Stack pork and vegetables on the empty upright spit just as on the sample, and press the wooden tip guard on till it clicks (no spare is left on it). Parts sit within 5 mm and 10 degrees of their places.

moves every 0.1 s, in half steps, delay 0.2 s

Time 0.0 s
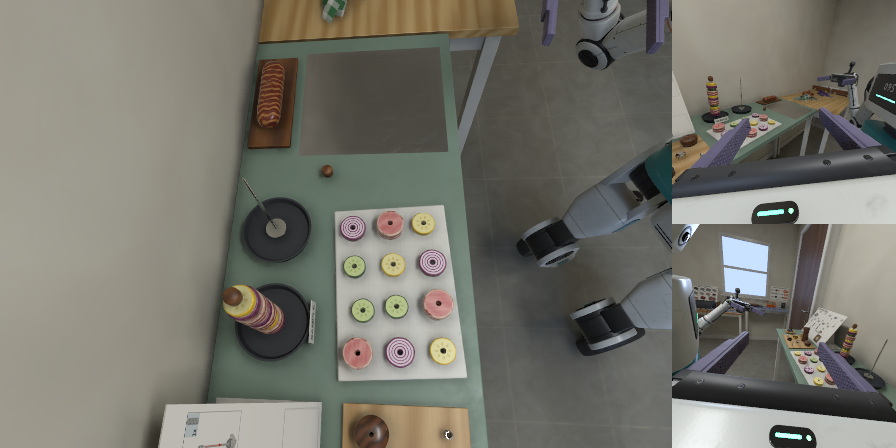C568 R581617364478507403403502522128e627680427 L596628248441507580577476559128e690669217

hold
B505500498
B516500492
B531500484
B545499477
L496502500 B553498472
B555498471
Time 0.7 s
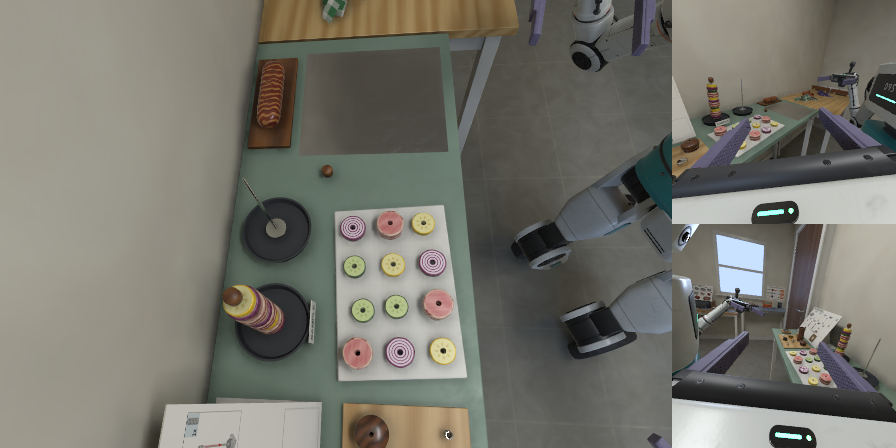C568 R571617364473507404404502527128e620680424 L581628246444507583579476556128e674669212

B552499473
B544499478
B531500484
L504498500 B516500491
hold
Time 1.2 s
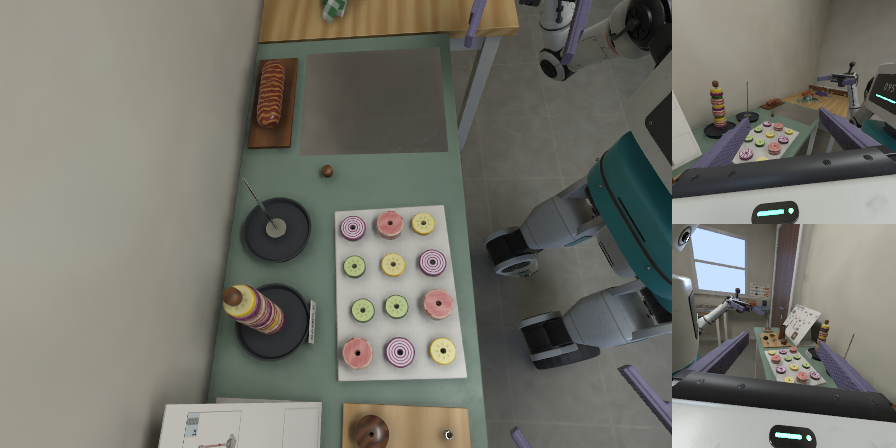C568 R549617364465507407407502535128e604680420 L548628247452507588584476548128e638669204

hold
hold
hold
hold
hold
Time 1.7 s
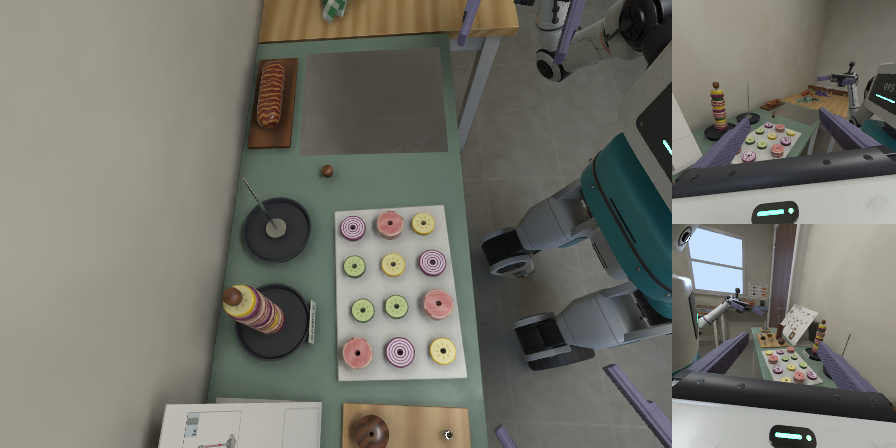C568 R549617364464507407407502536128e604680420 L548628247453507588585476548128e637669204

R478512494508500497460
R454524485516500494460
R433538474521500492460
R419546465527506490500
R415552461532512488460
R418552458532516488469
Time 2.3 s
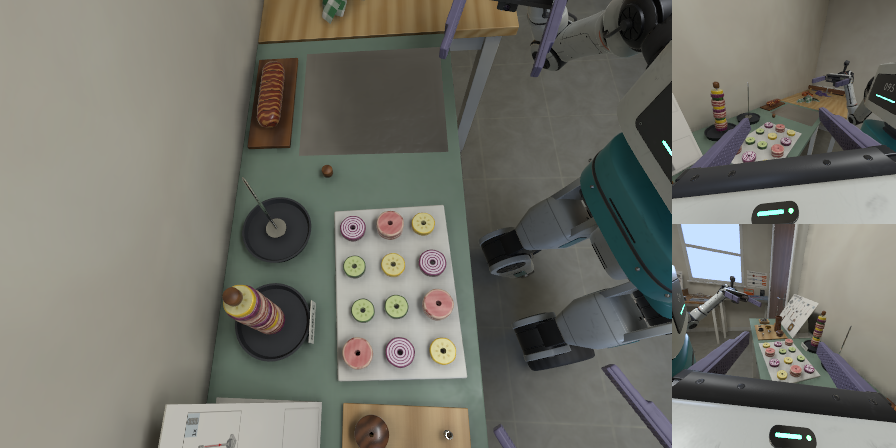C568 R538623360465521408407502536105e597673429 L548628247453507588585476548128e637669204

R424552454529520489500
R431548455526522488500
R445540462520522489500
R457534469517520492500
R465530471514518493500
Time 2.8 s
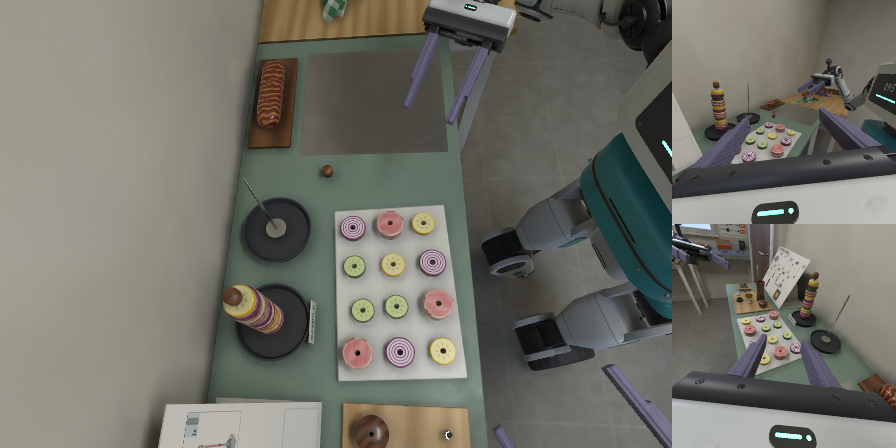C568 R517637348457549424414502550063e584649443 L548628247453507588585476548128e637669204

R470528475510518493500e456432504
R472528479508518493500e447490480
R473528477508516493500
R472528474510518493500
R467536467511524490500
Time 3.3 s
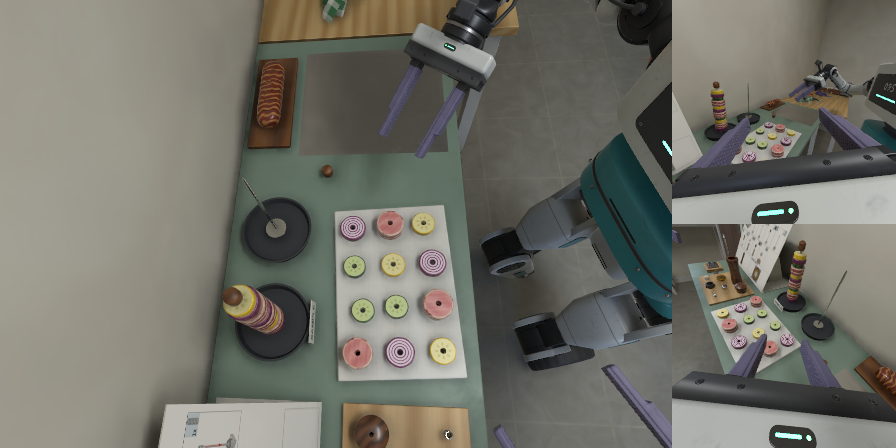C568 R509645341449560438423501564063e570638442 L548628247453507588585476548128e636669204

R461542460512528488500
R460544457513530486500e416524404
R459542459514530484500e426510407
R459544459512530483500
R460550462511528485500
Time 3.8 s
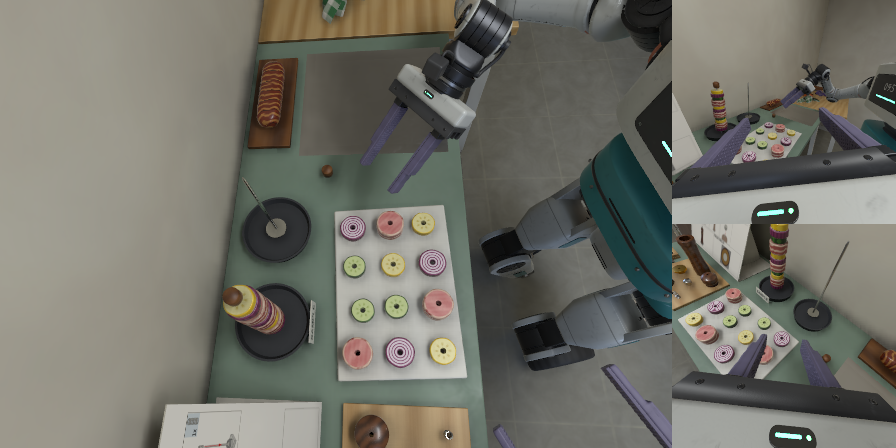C568 R498656331445572459441501581063e548647419 L547628247453507588585476548128e636669204

R468552470508520488500
R476544480503512493500
R488526492
R496508498500502500500
hold
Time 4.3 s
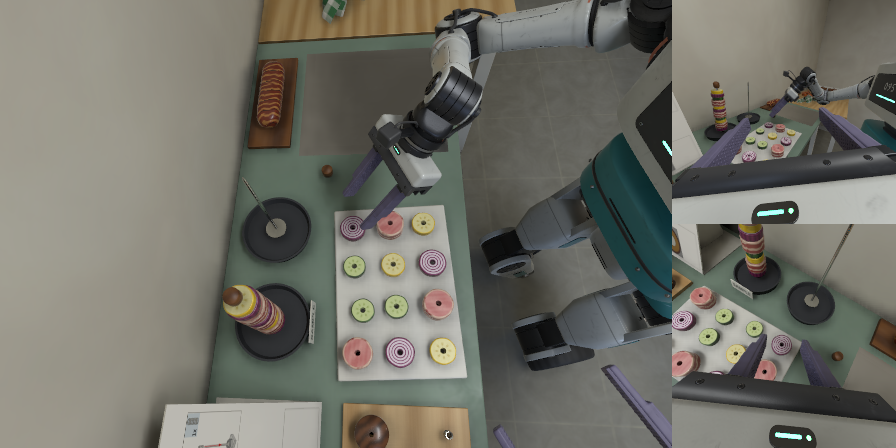C568 R490668323447581475458500591063e541650404 L547628247453507588585476548128e637669204

hold
R496520498
R491542496
R487556494
R486560491
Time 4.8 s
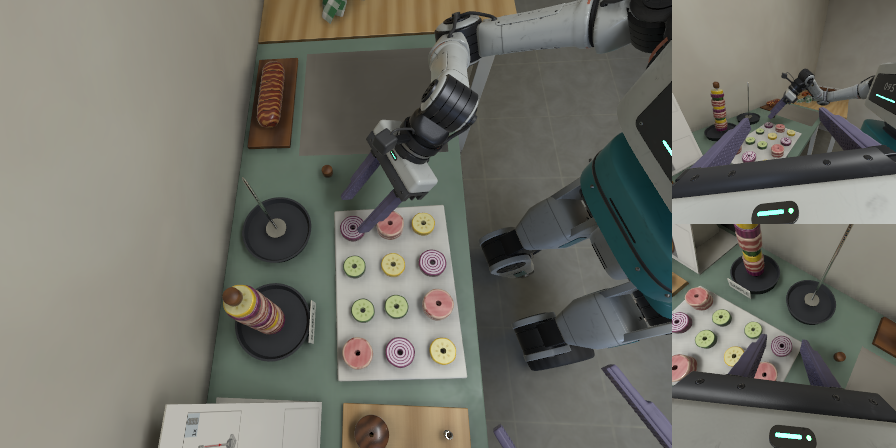C568 R489672323447581475458500591063e542651404 L548628247453507588585476548128e637669204

R488548492
R491532496499498502481
R496518498
R497506501500500500500
R500500500
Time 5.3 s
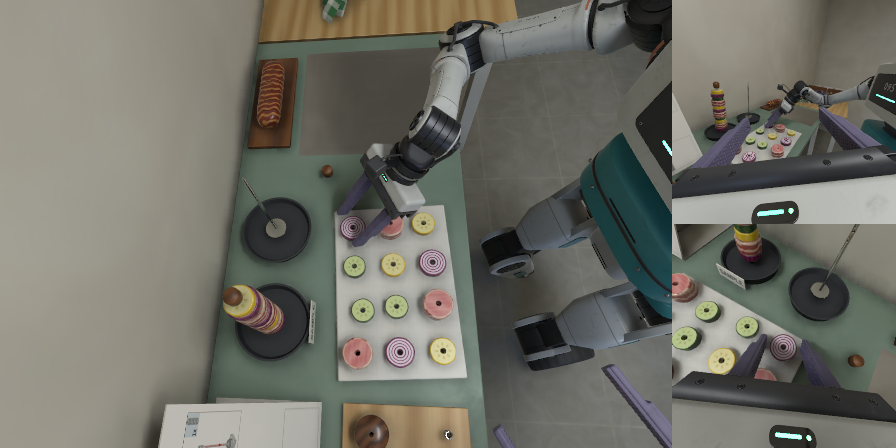C568 R486684321447581475458500591063e545656405 L548628247453507588585476548128e637669204

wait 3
R500500500500500500495
hold
hold
R496476500
R491452500
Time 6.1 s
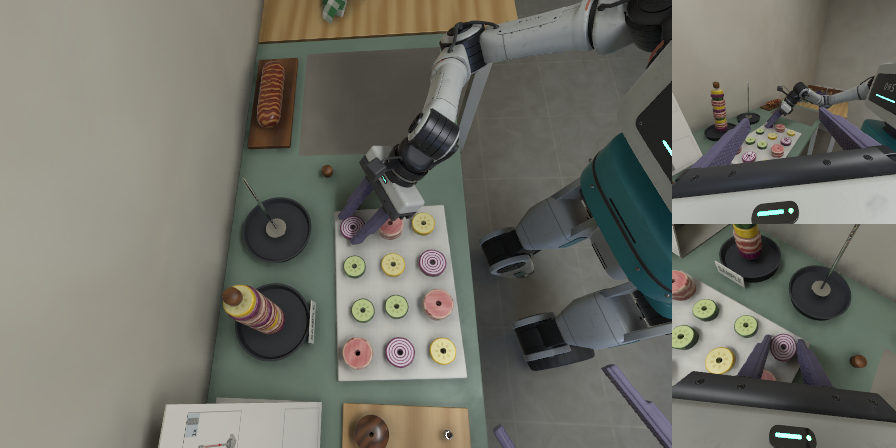C568 R486685321447581475458500591048e545656405 L548628247453507588585476548128e637669204

R478430501500502500500
R464416501500504500500
R456410500500504500500
R453412501500504500500
R455412501500504500500
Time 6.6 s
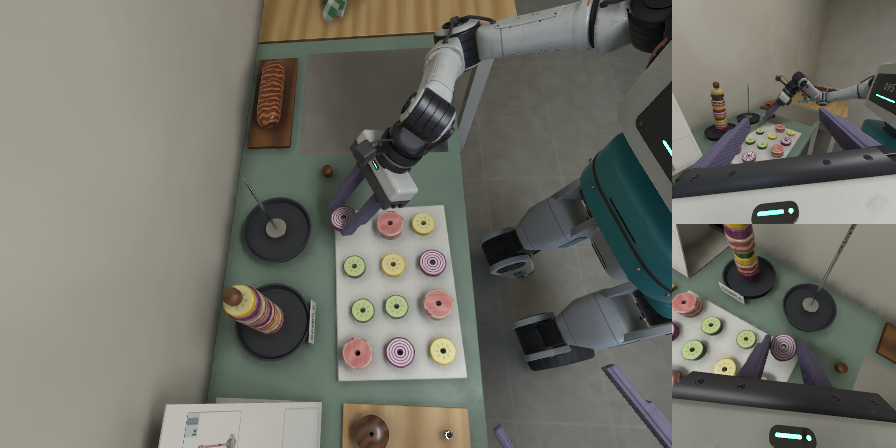C568 R480668321446581476459500591047e538646399 L548628247453507588585476548128e637669204

R455410501500504500500
R456408500499504502500
R456410500499504502500
R453412501501504503500
R449416501499504502500
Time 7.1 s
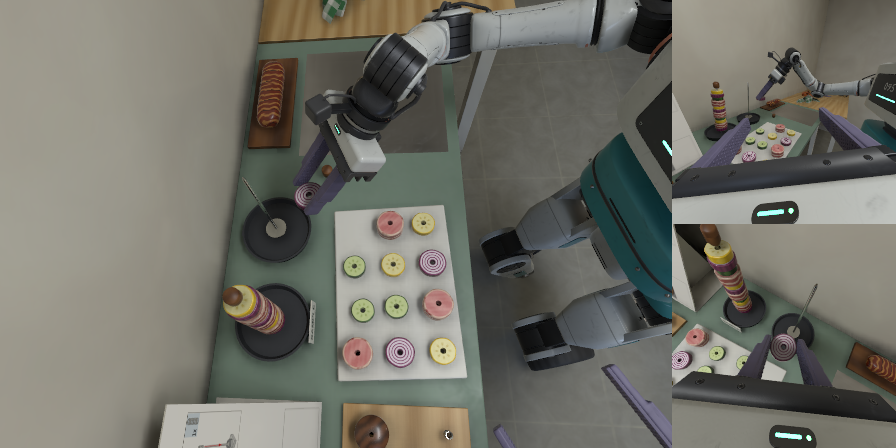C568 R467643321446581478463500593048e531630390 L548628247453507588585476548128e637669204

R441428499499506502500
R436444499
R438472500501504503500
R449494501
R469504501
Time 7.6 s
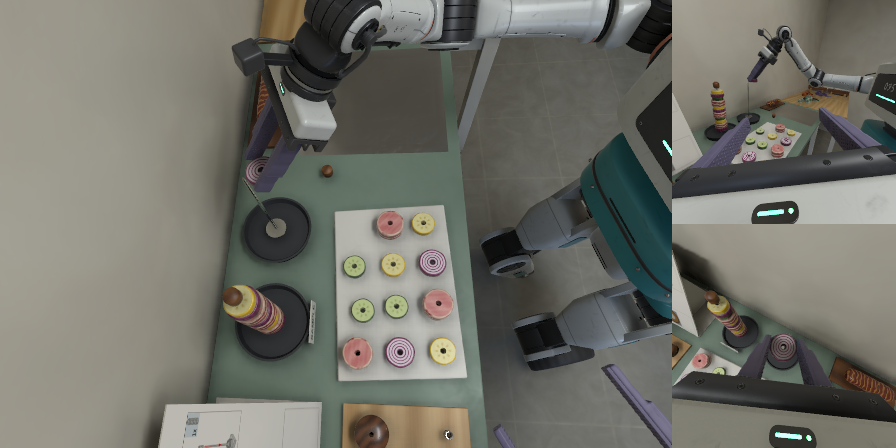C568 R452624322445581480466500594048e528614380 L548628247453507588585476548128e637669204

hold
hold
hold
R500512500
R501526498
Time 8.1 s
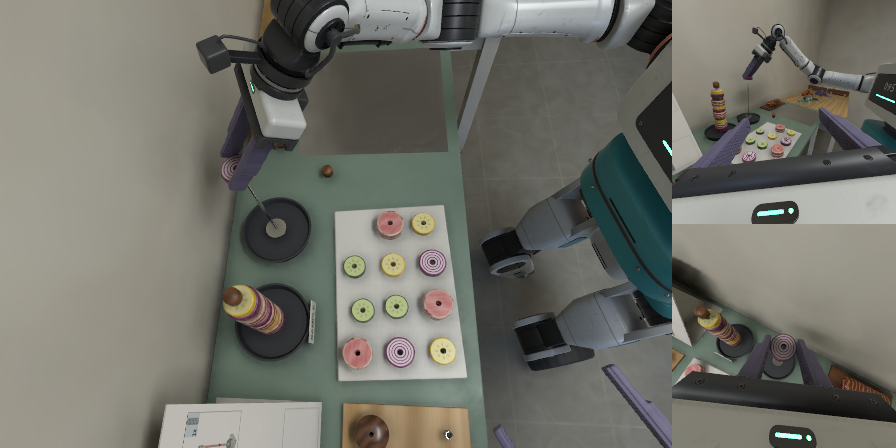C568 R447624322444581481467500594048e528613378 L548628247453507588585476548128e637669204

R501534498
R500540500
R499562502e501544512
R499588502499500497500e505560513
R500604500
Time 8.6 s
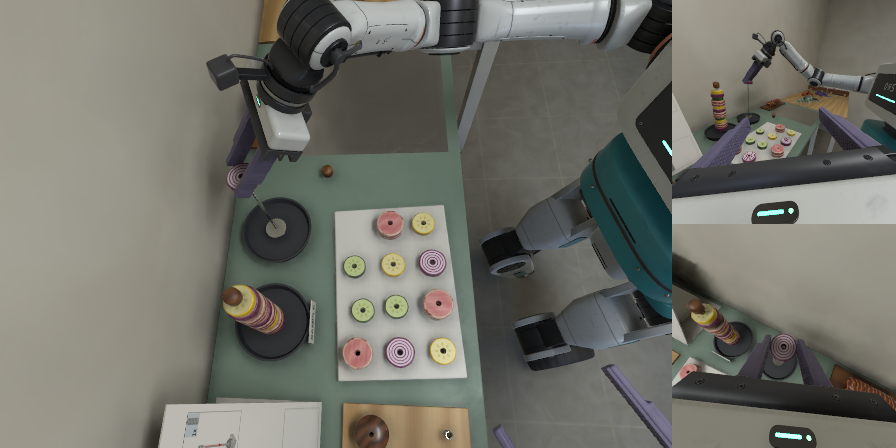C568 R447635322444581481467500594048e528621381 L548628247453507588585476548128e636669204

R500606500500500500500
R500608500
R501606498
R501602498
R500592500
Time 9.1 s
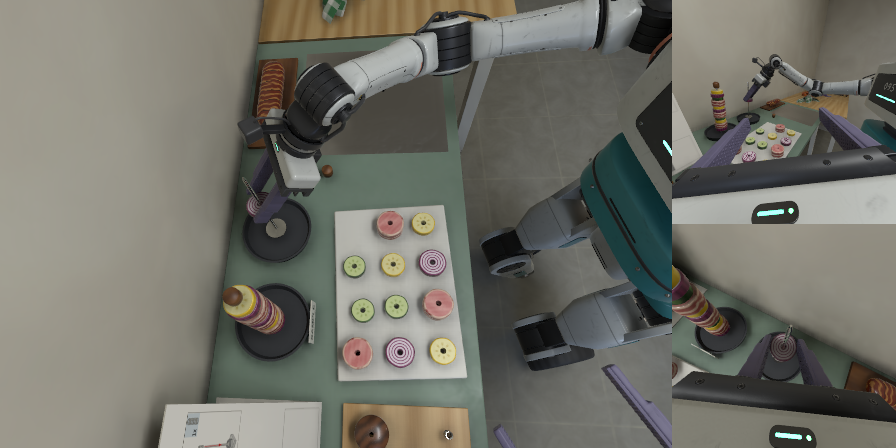C568 R447662322445581481467500594048e532637386 L548628247453507588585476548128e637669204

R500566500
R502540501500500500517
R502518501
R500506500
hold
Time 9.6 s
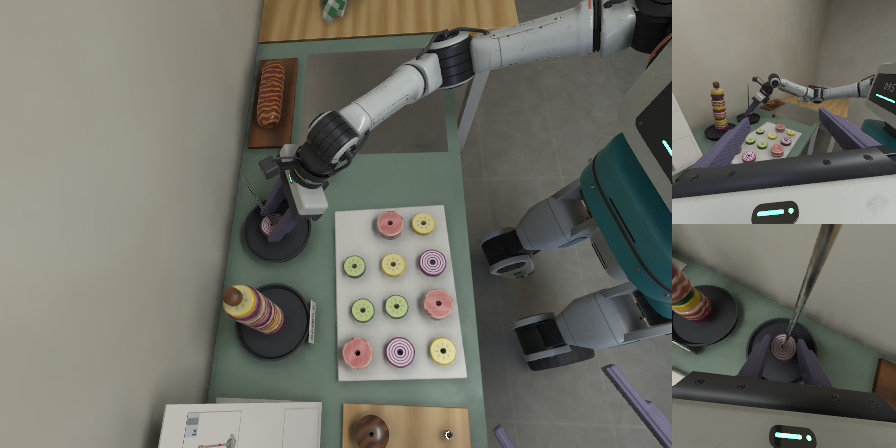C568 R447680322445581481467500594048e534644387 L548628247453507588585476548128e637669204

hold
hold
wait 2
R518490504
R541480508500498500500
R566478510500496500500
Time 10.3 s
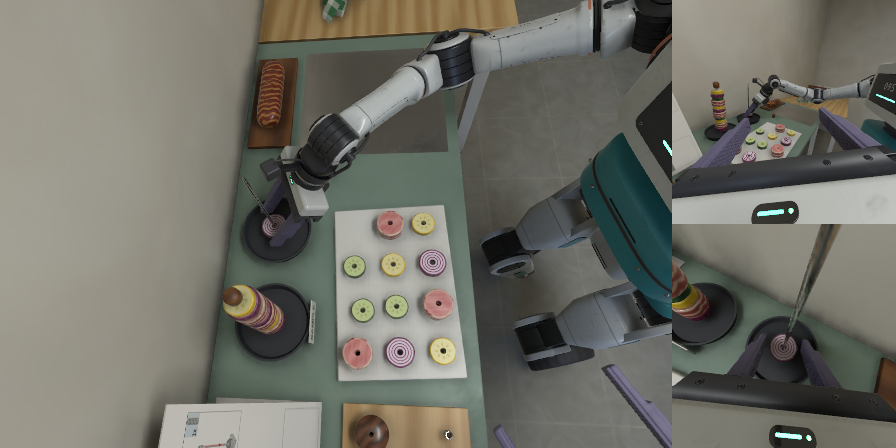C568 R447680322445581481467500594065e535645388 L547628247453507588585476548128e637669204

R586484509501494498500
R596488507501492498500
R598490503502492496500e520518538
R598490501502492496500e518516528
R599490499502492496500
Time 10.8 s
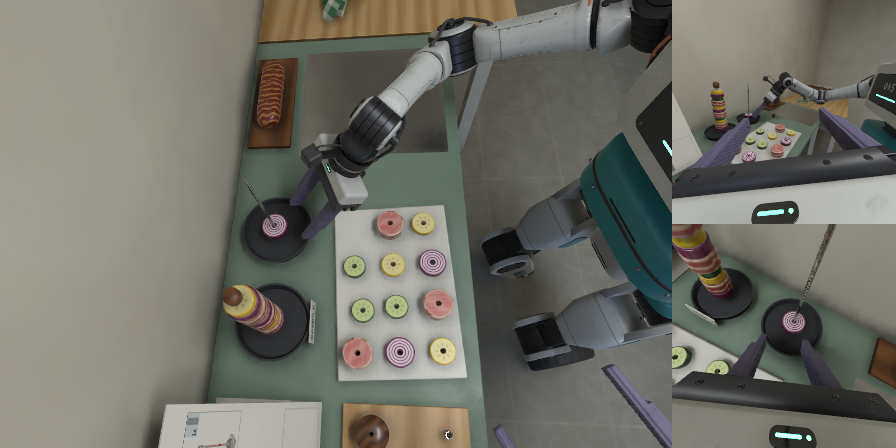C568 R468675324446581478462500593065e539649400 L548628247453507588585476548128e637669204

R598490501502492496500
R597490500500492496500
R594486501500492496500
R590486502502492496500
R568494500
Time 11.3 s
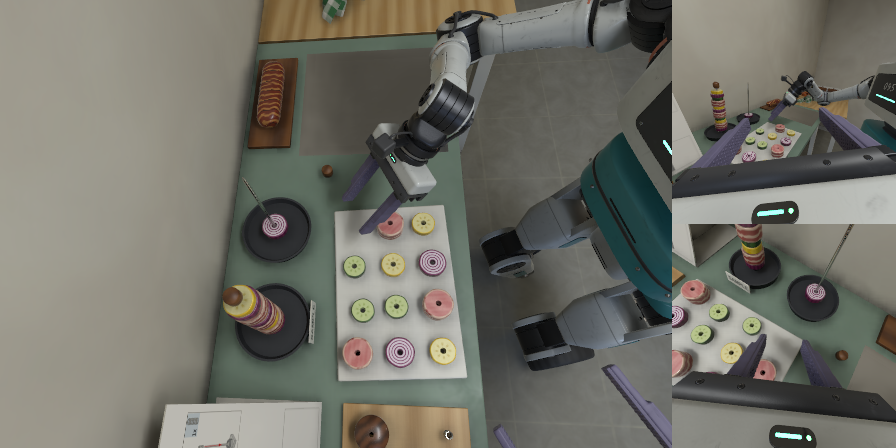C568 R495672323449582474455500590065e543651407 L548628247453507588585476548128e637669204

R543504498501498498500e498496504
R521506498501498498500
hold
hold
hold
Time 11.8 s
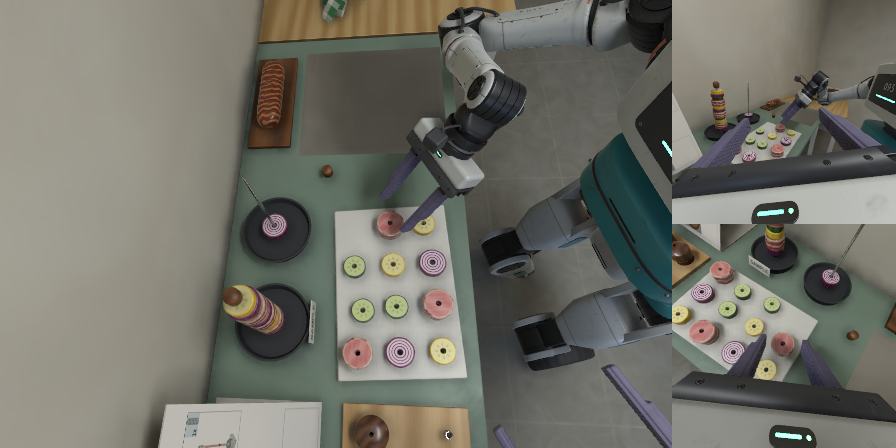C568 R508671323450583473452500588065e544650408 L548628247453507588585476548128e636669204

R495518497
R492536494
R489546495
R487550494
R489542495
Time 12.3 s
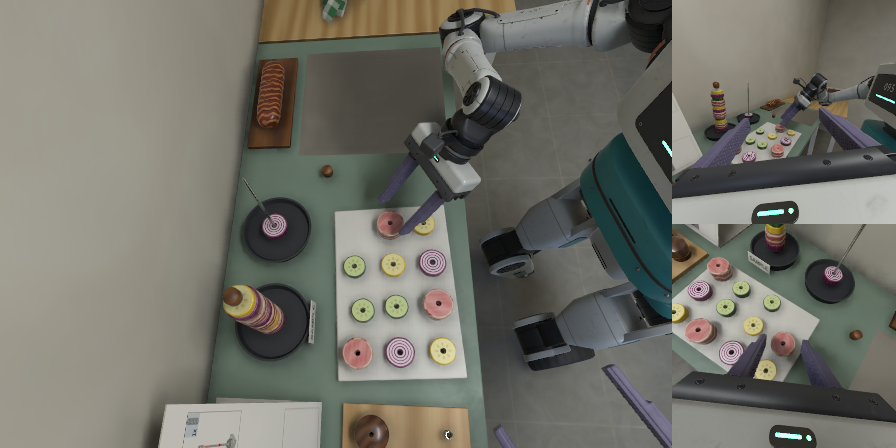C568 R507676323451583473452500588065e545653409 L548628247453507588585476548128e636669204

R494530495500500500480
R496514498
hold
R500500500
hold
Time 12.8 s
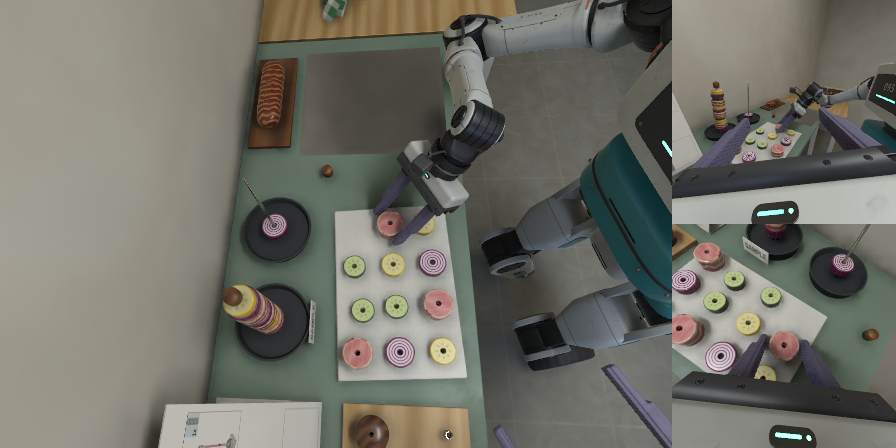C568 R505684322451583473452500588050e547655409 L548628247453507588585476548128e636669204

hold
R500500500500500500495
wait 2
R491476500
R480448500
R461428499501504498500
R441418499501506498500
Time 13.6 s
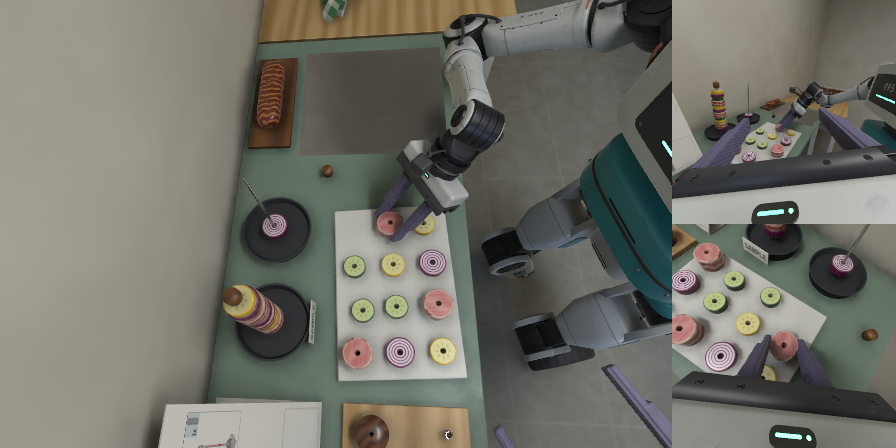C568 R503679322451583473452500588048e545653408 L548628247453507588585476548128e636669204

R430414499500506500500
R428414500499506502500
R429414501499506502500
R429414501499506502500
R429416501499506502500
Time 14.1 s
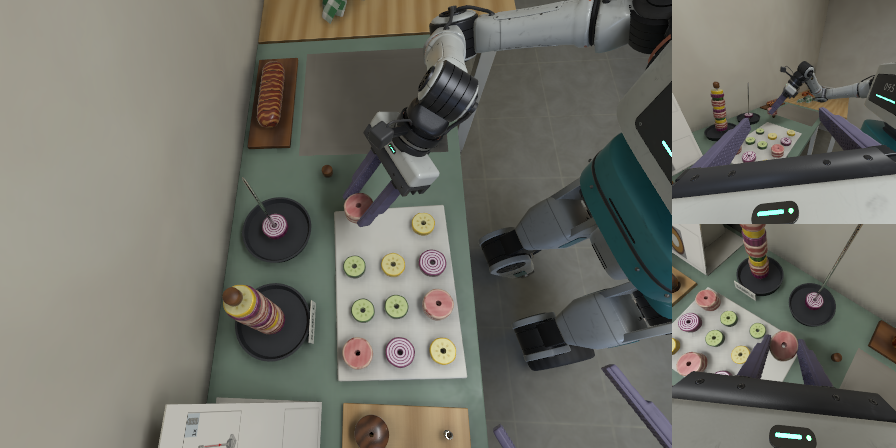C568 R486658322450583476457500590048e535640399 L548628247453507588585476548128e636669204

R430414499499506502500
R428414498499508502500
R426418499501508503500
R419426500501506503500
R415438498498506504500
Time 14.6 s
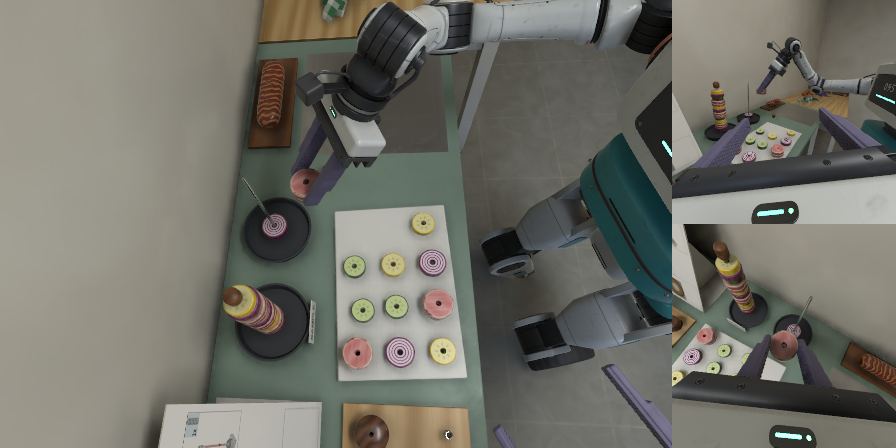C568 R467635322449584479463501593048e529622387 L548628247453507588585476548128e636669204

R423464500498506504500
R436488501500506504500
R462498500
R487500500
hold
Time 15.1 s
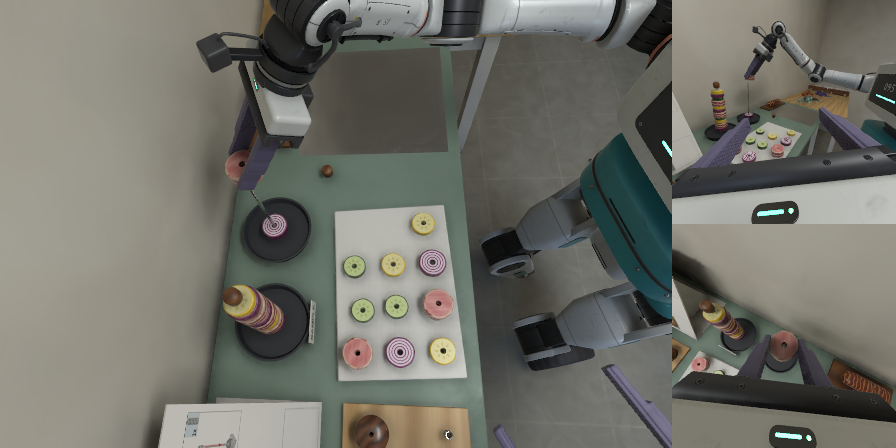C568 R447624322448583482467500594048e528609377 L547628247453507588585476548128e636669204

hold
hold
hold
R500512500
R500524500
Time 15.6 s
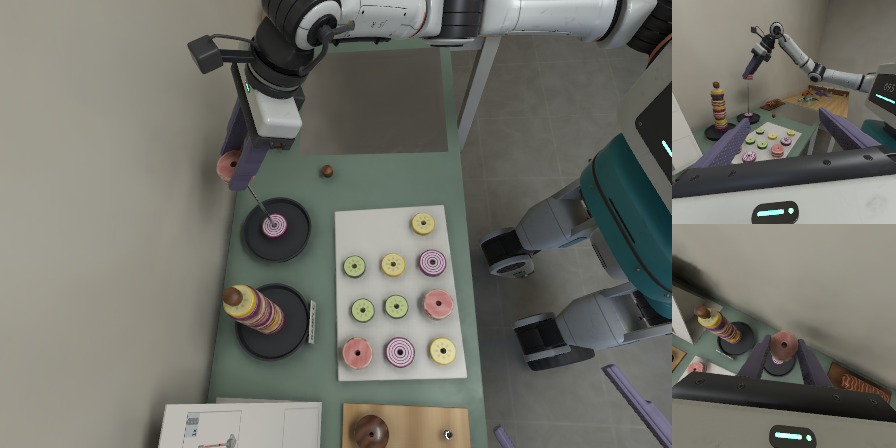C568 R447624322447583482467500595048e528610377 L548628247453507588585476548128e636669204

R500530500
R500536500
R500558500501500498500
R500580500
R500594500e505564518
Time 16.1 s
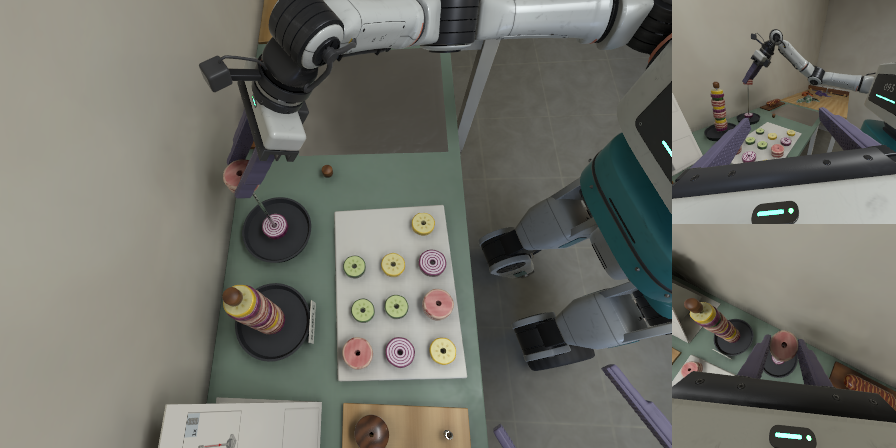C568 R447634322447583482467500595048e528617379 L548628247453507588585476548128e636669204

R500600500
R500604500
R502602501
R502596501
R500586500
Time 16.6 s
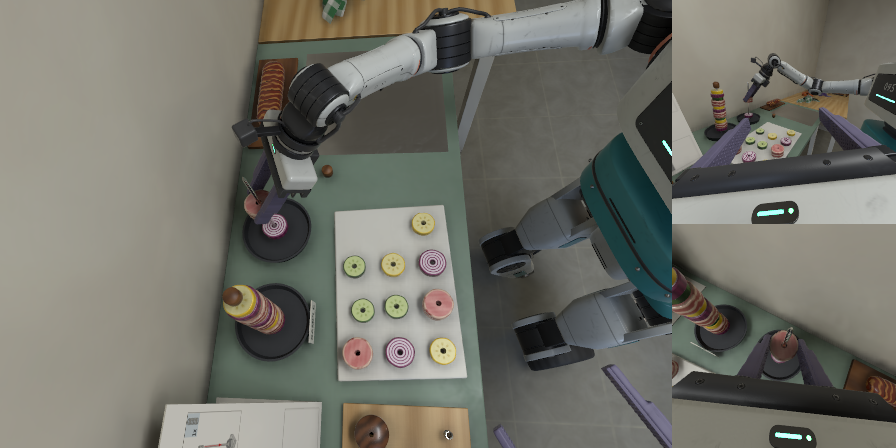C568 R447662322448583482468500595048e530633385 L547628247453507588585476548128e637669204

R500562500
R502536501500500500519
R502516501
R500506500
hold
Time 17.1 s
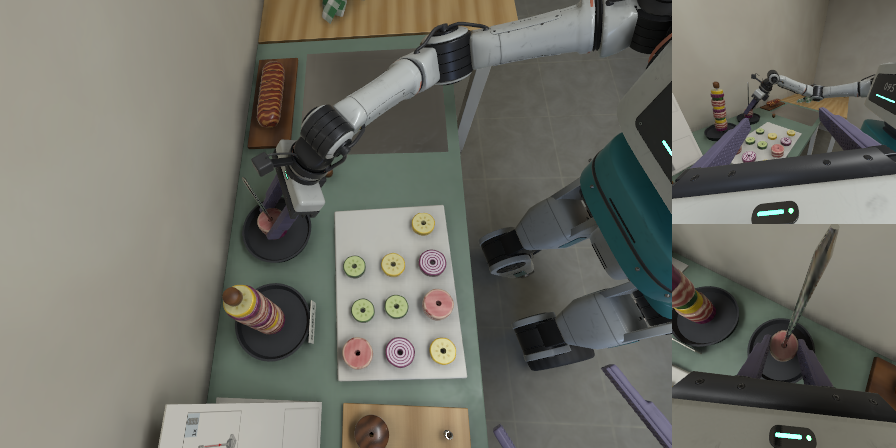C568 R447677322448583482467500595048e533640386 L548628247453507588585476548128e637669204

hold
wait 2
R518484504
R538470509500498500500
R564466505500496500500
R585472497500494500500
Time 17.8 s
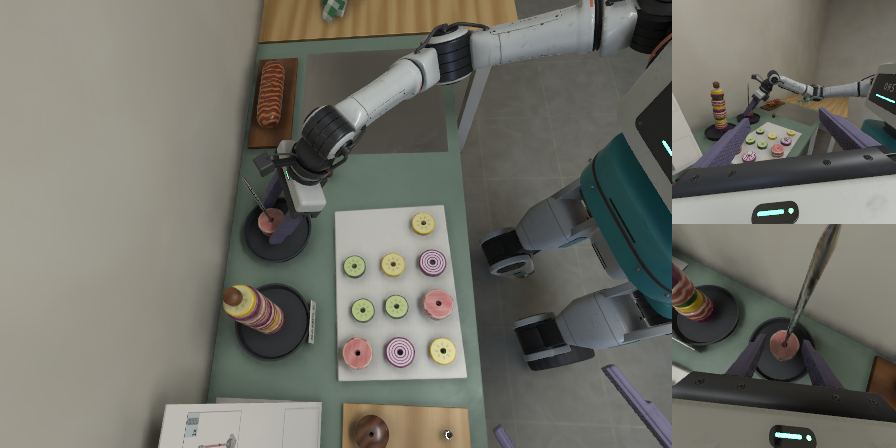C568 R450674322447583482467500594067e533640389 L547628247453507588585476548128e636669204

R595486484500492500500
R597500472500490500490e513524515
R596508463501490498500
R596508458501490498500
R596508458500488500500
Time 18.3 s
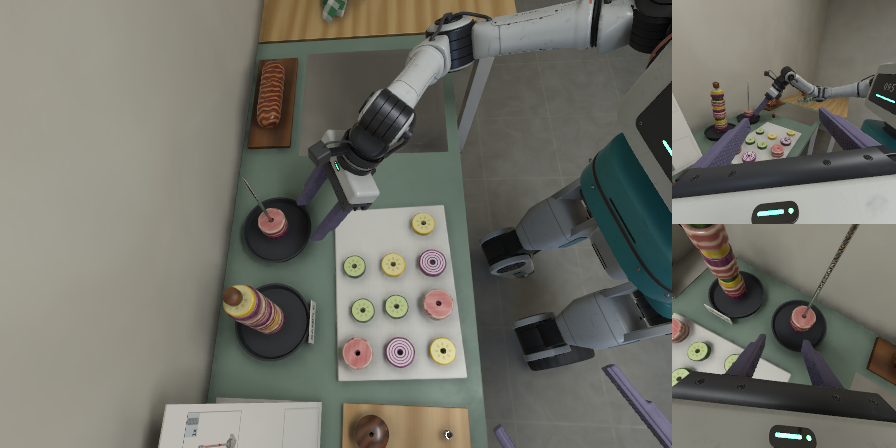C568 R473670318448582478460500592067e537645396 L548628247453507588585476548128e636669204

R597508461500488500500
R597504461498488499500
R593504461497488501500
R571510469499490502500
R545512479500492500500e500504491
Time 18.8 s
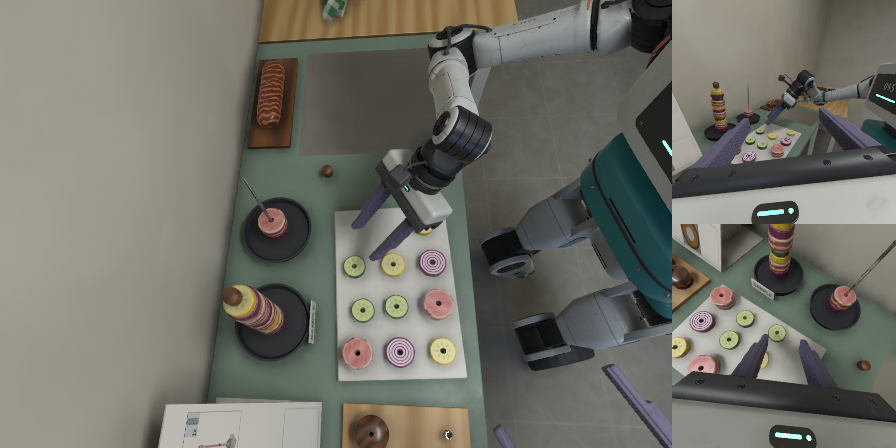C568 R502671306450581471450500587057e538650393 L548628247453507588585476548128e636669204

R522510490e498496499
hold
R500500500
hold
R498502499
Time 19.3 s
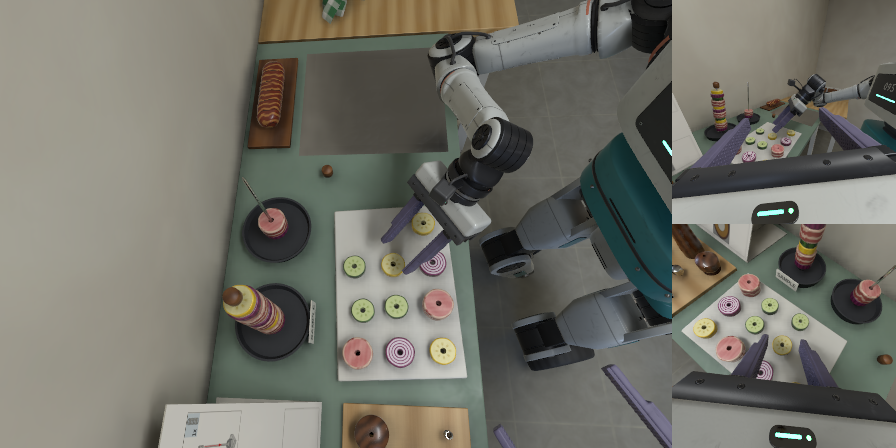C568 R508673303450581469447500585057e538650392 L548628247453507588585476548128e637669204

R497514497
R494530495
R490540493
R489542495
R491534496
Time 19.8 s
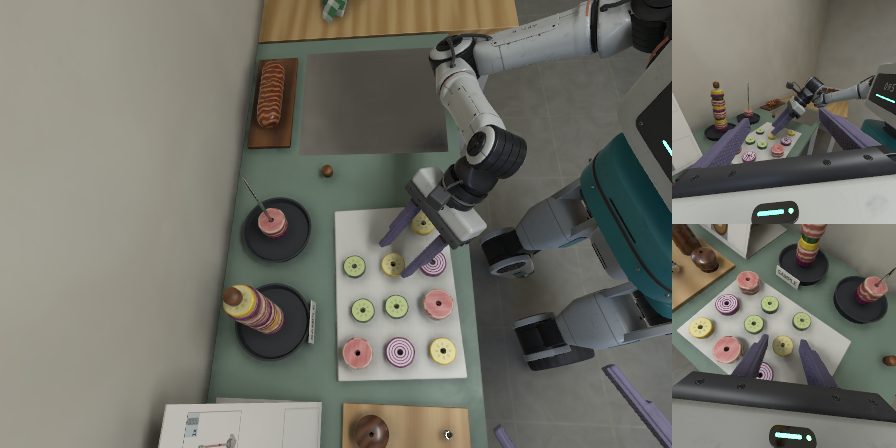C568 R507679302451581469447500585057e539653393 L548628247453507588585476548128e637669204

R495524497499500502481
R497514497
R498506499500500500500
hold
hold
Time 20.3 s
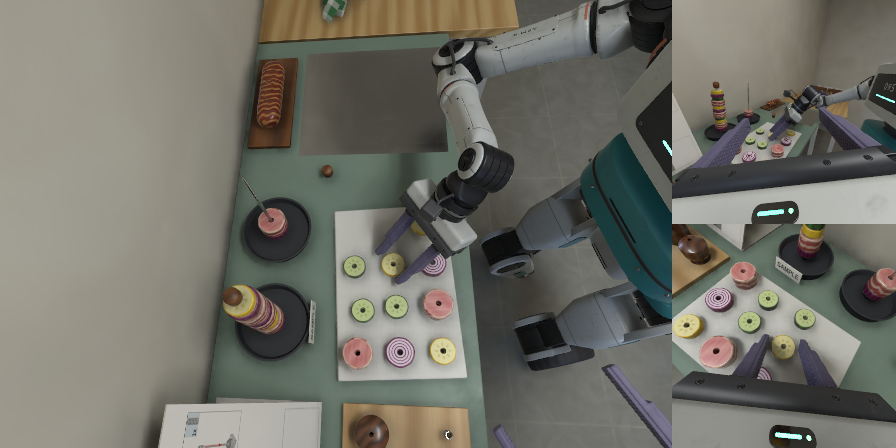C568 R505684301450581469447500585044e541655393 L548628247453507588585476548128e637669204

hold
R500500500500500500495
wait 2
R495478502
R484454506500502500500
R466436511500504500500
R449428516500506500500
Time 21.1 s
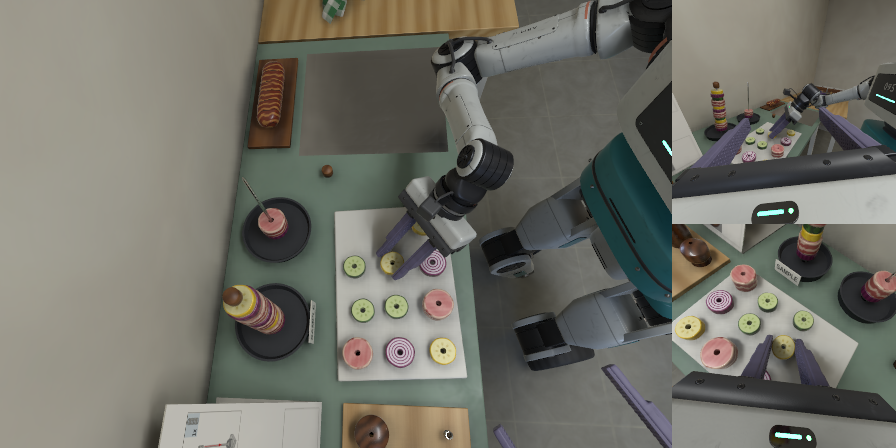C568 R504680302450581469447500585042e539653393 L548628247453507588585476548128e637669204

R437426522500508500500
R433426522500508500500
R435426523500508500500
R435426521499508502500
R435424521501508503500
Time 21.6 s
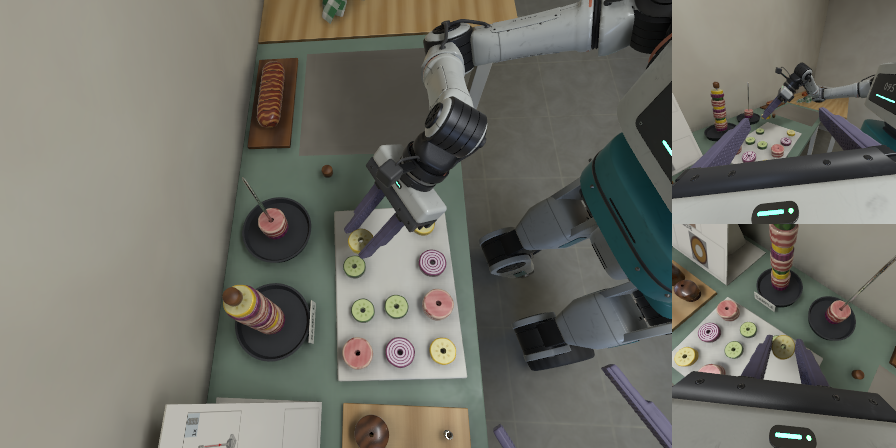C568 R487660308449581472453500588042e534641391 L548628247453507588585476548128e637669204

R435424521502508501500
R437424522500508500500
R435426523499508502500
R435428523499506502500
R432430524499508502500
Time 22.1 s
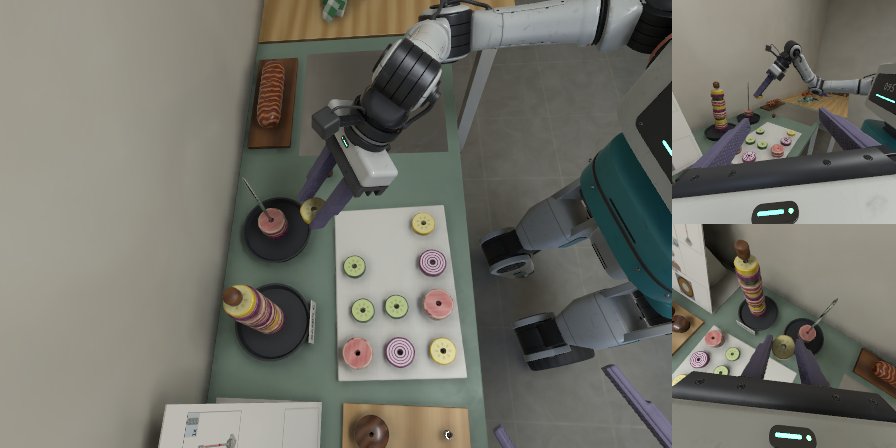C568 R470639314447581477460500592042e529626387 L548628247453507588585476548128e637669204

R427436524499508502500
R425448525501508503500
R433472522501508503500
R446492517
R469500510
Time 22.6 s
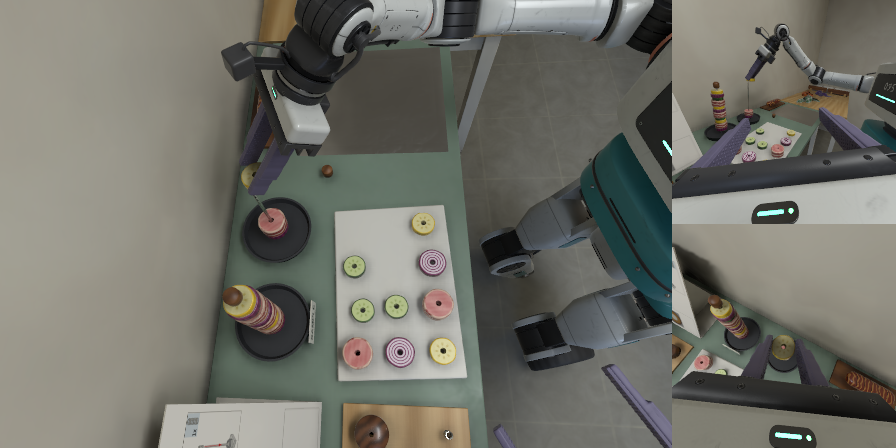C568 R451624320446582480466500594042e528612380 L548628247453507588585476548128e637669204

R489500504499502502500
hold
hold
R500514500
R500524500
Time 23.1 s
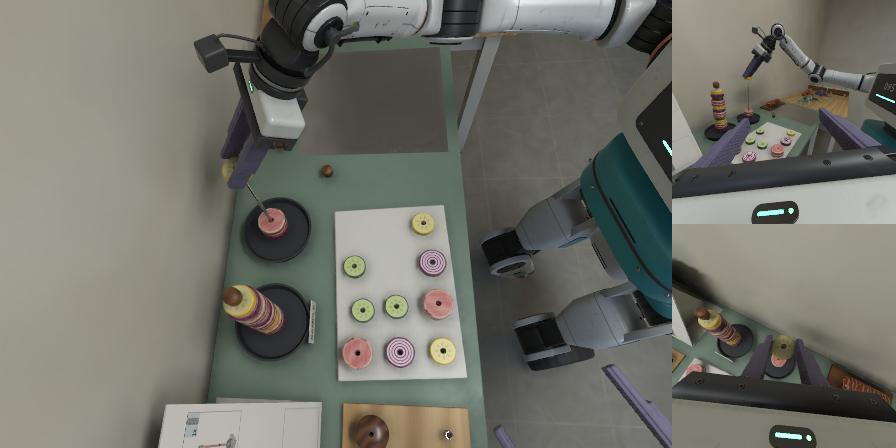C568 R447624322445581481467500595042e528611379 L548628247453507588585476548128e637669204

R500528500
R501530498
R500546500
R500566500
R500582500
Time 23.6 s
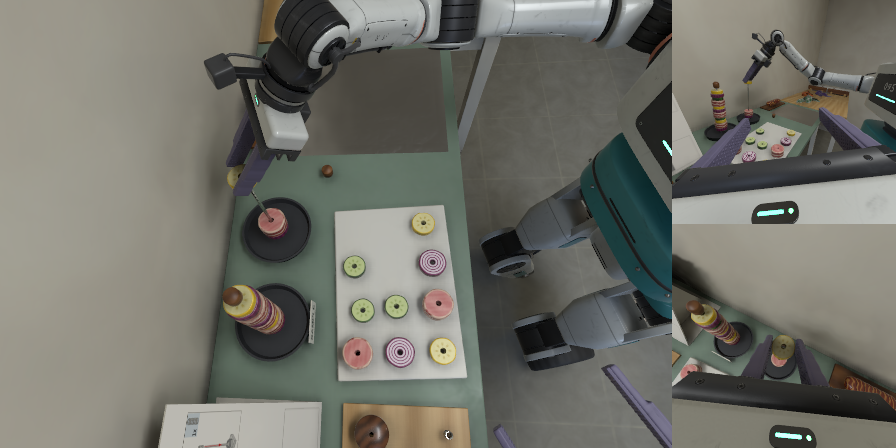C568 R447635321445581481468500595042e528617381 L548628247453507588585476548128e637669204

R500592500e508562517
R500594500
R500594500
R502586501
R502576501
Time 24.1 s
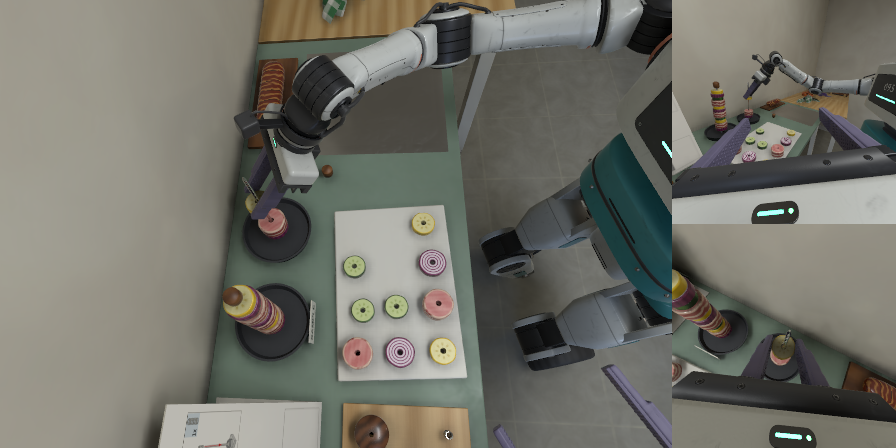C568 R447657321445581481468500595042e530632386 L548628247453507588585476548128e636669203

R500554500
R500532500500498500517
R500514500
R500504500500500500500
R500500500
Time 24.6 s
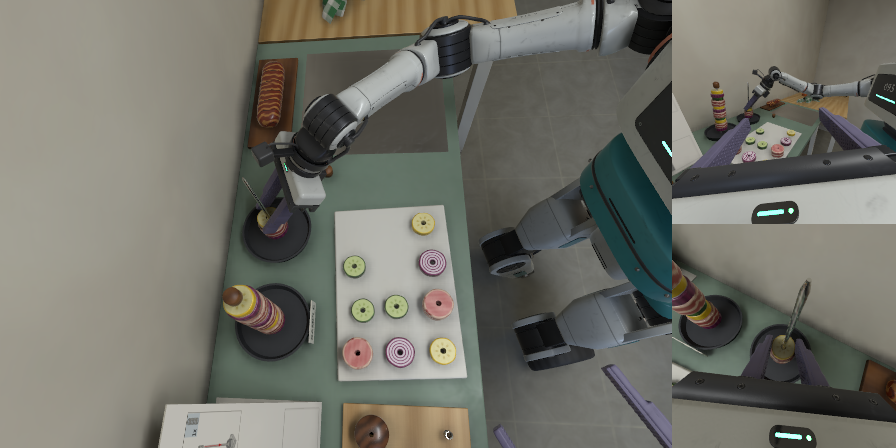C568 R447671322445581480467500594042e532638388 L548628247453507588585476548128e636669203

hold
hold
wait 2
R516490503
R536482503500498500500
R562486495500496500500
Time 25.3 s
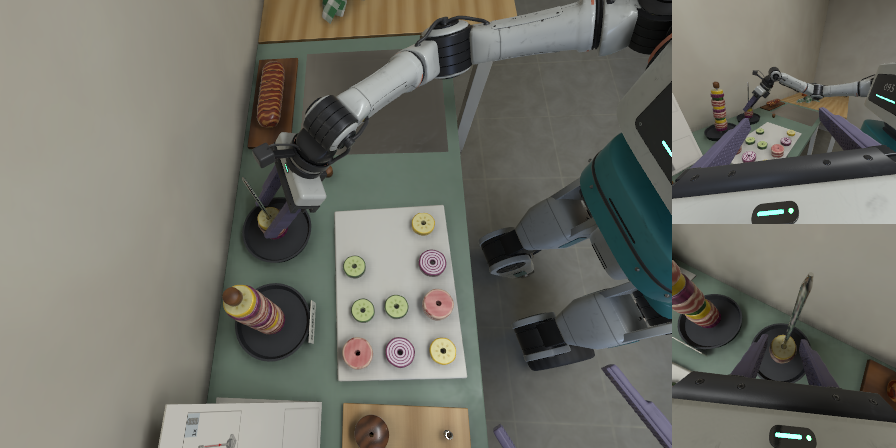C568 R448670322445581481467500594059e532638389 L547628247453507588585476548128e636669204

R578494483500492500500
R586504471500492500500
R585510464501492498496
R583514459501490498500
R583514454501490498500
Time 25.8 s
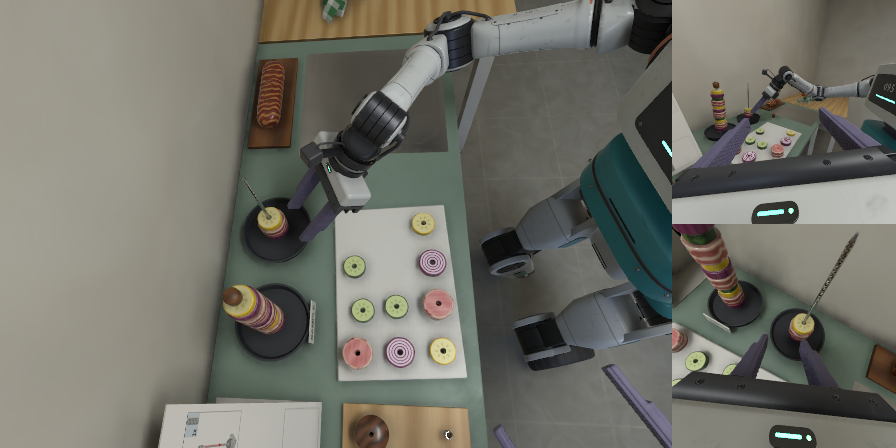C568 R468668316445580477461500592059e535642395 L548628247453507588585476548128e636669204

R582514452501492498500
R573510452501492498500
R553514461501494498500
R530516472499496497500
R513510486
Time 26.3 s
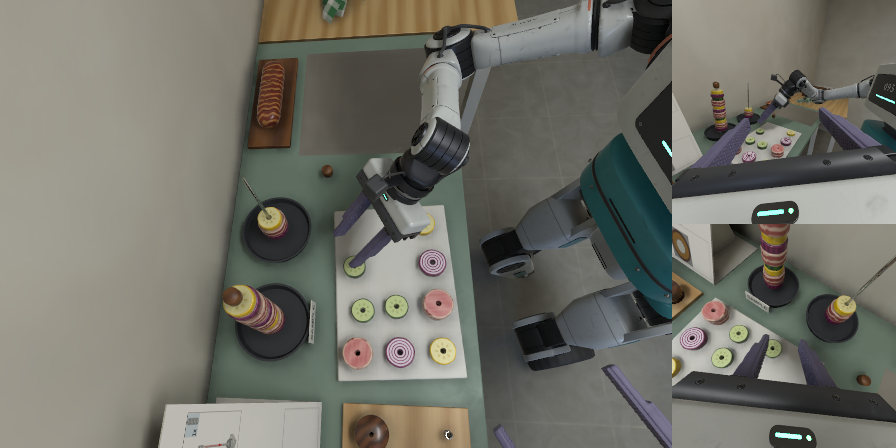C568 R488672304447581474454500589055e536646390 L548628247453507588585476548128e636669204

hold
hold
R500500500
R500504500500500500497
R496516498
R491528496
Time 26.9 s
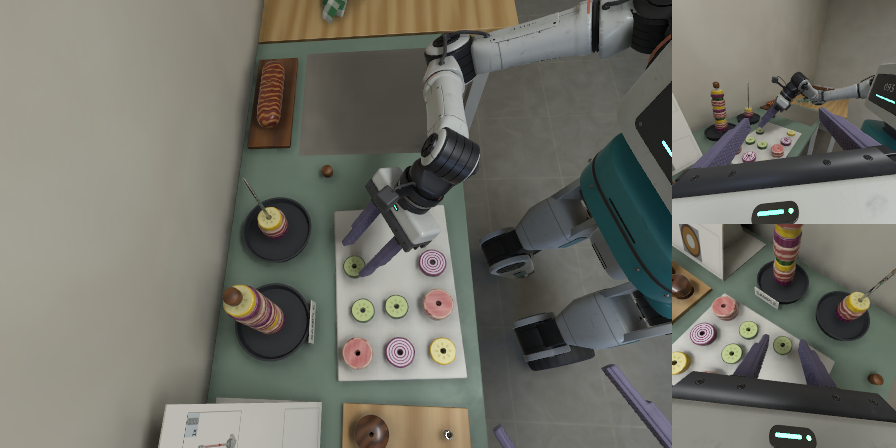C568 R490673302448581473454500589055e536647389 L548628247453507588585476548128e636669204

R489540495
R490542493
R491534496
R495524497499500502497
R496514498
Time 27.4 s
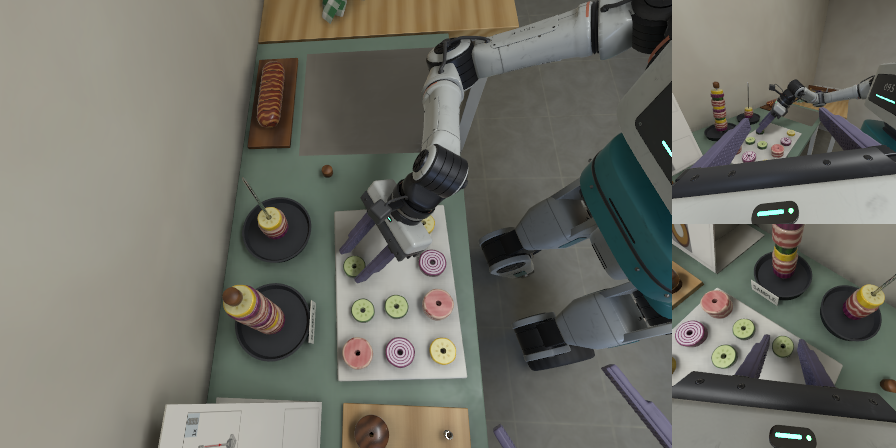C568 R487683301449581473454500589052e538651389 L548628247453507588585476548128e636669204

R498506499500500500497
hold
R500500500500500500497
hold
R500500500500500500497
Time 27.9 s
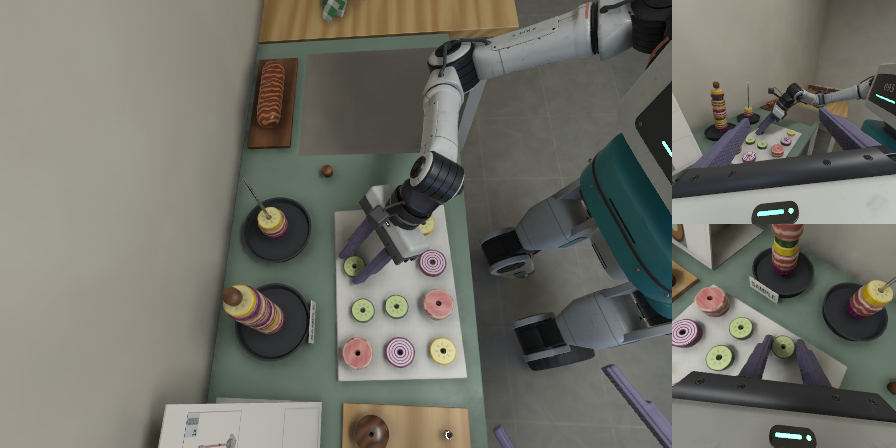C568 R487685301448581473454500589043e538652389 L548628247453507588585476548128e636669204

hold
R500500500500500500497
hold
R500500500500500500497
R500500500500500500497
R500498500500500500497
R497480501500500500497
R492458503500500500497
R478434510500502500497
R463420518500504500500
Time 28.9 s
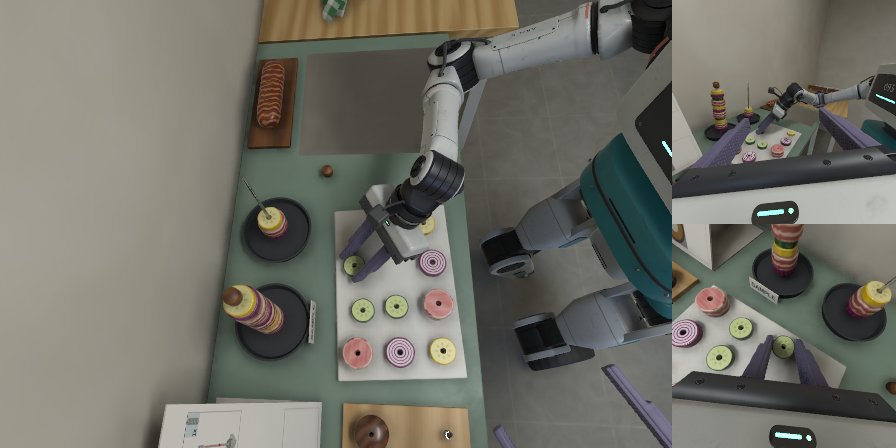C568 R486682301448581473454500589040e537650389 L547628247453507588585476548128e636669204

R452414524500506500497
R449414525500506500500
R450412523500506500500
R452412524502506501500
R452412524502506501500
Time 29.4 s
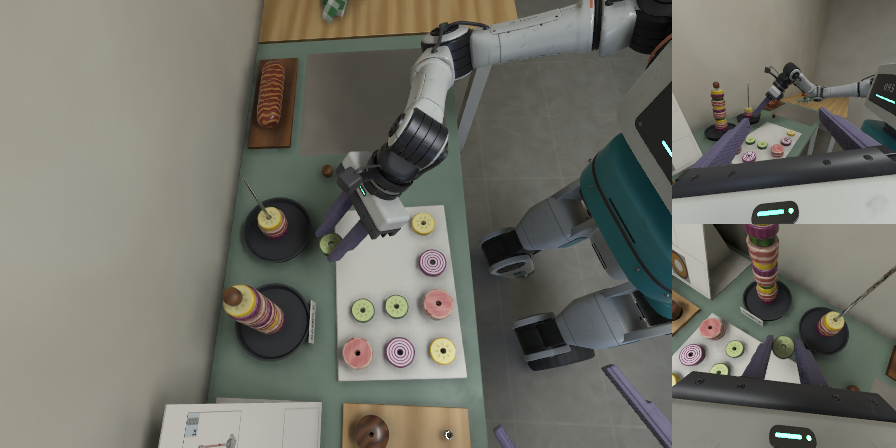C568 R475660307447581475458500591040e532637387 L547628247453507588585476548128e636669204

R452412522500506500500
R451412521499506502500e490446478
R449414525499506502500e492446474
R445424530500506500500e496444480
R438438533500506500500
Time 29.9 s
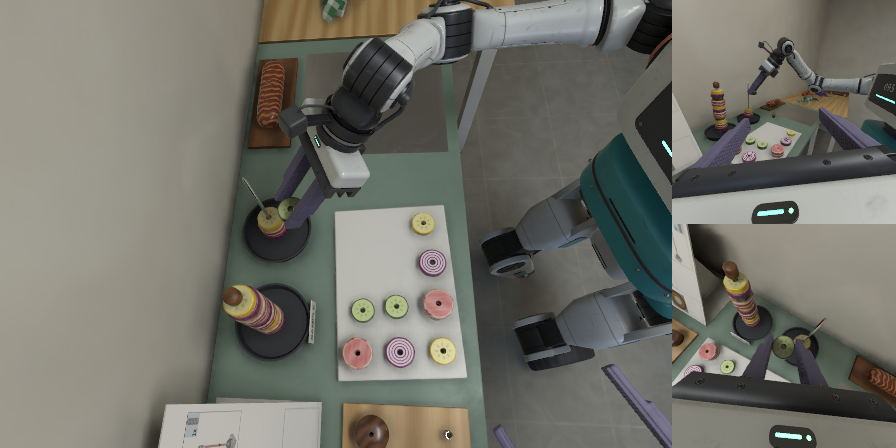C568 R461635313446581478463500593040e528621382 L548628247453507588585476548128e636669204

R442462531501506503500
R452488528
R471502520499502502500
R488502508499502502500
R497500501
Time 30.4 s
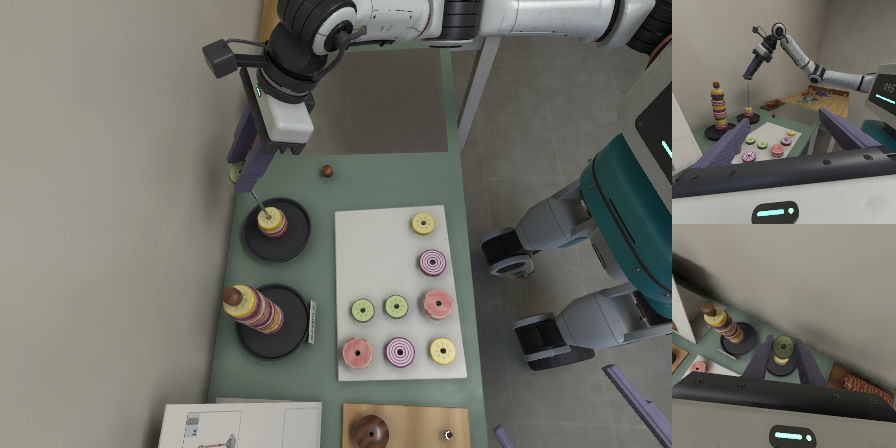C568 R447625321445581480467500594040e528612379 L547628247453507588585476548128e636669203

hold
R500502500
R500510500
R500522500
R500530500
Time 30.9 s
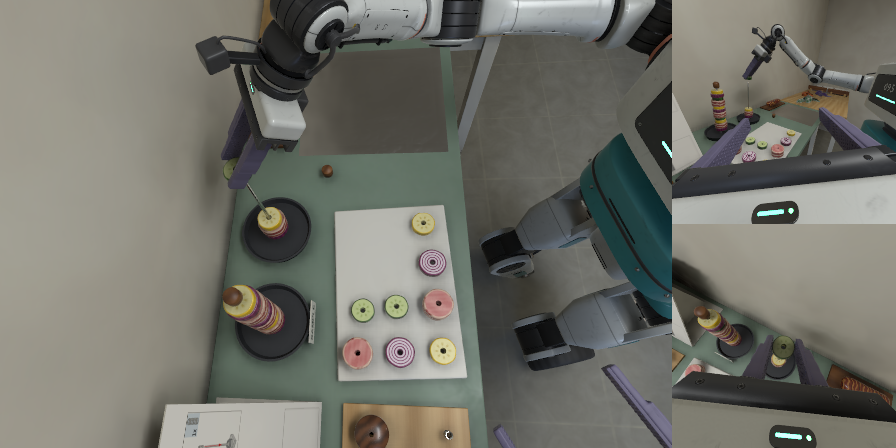C568 R447625321444581481467500594040e528612379 L548628247453507588585476548128e636669203

R500534500
R500554500
R500580500
R499598502
R499604502
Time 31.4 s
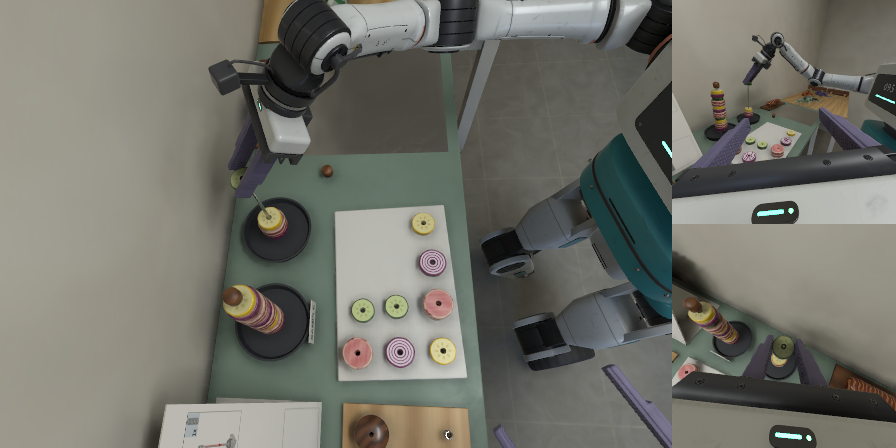C568 R447636321444581481467500594040e528621383 L548628247453507588585476548128e636669203

R500600500
R500594500
R500570500
R500544500500500500517
R500520500
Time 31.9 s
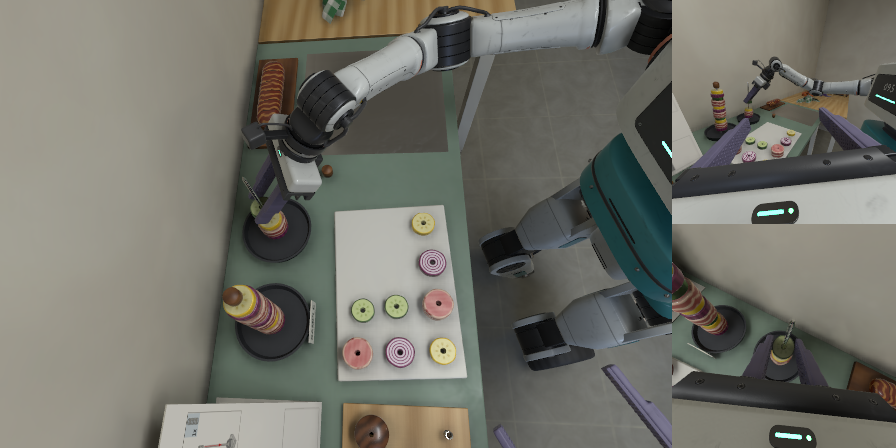C568 R447663322444581481467500594040e531635388 L548628247453507588585476548128e636669203

R500508500
hold
hold
hold
R518488499
R539476496500498500500e505506513
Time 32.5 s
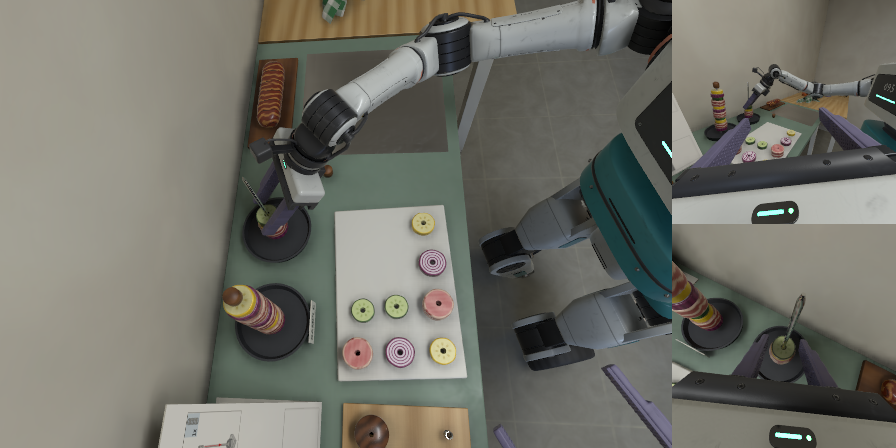C568 R446667322444581481467500594057e532636388 L548628247453507588585476548128e636669203

R559476477499494502500
R569486455499490502500
R569498437500486500500
R564506424500486500508
R559510415500486500500
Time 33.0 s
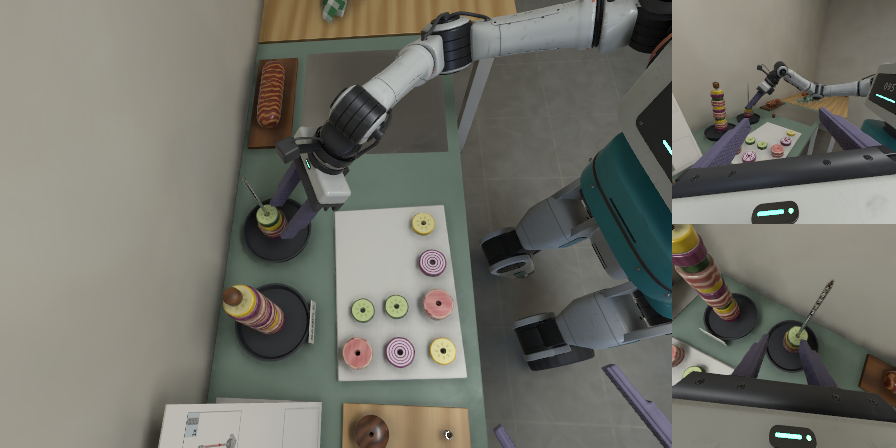C568 R460663315444580477462500593057e533639389 L548628247453507588585476548128e637669204

R554512411500484500500
R552514412500484500500
R551514413498484499500
R553512414497486501500
R553512414499486502500
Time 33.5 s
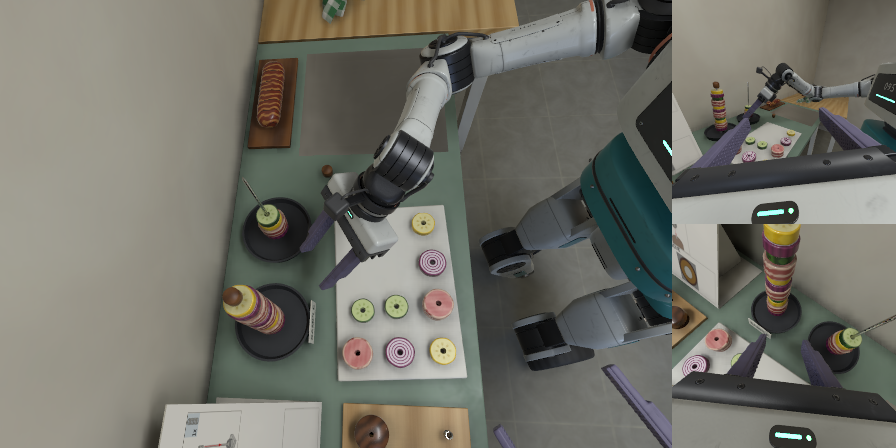C568 R475666291448580470449499586065e532641376 L548628247453507588585476548128e637669204

R554512412499484502500
R550512415500484500500
R540514432498488499500
R524514452498492499500
R511510476
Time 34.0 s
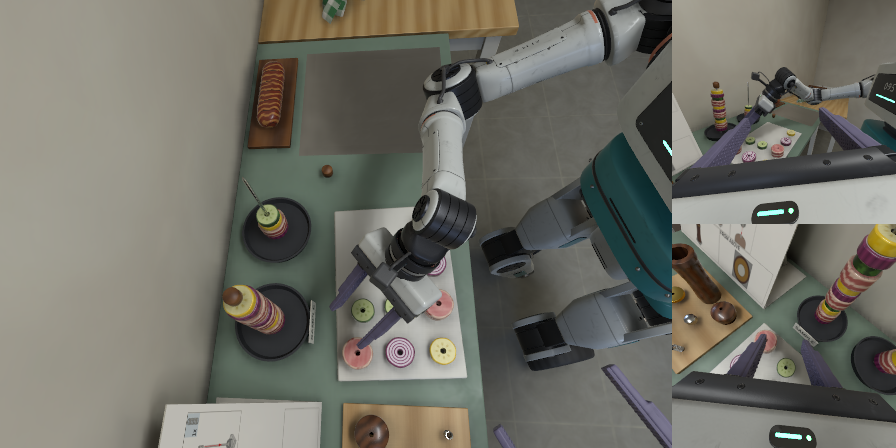C568 R489669268452579462438500578065e534642362 L548628247453507588585476548128e637669204

R503504493
hold
hold
R496516498
R492534494
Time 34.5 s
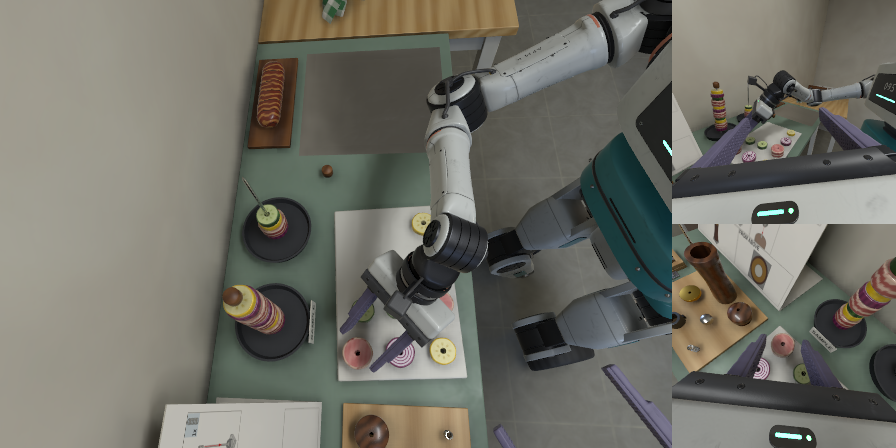C568 R492671263453579461436500577065e535642360 L548628247453507588585476548128e637669204

R489548491499500502500
R490550489
R493542492
R494526495500500500480
R496514498
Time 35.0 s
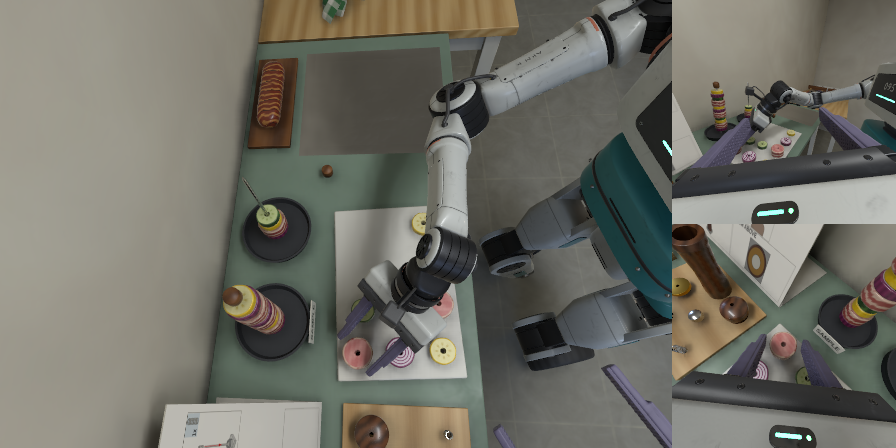C568 R489682261453579460436500577065e537646359 L548628247453507588585476548128e637669204

R498506499
hold
hold
hold
R500502500500500500493
R500502500500500500504
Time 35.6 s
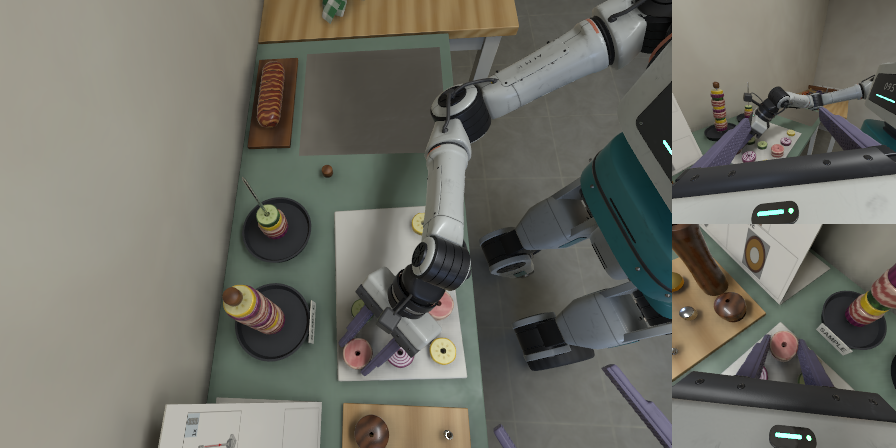C568 R489684261453579460436500577050e537647359 L548628247453507588585476548128e637669204

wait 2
R494478508
R486452520500502500500e490484507
R474430538500506500500
R463426556500508500500
R457426566500508500500
R453428569500508500500
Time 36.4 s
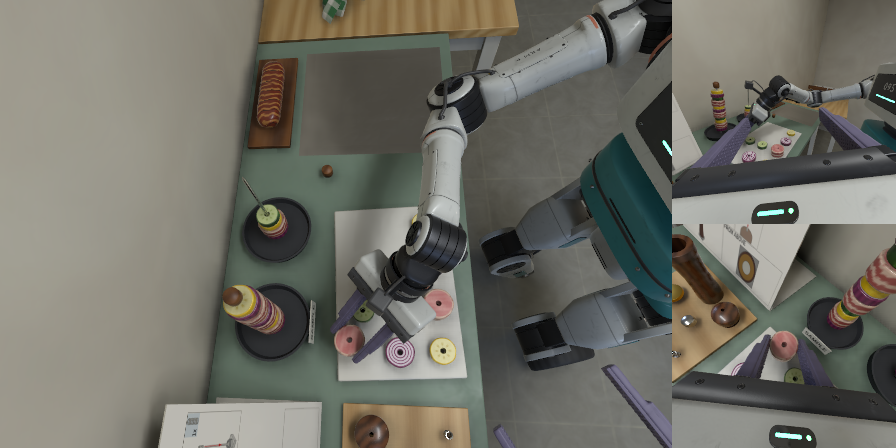C568 R483671269451579462439500579050e534642363 L548628247453507588585476548128e636669204

R454426567500510500500
R457426566500510500500
R457426566500508500500
R456426568502508501500
R453426569502510501500
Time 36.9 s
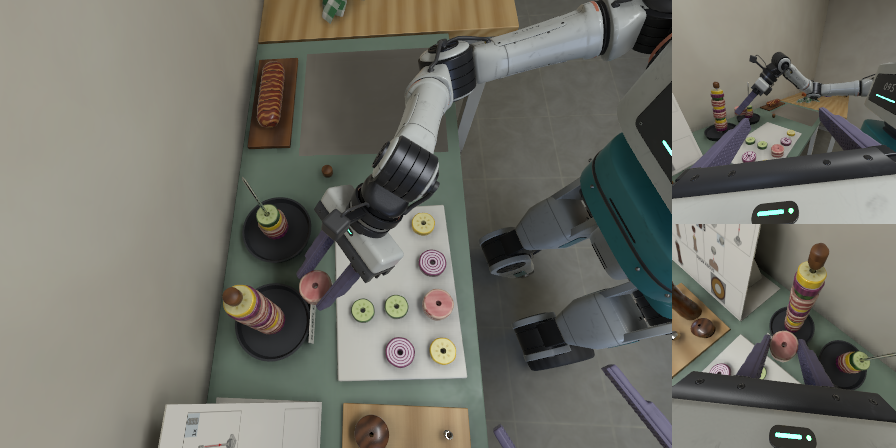C568 R471651287448579466445500584050e530632373 L548628247453507588585476548128e637669204

R453428569500510500500
R455428569500510500500
R453430569500510500500
R450436571500510500500
R447448572499510502500
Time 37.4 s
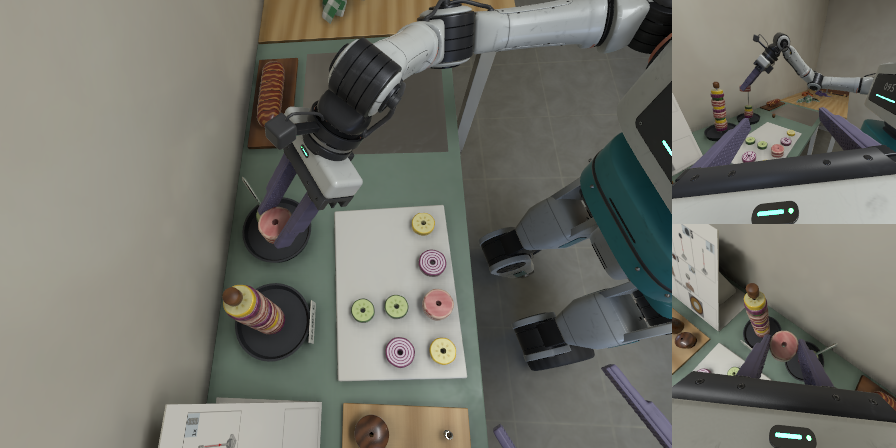C568 R458631307446579471453500588050e528619379 L548628247453507588585476548128e637669204

R450468565501508503500
R460490550502506501500e501492507
R477500527
R492500507499502502500
R499498502
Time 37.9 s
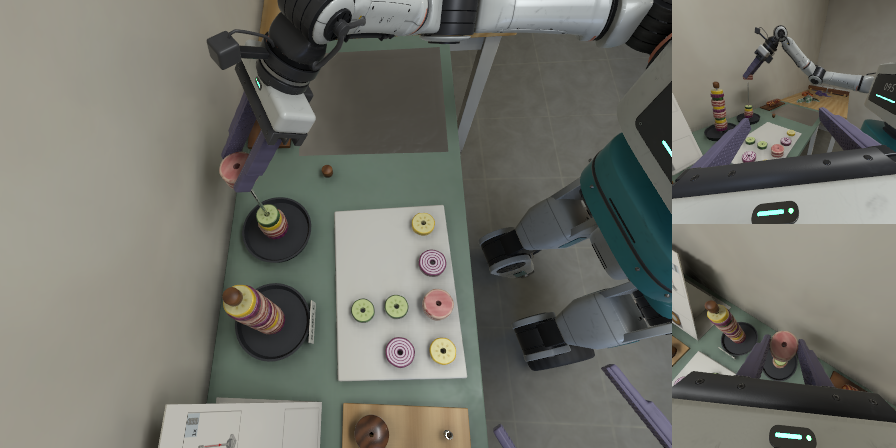C568 R447624321444579475459500591050e528614382 L547628247453507588585476548128e636669204

hold
R500504500
R501512498
R501522498501500498500
R500528500
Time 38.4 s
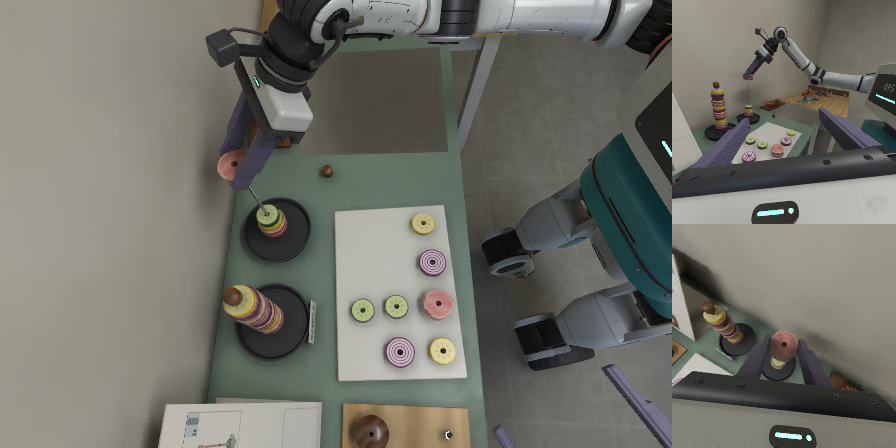C568 R447625322443578475459500591050e528615383 L548628247453507588585476548128e636669203

R500534500
R500552500
R500574500
R499590502
R500598500
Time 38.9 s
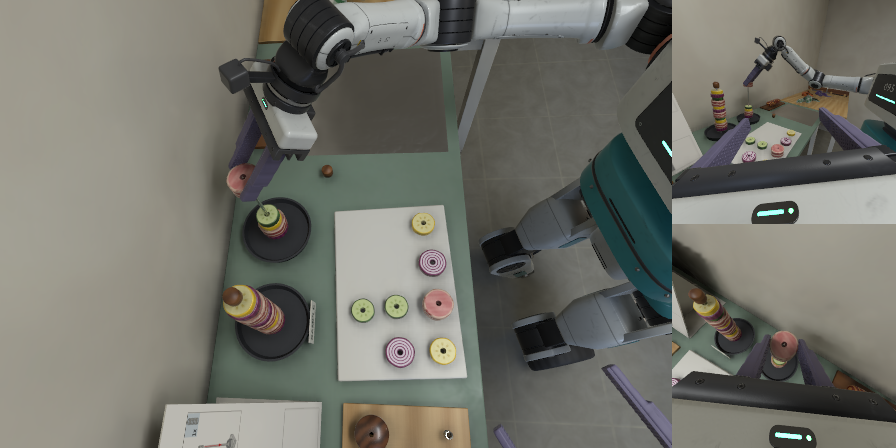C568 R447638321444579475459500591050e529623386 L548628247453507588585476548128e636669203

R500594500
R500582500
R500558500
R500536500500500500517
R502516501
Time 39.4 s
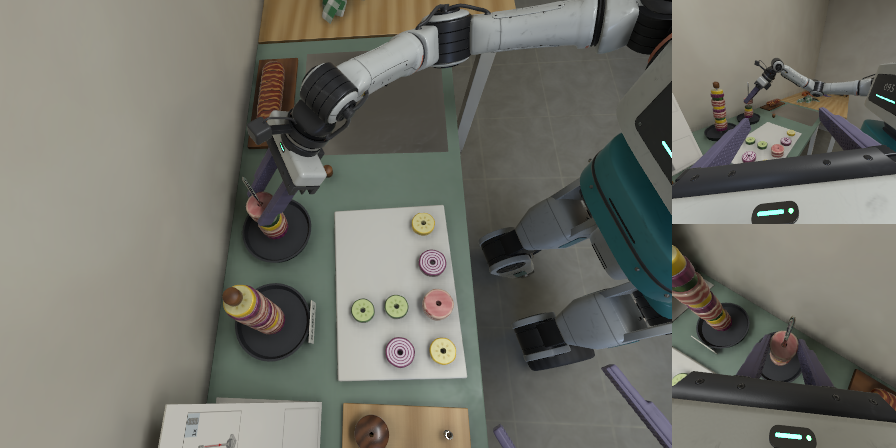C568 R447661321444579475459500591050e532635390 L547628247453507588585476548128e636669203

R500504500
R500500500
hold
hold
hold
hold
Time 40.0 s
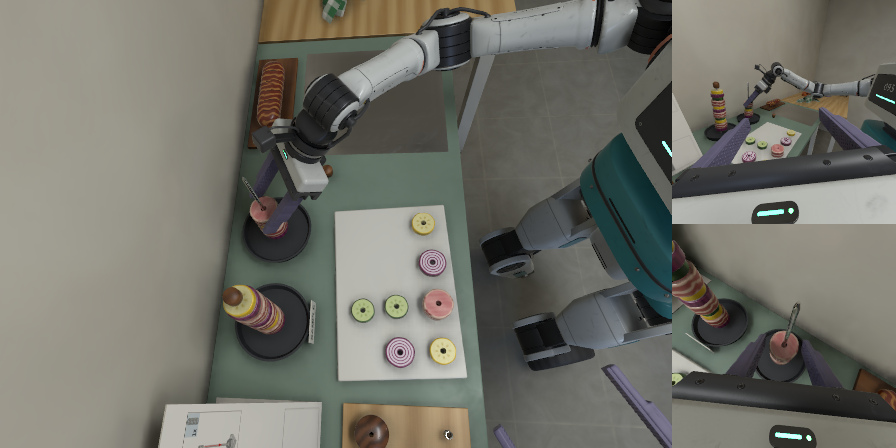C568 R447663322444579475459500591067e532636391 L548628247453507588585476548128e636669204

hold
R519484507
R545470512
R574474512501496498500e512512536
R593490503502494496500
R603508490502492496500
R607520479502490496496
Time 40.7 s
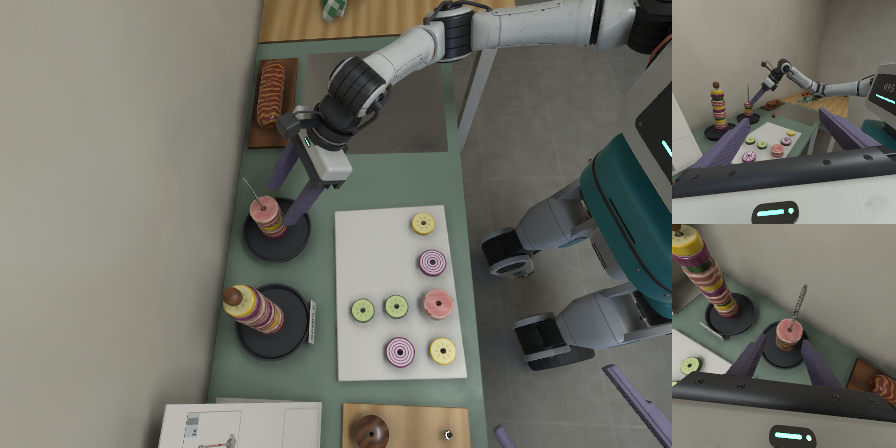C568 R462658323445579474457500590067e534638398 L548628247453507588585476548128e636669204

R606526471503490495500
R605526467503490495500
R606526465503490495500
R606526465502490496500
R606524465502490496500
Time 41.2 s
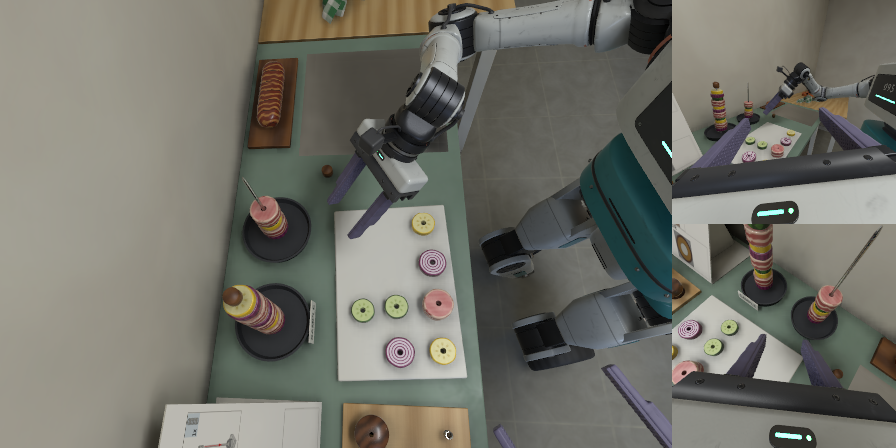C568 R490664316449581470449500586063e538644401 L548628247453507588585476548128e636669203

R607524468503490495500
R607524468502490496500e498510475
R601524467502490496500e489486477
R581522473502492496500e485478484
R555522481502494496500e491492485
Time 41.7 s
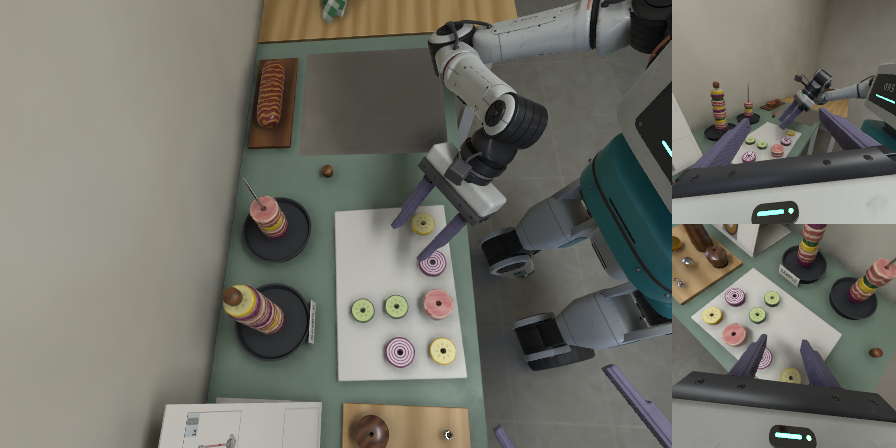C568 R519670307453582467442499581063e537647396 L548628247453507588585476548128e636669204

R527514490
R508506497
hold
hold
R497516497
R494530495500498500500
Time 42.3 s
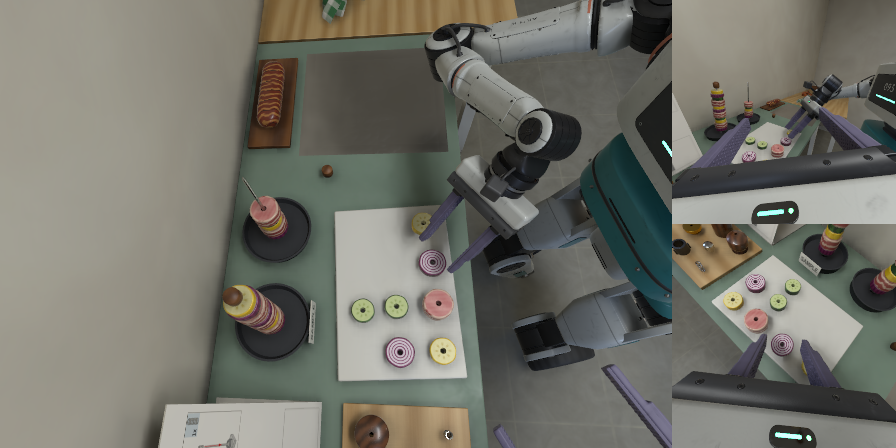C568 R526673304455583467440500580063e536646393 L548628247453507588585476548128e636669204

R492540494
R492542494
R492534494
R494524495498500499481
R497514497
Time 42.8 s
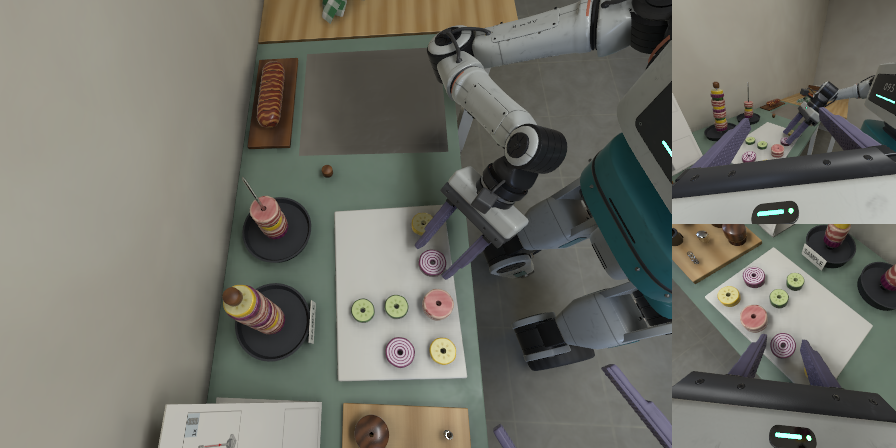C568 R525682303456583466439500579063e538650395 L548628247453507588585476548128e636669204

hold
hold
hold
hold
R500502500502500501494
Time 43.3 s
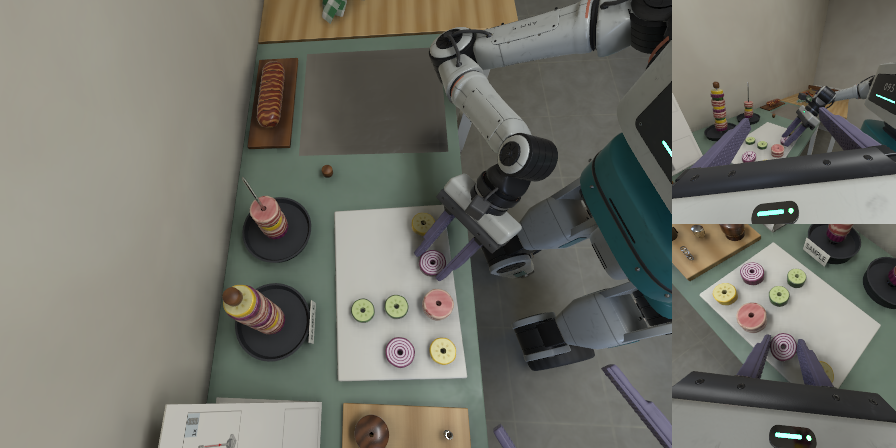C568 R524685302456583466439501579049e539651396 L548628247453507588585476548128e636669204

hold
R500502500500500500500
hold
hold
R492480503
R480456506500502500500
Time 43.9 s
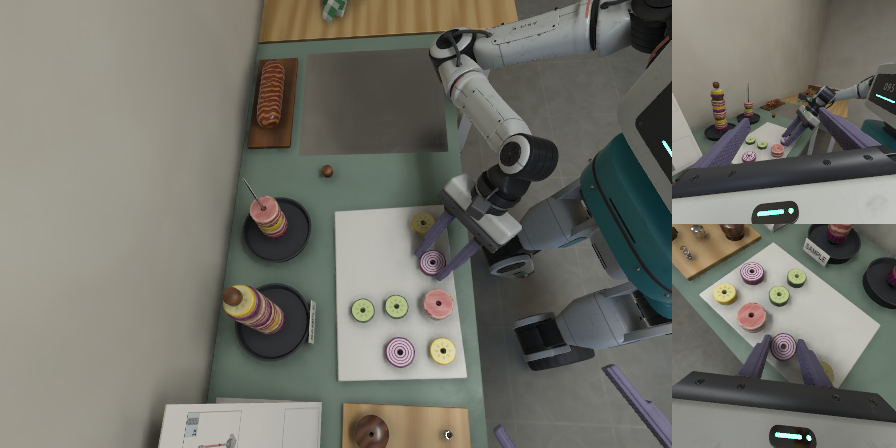C568 R524685302456583466439500579048e539651396 L548628247453507588585476548128e636669204

R457440511500504500500
R438434515500506500500
R425434519500508500500
R423436520500508500500
R423436520499506502500
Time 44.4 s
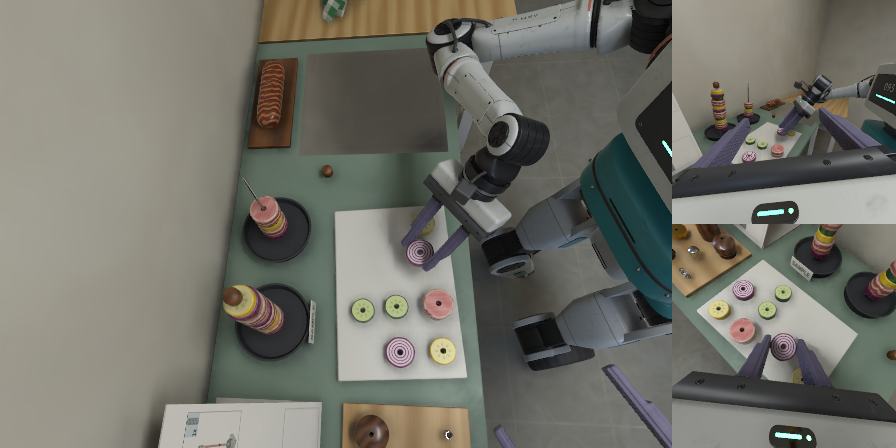C568 R511669306455583468442500582048e535642396 L548628247453507588585476548128e636669204

R423434520499506502500
R423434520499508502500
R424434518499508502500
R425434519501508503500
R425434520501508503500
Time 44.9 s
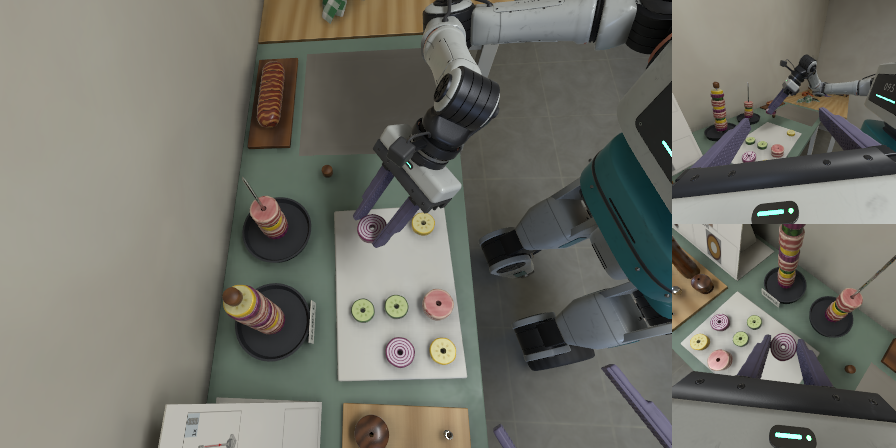C568 R492653311453583470447501585048e532631396 L548628247453507588585476548128e636669204

R423436520499506502500
R423438520500506500500
R422436521499508502500
R421436519499508502500
R416444519499508502500
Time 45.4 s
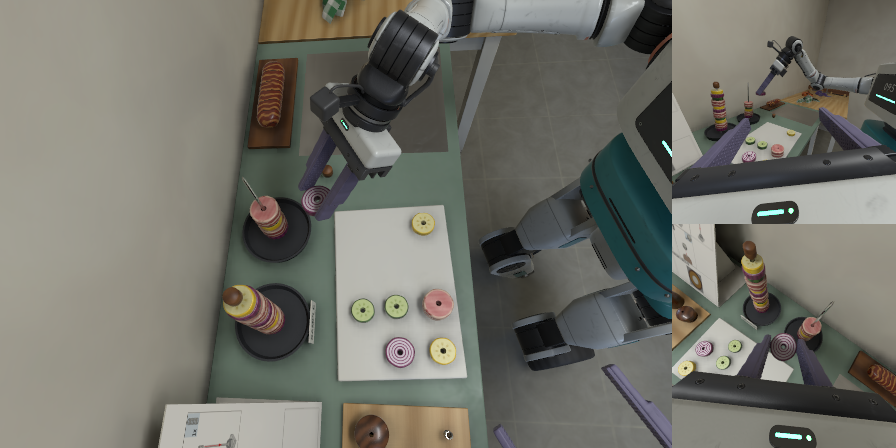C568 R471636316452583474453500588048e529619391 L547628247453507588585476548128e636669204

R415456518501508503500
R424476516501506503500
R440492510500504504500
R467500505500504504500
R488502501
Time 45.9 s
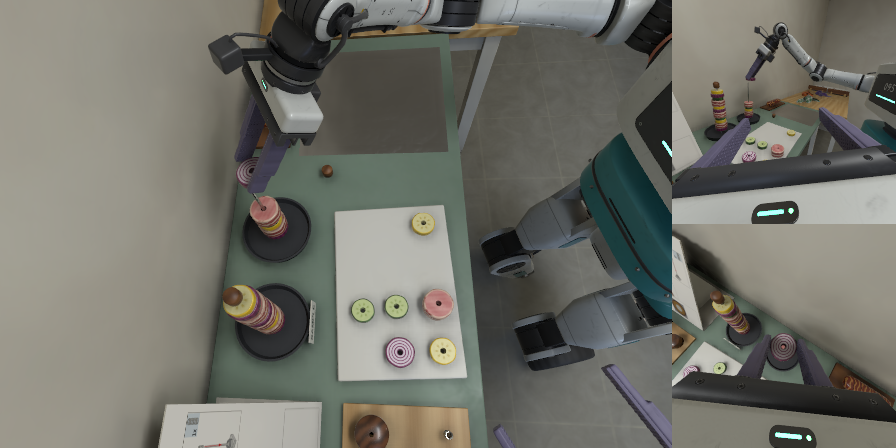C568 R448624321450583477458500591048e529608381 L548628247453507588585476548128e636669204

hold
hold
R500514500
R502526501
R502534501
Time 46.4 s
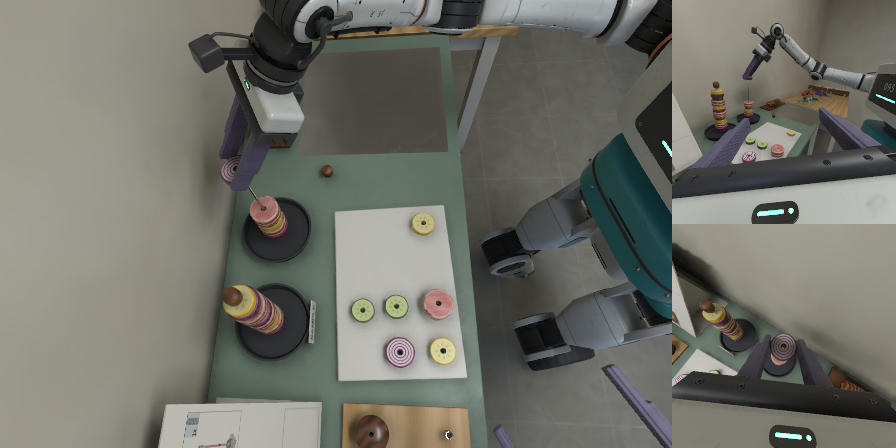C568 R447625321448583477459500591048e528608381 L548628247453507588585476548128e636669204

R500540500501498498500
R500564500
R500586500498500499500
R500598500
R500594500
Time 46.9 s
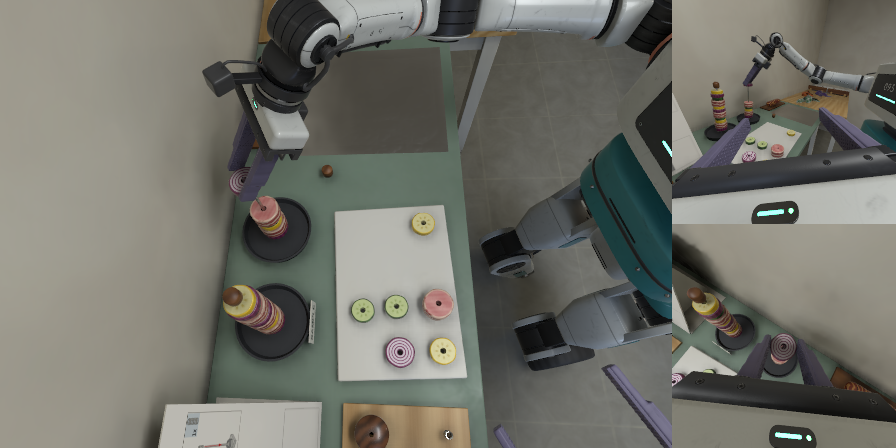C568 R447638321449583477459500591048e529618385 L548628247453507588585476548128e636669204

R500568500
R500540500500500500517
R502518501
R502508501
hold
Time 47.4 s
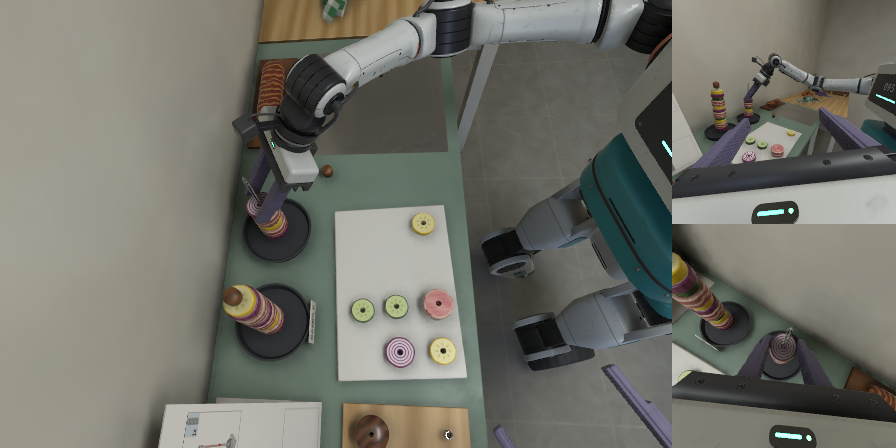C568 R447657321449583477459500591048e530627389 L548628247453507588585476548128e636669204

hold
hold
hold
hold
R520490505
R545482512
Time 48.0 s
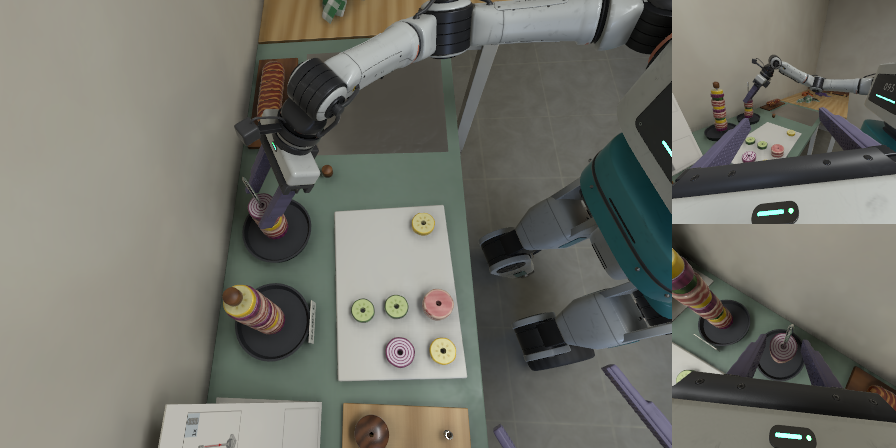C568 R447657321449583477459500591065e530627389 L548628247453507588585476548128e636669204

R572492516
R592508511501498498500
R600520507
R602524503501498498492
R603526501e520532533
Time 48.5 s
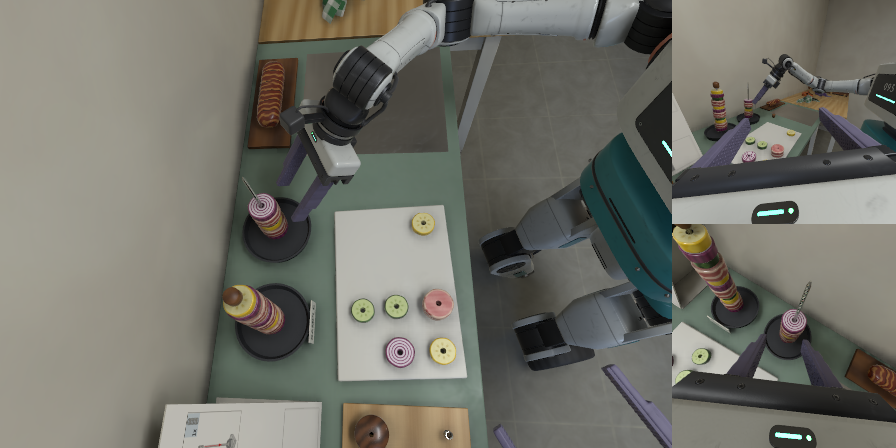C568 R470658324449583477458500591065e533631401 L548628247453507588585476548128e636669204

R601528500501498498500e518528528
R601528500501496498500
R603528501
R603528501499498497500
R601528500499498497500
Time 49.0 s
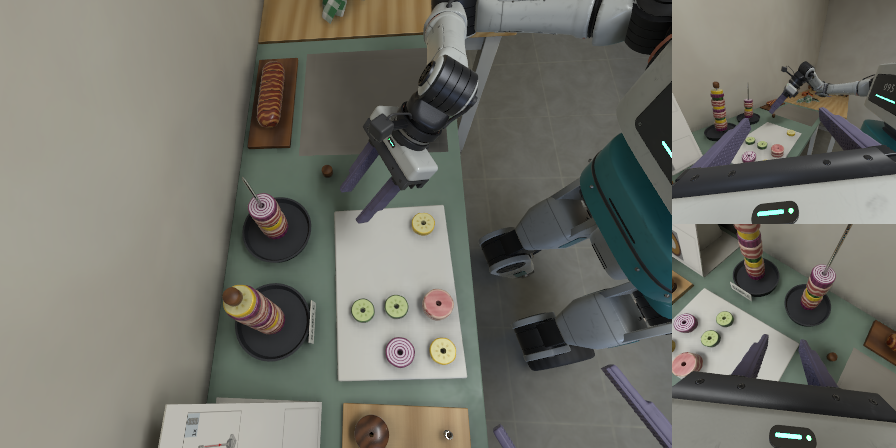C568 R495664324449583476456500590057e539637409 L548628247453507588585476548128e636669204

R601528500501496498500
R597528500
R577528500501498498500
R552524497501498498500
R528516497
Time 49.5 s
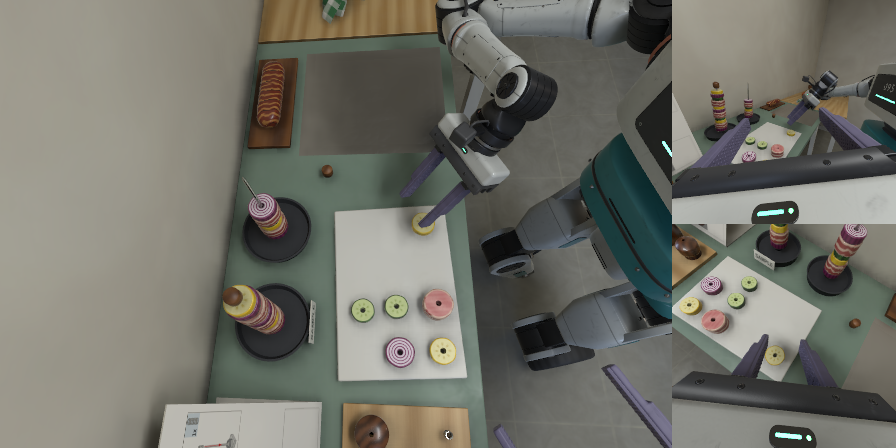C568 R520671324450582474454500589057e541643411 L548628247453507588585476548128e636669203

hold
hold
hold
R496516498
R491532496
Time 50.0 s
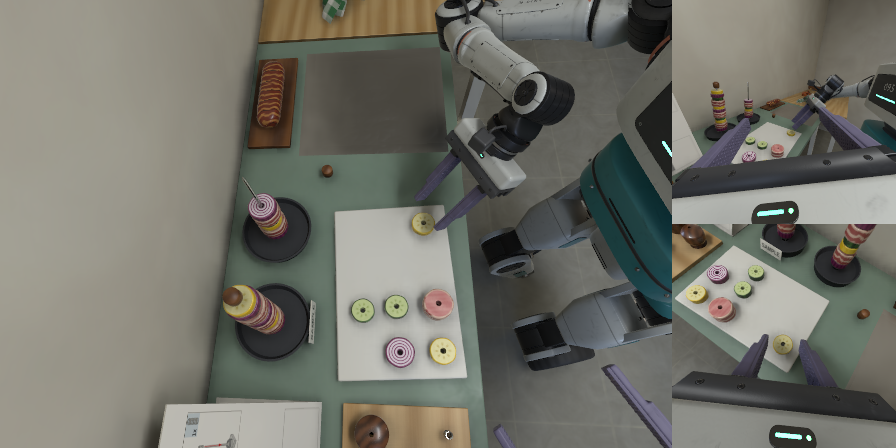C568 R524673324450583474454500589057e541644410 L548628247453507588585476548128e636669203

R488540497
R489542495
R491536496
R495524497
R496512498
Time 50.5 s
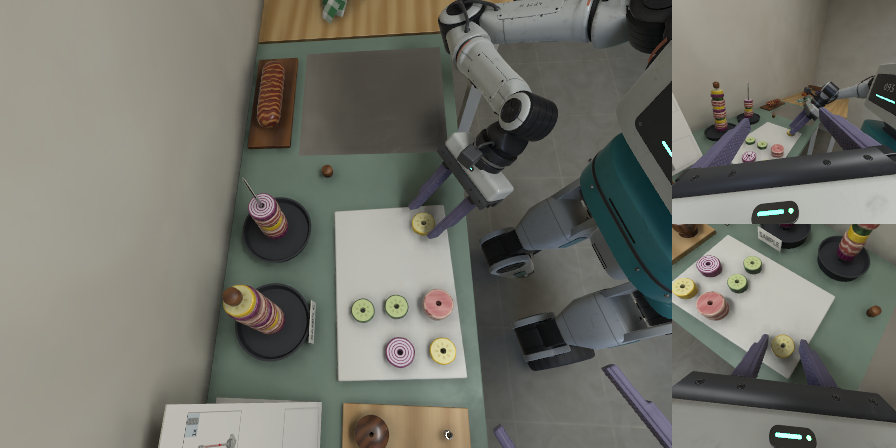C568 R521683323451583474454500589057e544649412 L548628247453507588585476548128e636669203

hold
R500500500
R502500501500498500481
R500500500
hold
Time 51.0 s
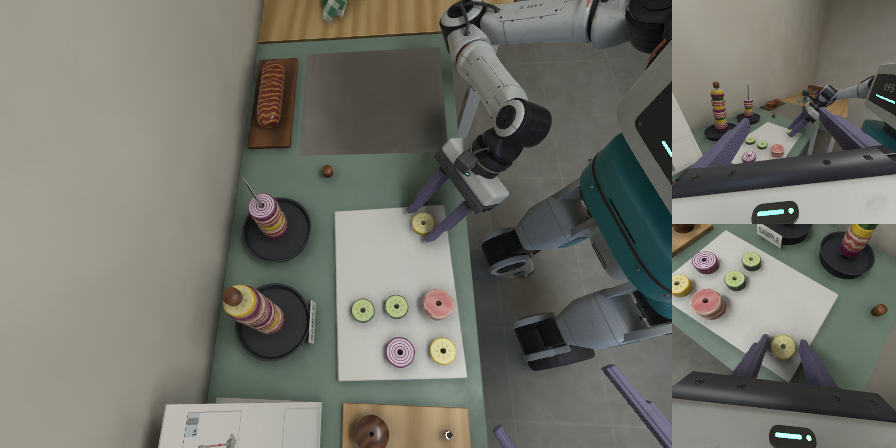C568 R521685323451583474453500588057e545649412 L548628247453507588585476548128e636669203

hold
R500500500
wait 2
R500500500500502500495
hold
R500500500500500500500
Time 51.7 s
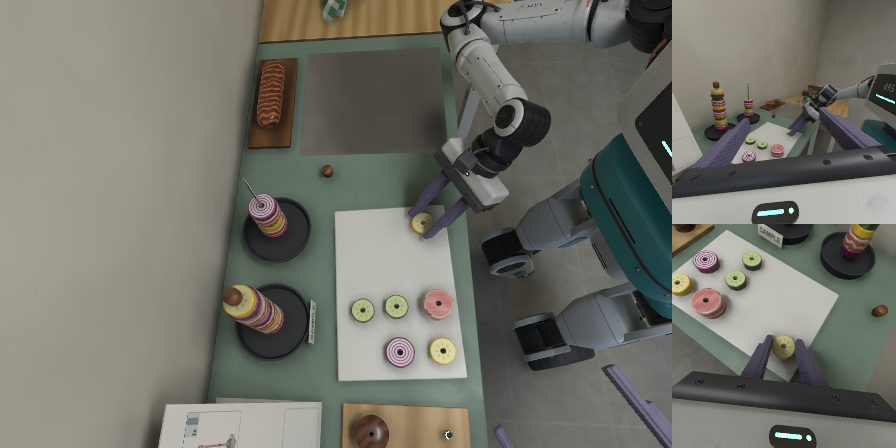C568 R521685323451583474453500589043e545649412 L548628247453507588585476548128e636669203

hold
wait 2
R491476500
R478452501
R453436498500502500500
R430428499500504500500
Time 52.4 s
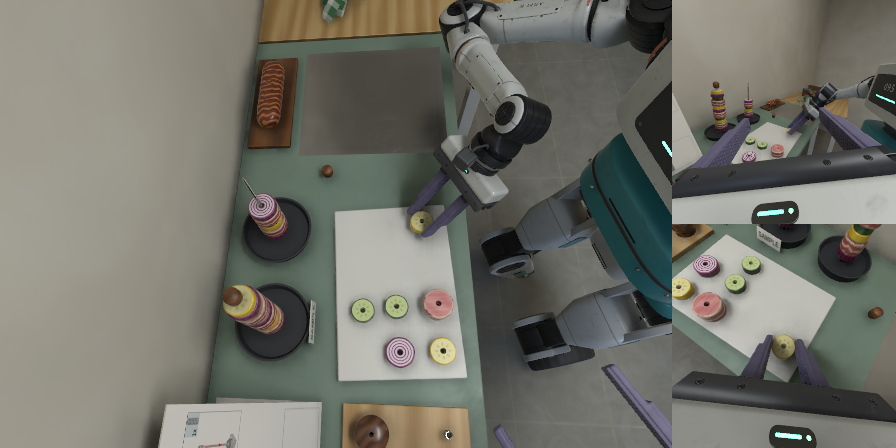C568 R518679323451583474453500589043e543647411 L548628247453507588585476548128e636669204

R419426498500506500500
R417428499500506500500
R417430499499506502500
R418428497499504502500
R417428499499504502500
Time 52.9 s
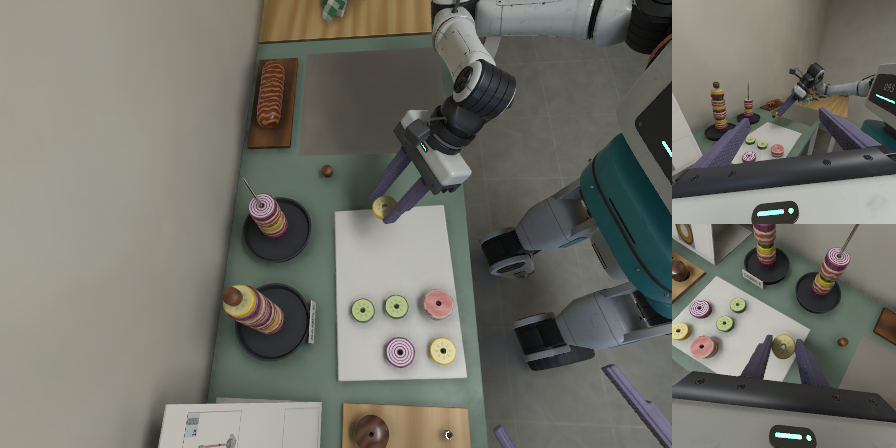C568 R497660322450583476458500591043e537636406 L548628247453507588585476548128e636669204

R419426498499506502500
R419428498499506502500
R417428499499506502500
R415430498
R415430498501504503500
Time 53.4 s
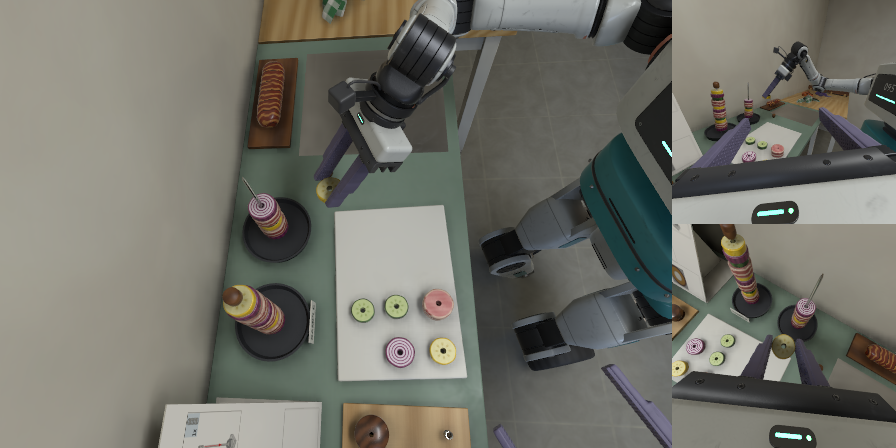C568 R475640322449584479462501592043e531624396 L548628247453507588585476548128e636669204

R413434497501506503500
R411444497500506504500
R419466498500506504500
R434488500
R462500500
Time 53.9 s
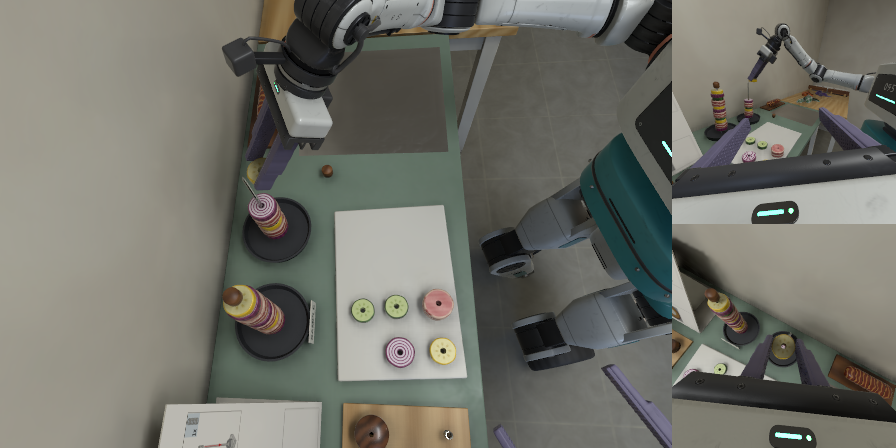C568 R452625322449584481466500594043e529609382 L548628247452507588585476548128e636669203

R487502500499502502500
hold
hold
R500512500
R500524500
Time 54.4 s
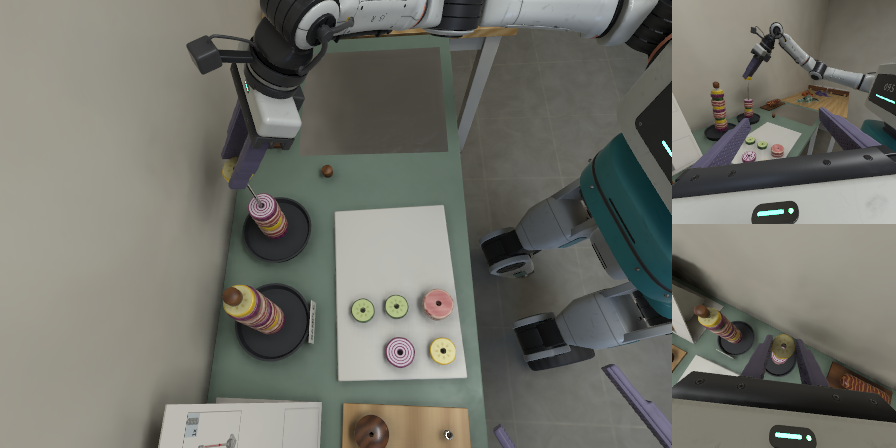C568 R447625322448583481467500594043e529607379 L548628247453507588585476548128e636669203

R500532500
R500536500
R500554500
R500578500
R500588500
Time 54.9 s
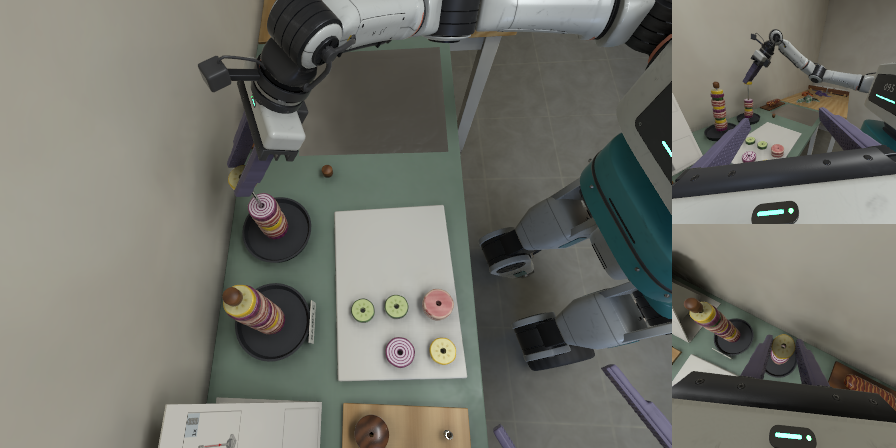C568 R447634322447583482467500594043e528613382 L548628247453507588585476548128e636669203

R500584500
R500560500
R500536500500500500516
R500516500
R500506500
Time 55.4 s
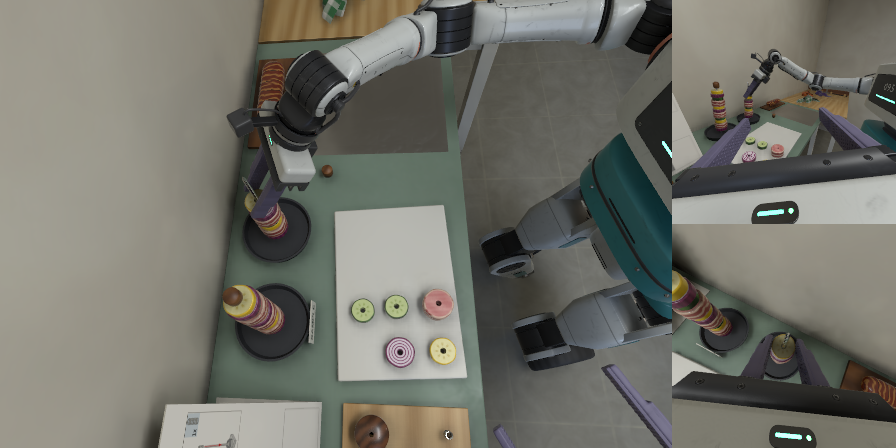C568 R447653322447583482467500594043e529624386 L547628247453507588585476548128e636669203

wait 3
R500500500
hold
hold
R520490500500498500500
R545480499500496500500
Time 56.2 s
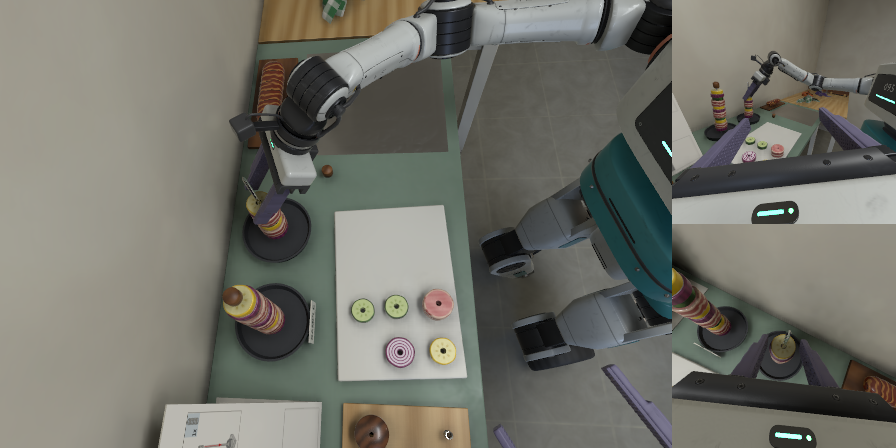C568 R447654322447583482467500594059e529624386 L548628247453507588585476548128e636669203

R569486488499492502500
R588500472499488502500
R595512462500484500500
R594520458501484498506
R593524455501484498500
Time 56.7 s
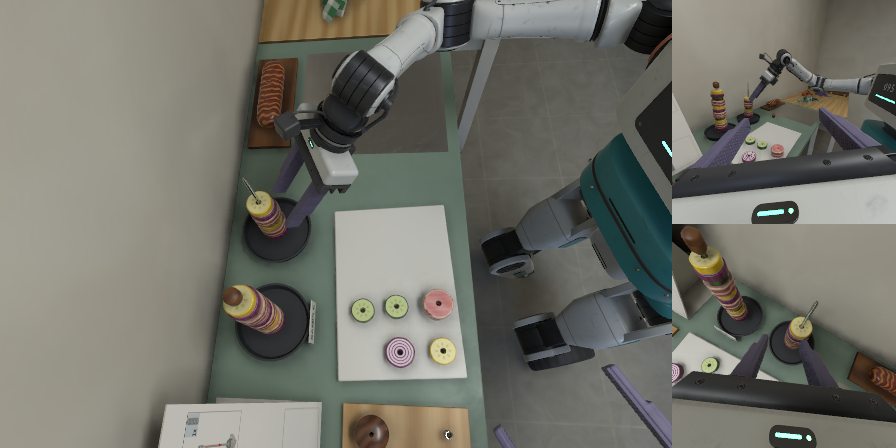C568 R466652316448582477459500591059e531628394 L548628247453507588585476548128e636669204

R592528452500484500500
R591528451500484500500
R592528452498484499500
R592528452498484499500
R592528454500486500500
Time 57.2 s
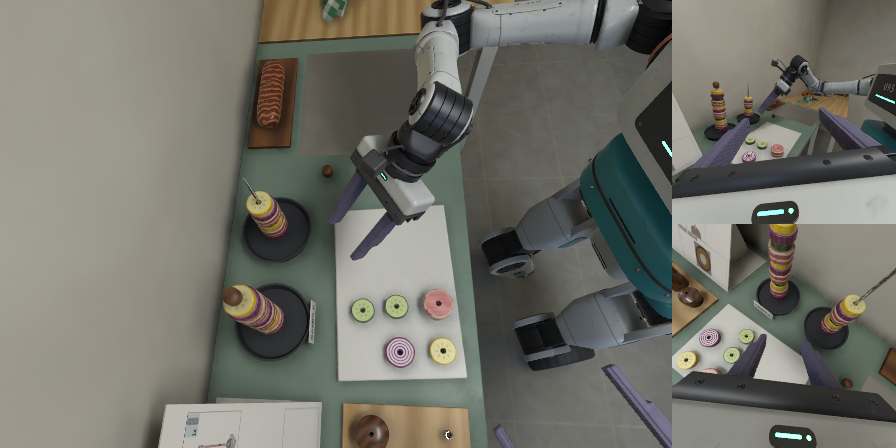C568 R491659304451581469446500584065e532634393 L548628247453507588585476548128e636669203

R592528454501486498500
R592526454500484500500
R592526454500484500500
R589526455498486499500
R570526464498488499500
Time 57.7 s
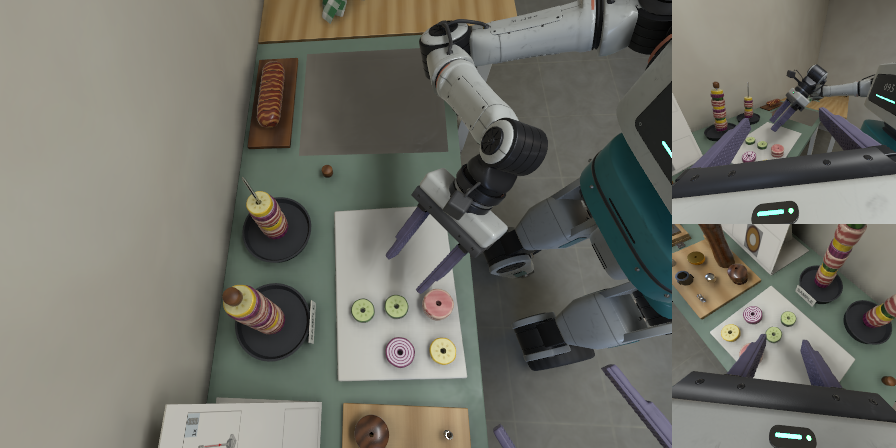C568 R519667290456581461434500575065e532640385 L548628247453507588585476548128e636669203

R547524473500490500500
R525514485
hold
R500502500
hold
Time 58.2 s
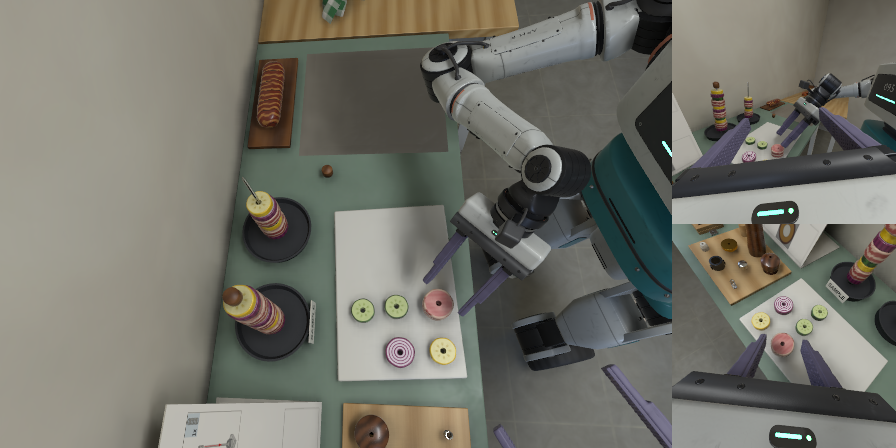C568 R528671285458581459430500571065e533643379 L548628247453507588585476548128e636669203

hold
hold
R495516497
R492534494
R491548491
R490550489
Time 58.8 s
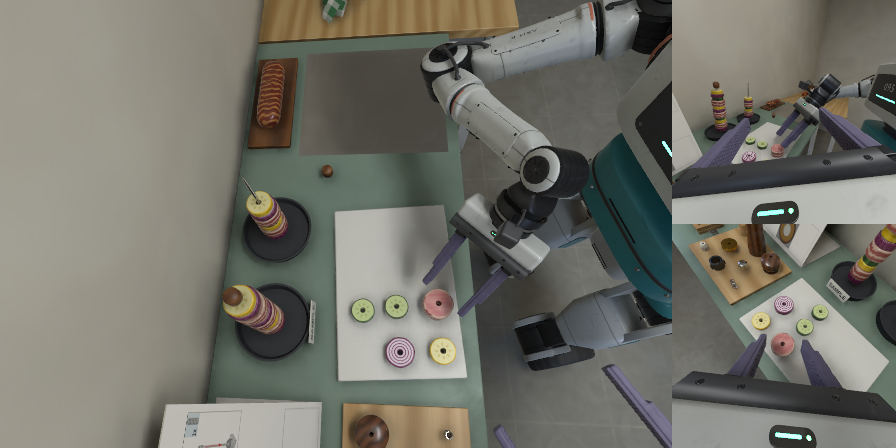C568 R527675284458581459430500571065e534645380 L548628247453507588585476548128e636669203

R491542491
R494528495
R496514498
hold
hold
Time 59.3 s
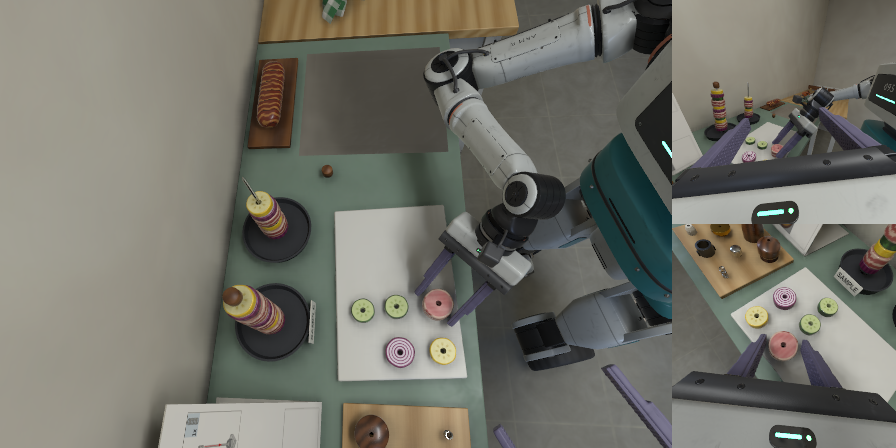C568 R525684282458581459430500571065e536649380 L548628247453507588585476548128e636669203

R500500500500500500480
hold
hold
hold
hold
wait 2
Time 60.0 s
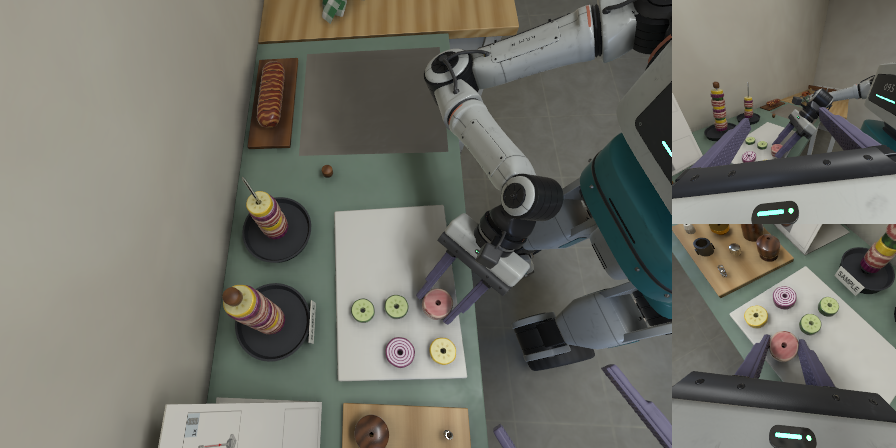C568 R525684282458581459430500571050e536649380 L548628247453507588585476548128e636669203

R501500498500500500494
hold
R500500500
hold
R499496502
R491478505
R478454510498504499500
R455440521500506500500
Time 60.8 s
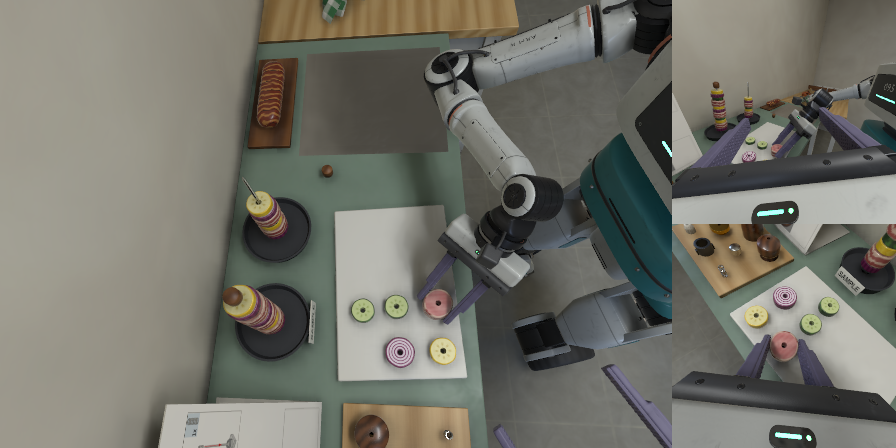C568 R525684282458581459430500571050e535648381 L548628247453507588585476548128e636669203

R434434533500508500500
R424434540500510500500
R422438541500512500500
R421438538500512500500
R421434538499510502500
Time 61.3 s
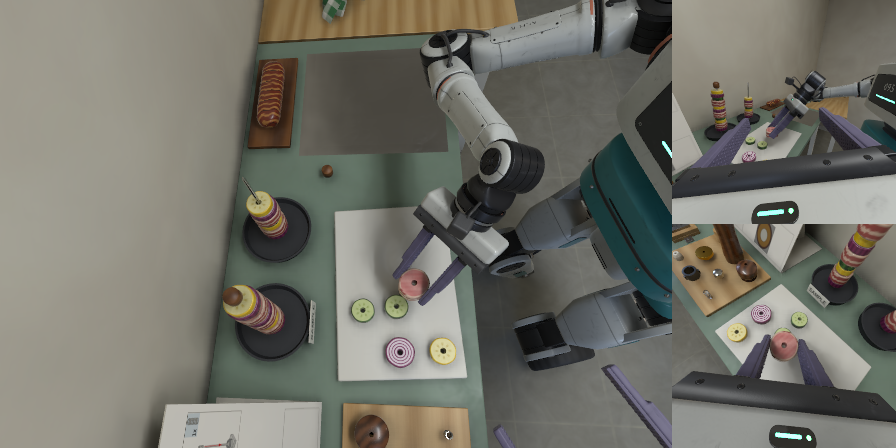C568 R509667290456581462435500576050e532638387 L548628247453507588585476548128e636669204

R423434539501510503500
R424434540501512503500
R423434539500512500500
R423436539500510500500
R423436539499510502500
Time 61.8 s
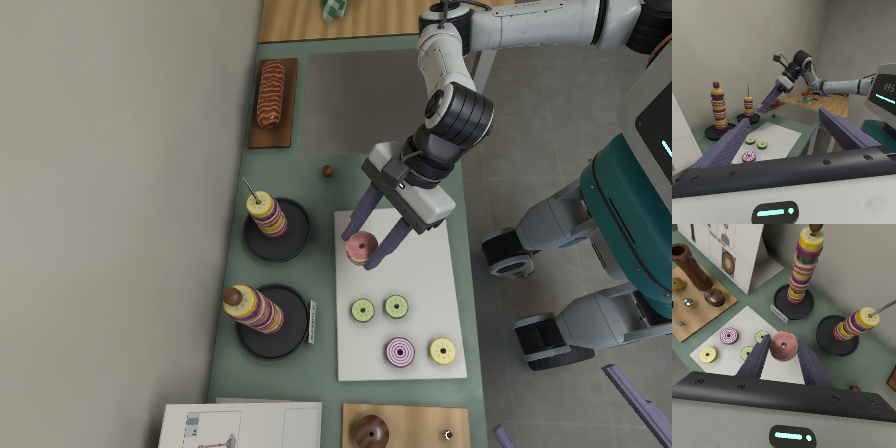C568 R488649301452581467443500582050e530627390 L548628247453507588585476548128e636669204

R421436538499512502500
R422436537499512502500
R421438538501510503500
R417446541501510503500
R415456540499512502500
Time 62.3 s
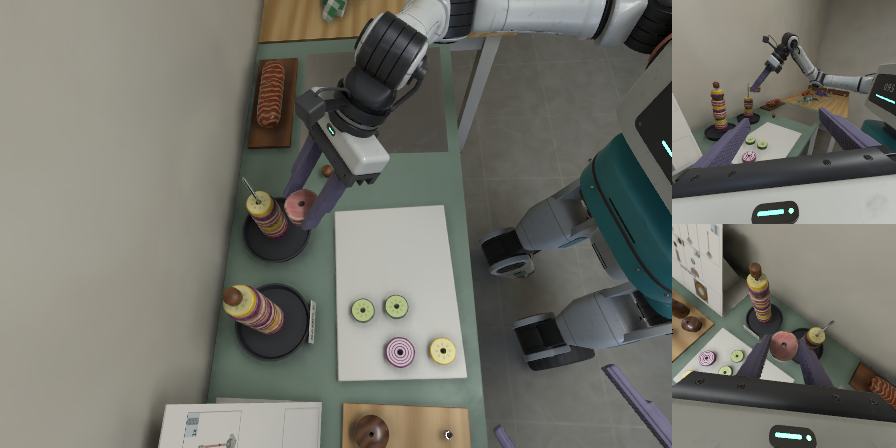C568 R466632312449581471452501587050e529615388 L547628247453507588585476548128e636669204

R424476536499510502500
R443494529501508503500
R468500516
R489500504
hold
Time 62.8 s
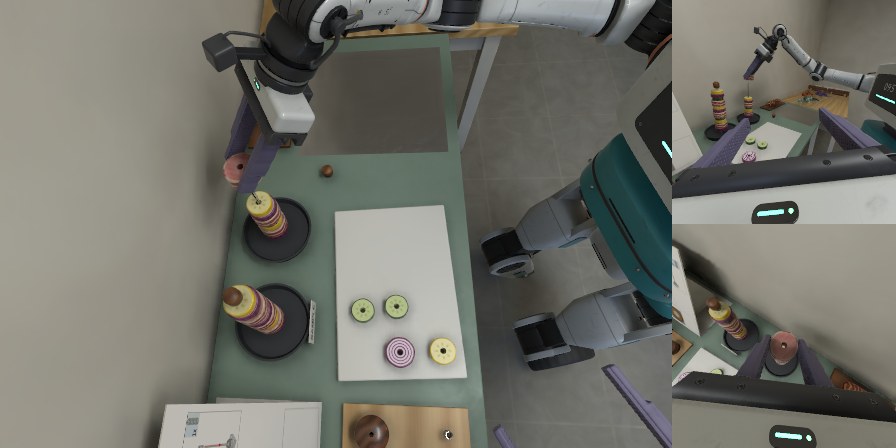C568 R447624321447581476459500591050e529608383 L547628247453507588585476548128e636669204

hold
hold
hold
R500512500
R501522498
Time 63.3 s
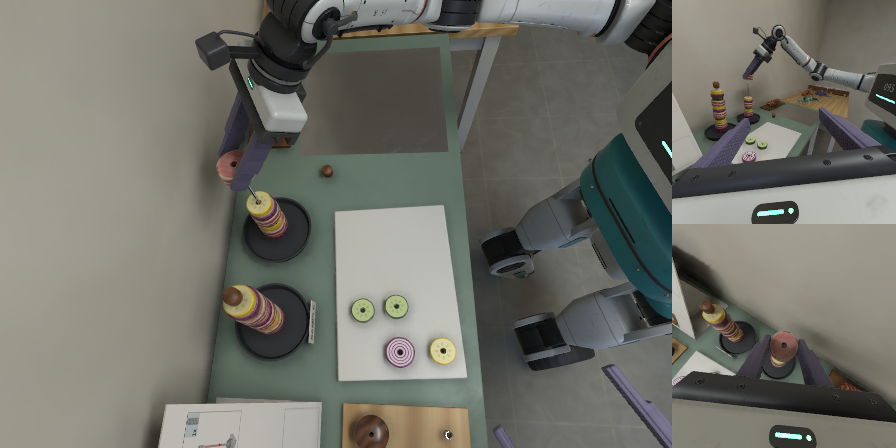C568 R447624321446581476459500591050e529608383 L548628247453507588585476548128e636669203

R500528500
R502530501
R502548501
R500564500
R500576500
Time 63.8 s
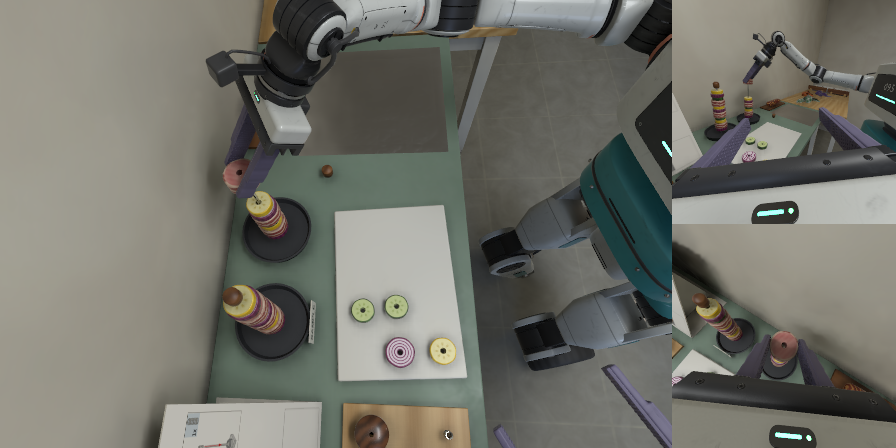C568 R447633321446581476459500591050e529614386 L548628247453507588585476548128e636669203

R500574500499500497500
R500554500
R500532500500500500517
R500514500
R499504502
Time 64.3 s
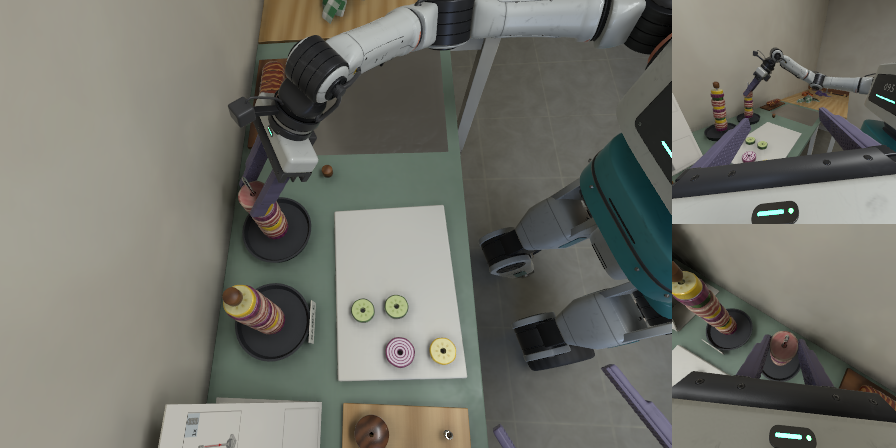C568 R447649321447581476459500591050e529623389 L547628247453507588585476548128e636669203

hold
hold
hold
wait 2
R517486506
R535472510
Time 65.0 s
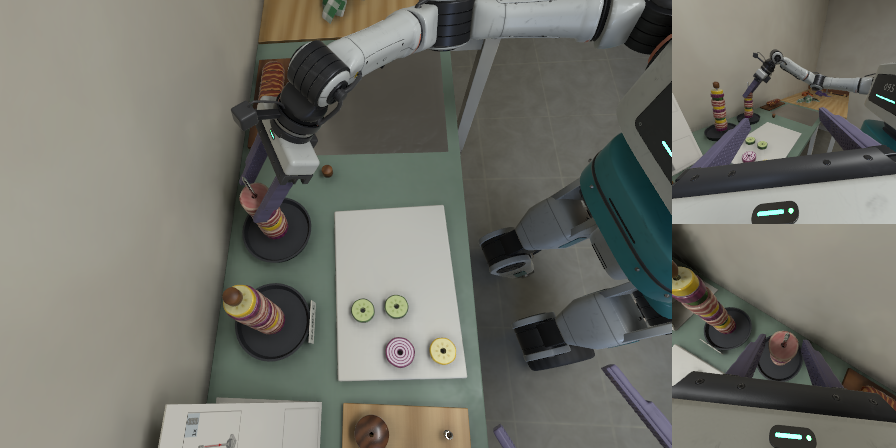C568 R447650321447581476459500591067e529623389 L548628247453507588585476548128e636669203

R551470508499498502500e506504529
R561484497499496502500e507512528
R567510474499494502500e506520516
R568532452500492500488e504524502
R564542437500492500500e500526485
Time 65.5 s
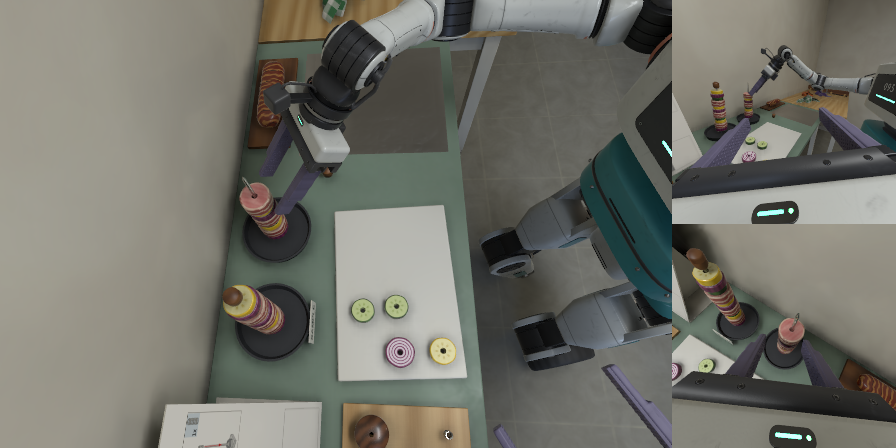C568 R461646320446580474457500590067e531626396 L548628247453507588585476548128e636669204

R560544431500492500500e499530473
R559546428500492500500e499528469
R559548430500490500500
R559548430498490499500
R559548430498490499500
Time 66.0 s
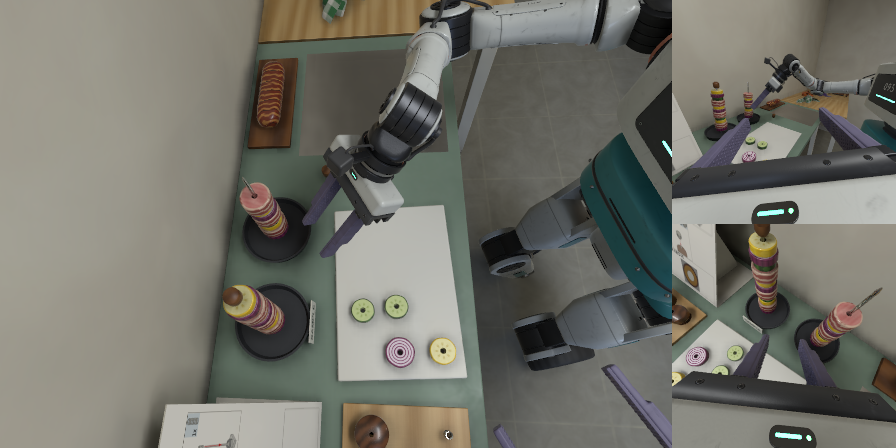C568 R479659300448579469449500586055e531633390 L548628247453507588585476548128e636669204

R559546430500490500500
R555546433499492502500
R540542446499494502500
R526536463500494500500
R511520481
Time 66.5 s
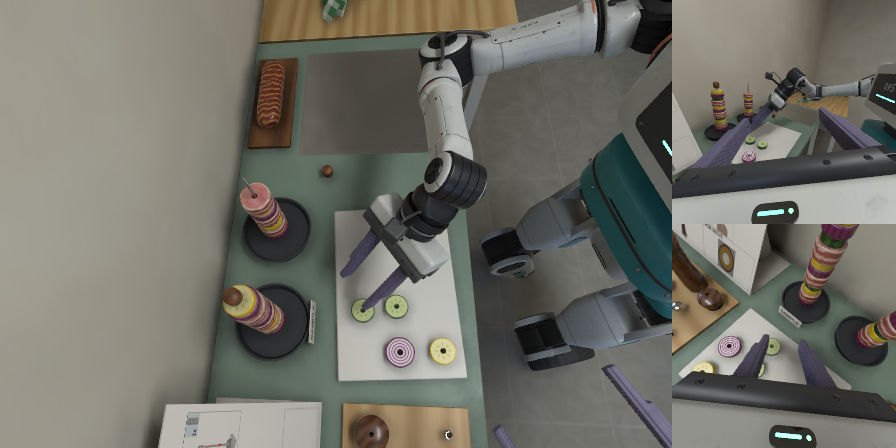C568 R492670284449579465443500582055e532640379 L548628247453507588585476548128e636669204

R503508495
hold
hold
R496514498498500499497
R494530495
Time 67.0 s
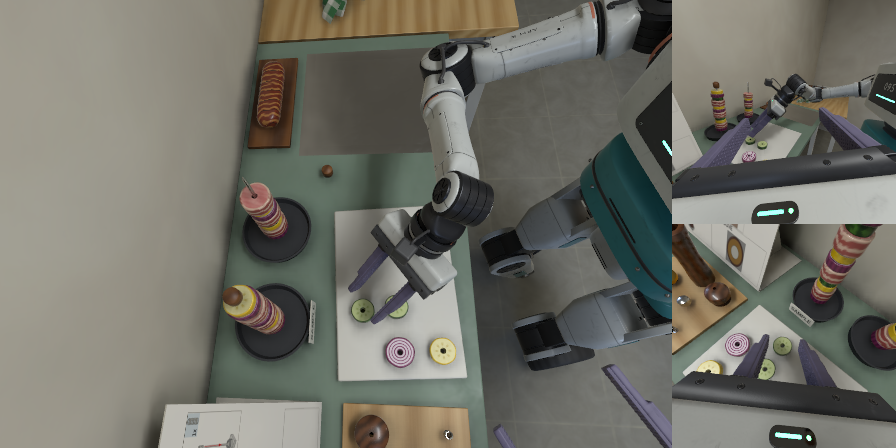C568 R494673281450579464442500582055e532641377 L548628247453507588585476548128e636669204

R492540494
R490540493
R492534494
R494524495500500500497
R496514498
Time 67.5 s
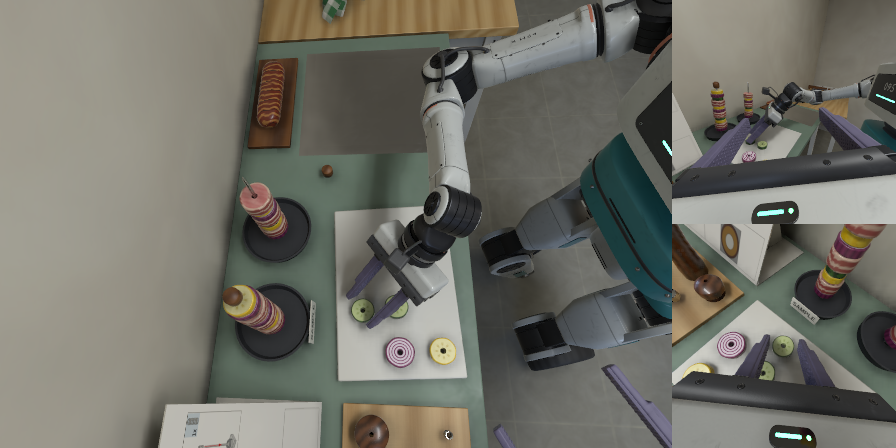C568 R491683280450579464442501582052e534645377 L548628247453507588585476548128e636669204

R500506500500500500497
hold
R500500500500500500497
hold
R500500500500500500497
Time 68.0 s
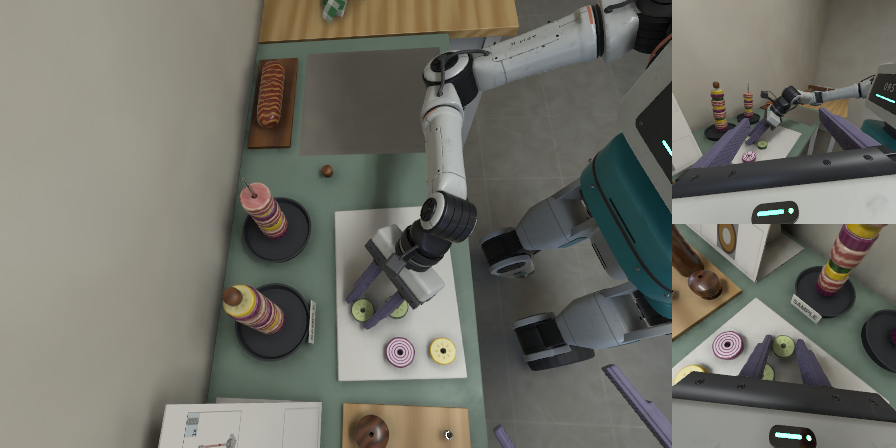C568 R491685280450579464442501582043e534646377 L548628247453507588585476548128e636669204

hold
R500500500500500500497
R497488501
R493468506500500500497
R484446517500502500497
R467430533500506500497
R454426543500506500497
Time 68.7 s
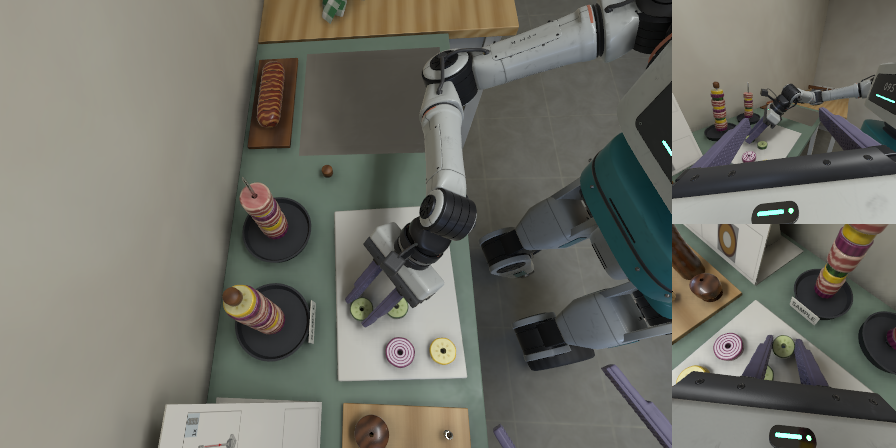C568 R490680281450579464442500582040e533643378 L548628247453507588585476548128e636669204

R449426545500506500497
R450428547500506500497
R450426545500506500500
R450426545502508501497
R450426545502508501500
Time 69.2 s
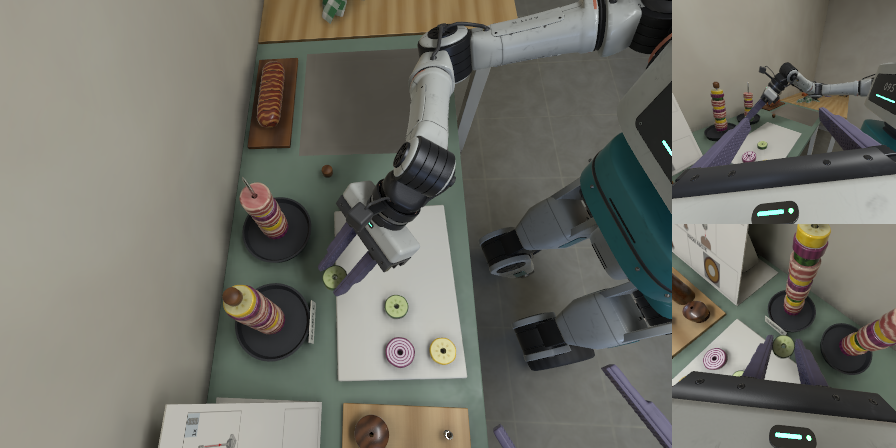C568 R477660293448579467447501585040e530632383 L548628247453507588585476548128e636669204

R452426546500506500500
R451426548500506500500
R450426547499508502500
R450428547499508502500
R447432548500506500500
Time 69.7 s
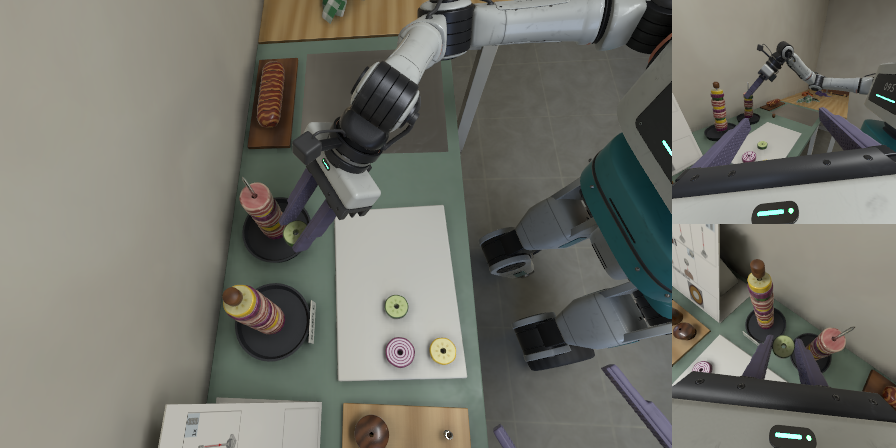C568 R464639306446579471453500588040e529620385 L548628247453507588585476548128e636669204

R444440551502506501500
R447458548502506501500
R456482544499506502500
R471498530
R485502513
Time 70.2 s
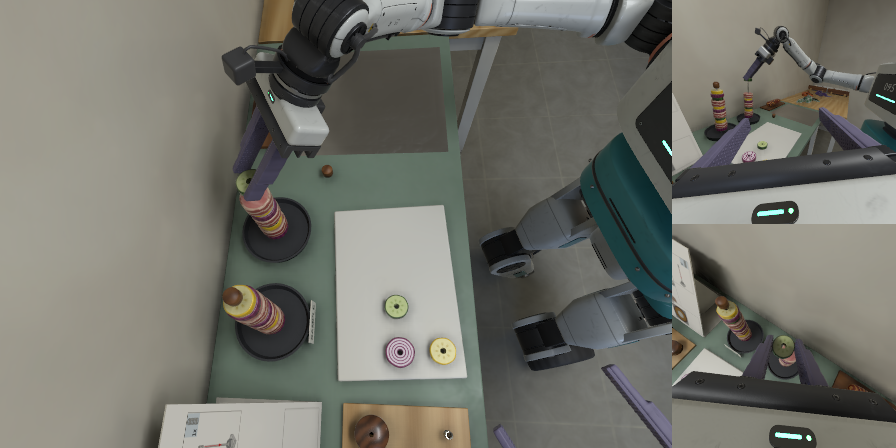C568 R450624319445579474458500591040e529610385 L548628247453507588585476548128e637669204

hold
R501500498502502501500
hold
hold
R500512500
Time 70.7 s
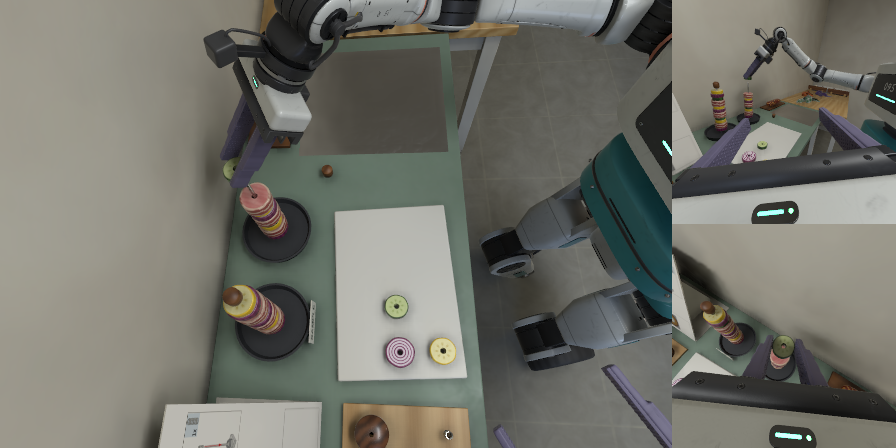C568 R447624322444579475459500591040e529610385 L548628247453507588585476548128e636669204

R500526500
R500532500
R500534500
R500554500
R500568500
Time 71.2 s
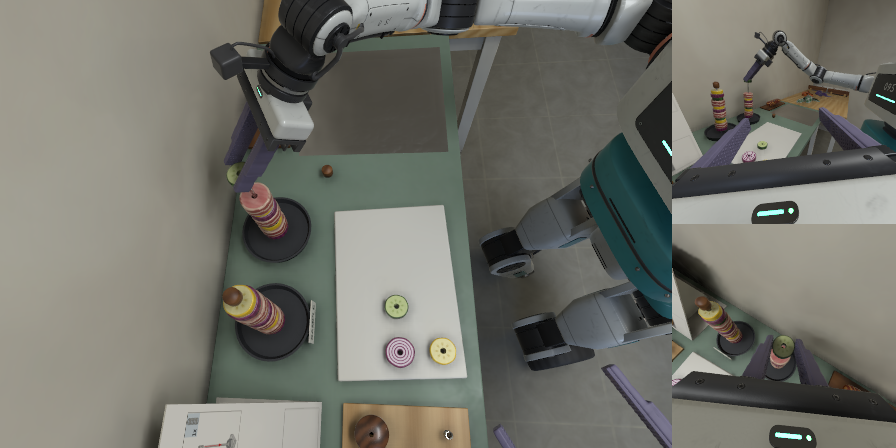C568 R447630322444579475459500591040e529614387 L548628247453507588585476548128e636669204

R500558500
R500536500498500499517
R500518500
hold
hold
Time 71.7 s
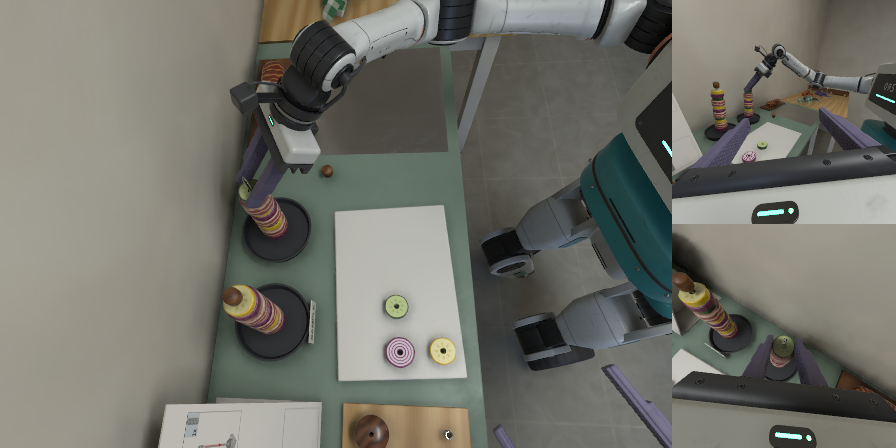C568 R447643322444579475460500591040e529622390 L548628247453507588585476548128e636669204

R500500500
hold
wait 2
R520488500500498500500
R544476496
R565478479502494501500
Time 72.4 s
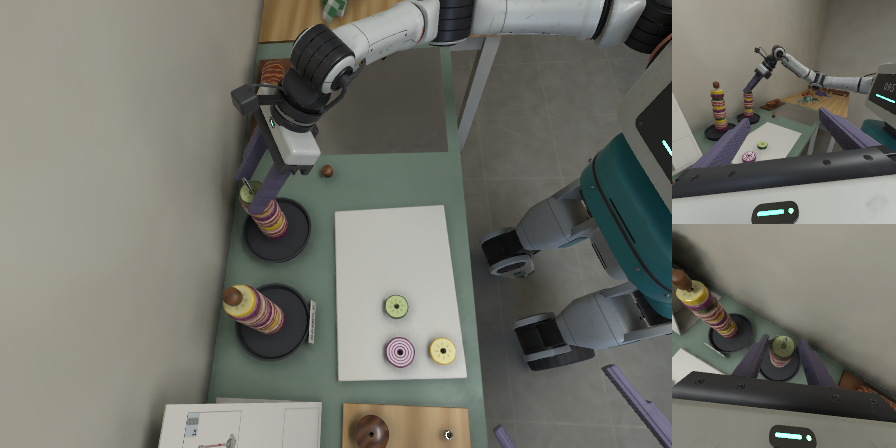C568 R447643322444579475459501591057e530622391 L547628247453507588585476548128e636669204

R579492457500490500500
R583512439500490500500
R580526431501488498506
R573538428501486498500
R569544426501486498500
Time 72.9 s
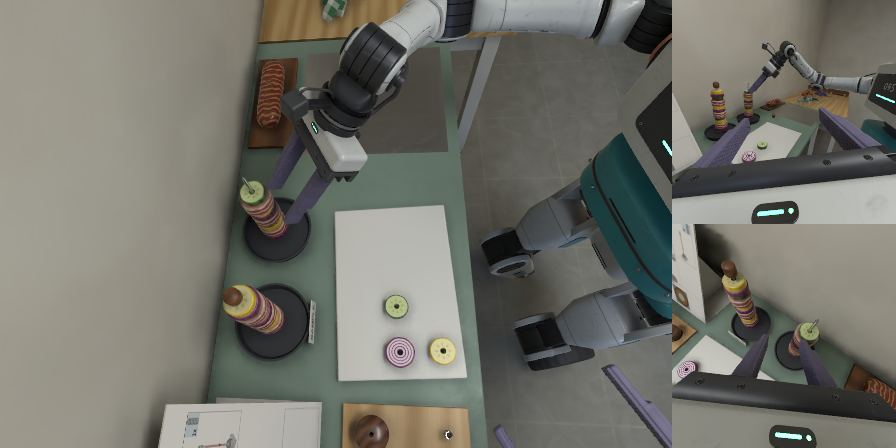C568 R467641311445578471453500588057e530624391 L548628247453507588585476548128e636669204

R567548425500488500500e500532462
R567548427500488500500
R566548429499486497500
R567546427498486499500
R568546428500488500500
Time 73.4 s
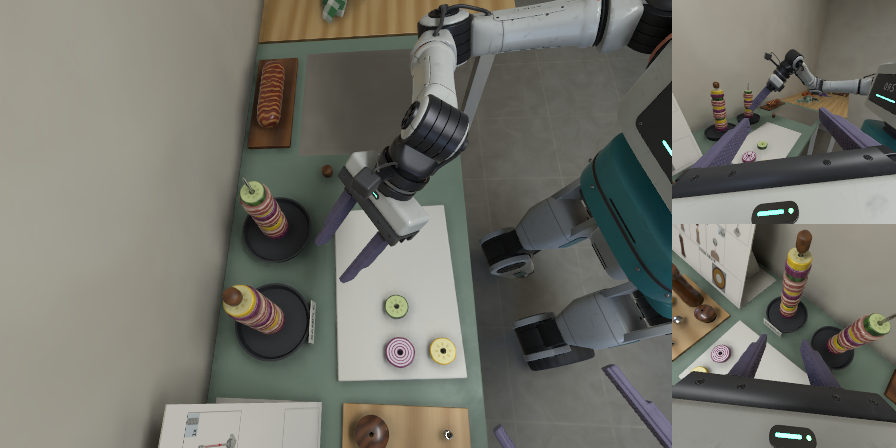C568 R486654291450579465442500582063e530632382 L548628247453507588585476548128e636669204

R569542426500488500500
R567544427500486500500
R563546430500486500500
R547544445500490500500
R531538461498494499500
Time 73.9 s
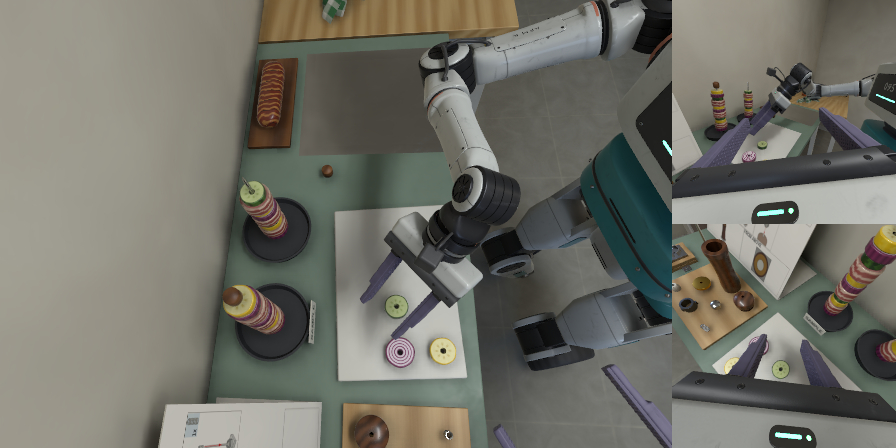C568 R504666271454579459433500574063e532638368 L548628247453507588585476548128e636669204

R514522480498496499500
hold
R500500500
hold
R500502500
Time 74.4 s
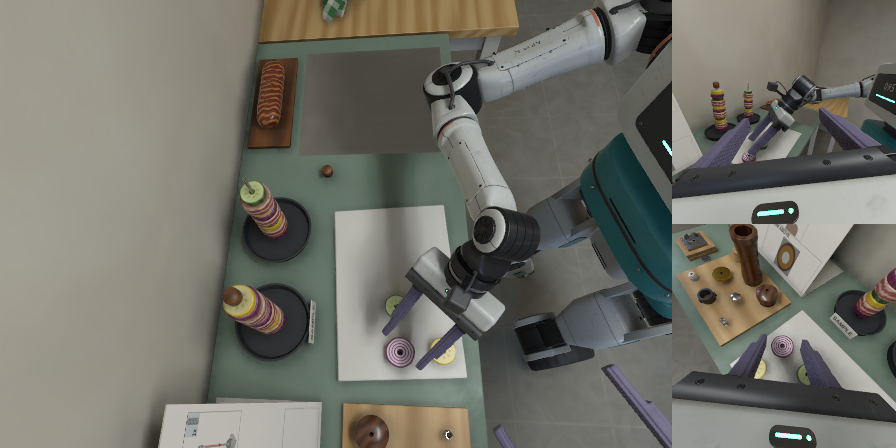C568 R510673264456579456430500571063e533641365 L548628247453507588585476548128e637669204

R496516498
R494530495
R491540491
R491542491
R494536493
R496524494500500500500
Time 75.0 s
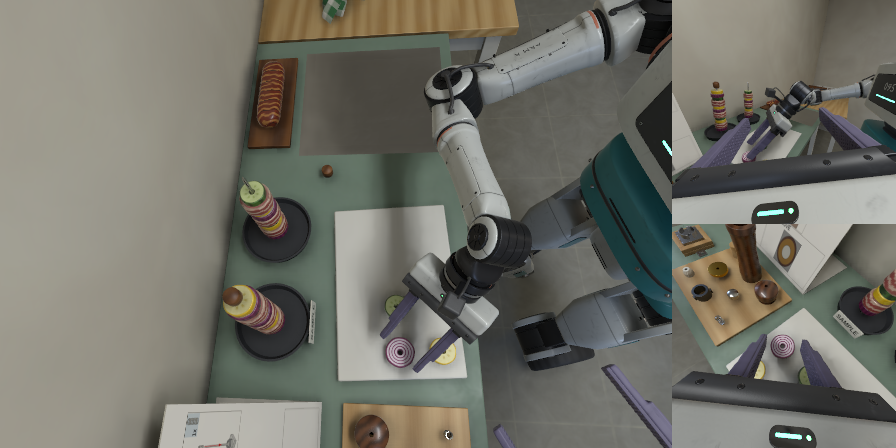C568 R508680262456579456430500571063e534644365 L548628247453507588585476548128e637669204

R497512497
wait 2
R500500500500500500481
hold
R500502500
hold
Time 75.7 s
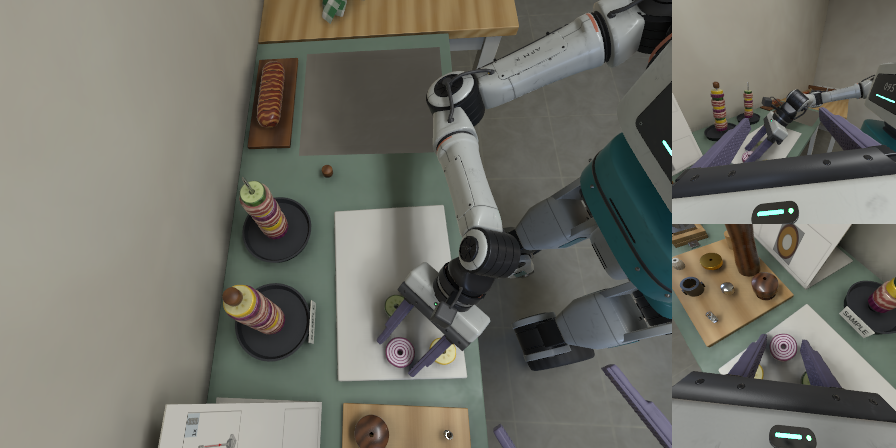C568 R507684261456579457430500571063e535646364 L548628247453507588585476548128e637669204

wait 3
R500500500500500500494
hold
hold
R494478508
R484454517500502500500
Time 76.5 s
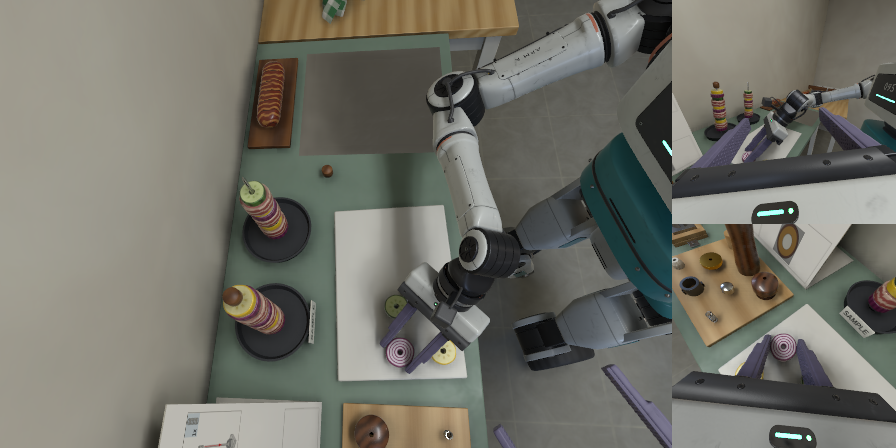C568 R507684261456579457430500571048e535646364 L548628247453507588585476548128e637669204

R465438532500506500500
R449434549500510500500
R440436558500510500500
R438438562500510500500
R438438562500512500500
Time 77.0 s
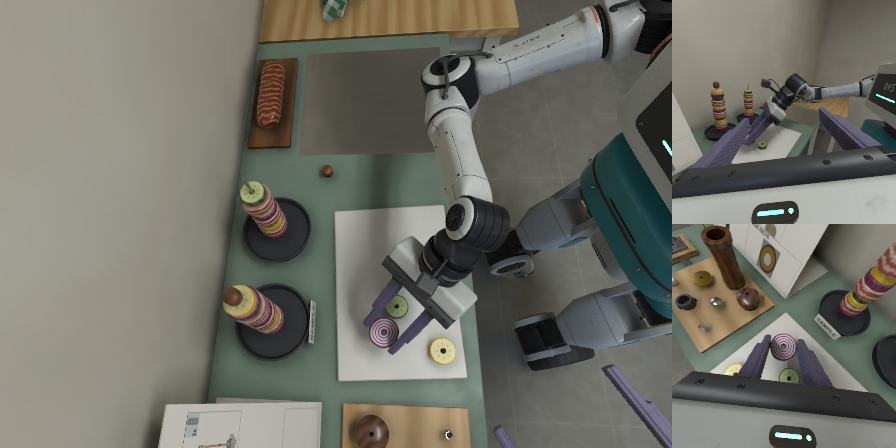C568 R497669272454579459434501575048e532638371 L548628247453507588585476548128e637669204

R439436560502512501500
R438434558502510501500
R440434558500510500500
R439436560500512500500
R439438560500512500500
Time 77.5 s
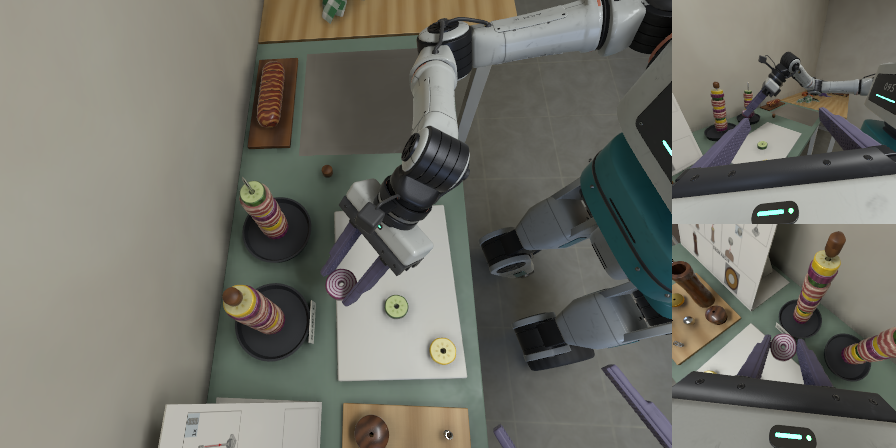C568 R480651288450579464442500581048e529628380 L548628247453507588585476548128e637669204

R440438558500510500500
R438438559502510501500
R438436559502512501500
R438438562499512502500
R436444563499512502500
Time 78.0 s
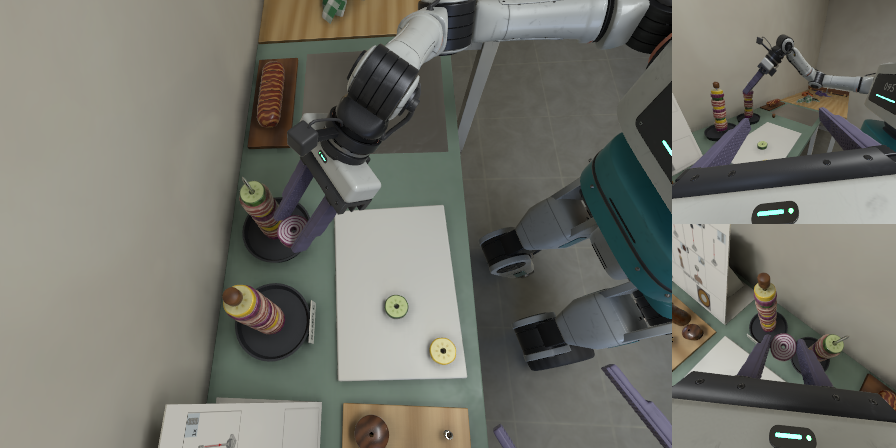C568 R463634305447579470451500587048e528617384 L548628247453507588585476548128e637669204

R435454565499510502500
R444474556502510501500
R456492544502508501500
R476500524
R491502509499502502500
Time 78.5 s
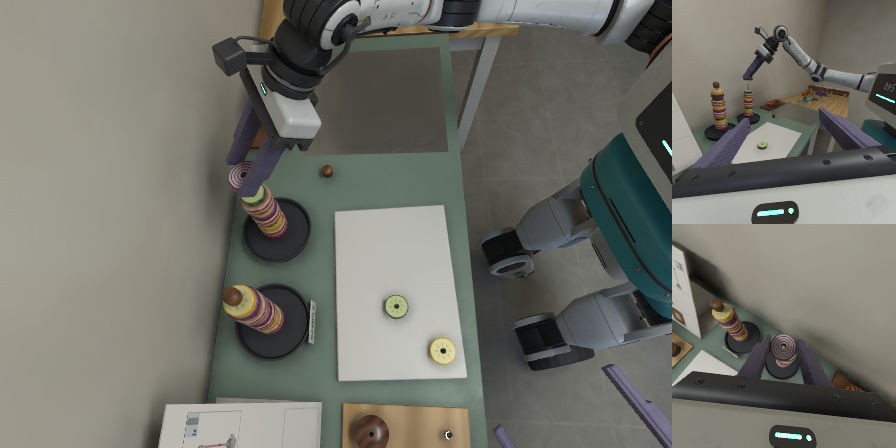C568 R448624320445579475459500591048e529610385 L548628247453507588585476548128e637669204

R500500500
hold
hold
hold
R500512500
R500524500
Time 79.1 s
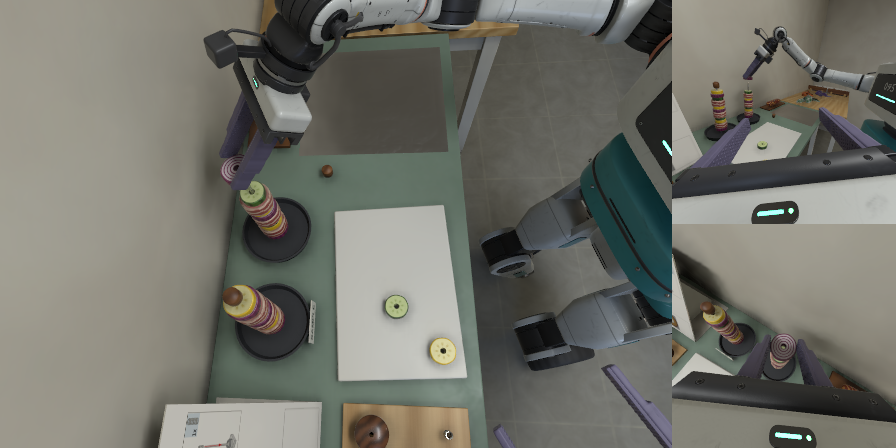C568 R447624322444579475459500591048e529610385 L548628247453507588585476548128e637669204

R500528500
R500528500
R500542500
R500554500
R500546500
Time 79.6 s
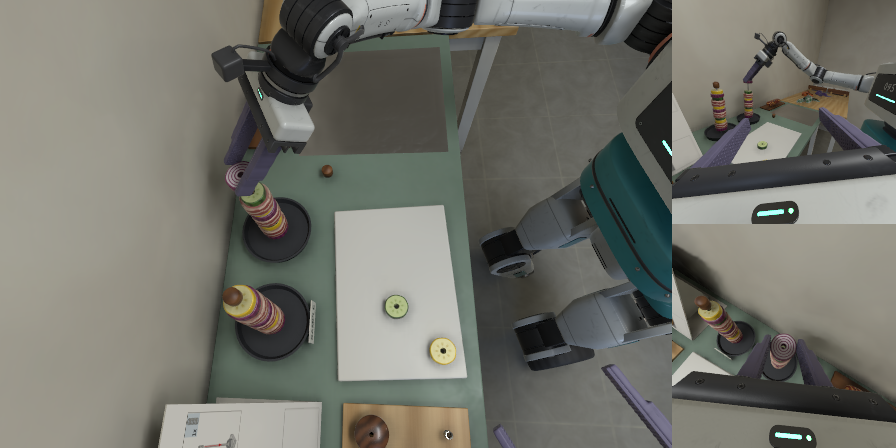C568 R447631321444579475459500591048e529615388 L548628247453507588585476548128e637669204

R500528500500498500517
R500514500
hold
hold
hold
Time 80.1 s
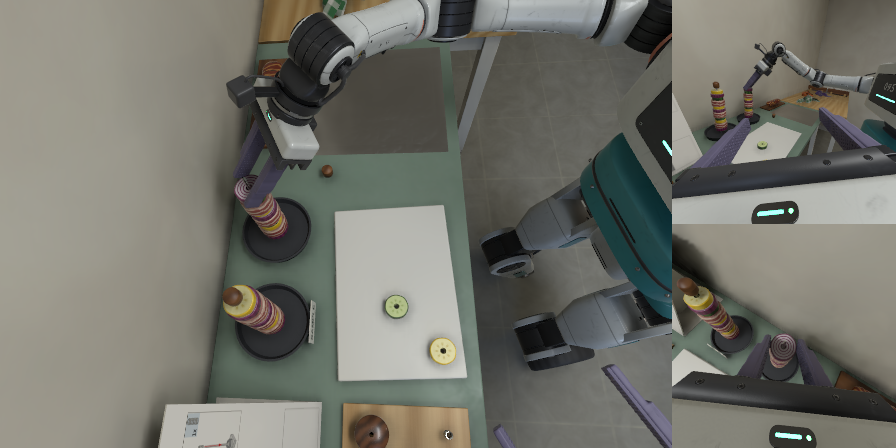C568 R447640321444579475459500591048e529619390 L548628247453507588585476548128e637669204

hold
hold
hold
R521488503
R543478502500498500500
R568482487500494500500
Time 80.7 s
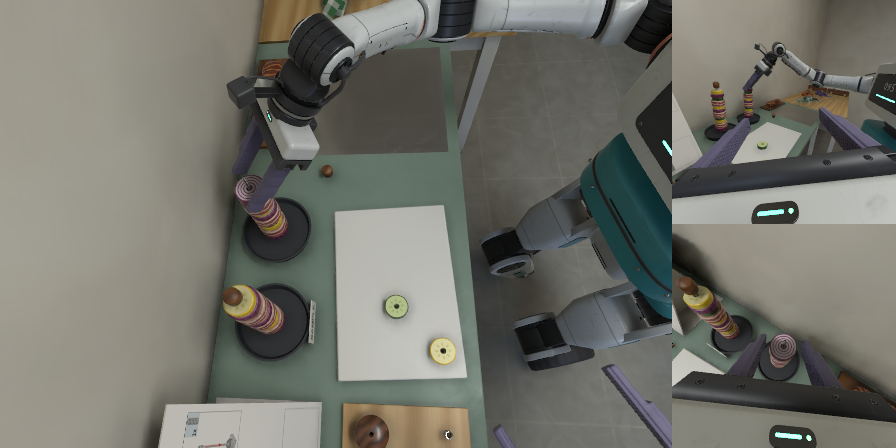C568 R449639322444579475459500591065e529619391 L547628247453507588585476548128e637669204

R586500467501490498500e504520511
R591520451501488498500e502526501
R588532443501486498492
R583538439502486496500
R583540435500486496500
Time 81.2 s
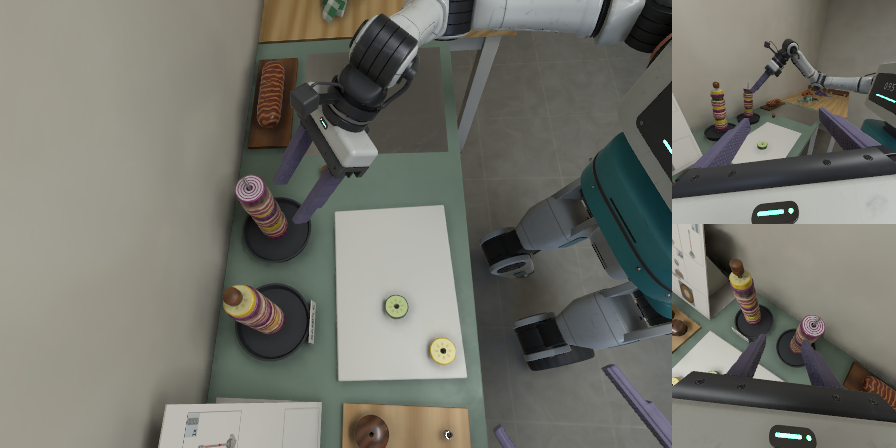C568 R470640312446579470451499587065e530624394 L548628247453507588585476548128e637669204

R581542434499484497500
R578544435501484498500
R578544435501486498500
R581544434501486498500
R580542436501486498500
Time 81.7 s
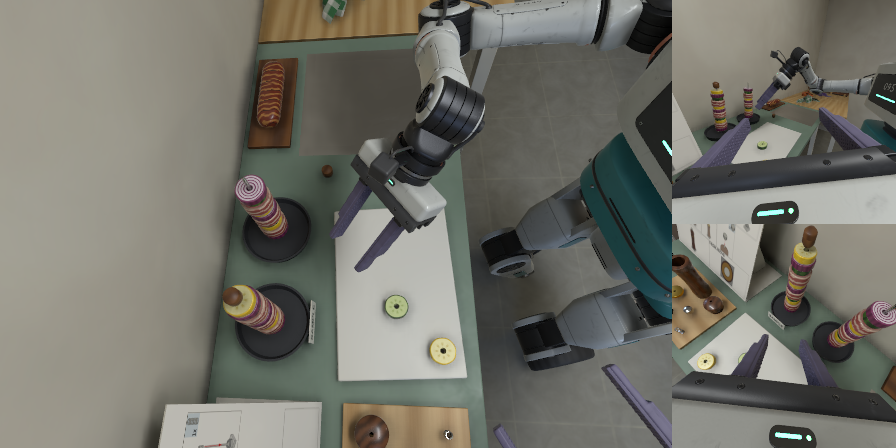C568 R492652294452580463439500579057e530630387 L548628247453507588585476548128e636669204

R580542436501486498500
R580540436501484498500
R580540436501484498500
R579542437501486498500
R577542438500486500500
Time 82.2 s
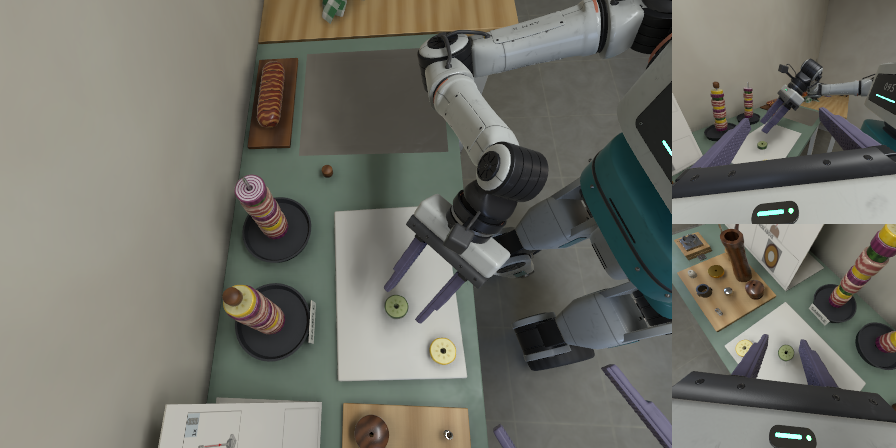C568 R515663276459581458429500570057e531636374 L548628247453507588585476548128e636669204

R559542448500488500500
R536538464498492499500
R517522482
hold
hold
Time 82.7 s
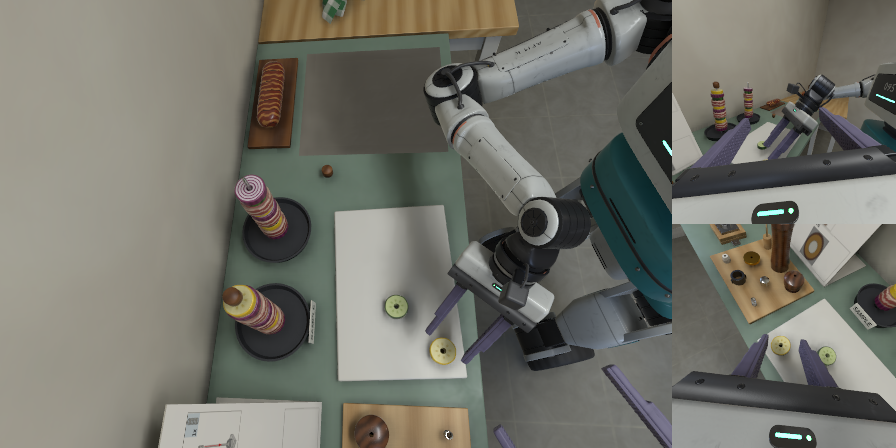C568 R528673264462581455423500564057e533641364 L547628247453507588585476548128e636669204

hold
R497516497
R494530493
R493540492
R493542490
R493536492
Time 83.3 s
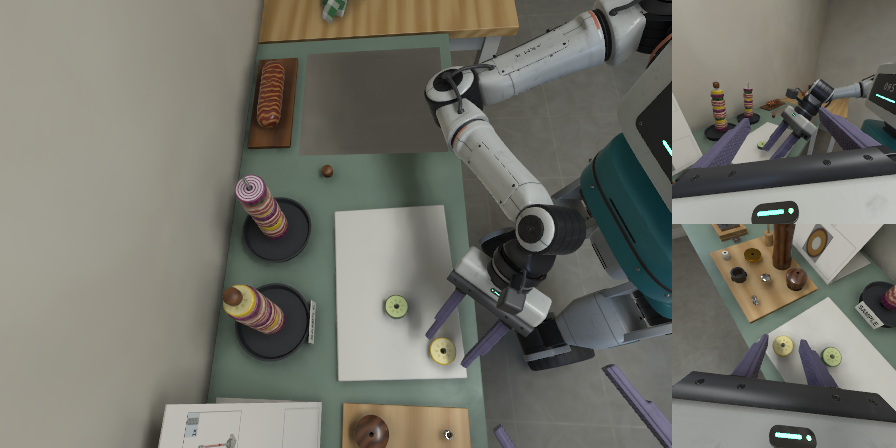C568 R527677263463581454423500564057e534644364 L548628247453507588585476548128e636669204

R494524493500500500481
R497514497
hold
hold
hold
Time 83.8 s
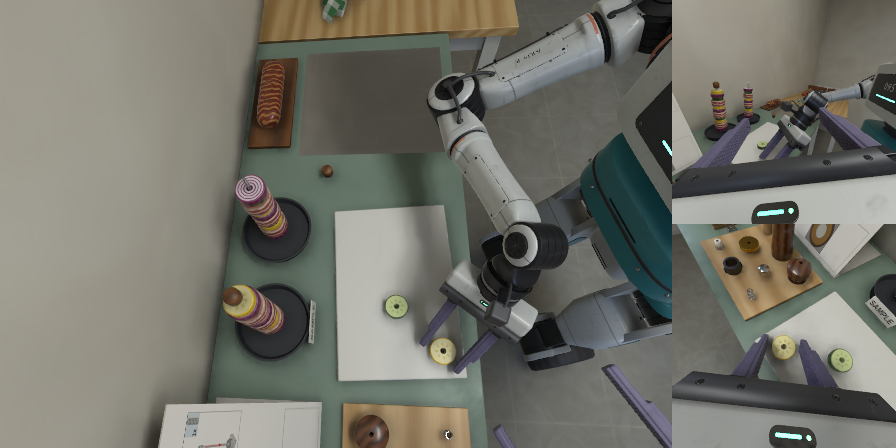C568 R526685262463581455423500564057e536646364 L548628247453507588585476548128e636669204

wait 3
R500500500500500500495
hold
hold
R492478507
R480456515500502500500
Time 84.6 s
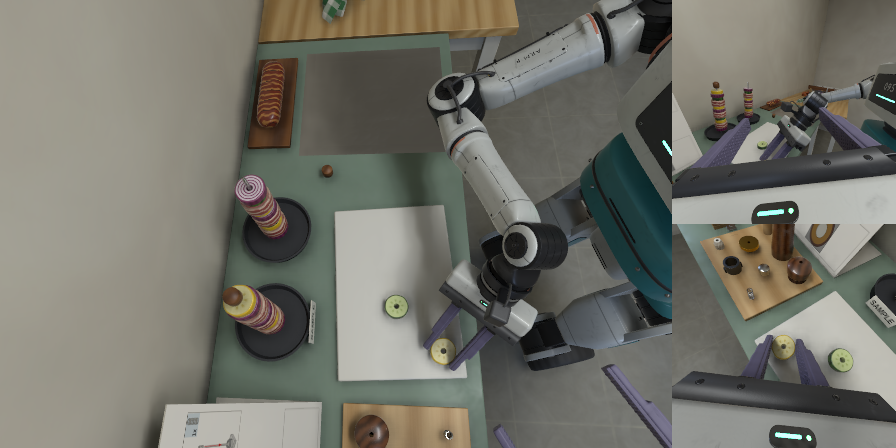C568 R526685262463581455423500564042e536646364 L548628247453507588585476548128e636669204

R460444530501508498500
R440440545503512499500
R430440552500512500500
R427444554500512500500
R427446554500512500500
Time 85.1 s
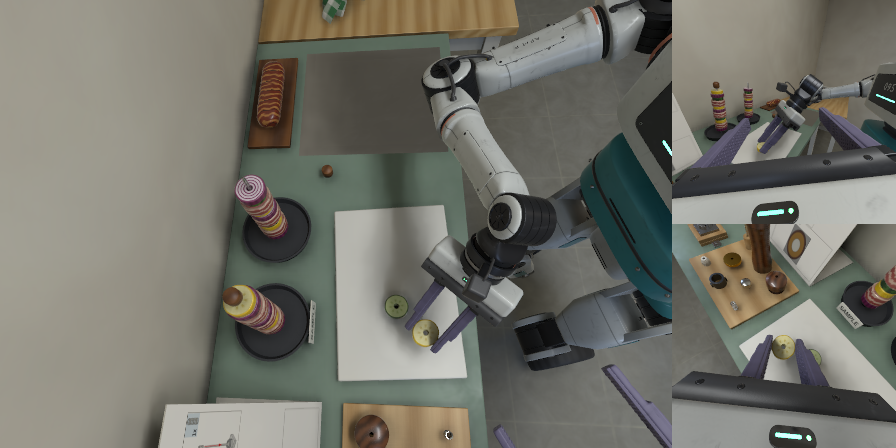C568 R514670271460581458428501569042e532639371 L548628247453507588585476548128e636669204

R427444554502512501500
R428442555502512501500
R429442553500512500500
R428442551499512502500
R427442552499514502500
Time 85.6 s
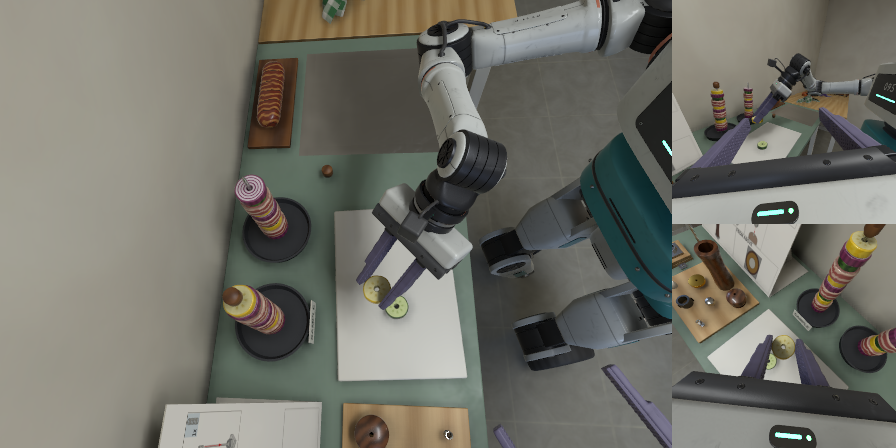C568 R492653288455581463437500578042e529630380 L548628247453507588585476548128e637669204

R429444553500514500500
R427444554502512501500
R427444552501512503500
R427444554499512502500
R428444555500512500500
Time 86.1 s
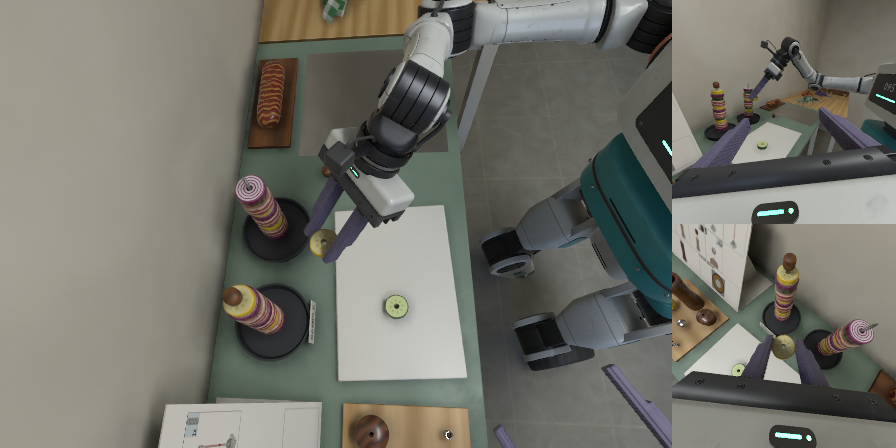C568 R474639301451581468446500584042e529620384 L548628247453507588585476548128e637669204

R427444554500512500500
R425452553501514503500
R424462555501514503500
R434480549499510502500
R450494537499508502500
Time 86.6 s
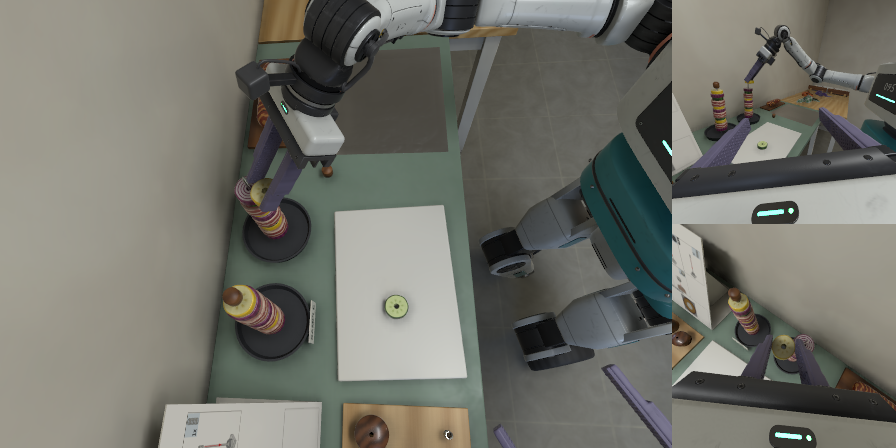C568 R453625316448582474456500590042e529609384 L548628247453507588585476548128e637669204

R473500521
hold
hold
hold
hold
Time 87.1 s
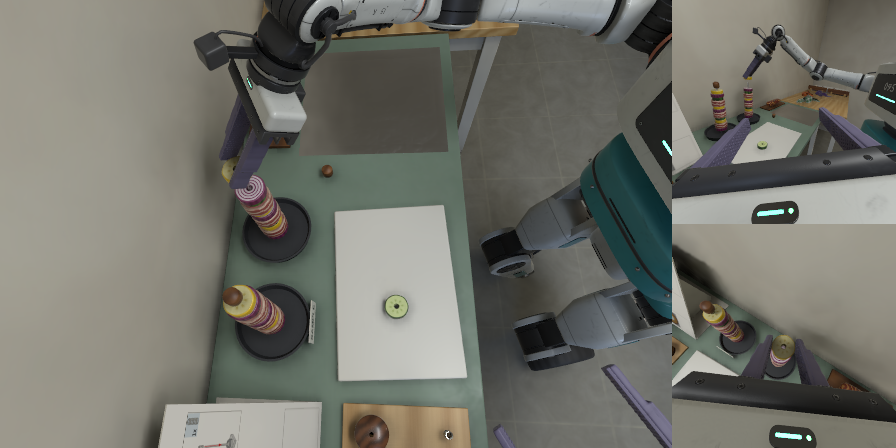C568 R447624321446581476459500591042e529608383 L548628247453507588585476548128e637669204

hold
R500510500
R500520500
R500524500
R500524500
R500530500
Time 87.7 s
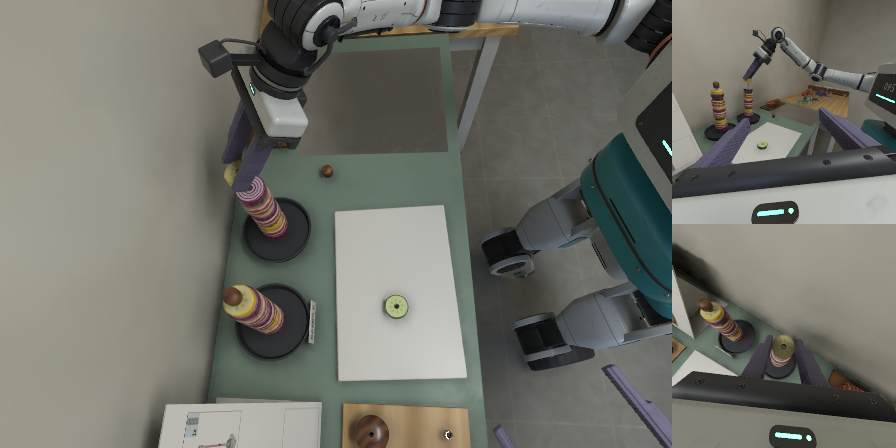C568 R447628321446581476459500591042e529610384 L547628247453507588585476548128e636669204

R500536500
R500532500
R500524500500500500517
R500512500
hold
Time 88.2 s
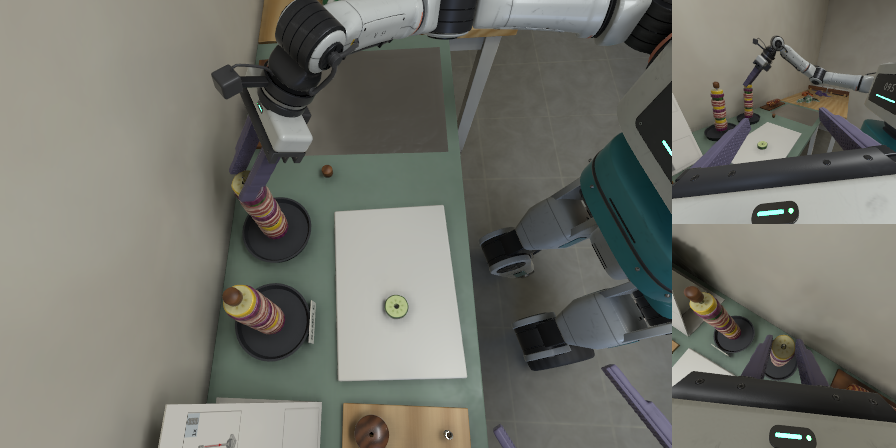C568 R447636321446581476459500591042e529615387 L548628247453507588585476548128e636669204

hold
hold
hold
R516492508
R536488517500502500500
R553504529500506500500
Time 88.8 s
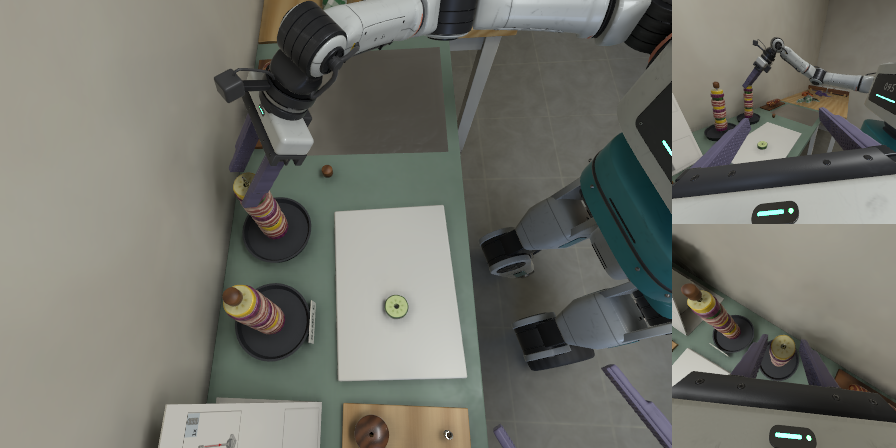C568 R447636321446581476459500591059e529615388 L547628247453507588585476548128e637669204

R561528539499510502500
R556550550500512500500
R545564556499512497481e525546564
R537574559499512497500e530550560
R532576559501512498500e532540559
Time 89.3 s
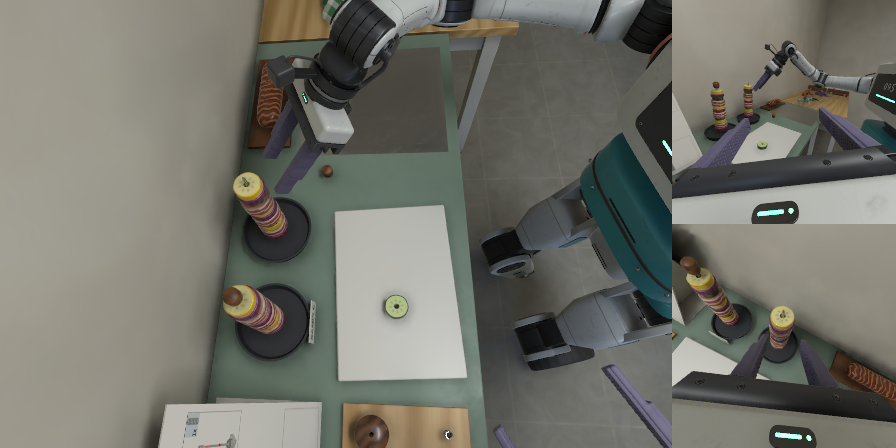C568 R461642332443580480466500594059e534624405 L548628247453507588585476548128e636669204

R532574559501512498500e535530558
R534574560501514498500e538530555
R536574561501514498500
R534570555501512498500
R523560541501510498500
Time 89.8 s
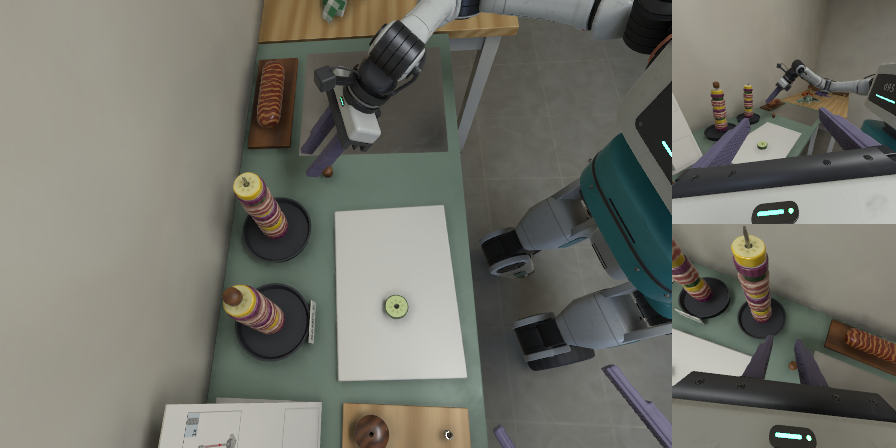C568 R471663348442580487478500598040e544634421 L548628247453507588585476548128e636669204

R510548527
R503528512501502498500
hold
hold
hold
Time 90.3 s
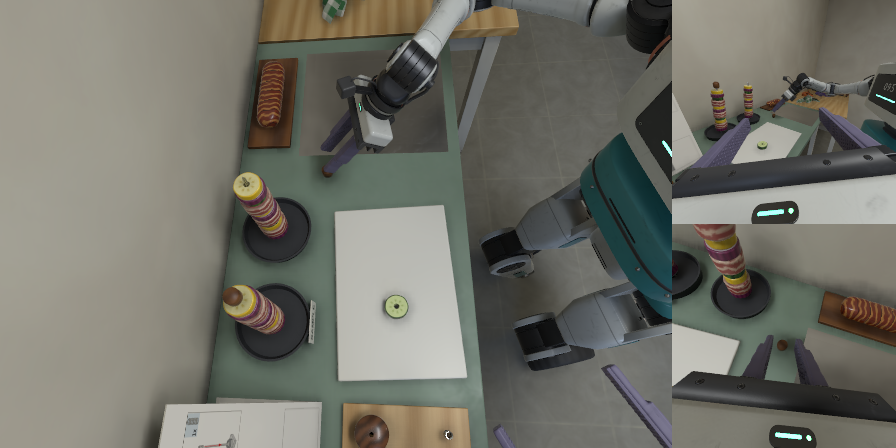C568 R475675356442581491484500599040e550637426 L548628247453507588585476548128e636669204

R496514498
R492530498
R488542497
R487544499
R489536499
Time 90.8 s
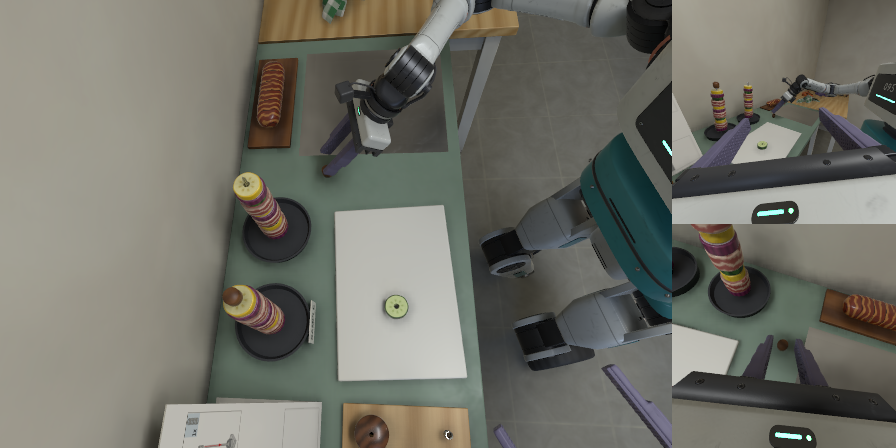C568 R474679356442581491484500599040e550639426 L548628247453507588585476548128e636669204

R492524498
R496512498
hold
hold
R500498500499500502460
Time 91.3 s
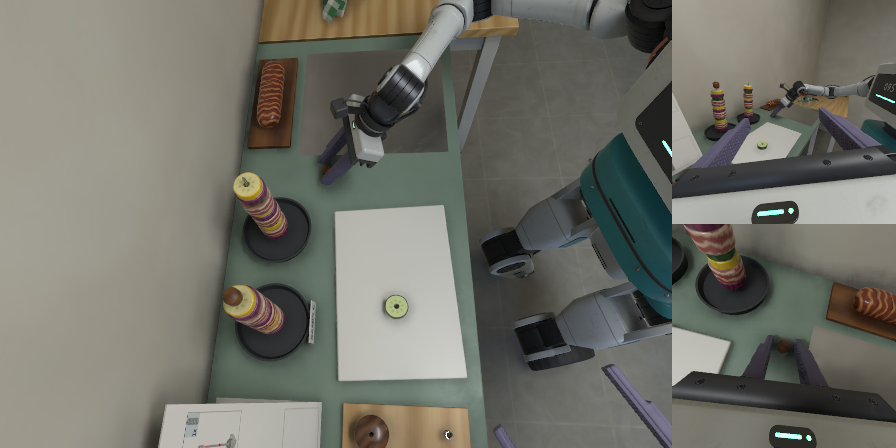C568 R472687355442581491484500599040e550641425 L548628247453507588585476548128e636669204

R500500500
R500502500
hold
hold
hold
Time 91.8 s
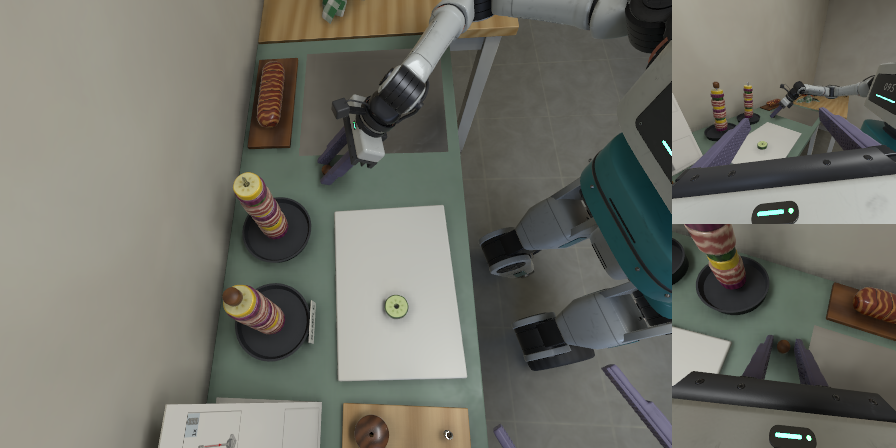C568 R472687356442581491484500599023e550641425 L548628247453507588585476548128e636669204

hold
hold
R497476497
R493452490
R486430478501496498500
R477418468501494498500
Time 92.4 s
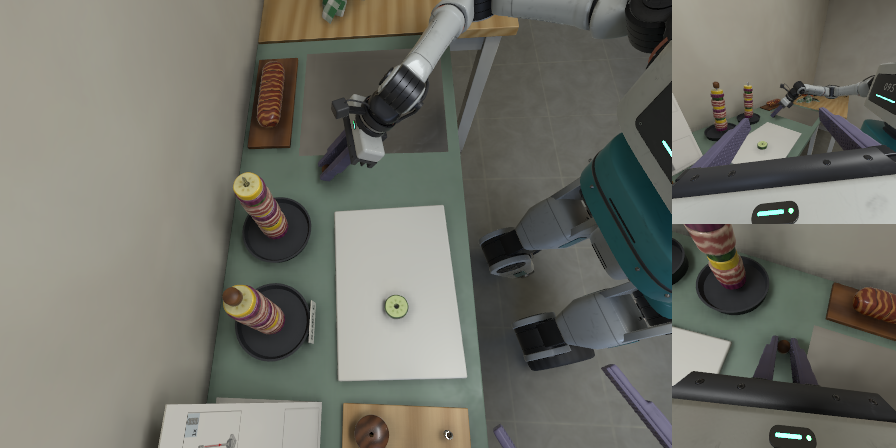C568 R471683355442581491484500599022e549640424 L547628247453507588585476548128e636669204

R472410461500494500500
R470410460500494500500
R470412460500494500500
R470412460499494502500
R471410458499494502500
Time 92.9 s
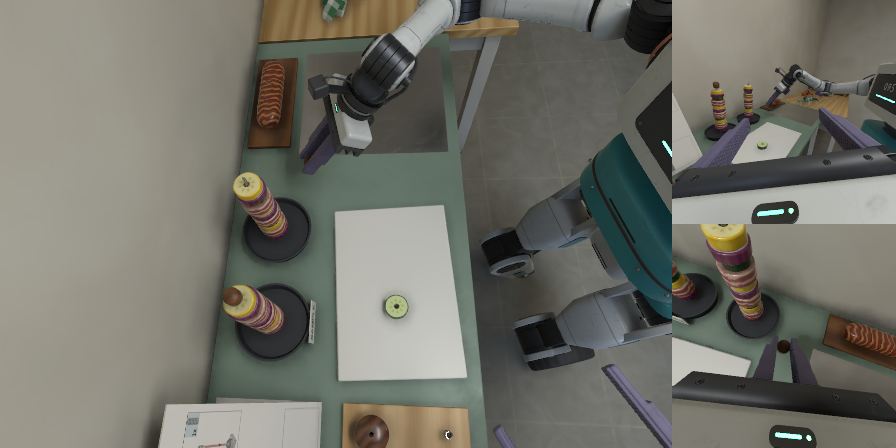C568 R464660346443581488479500598022e538631412 L548628247453507588585476548128e636669204

R471410458499494502500
R471412458499492502500
R467416456499492502500
R463422452500494500500
R462432448502494501500
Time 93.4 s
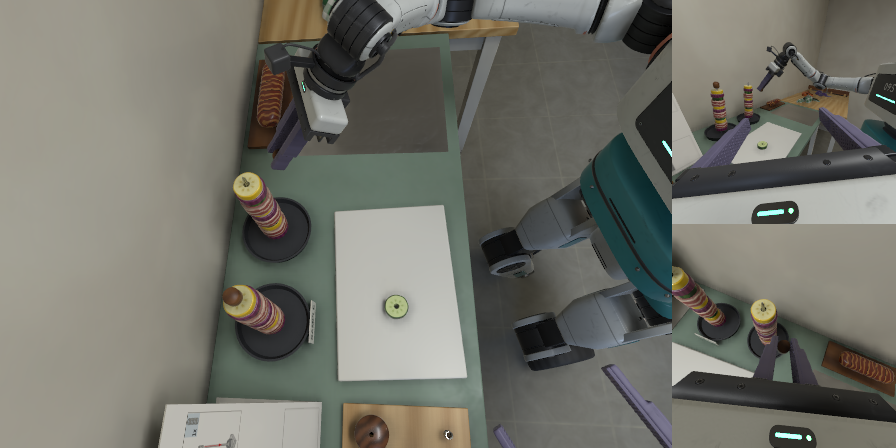C568 R456636334444581483472500596022e531618396 L548628247453507588585476548128e636669204

R465458451501494503500
R469484462498496504500
R481498478
R493500492
hold
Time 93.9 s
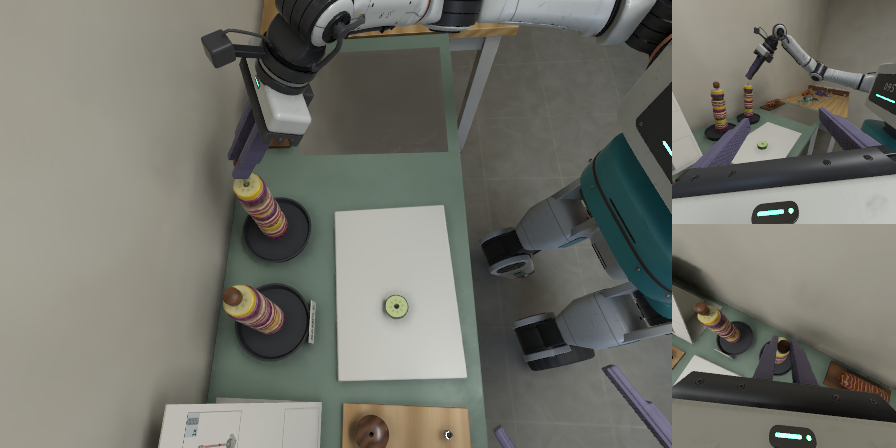C568 R447624322445581481467500595022e529608381 L548628247453507588585476548128e636669204

hold
R500512500
R502520501
R501522503
R499518502501500498500
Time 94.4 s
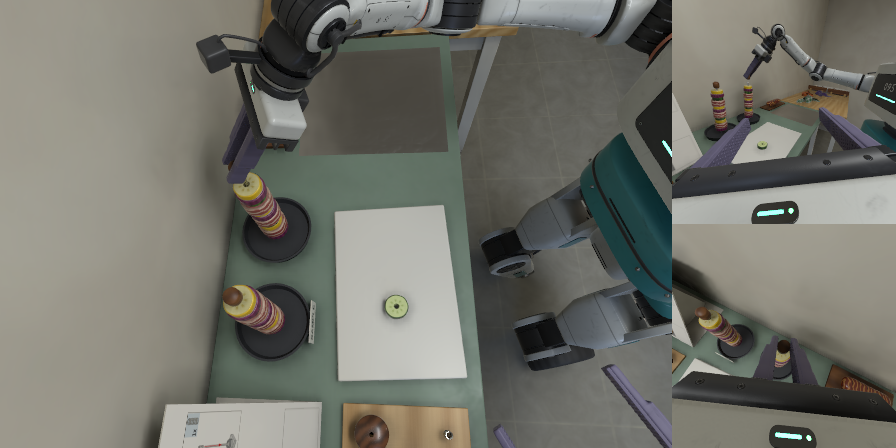C568 R447626321444581481468500595022e528610382 L548628247453507588585476548128e636669204

R500518500
R501518498
R500518500
R500518500
R502522501
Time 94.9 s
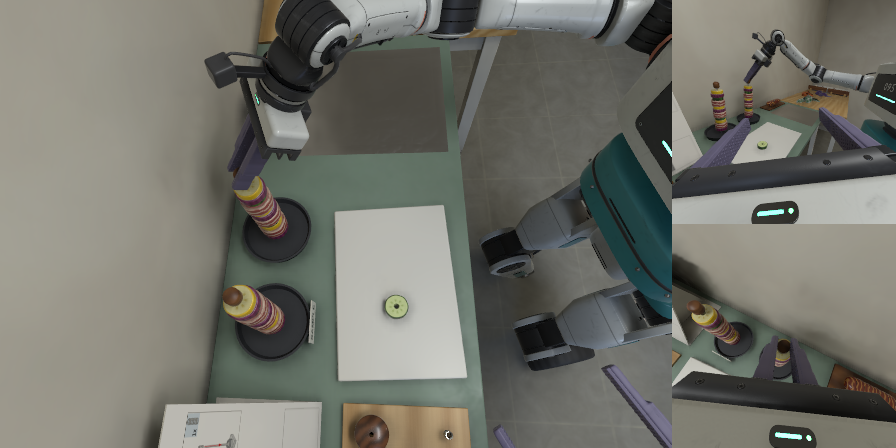C568 R447631321444581481467500595022e528612383 L547628247453507588585476548128e636669204

R502528501
hold
hold
hold
R502516501
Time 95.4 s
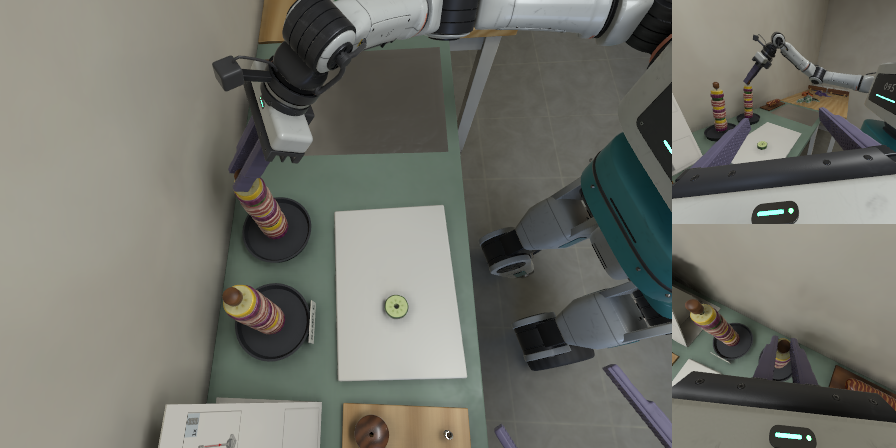C568 R447631321442579480468500595022e528614385 L548628247453507588585476548128e636669204

R502506501
R502500501
R502494501
hold
hold
R502496501
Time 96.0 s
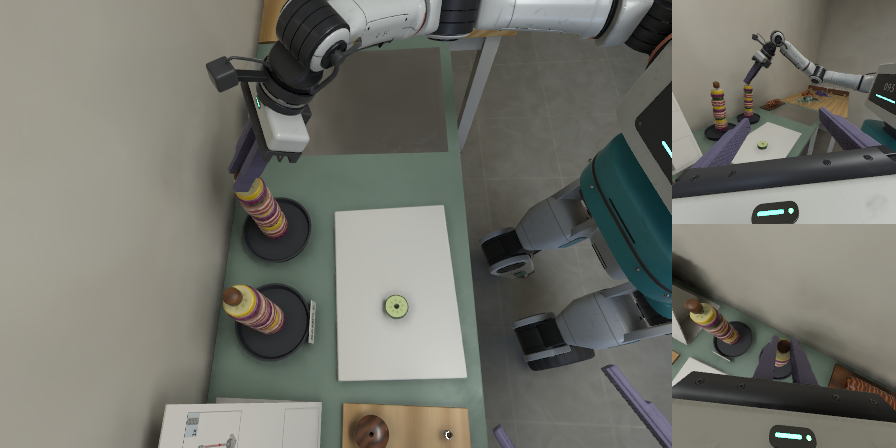C568 R447631321445581481467500595022e528612383 L547628247453507588585476548128e636669204

R502500501500500500540
R502500501500500500540
R502500501500500500540
R502500501500500500540
R502500501500500500536
R500502500
R502500501
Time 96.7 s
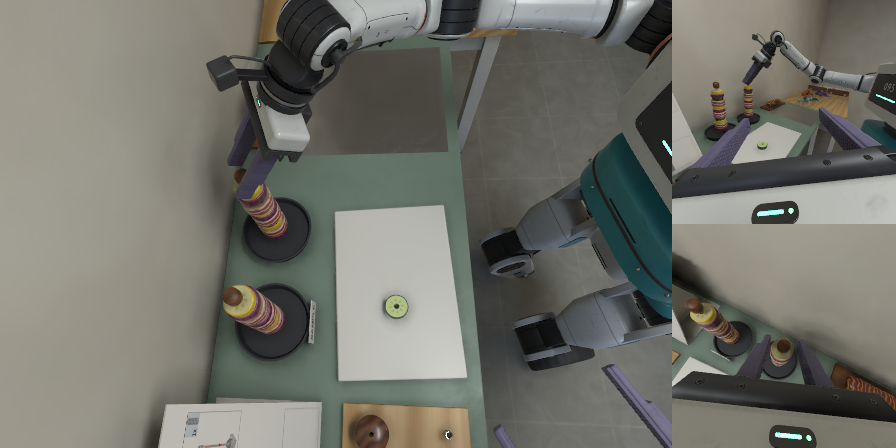C568 R447631322445581481467500595062e528612383 L548628247453507588585476548128e636669204

R511482505
R523462508
R542444515
R557436520
R571440524
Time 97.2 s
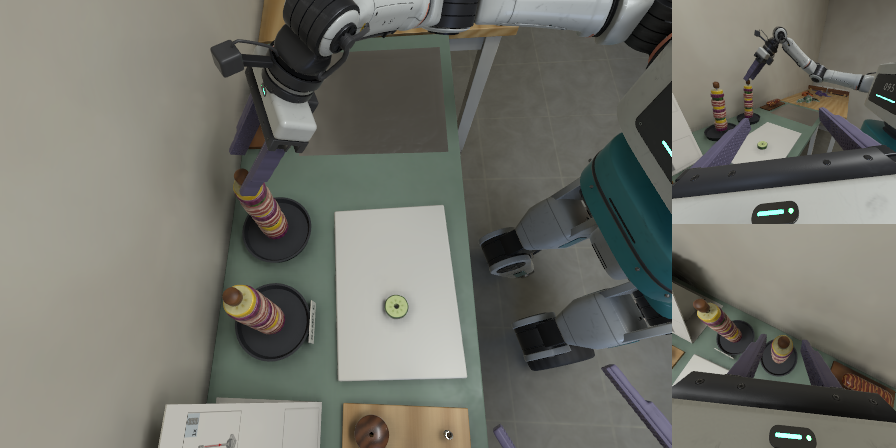C568 R452623323444581481467500595064e529610386 L547628247453507588585476548128e636669204

R573450527
R564464523
R549476518e508484526
R526490510
R509498504
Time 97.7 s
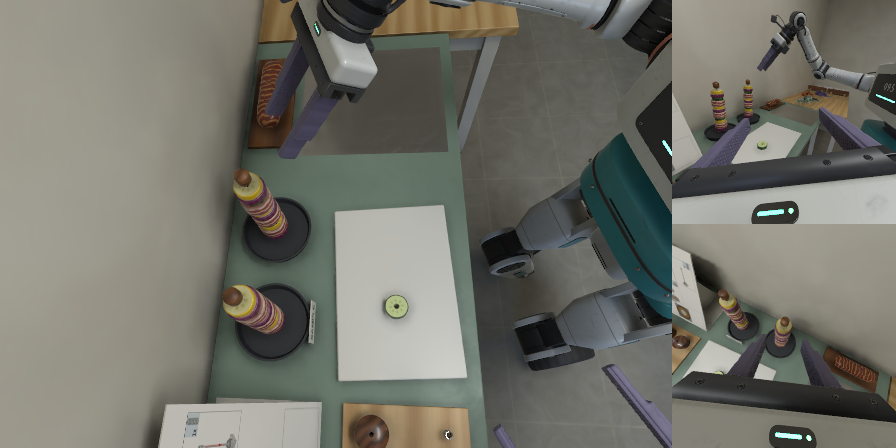C568 R470611330444581481468500595064e531605395 L548628247453507588585476548128e636669204

hold
hold
hold
hold
hold
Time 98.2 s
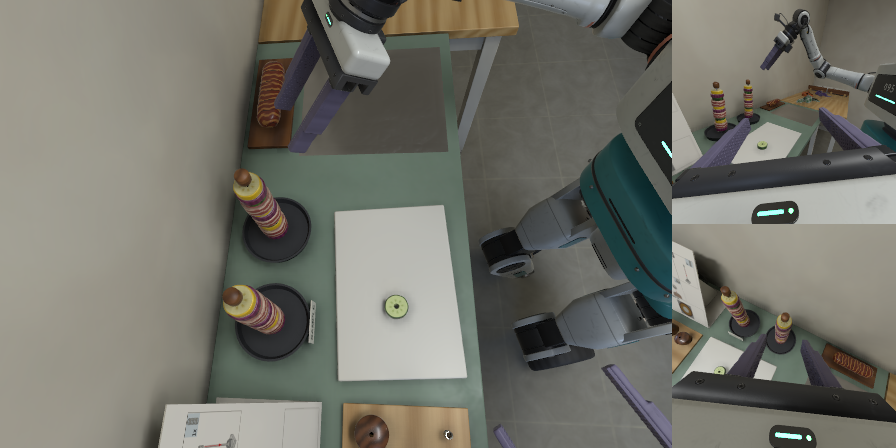C568 R470611330445581481467500595064e531605395 L548628247453507588585476548128e636669203

hold
hold
hold
hold
hold
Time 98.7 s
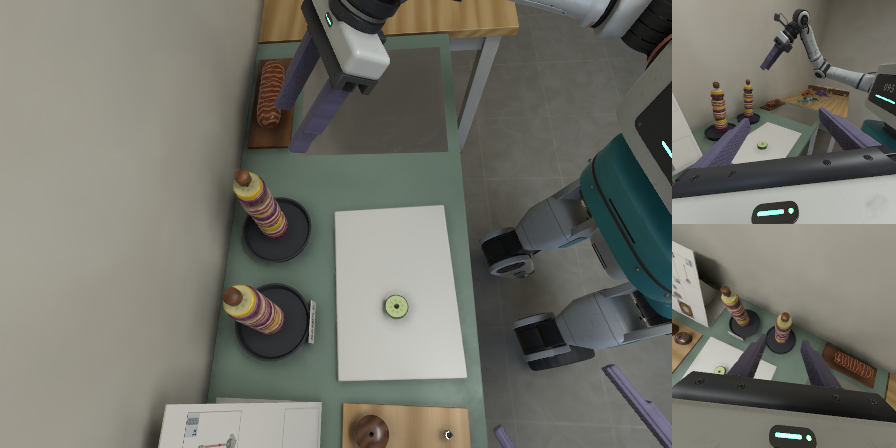C568 R470611330445581481467500595064e531605395 L548628247453507588585476548128e636669203

done
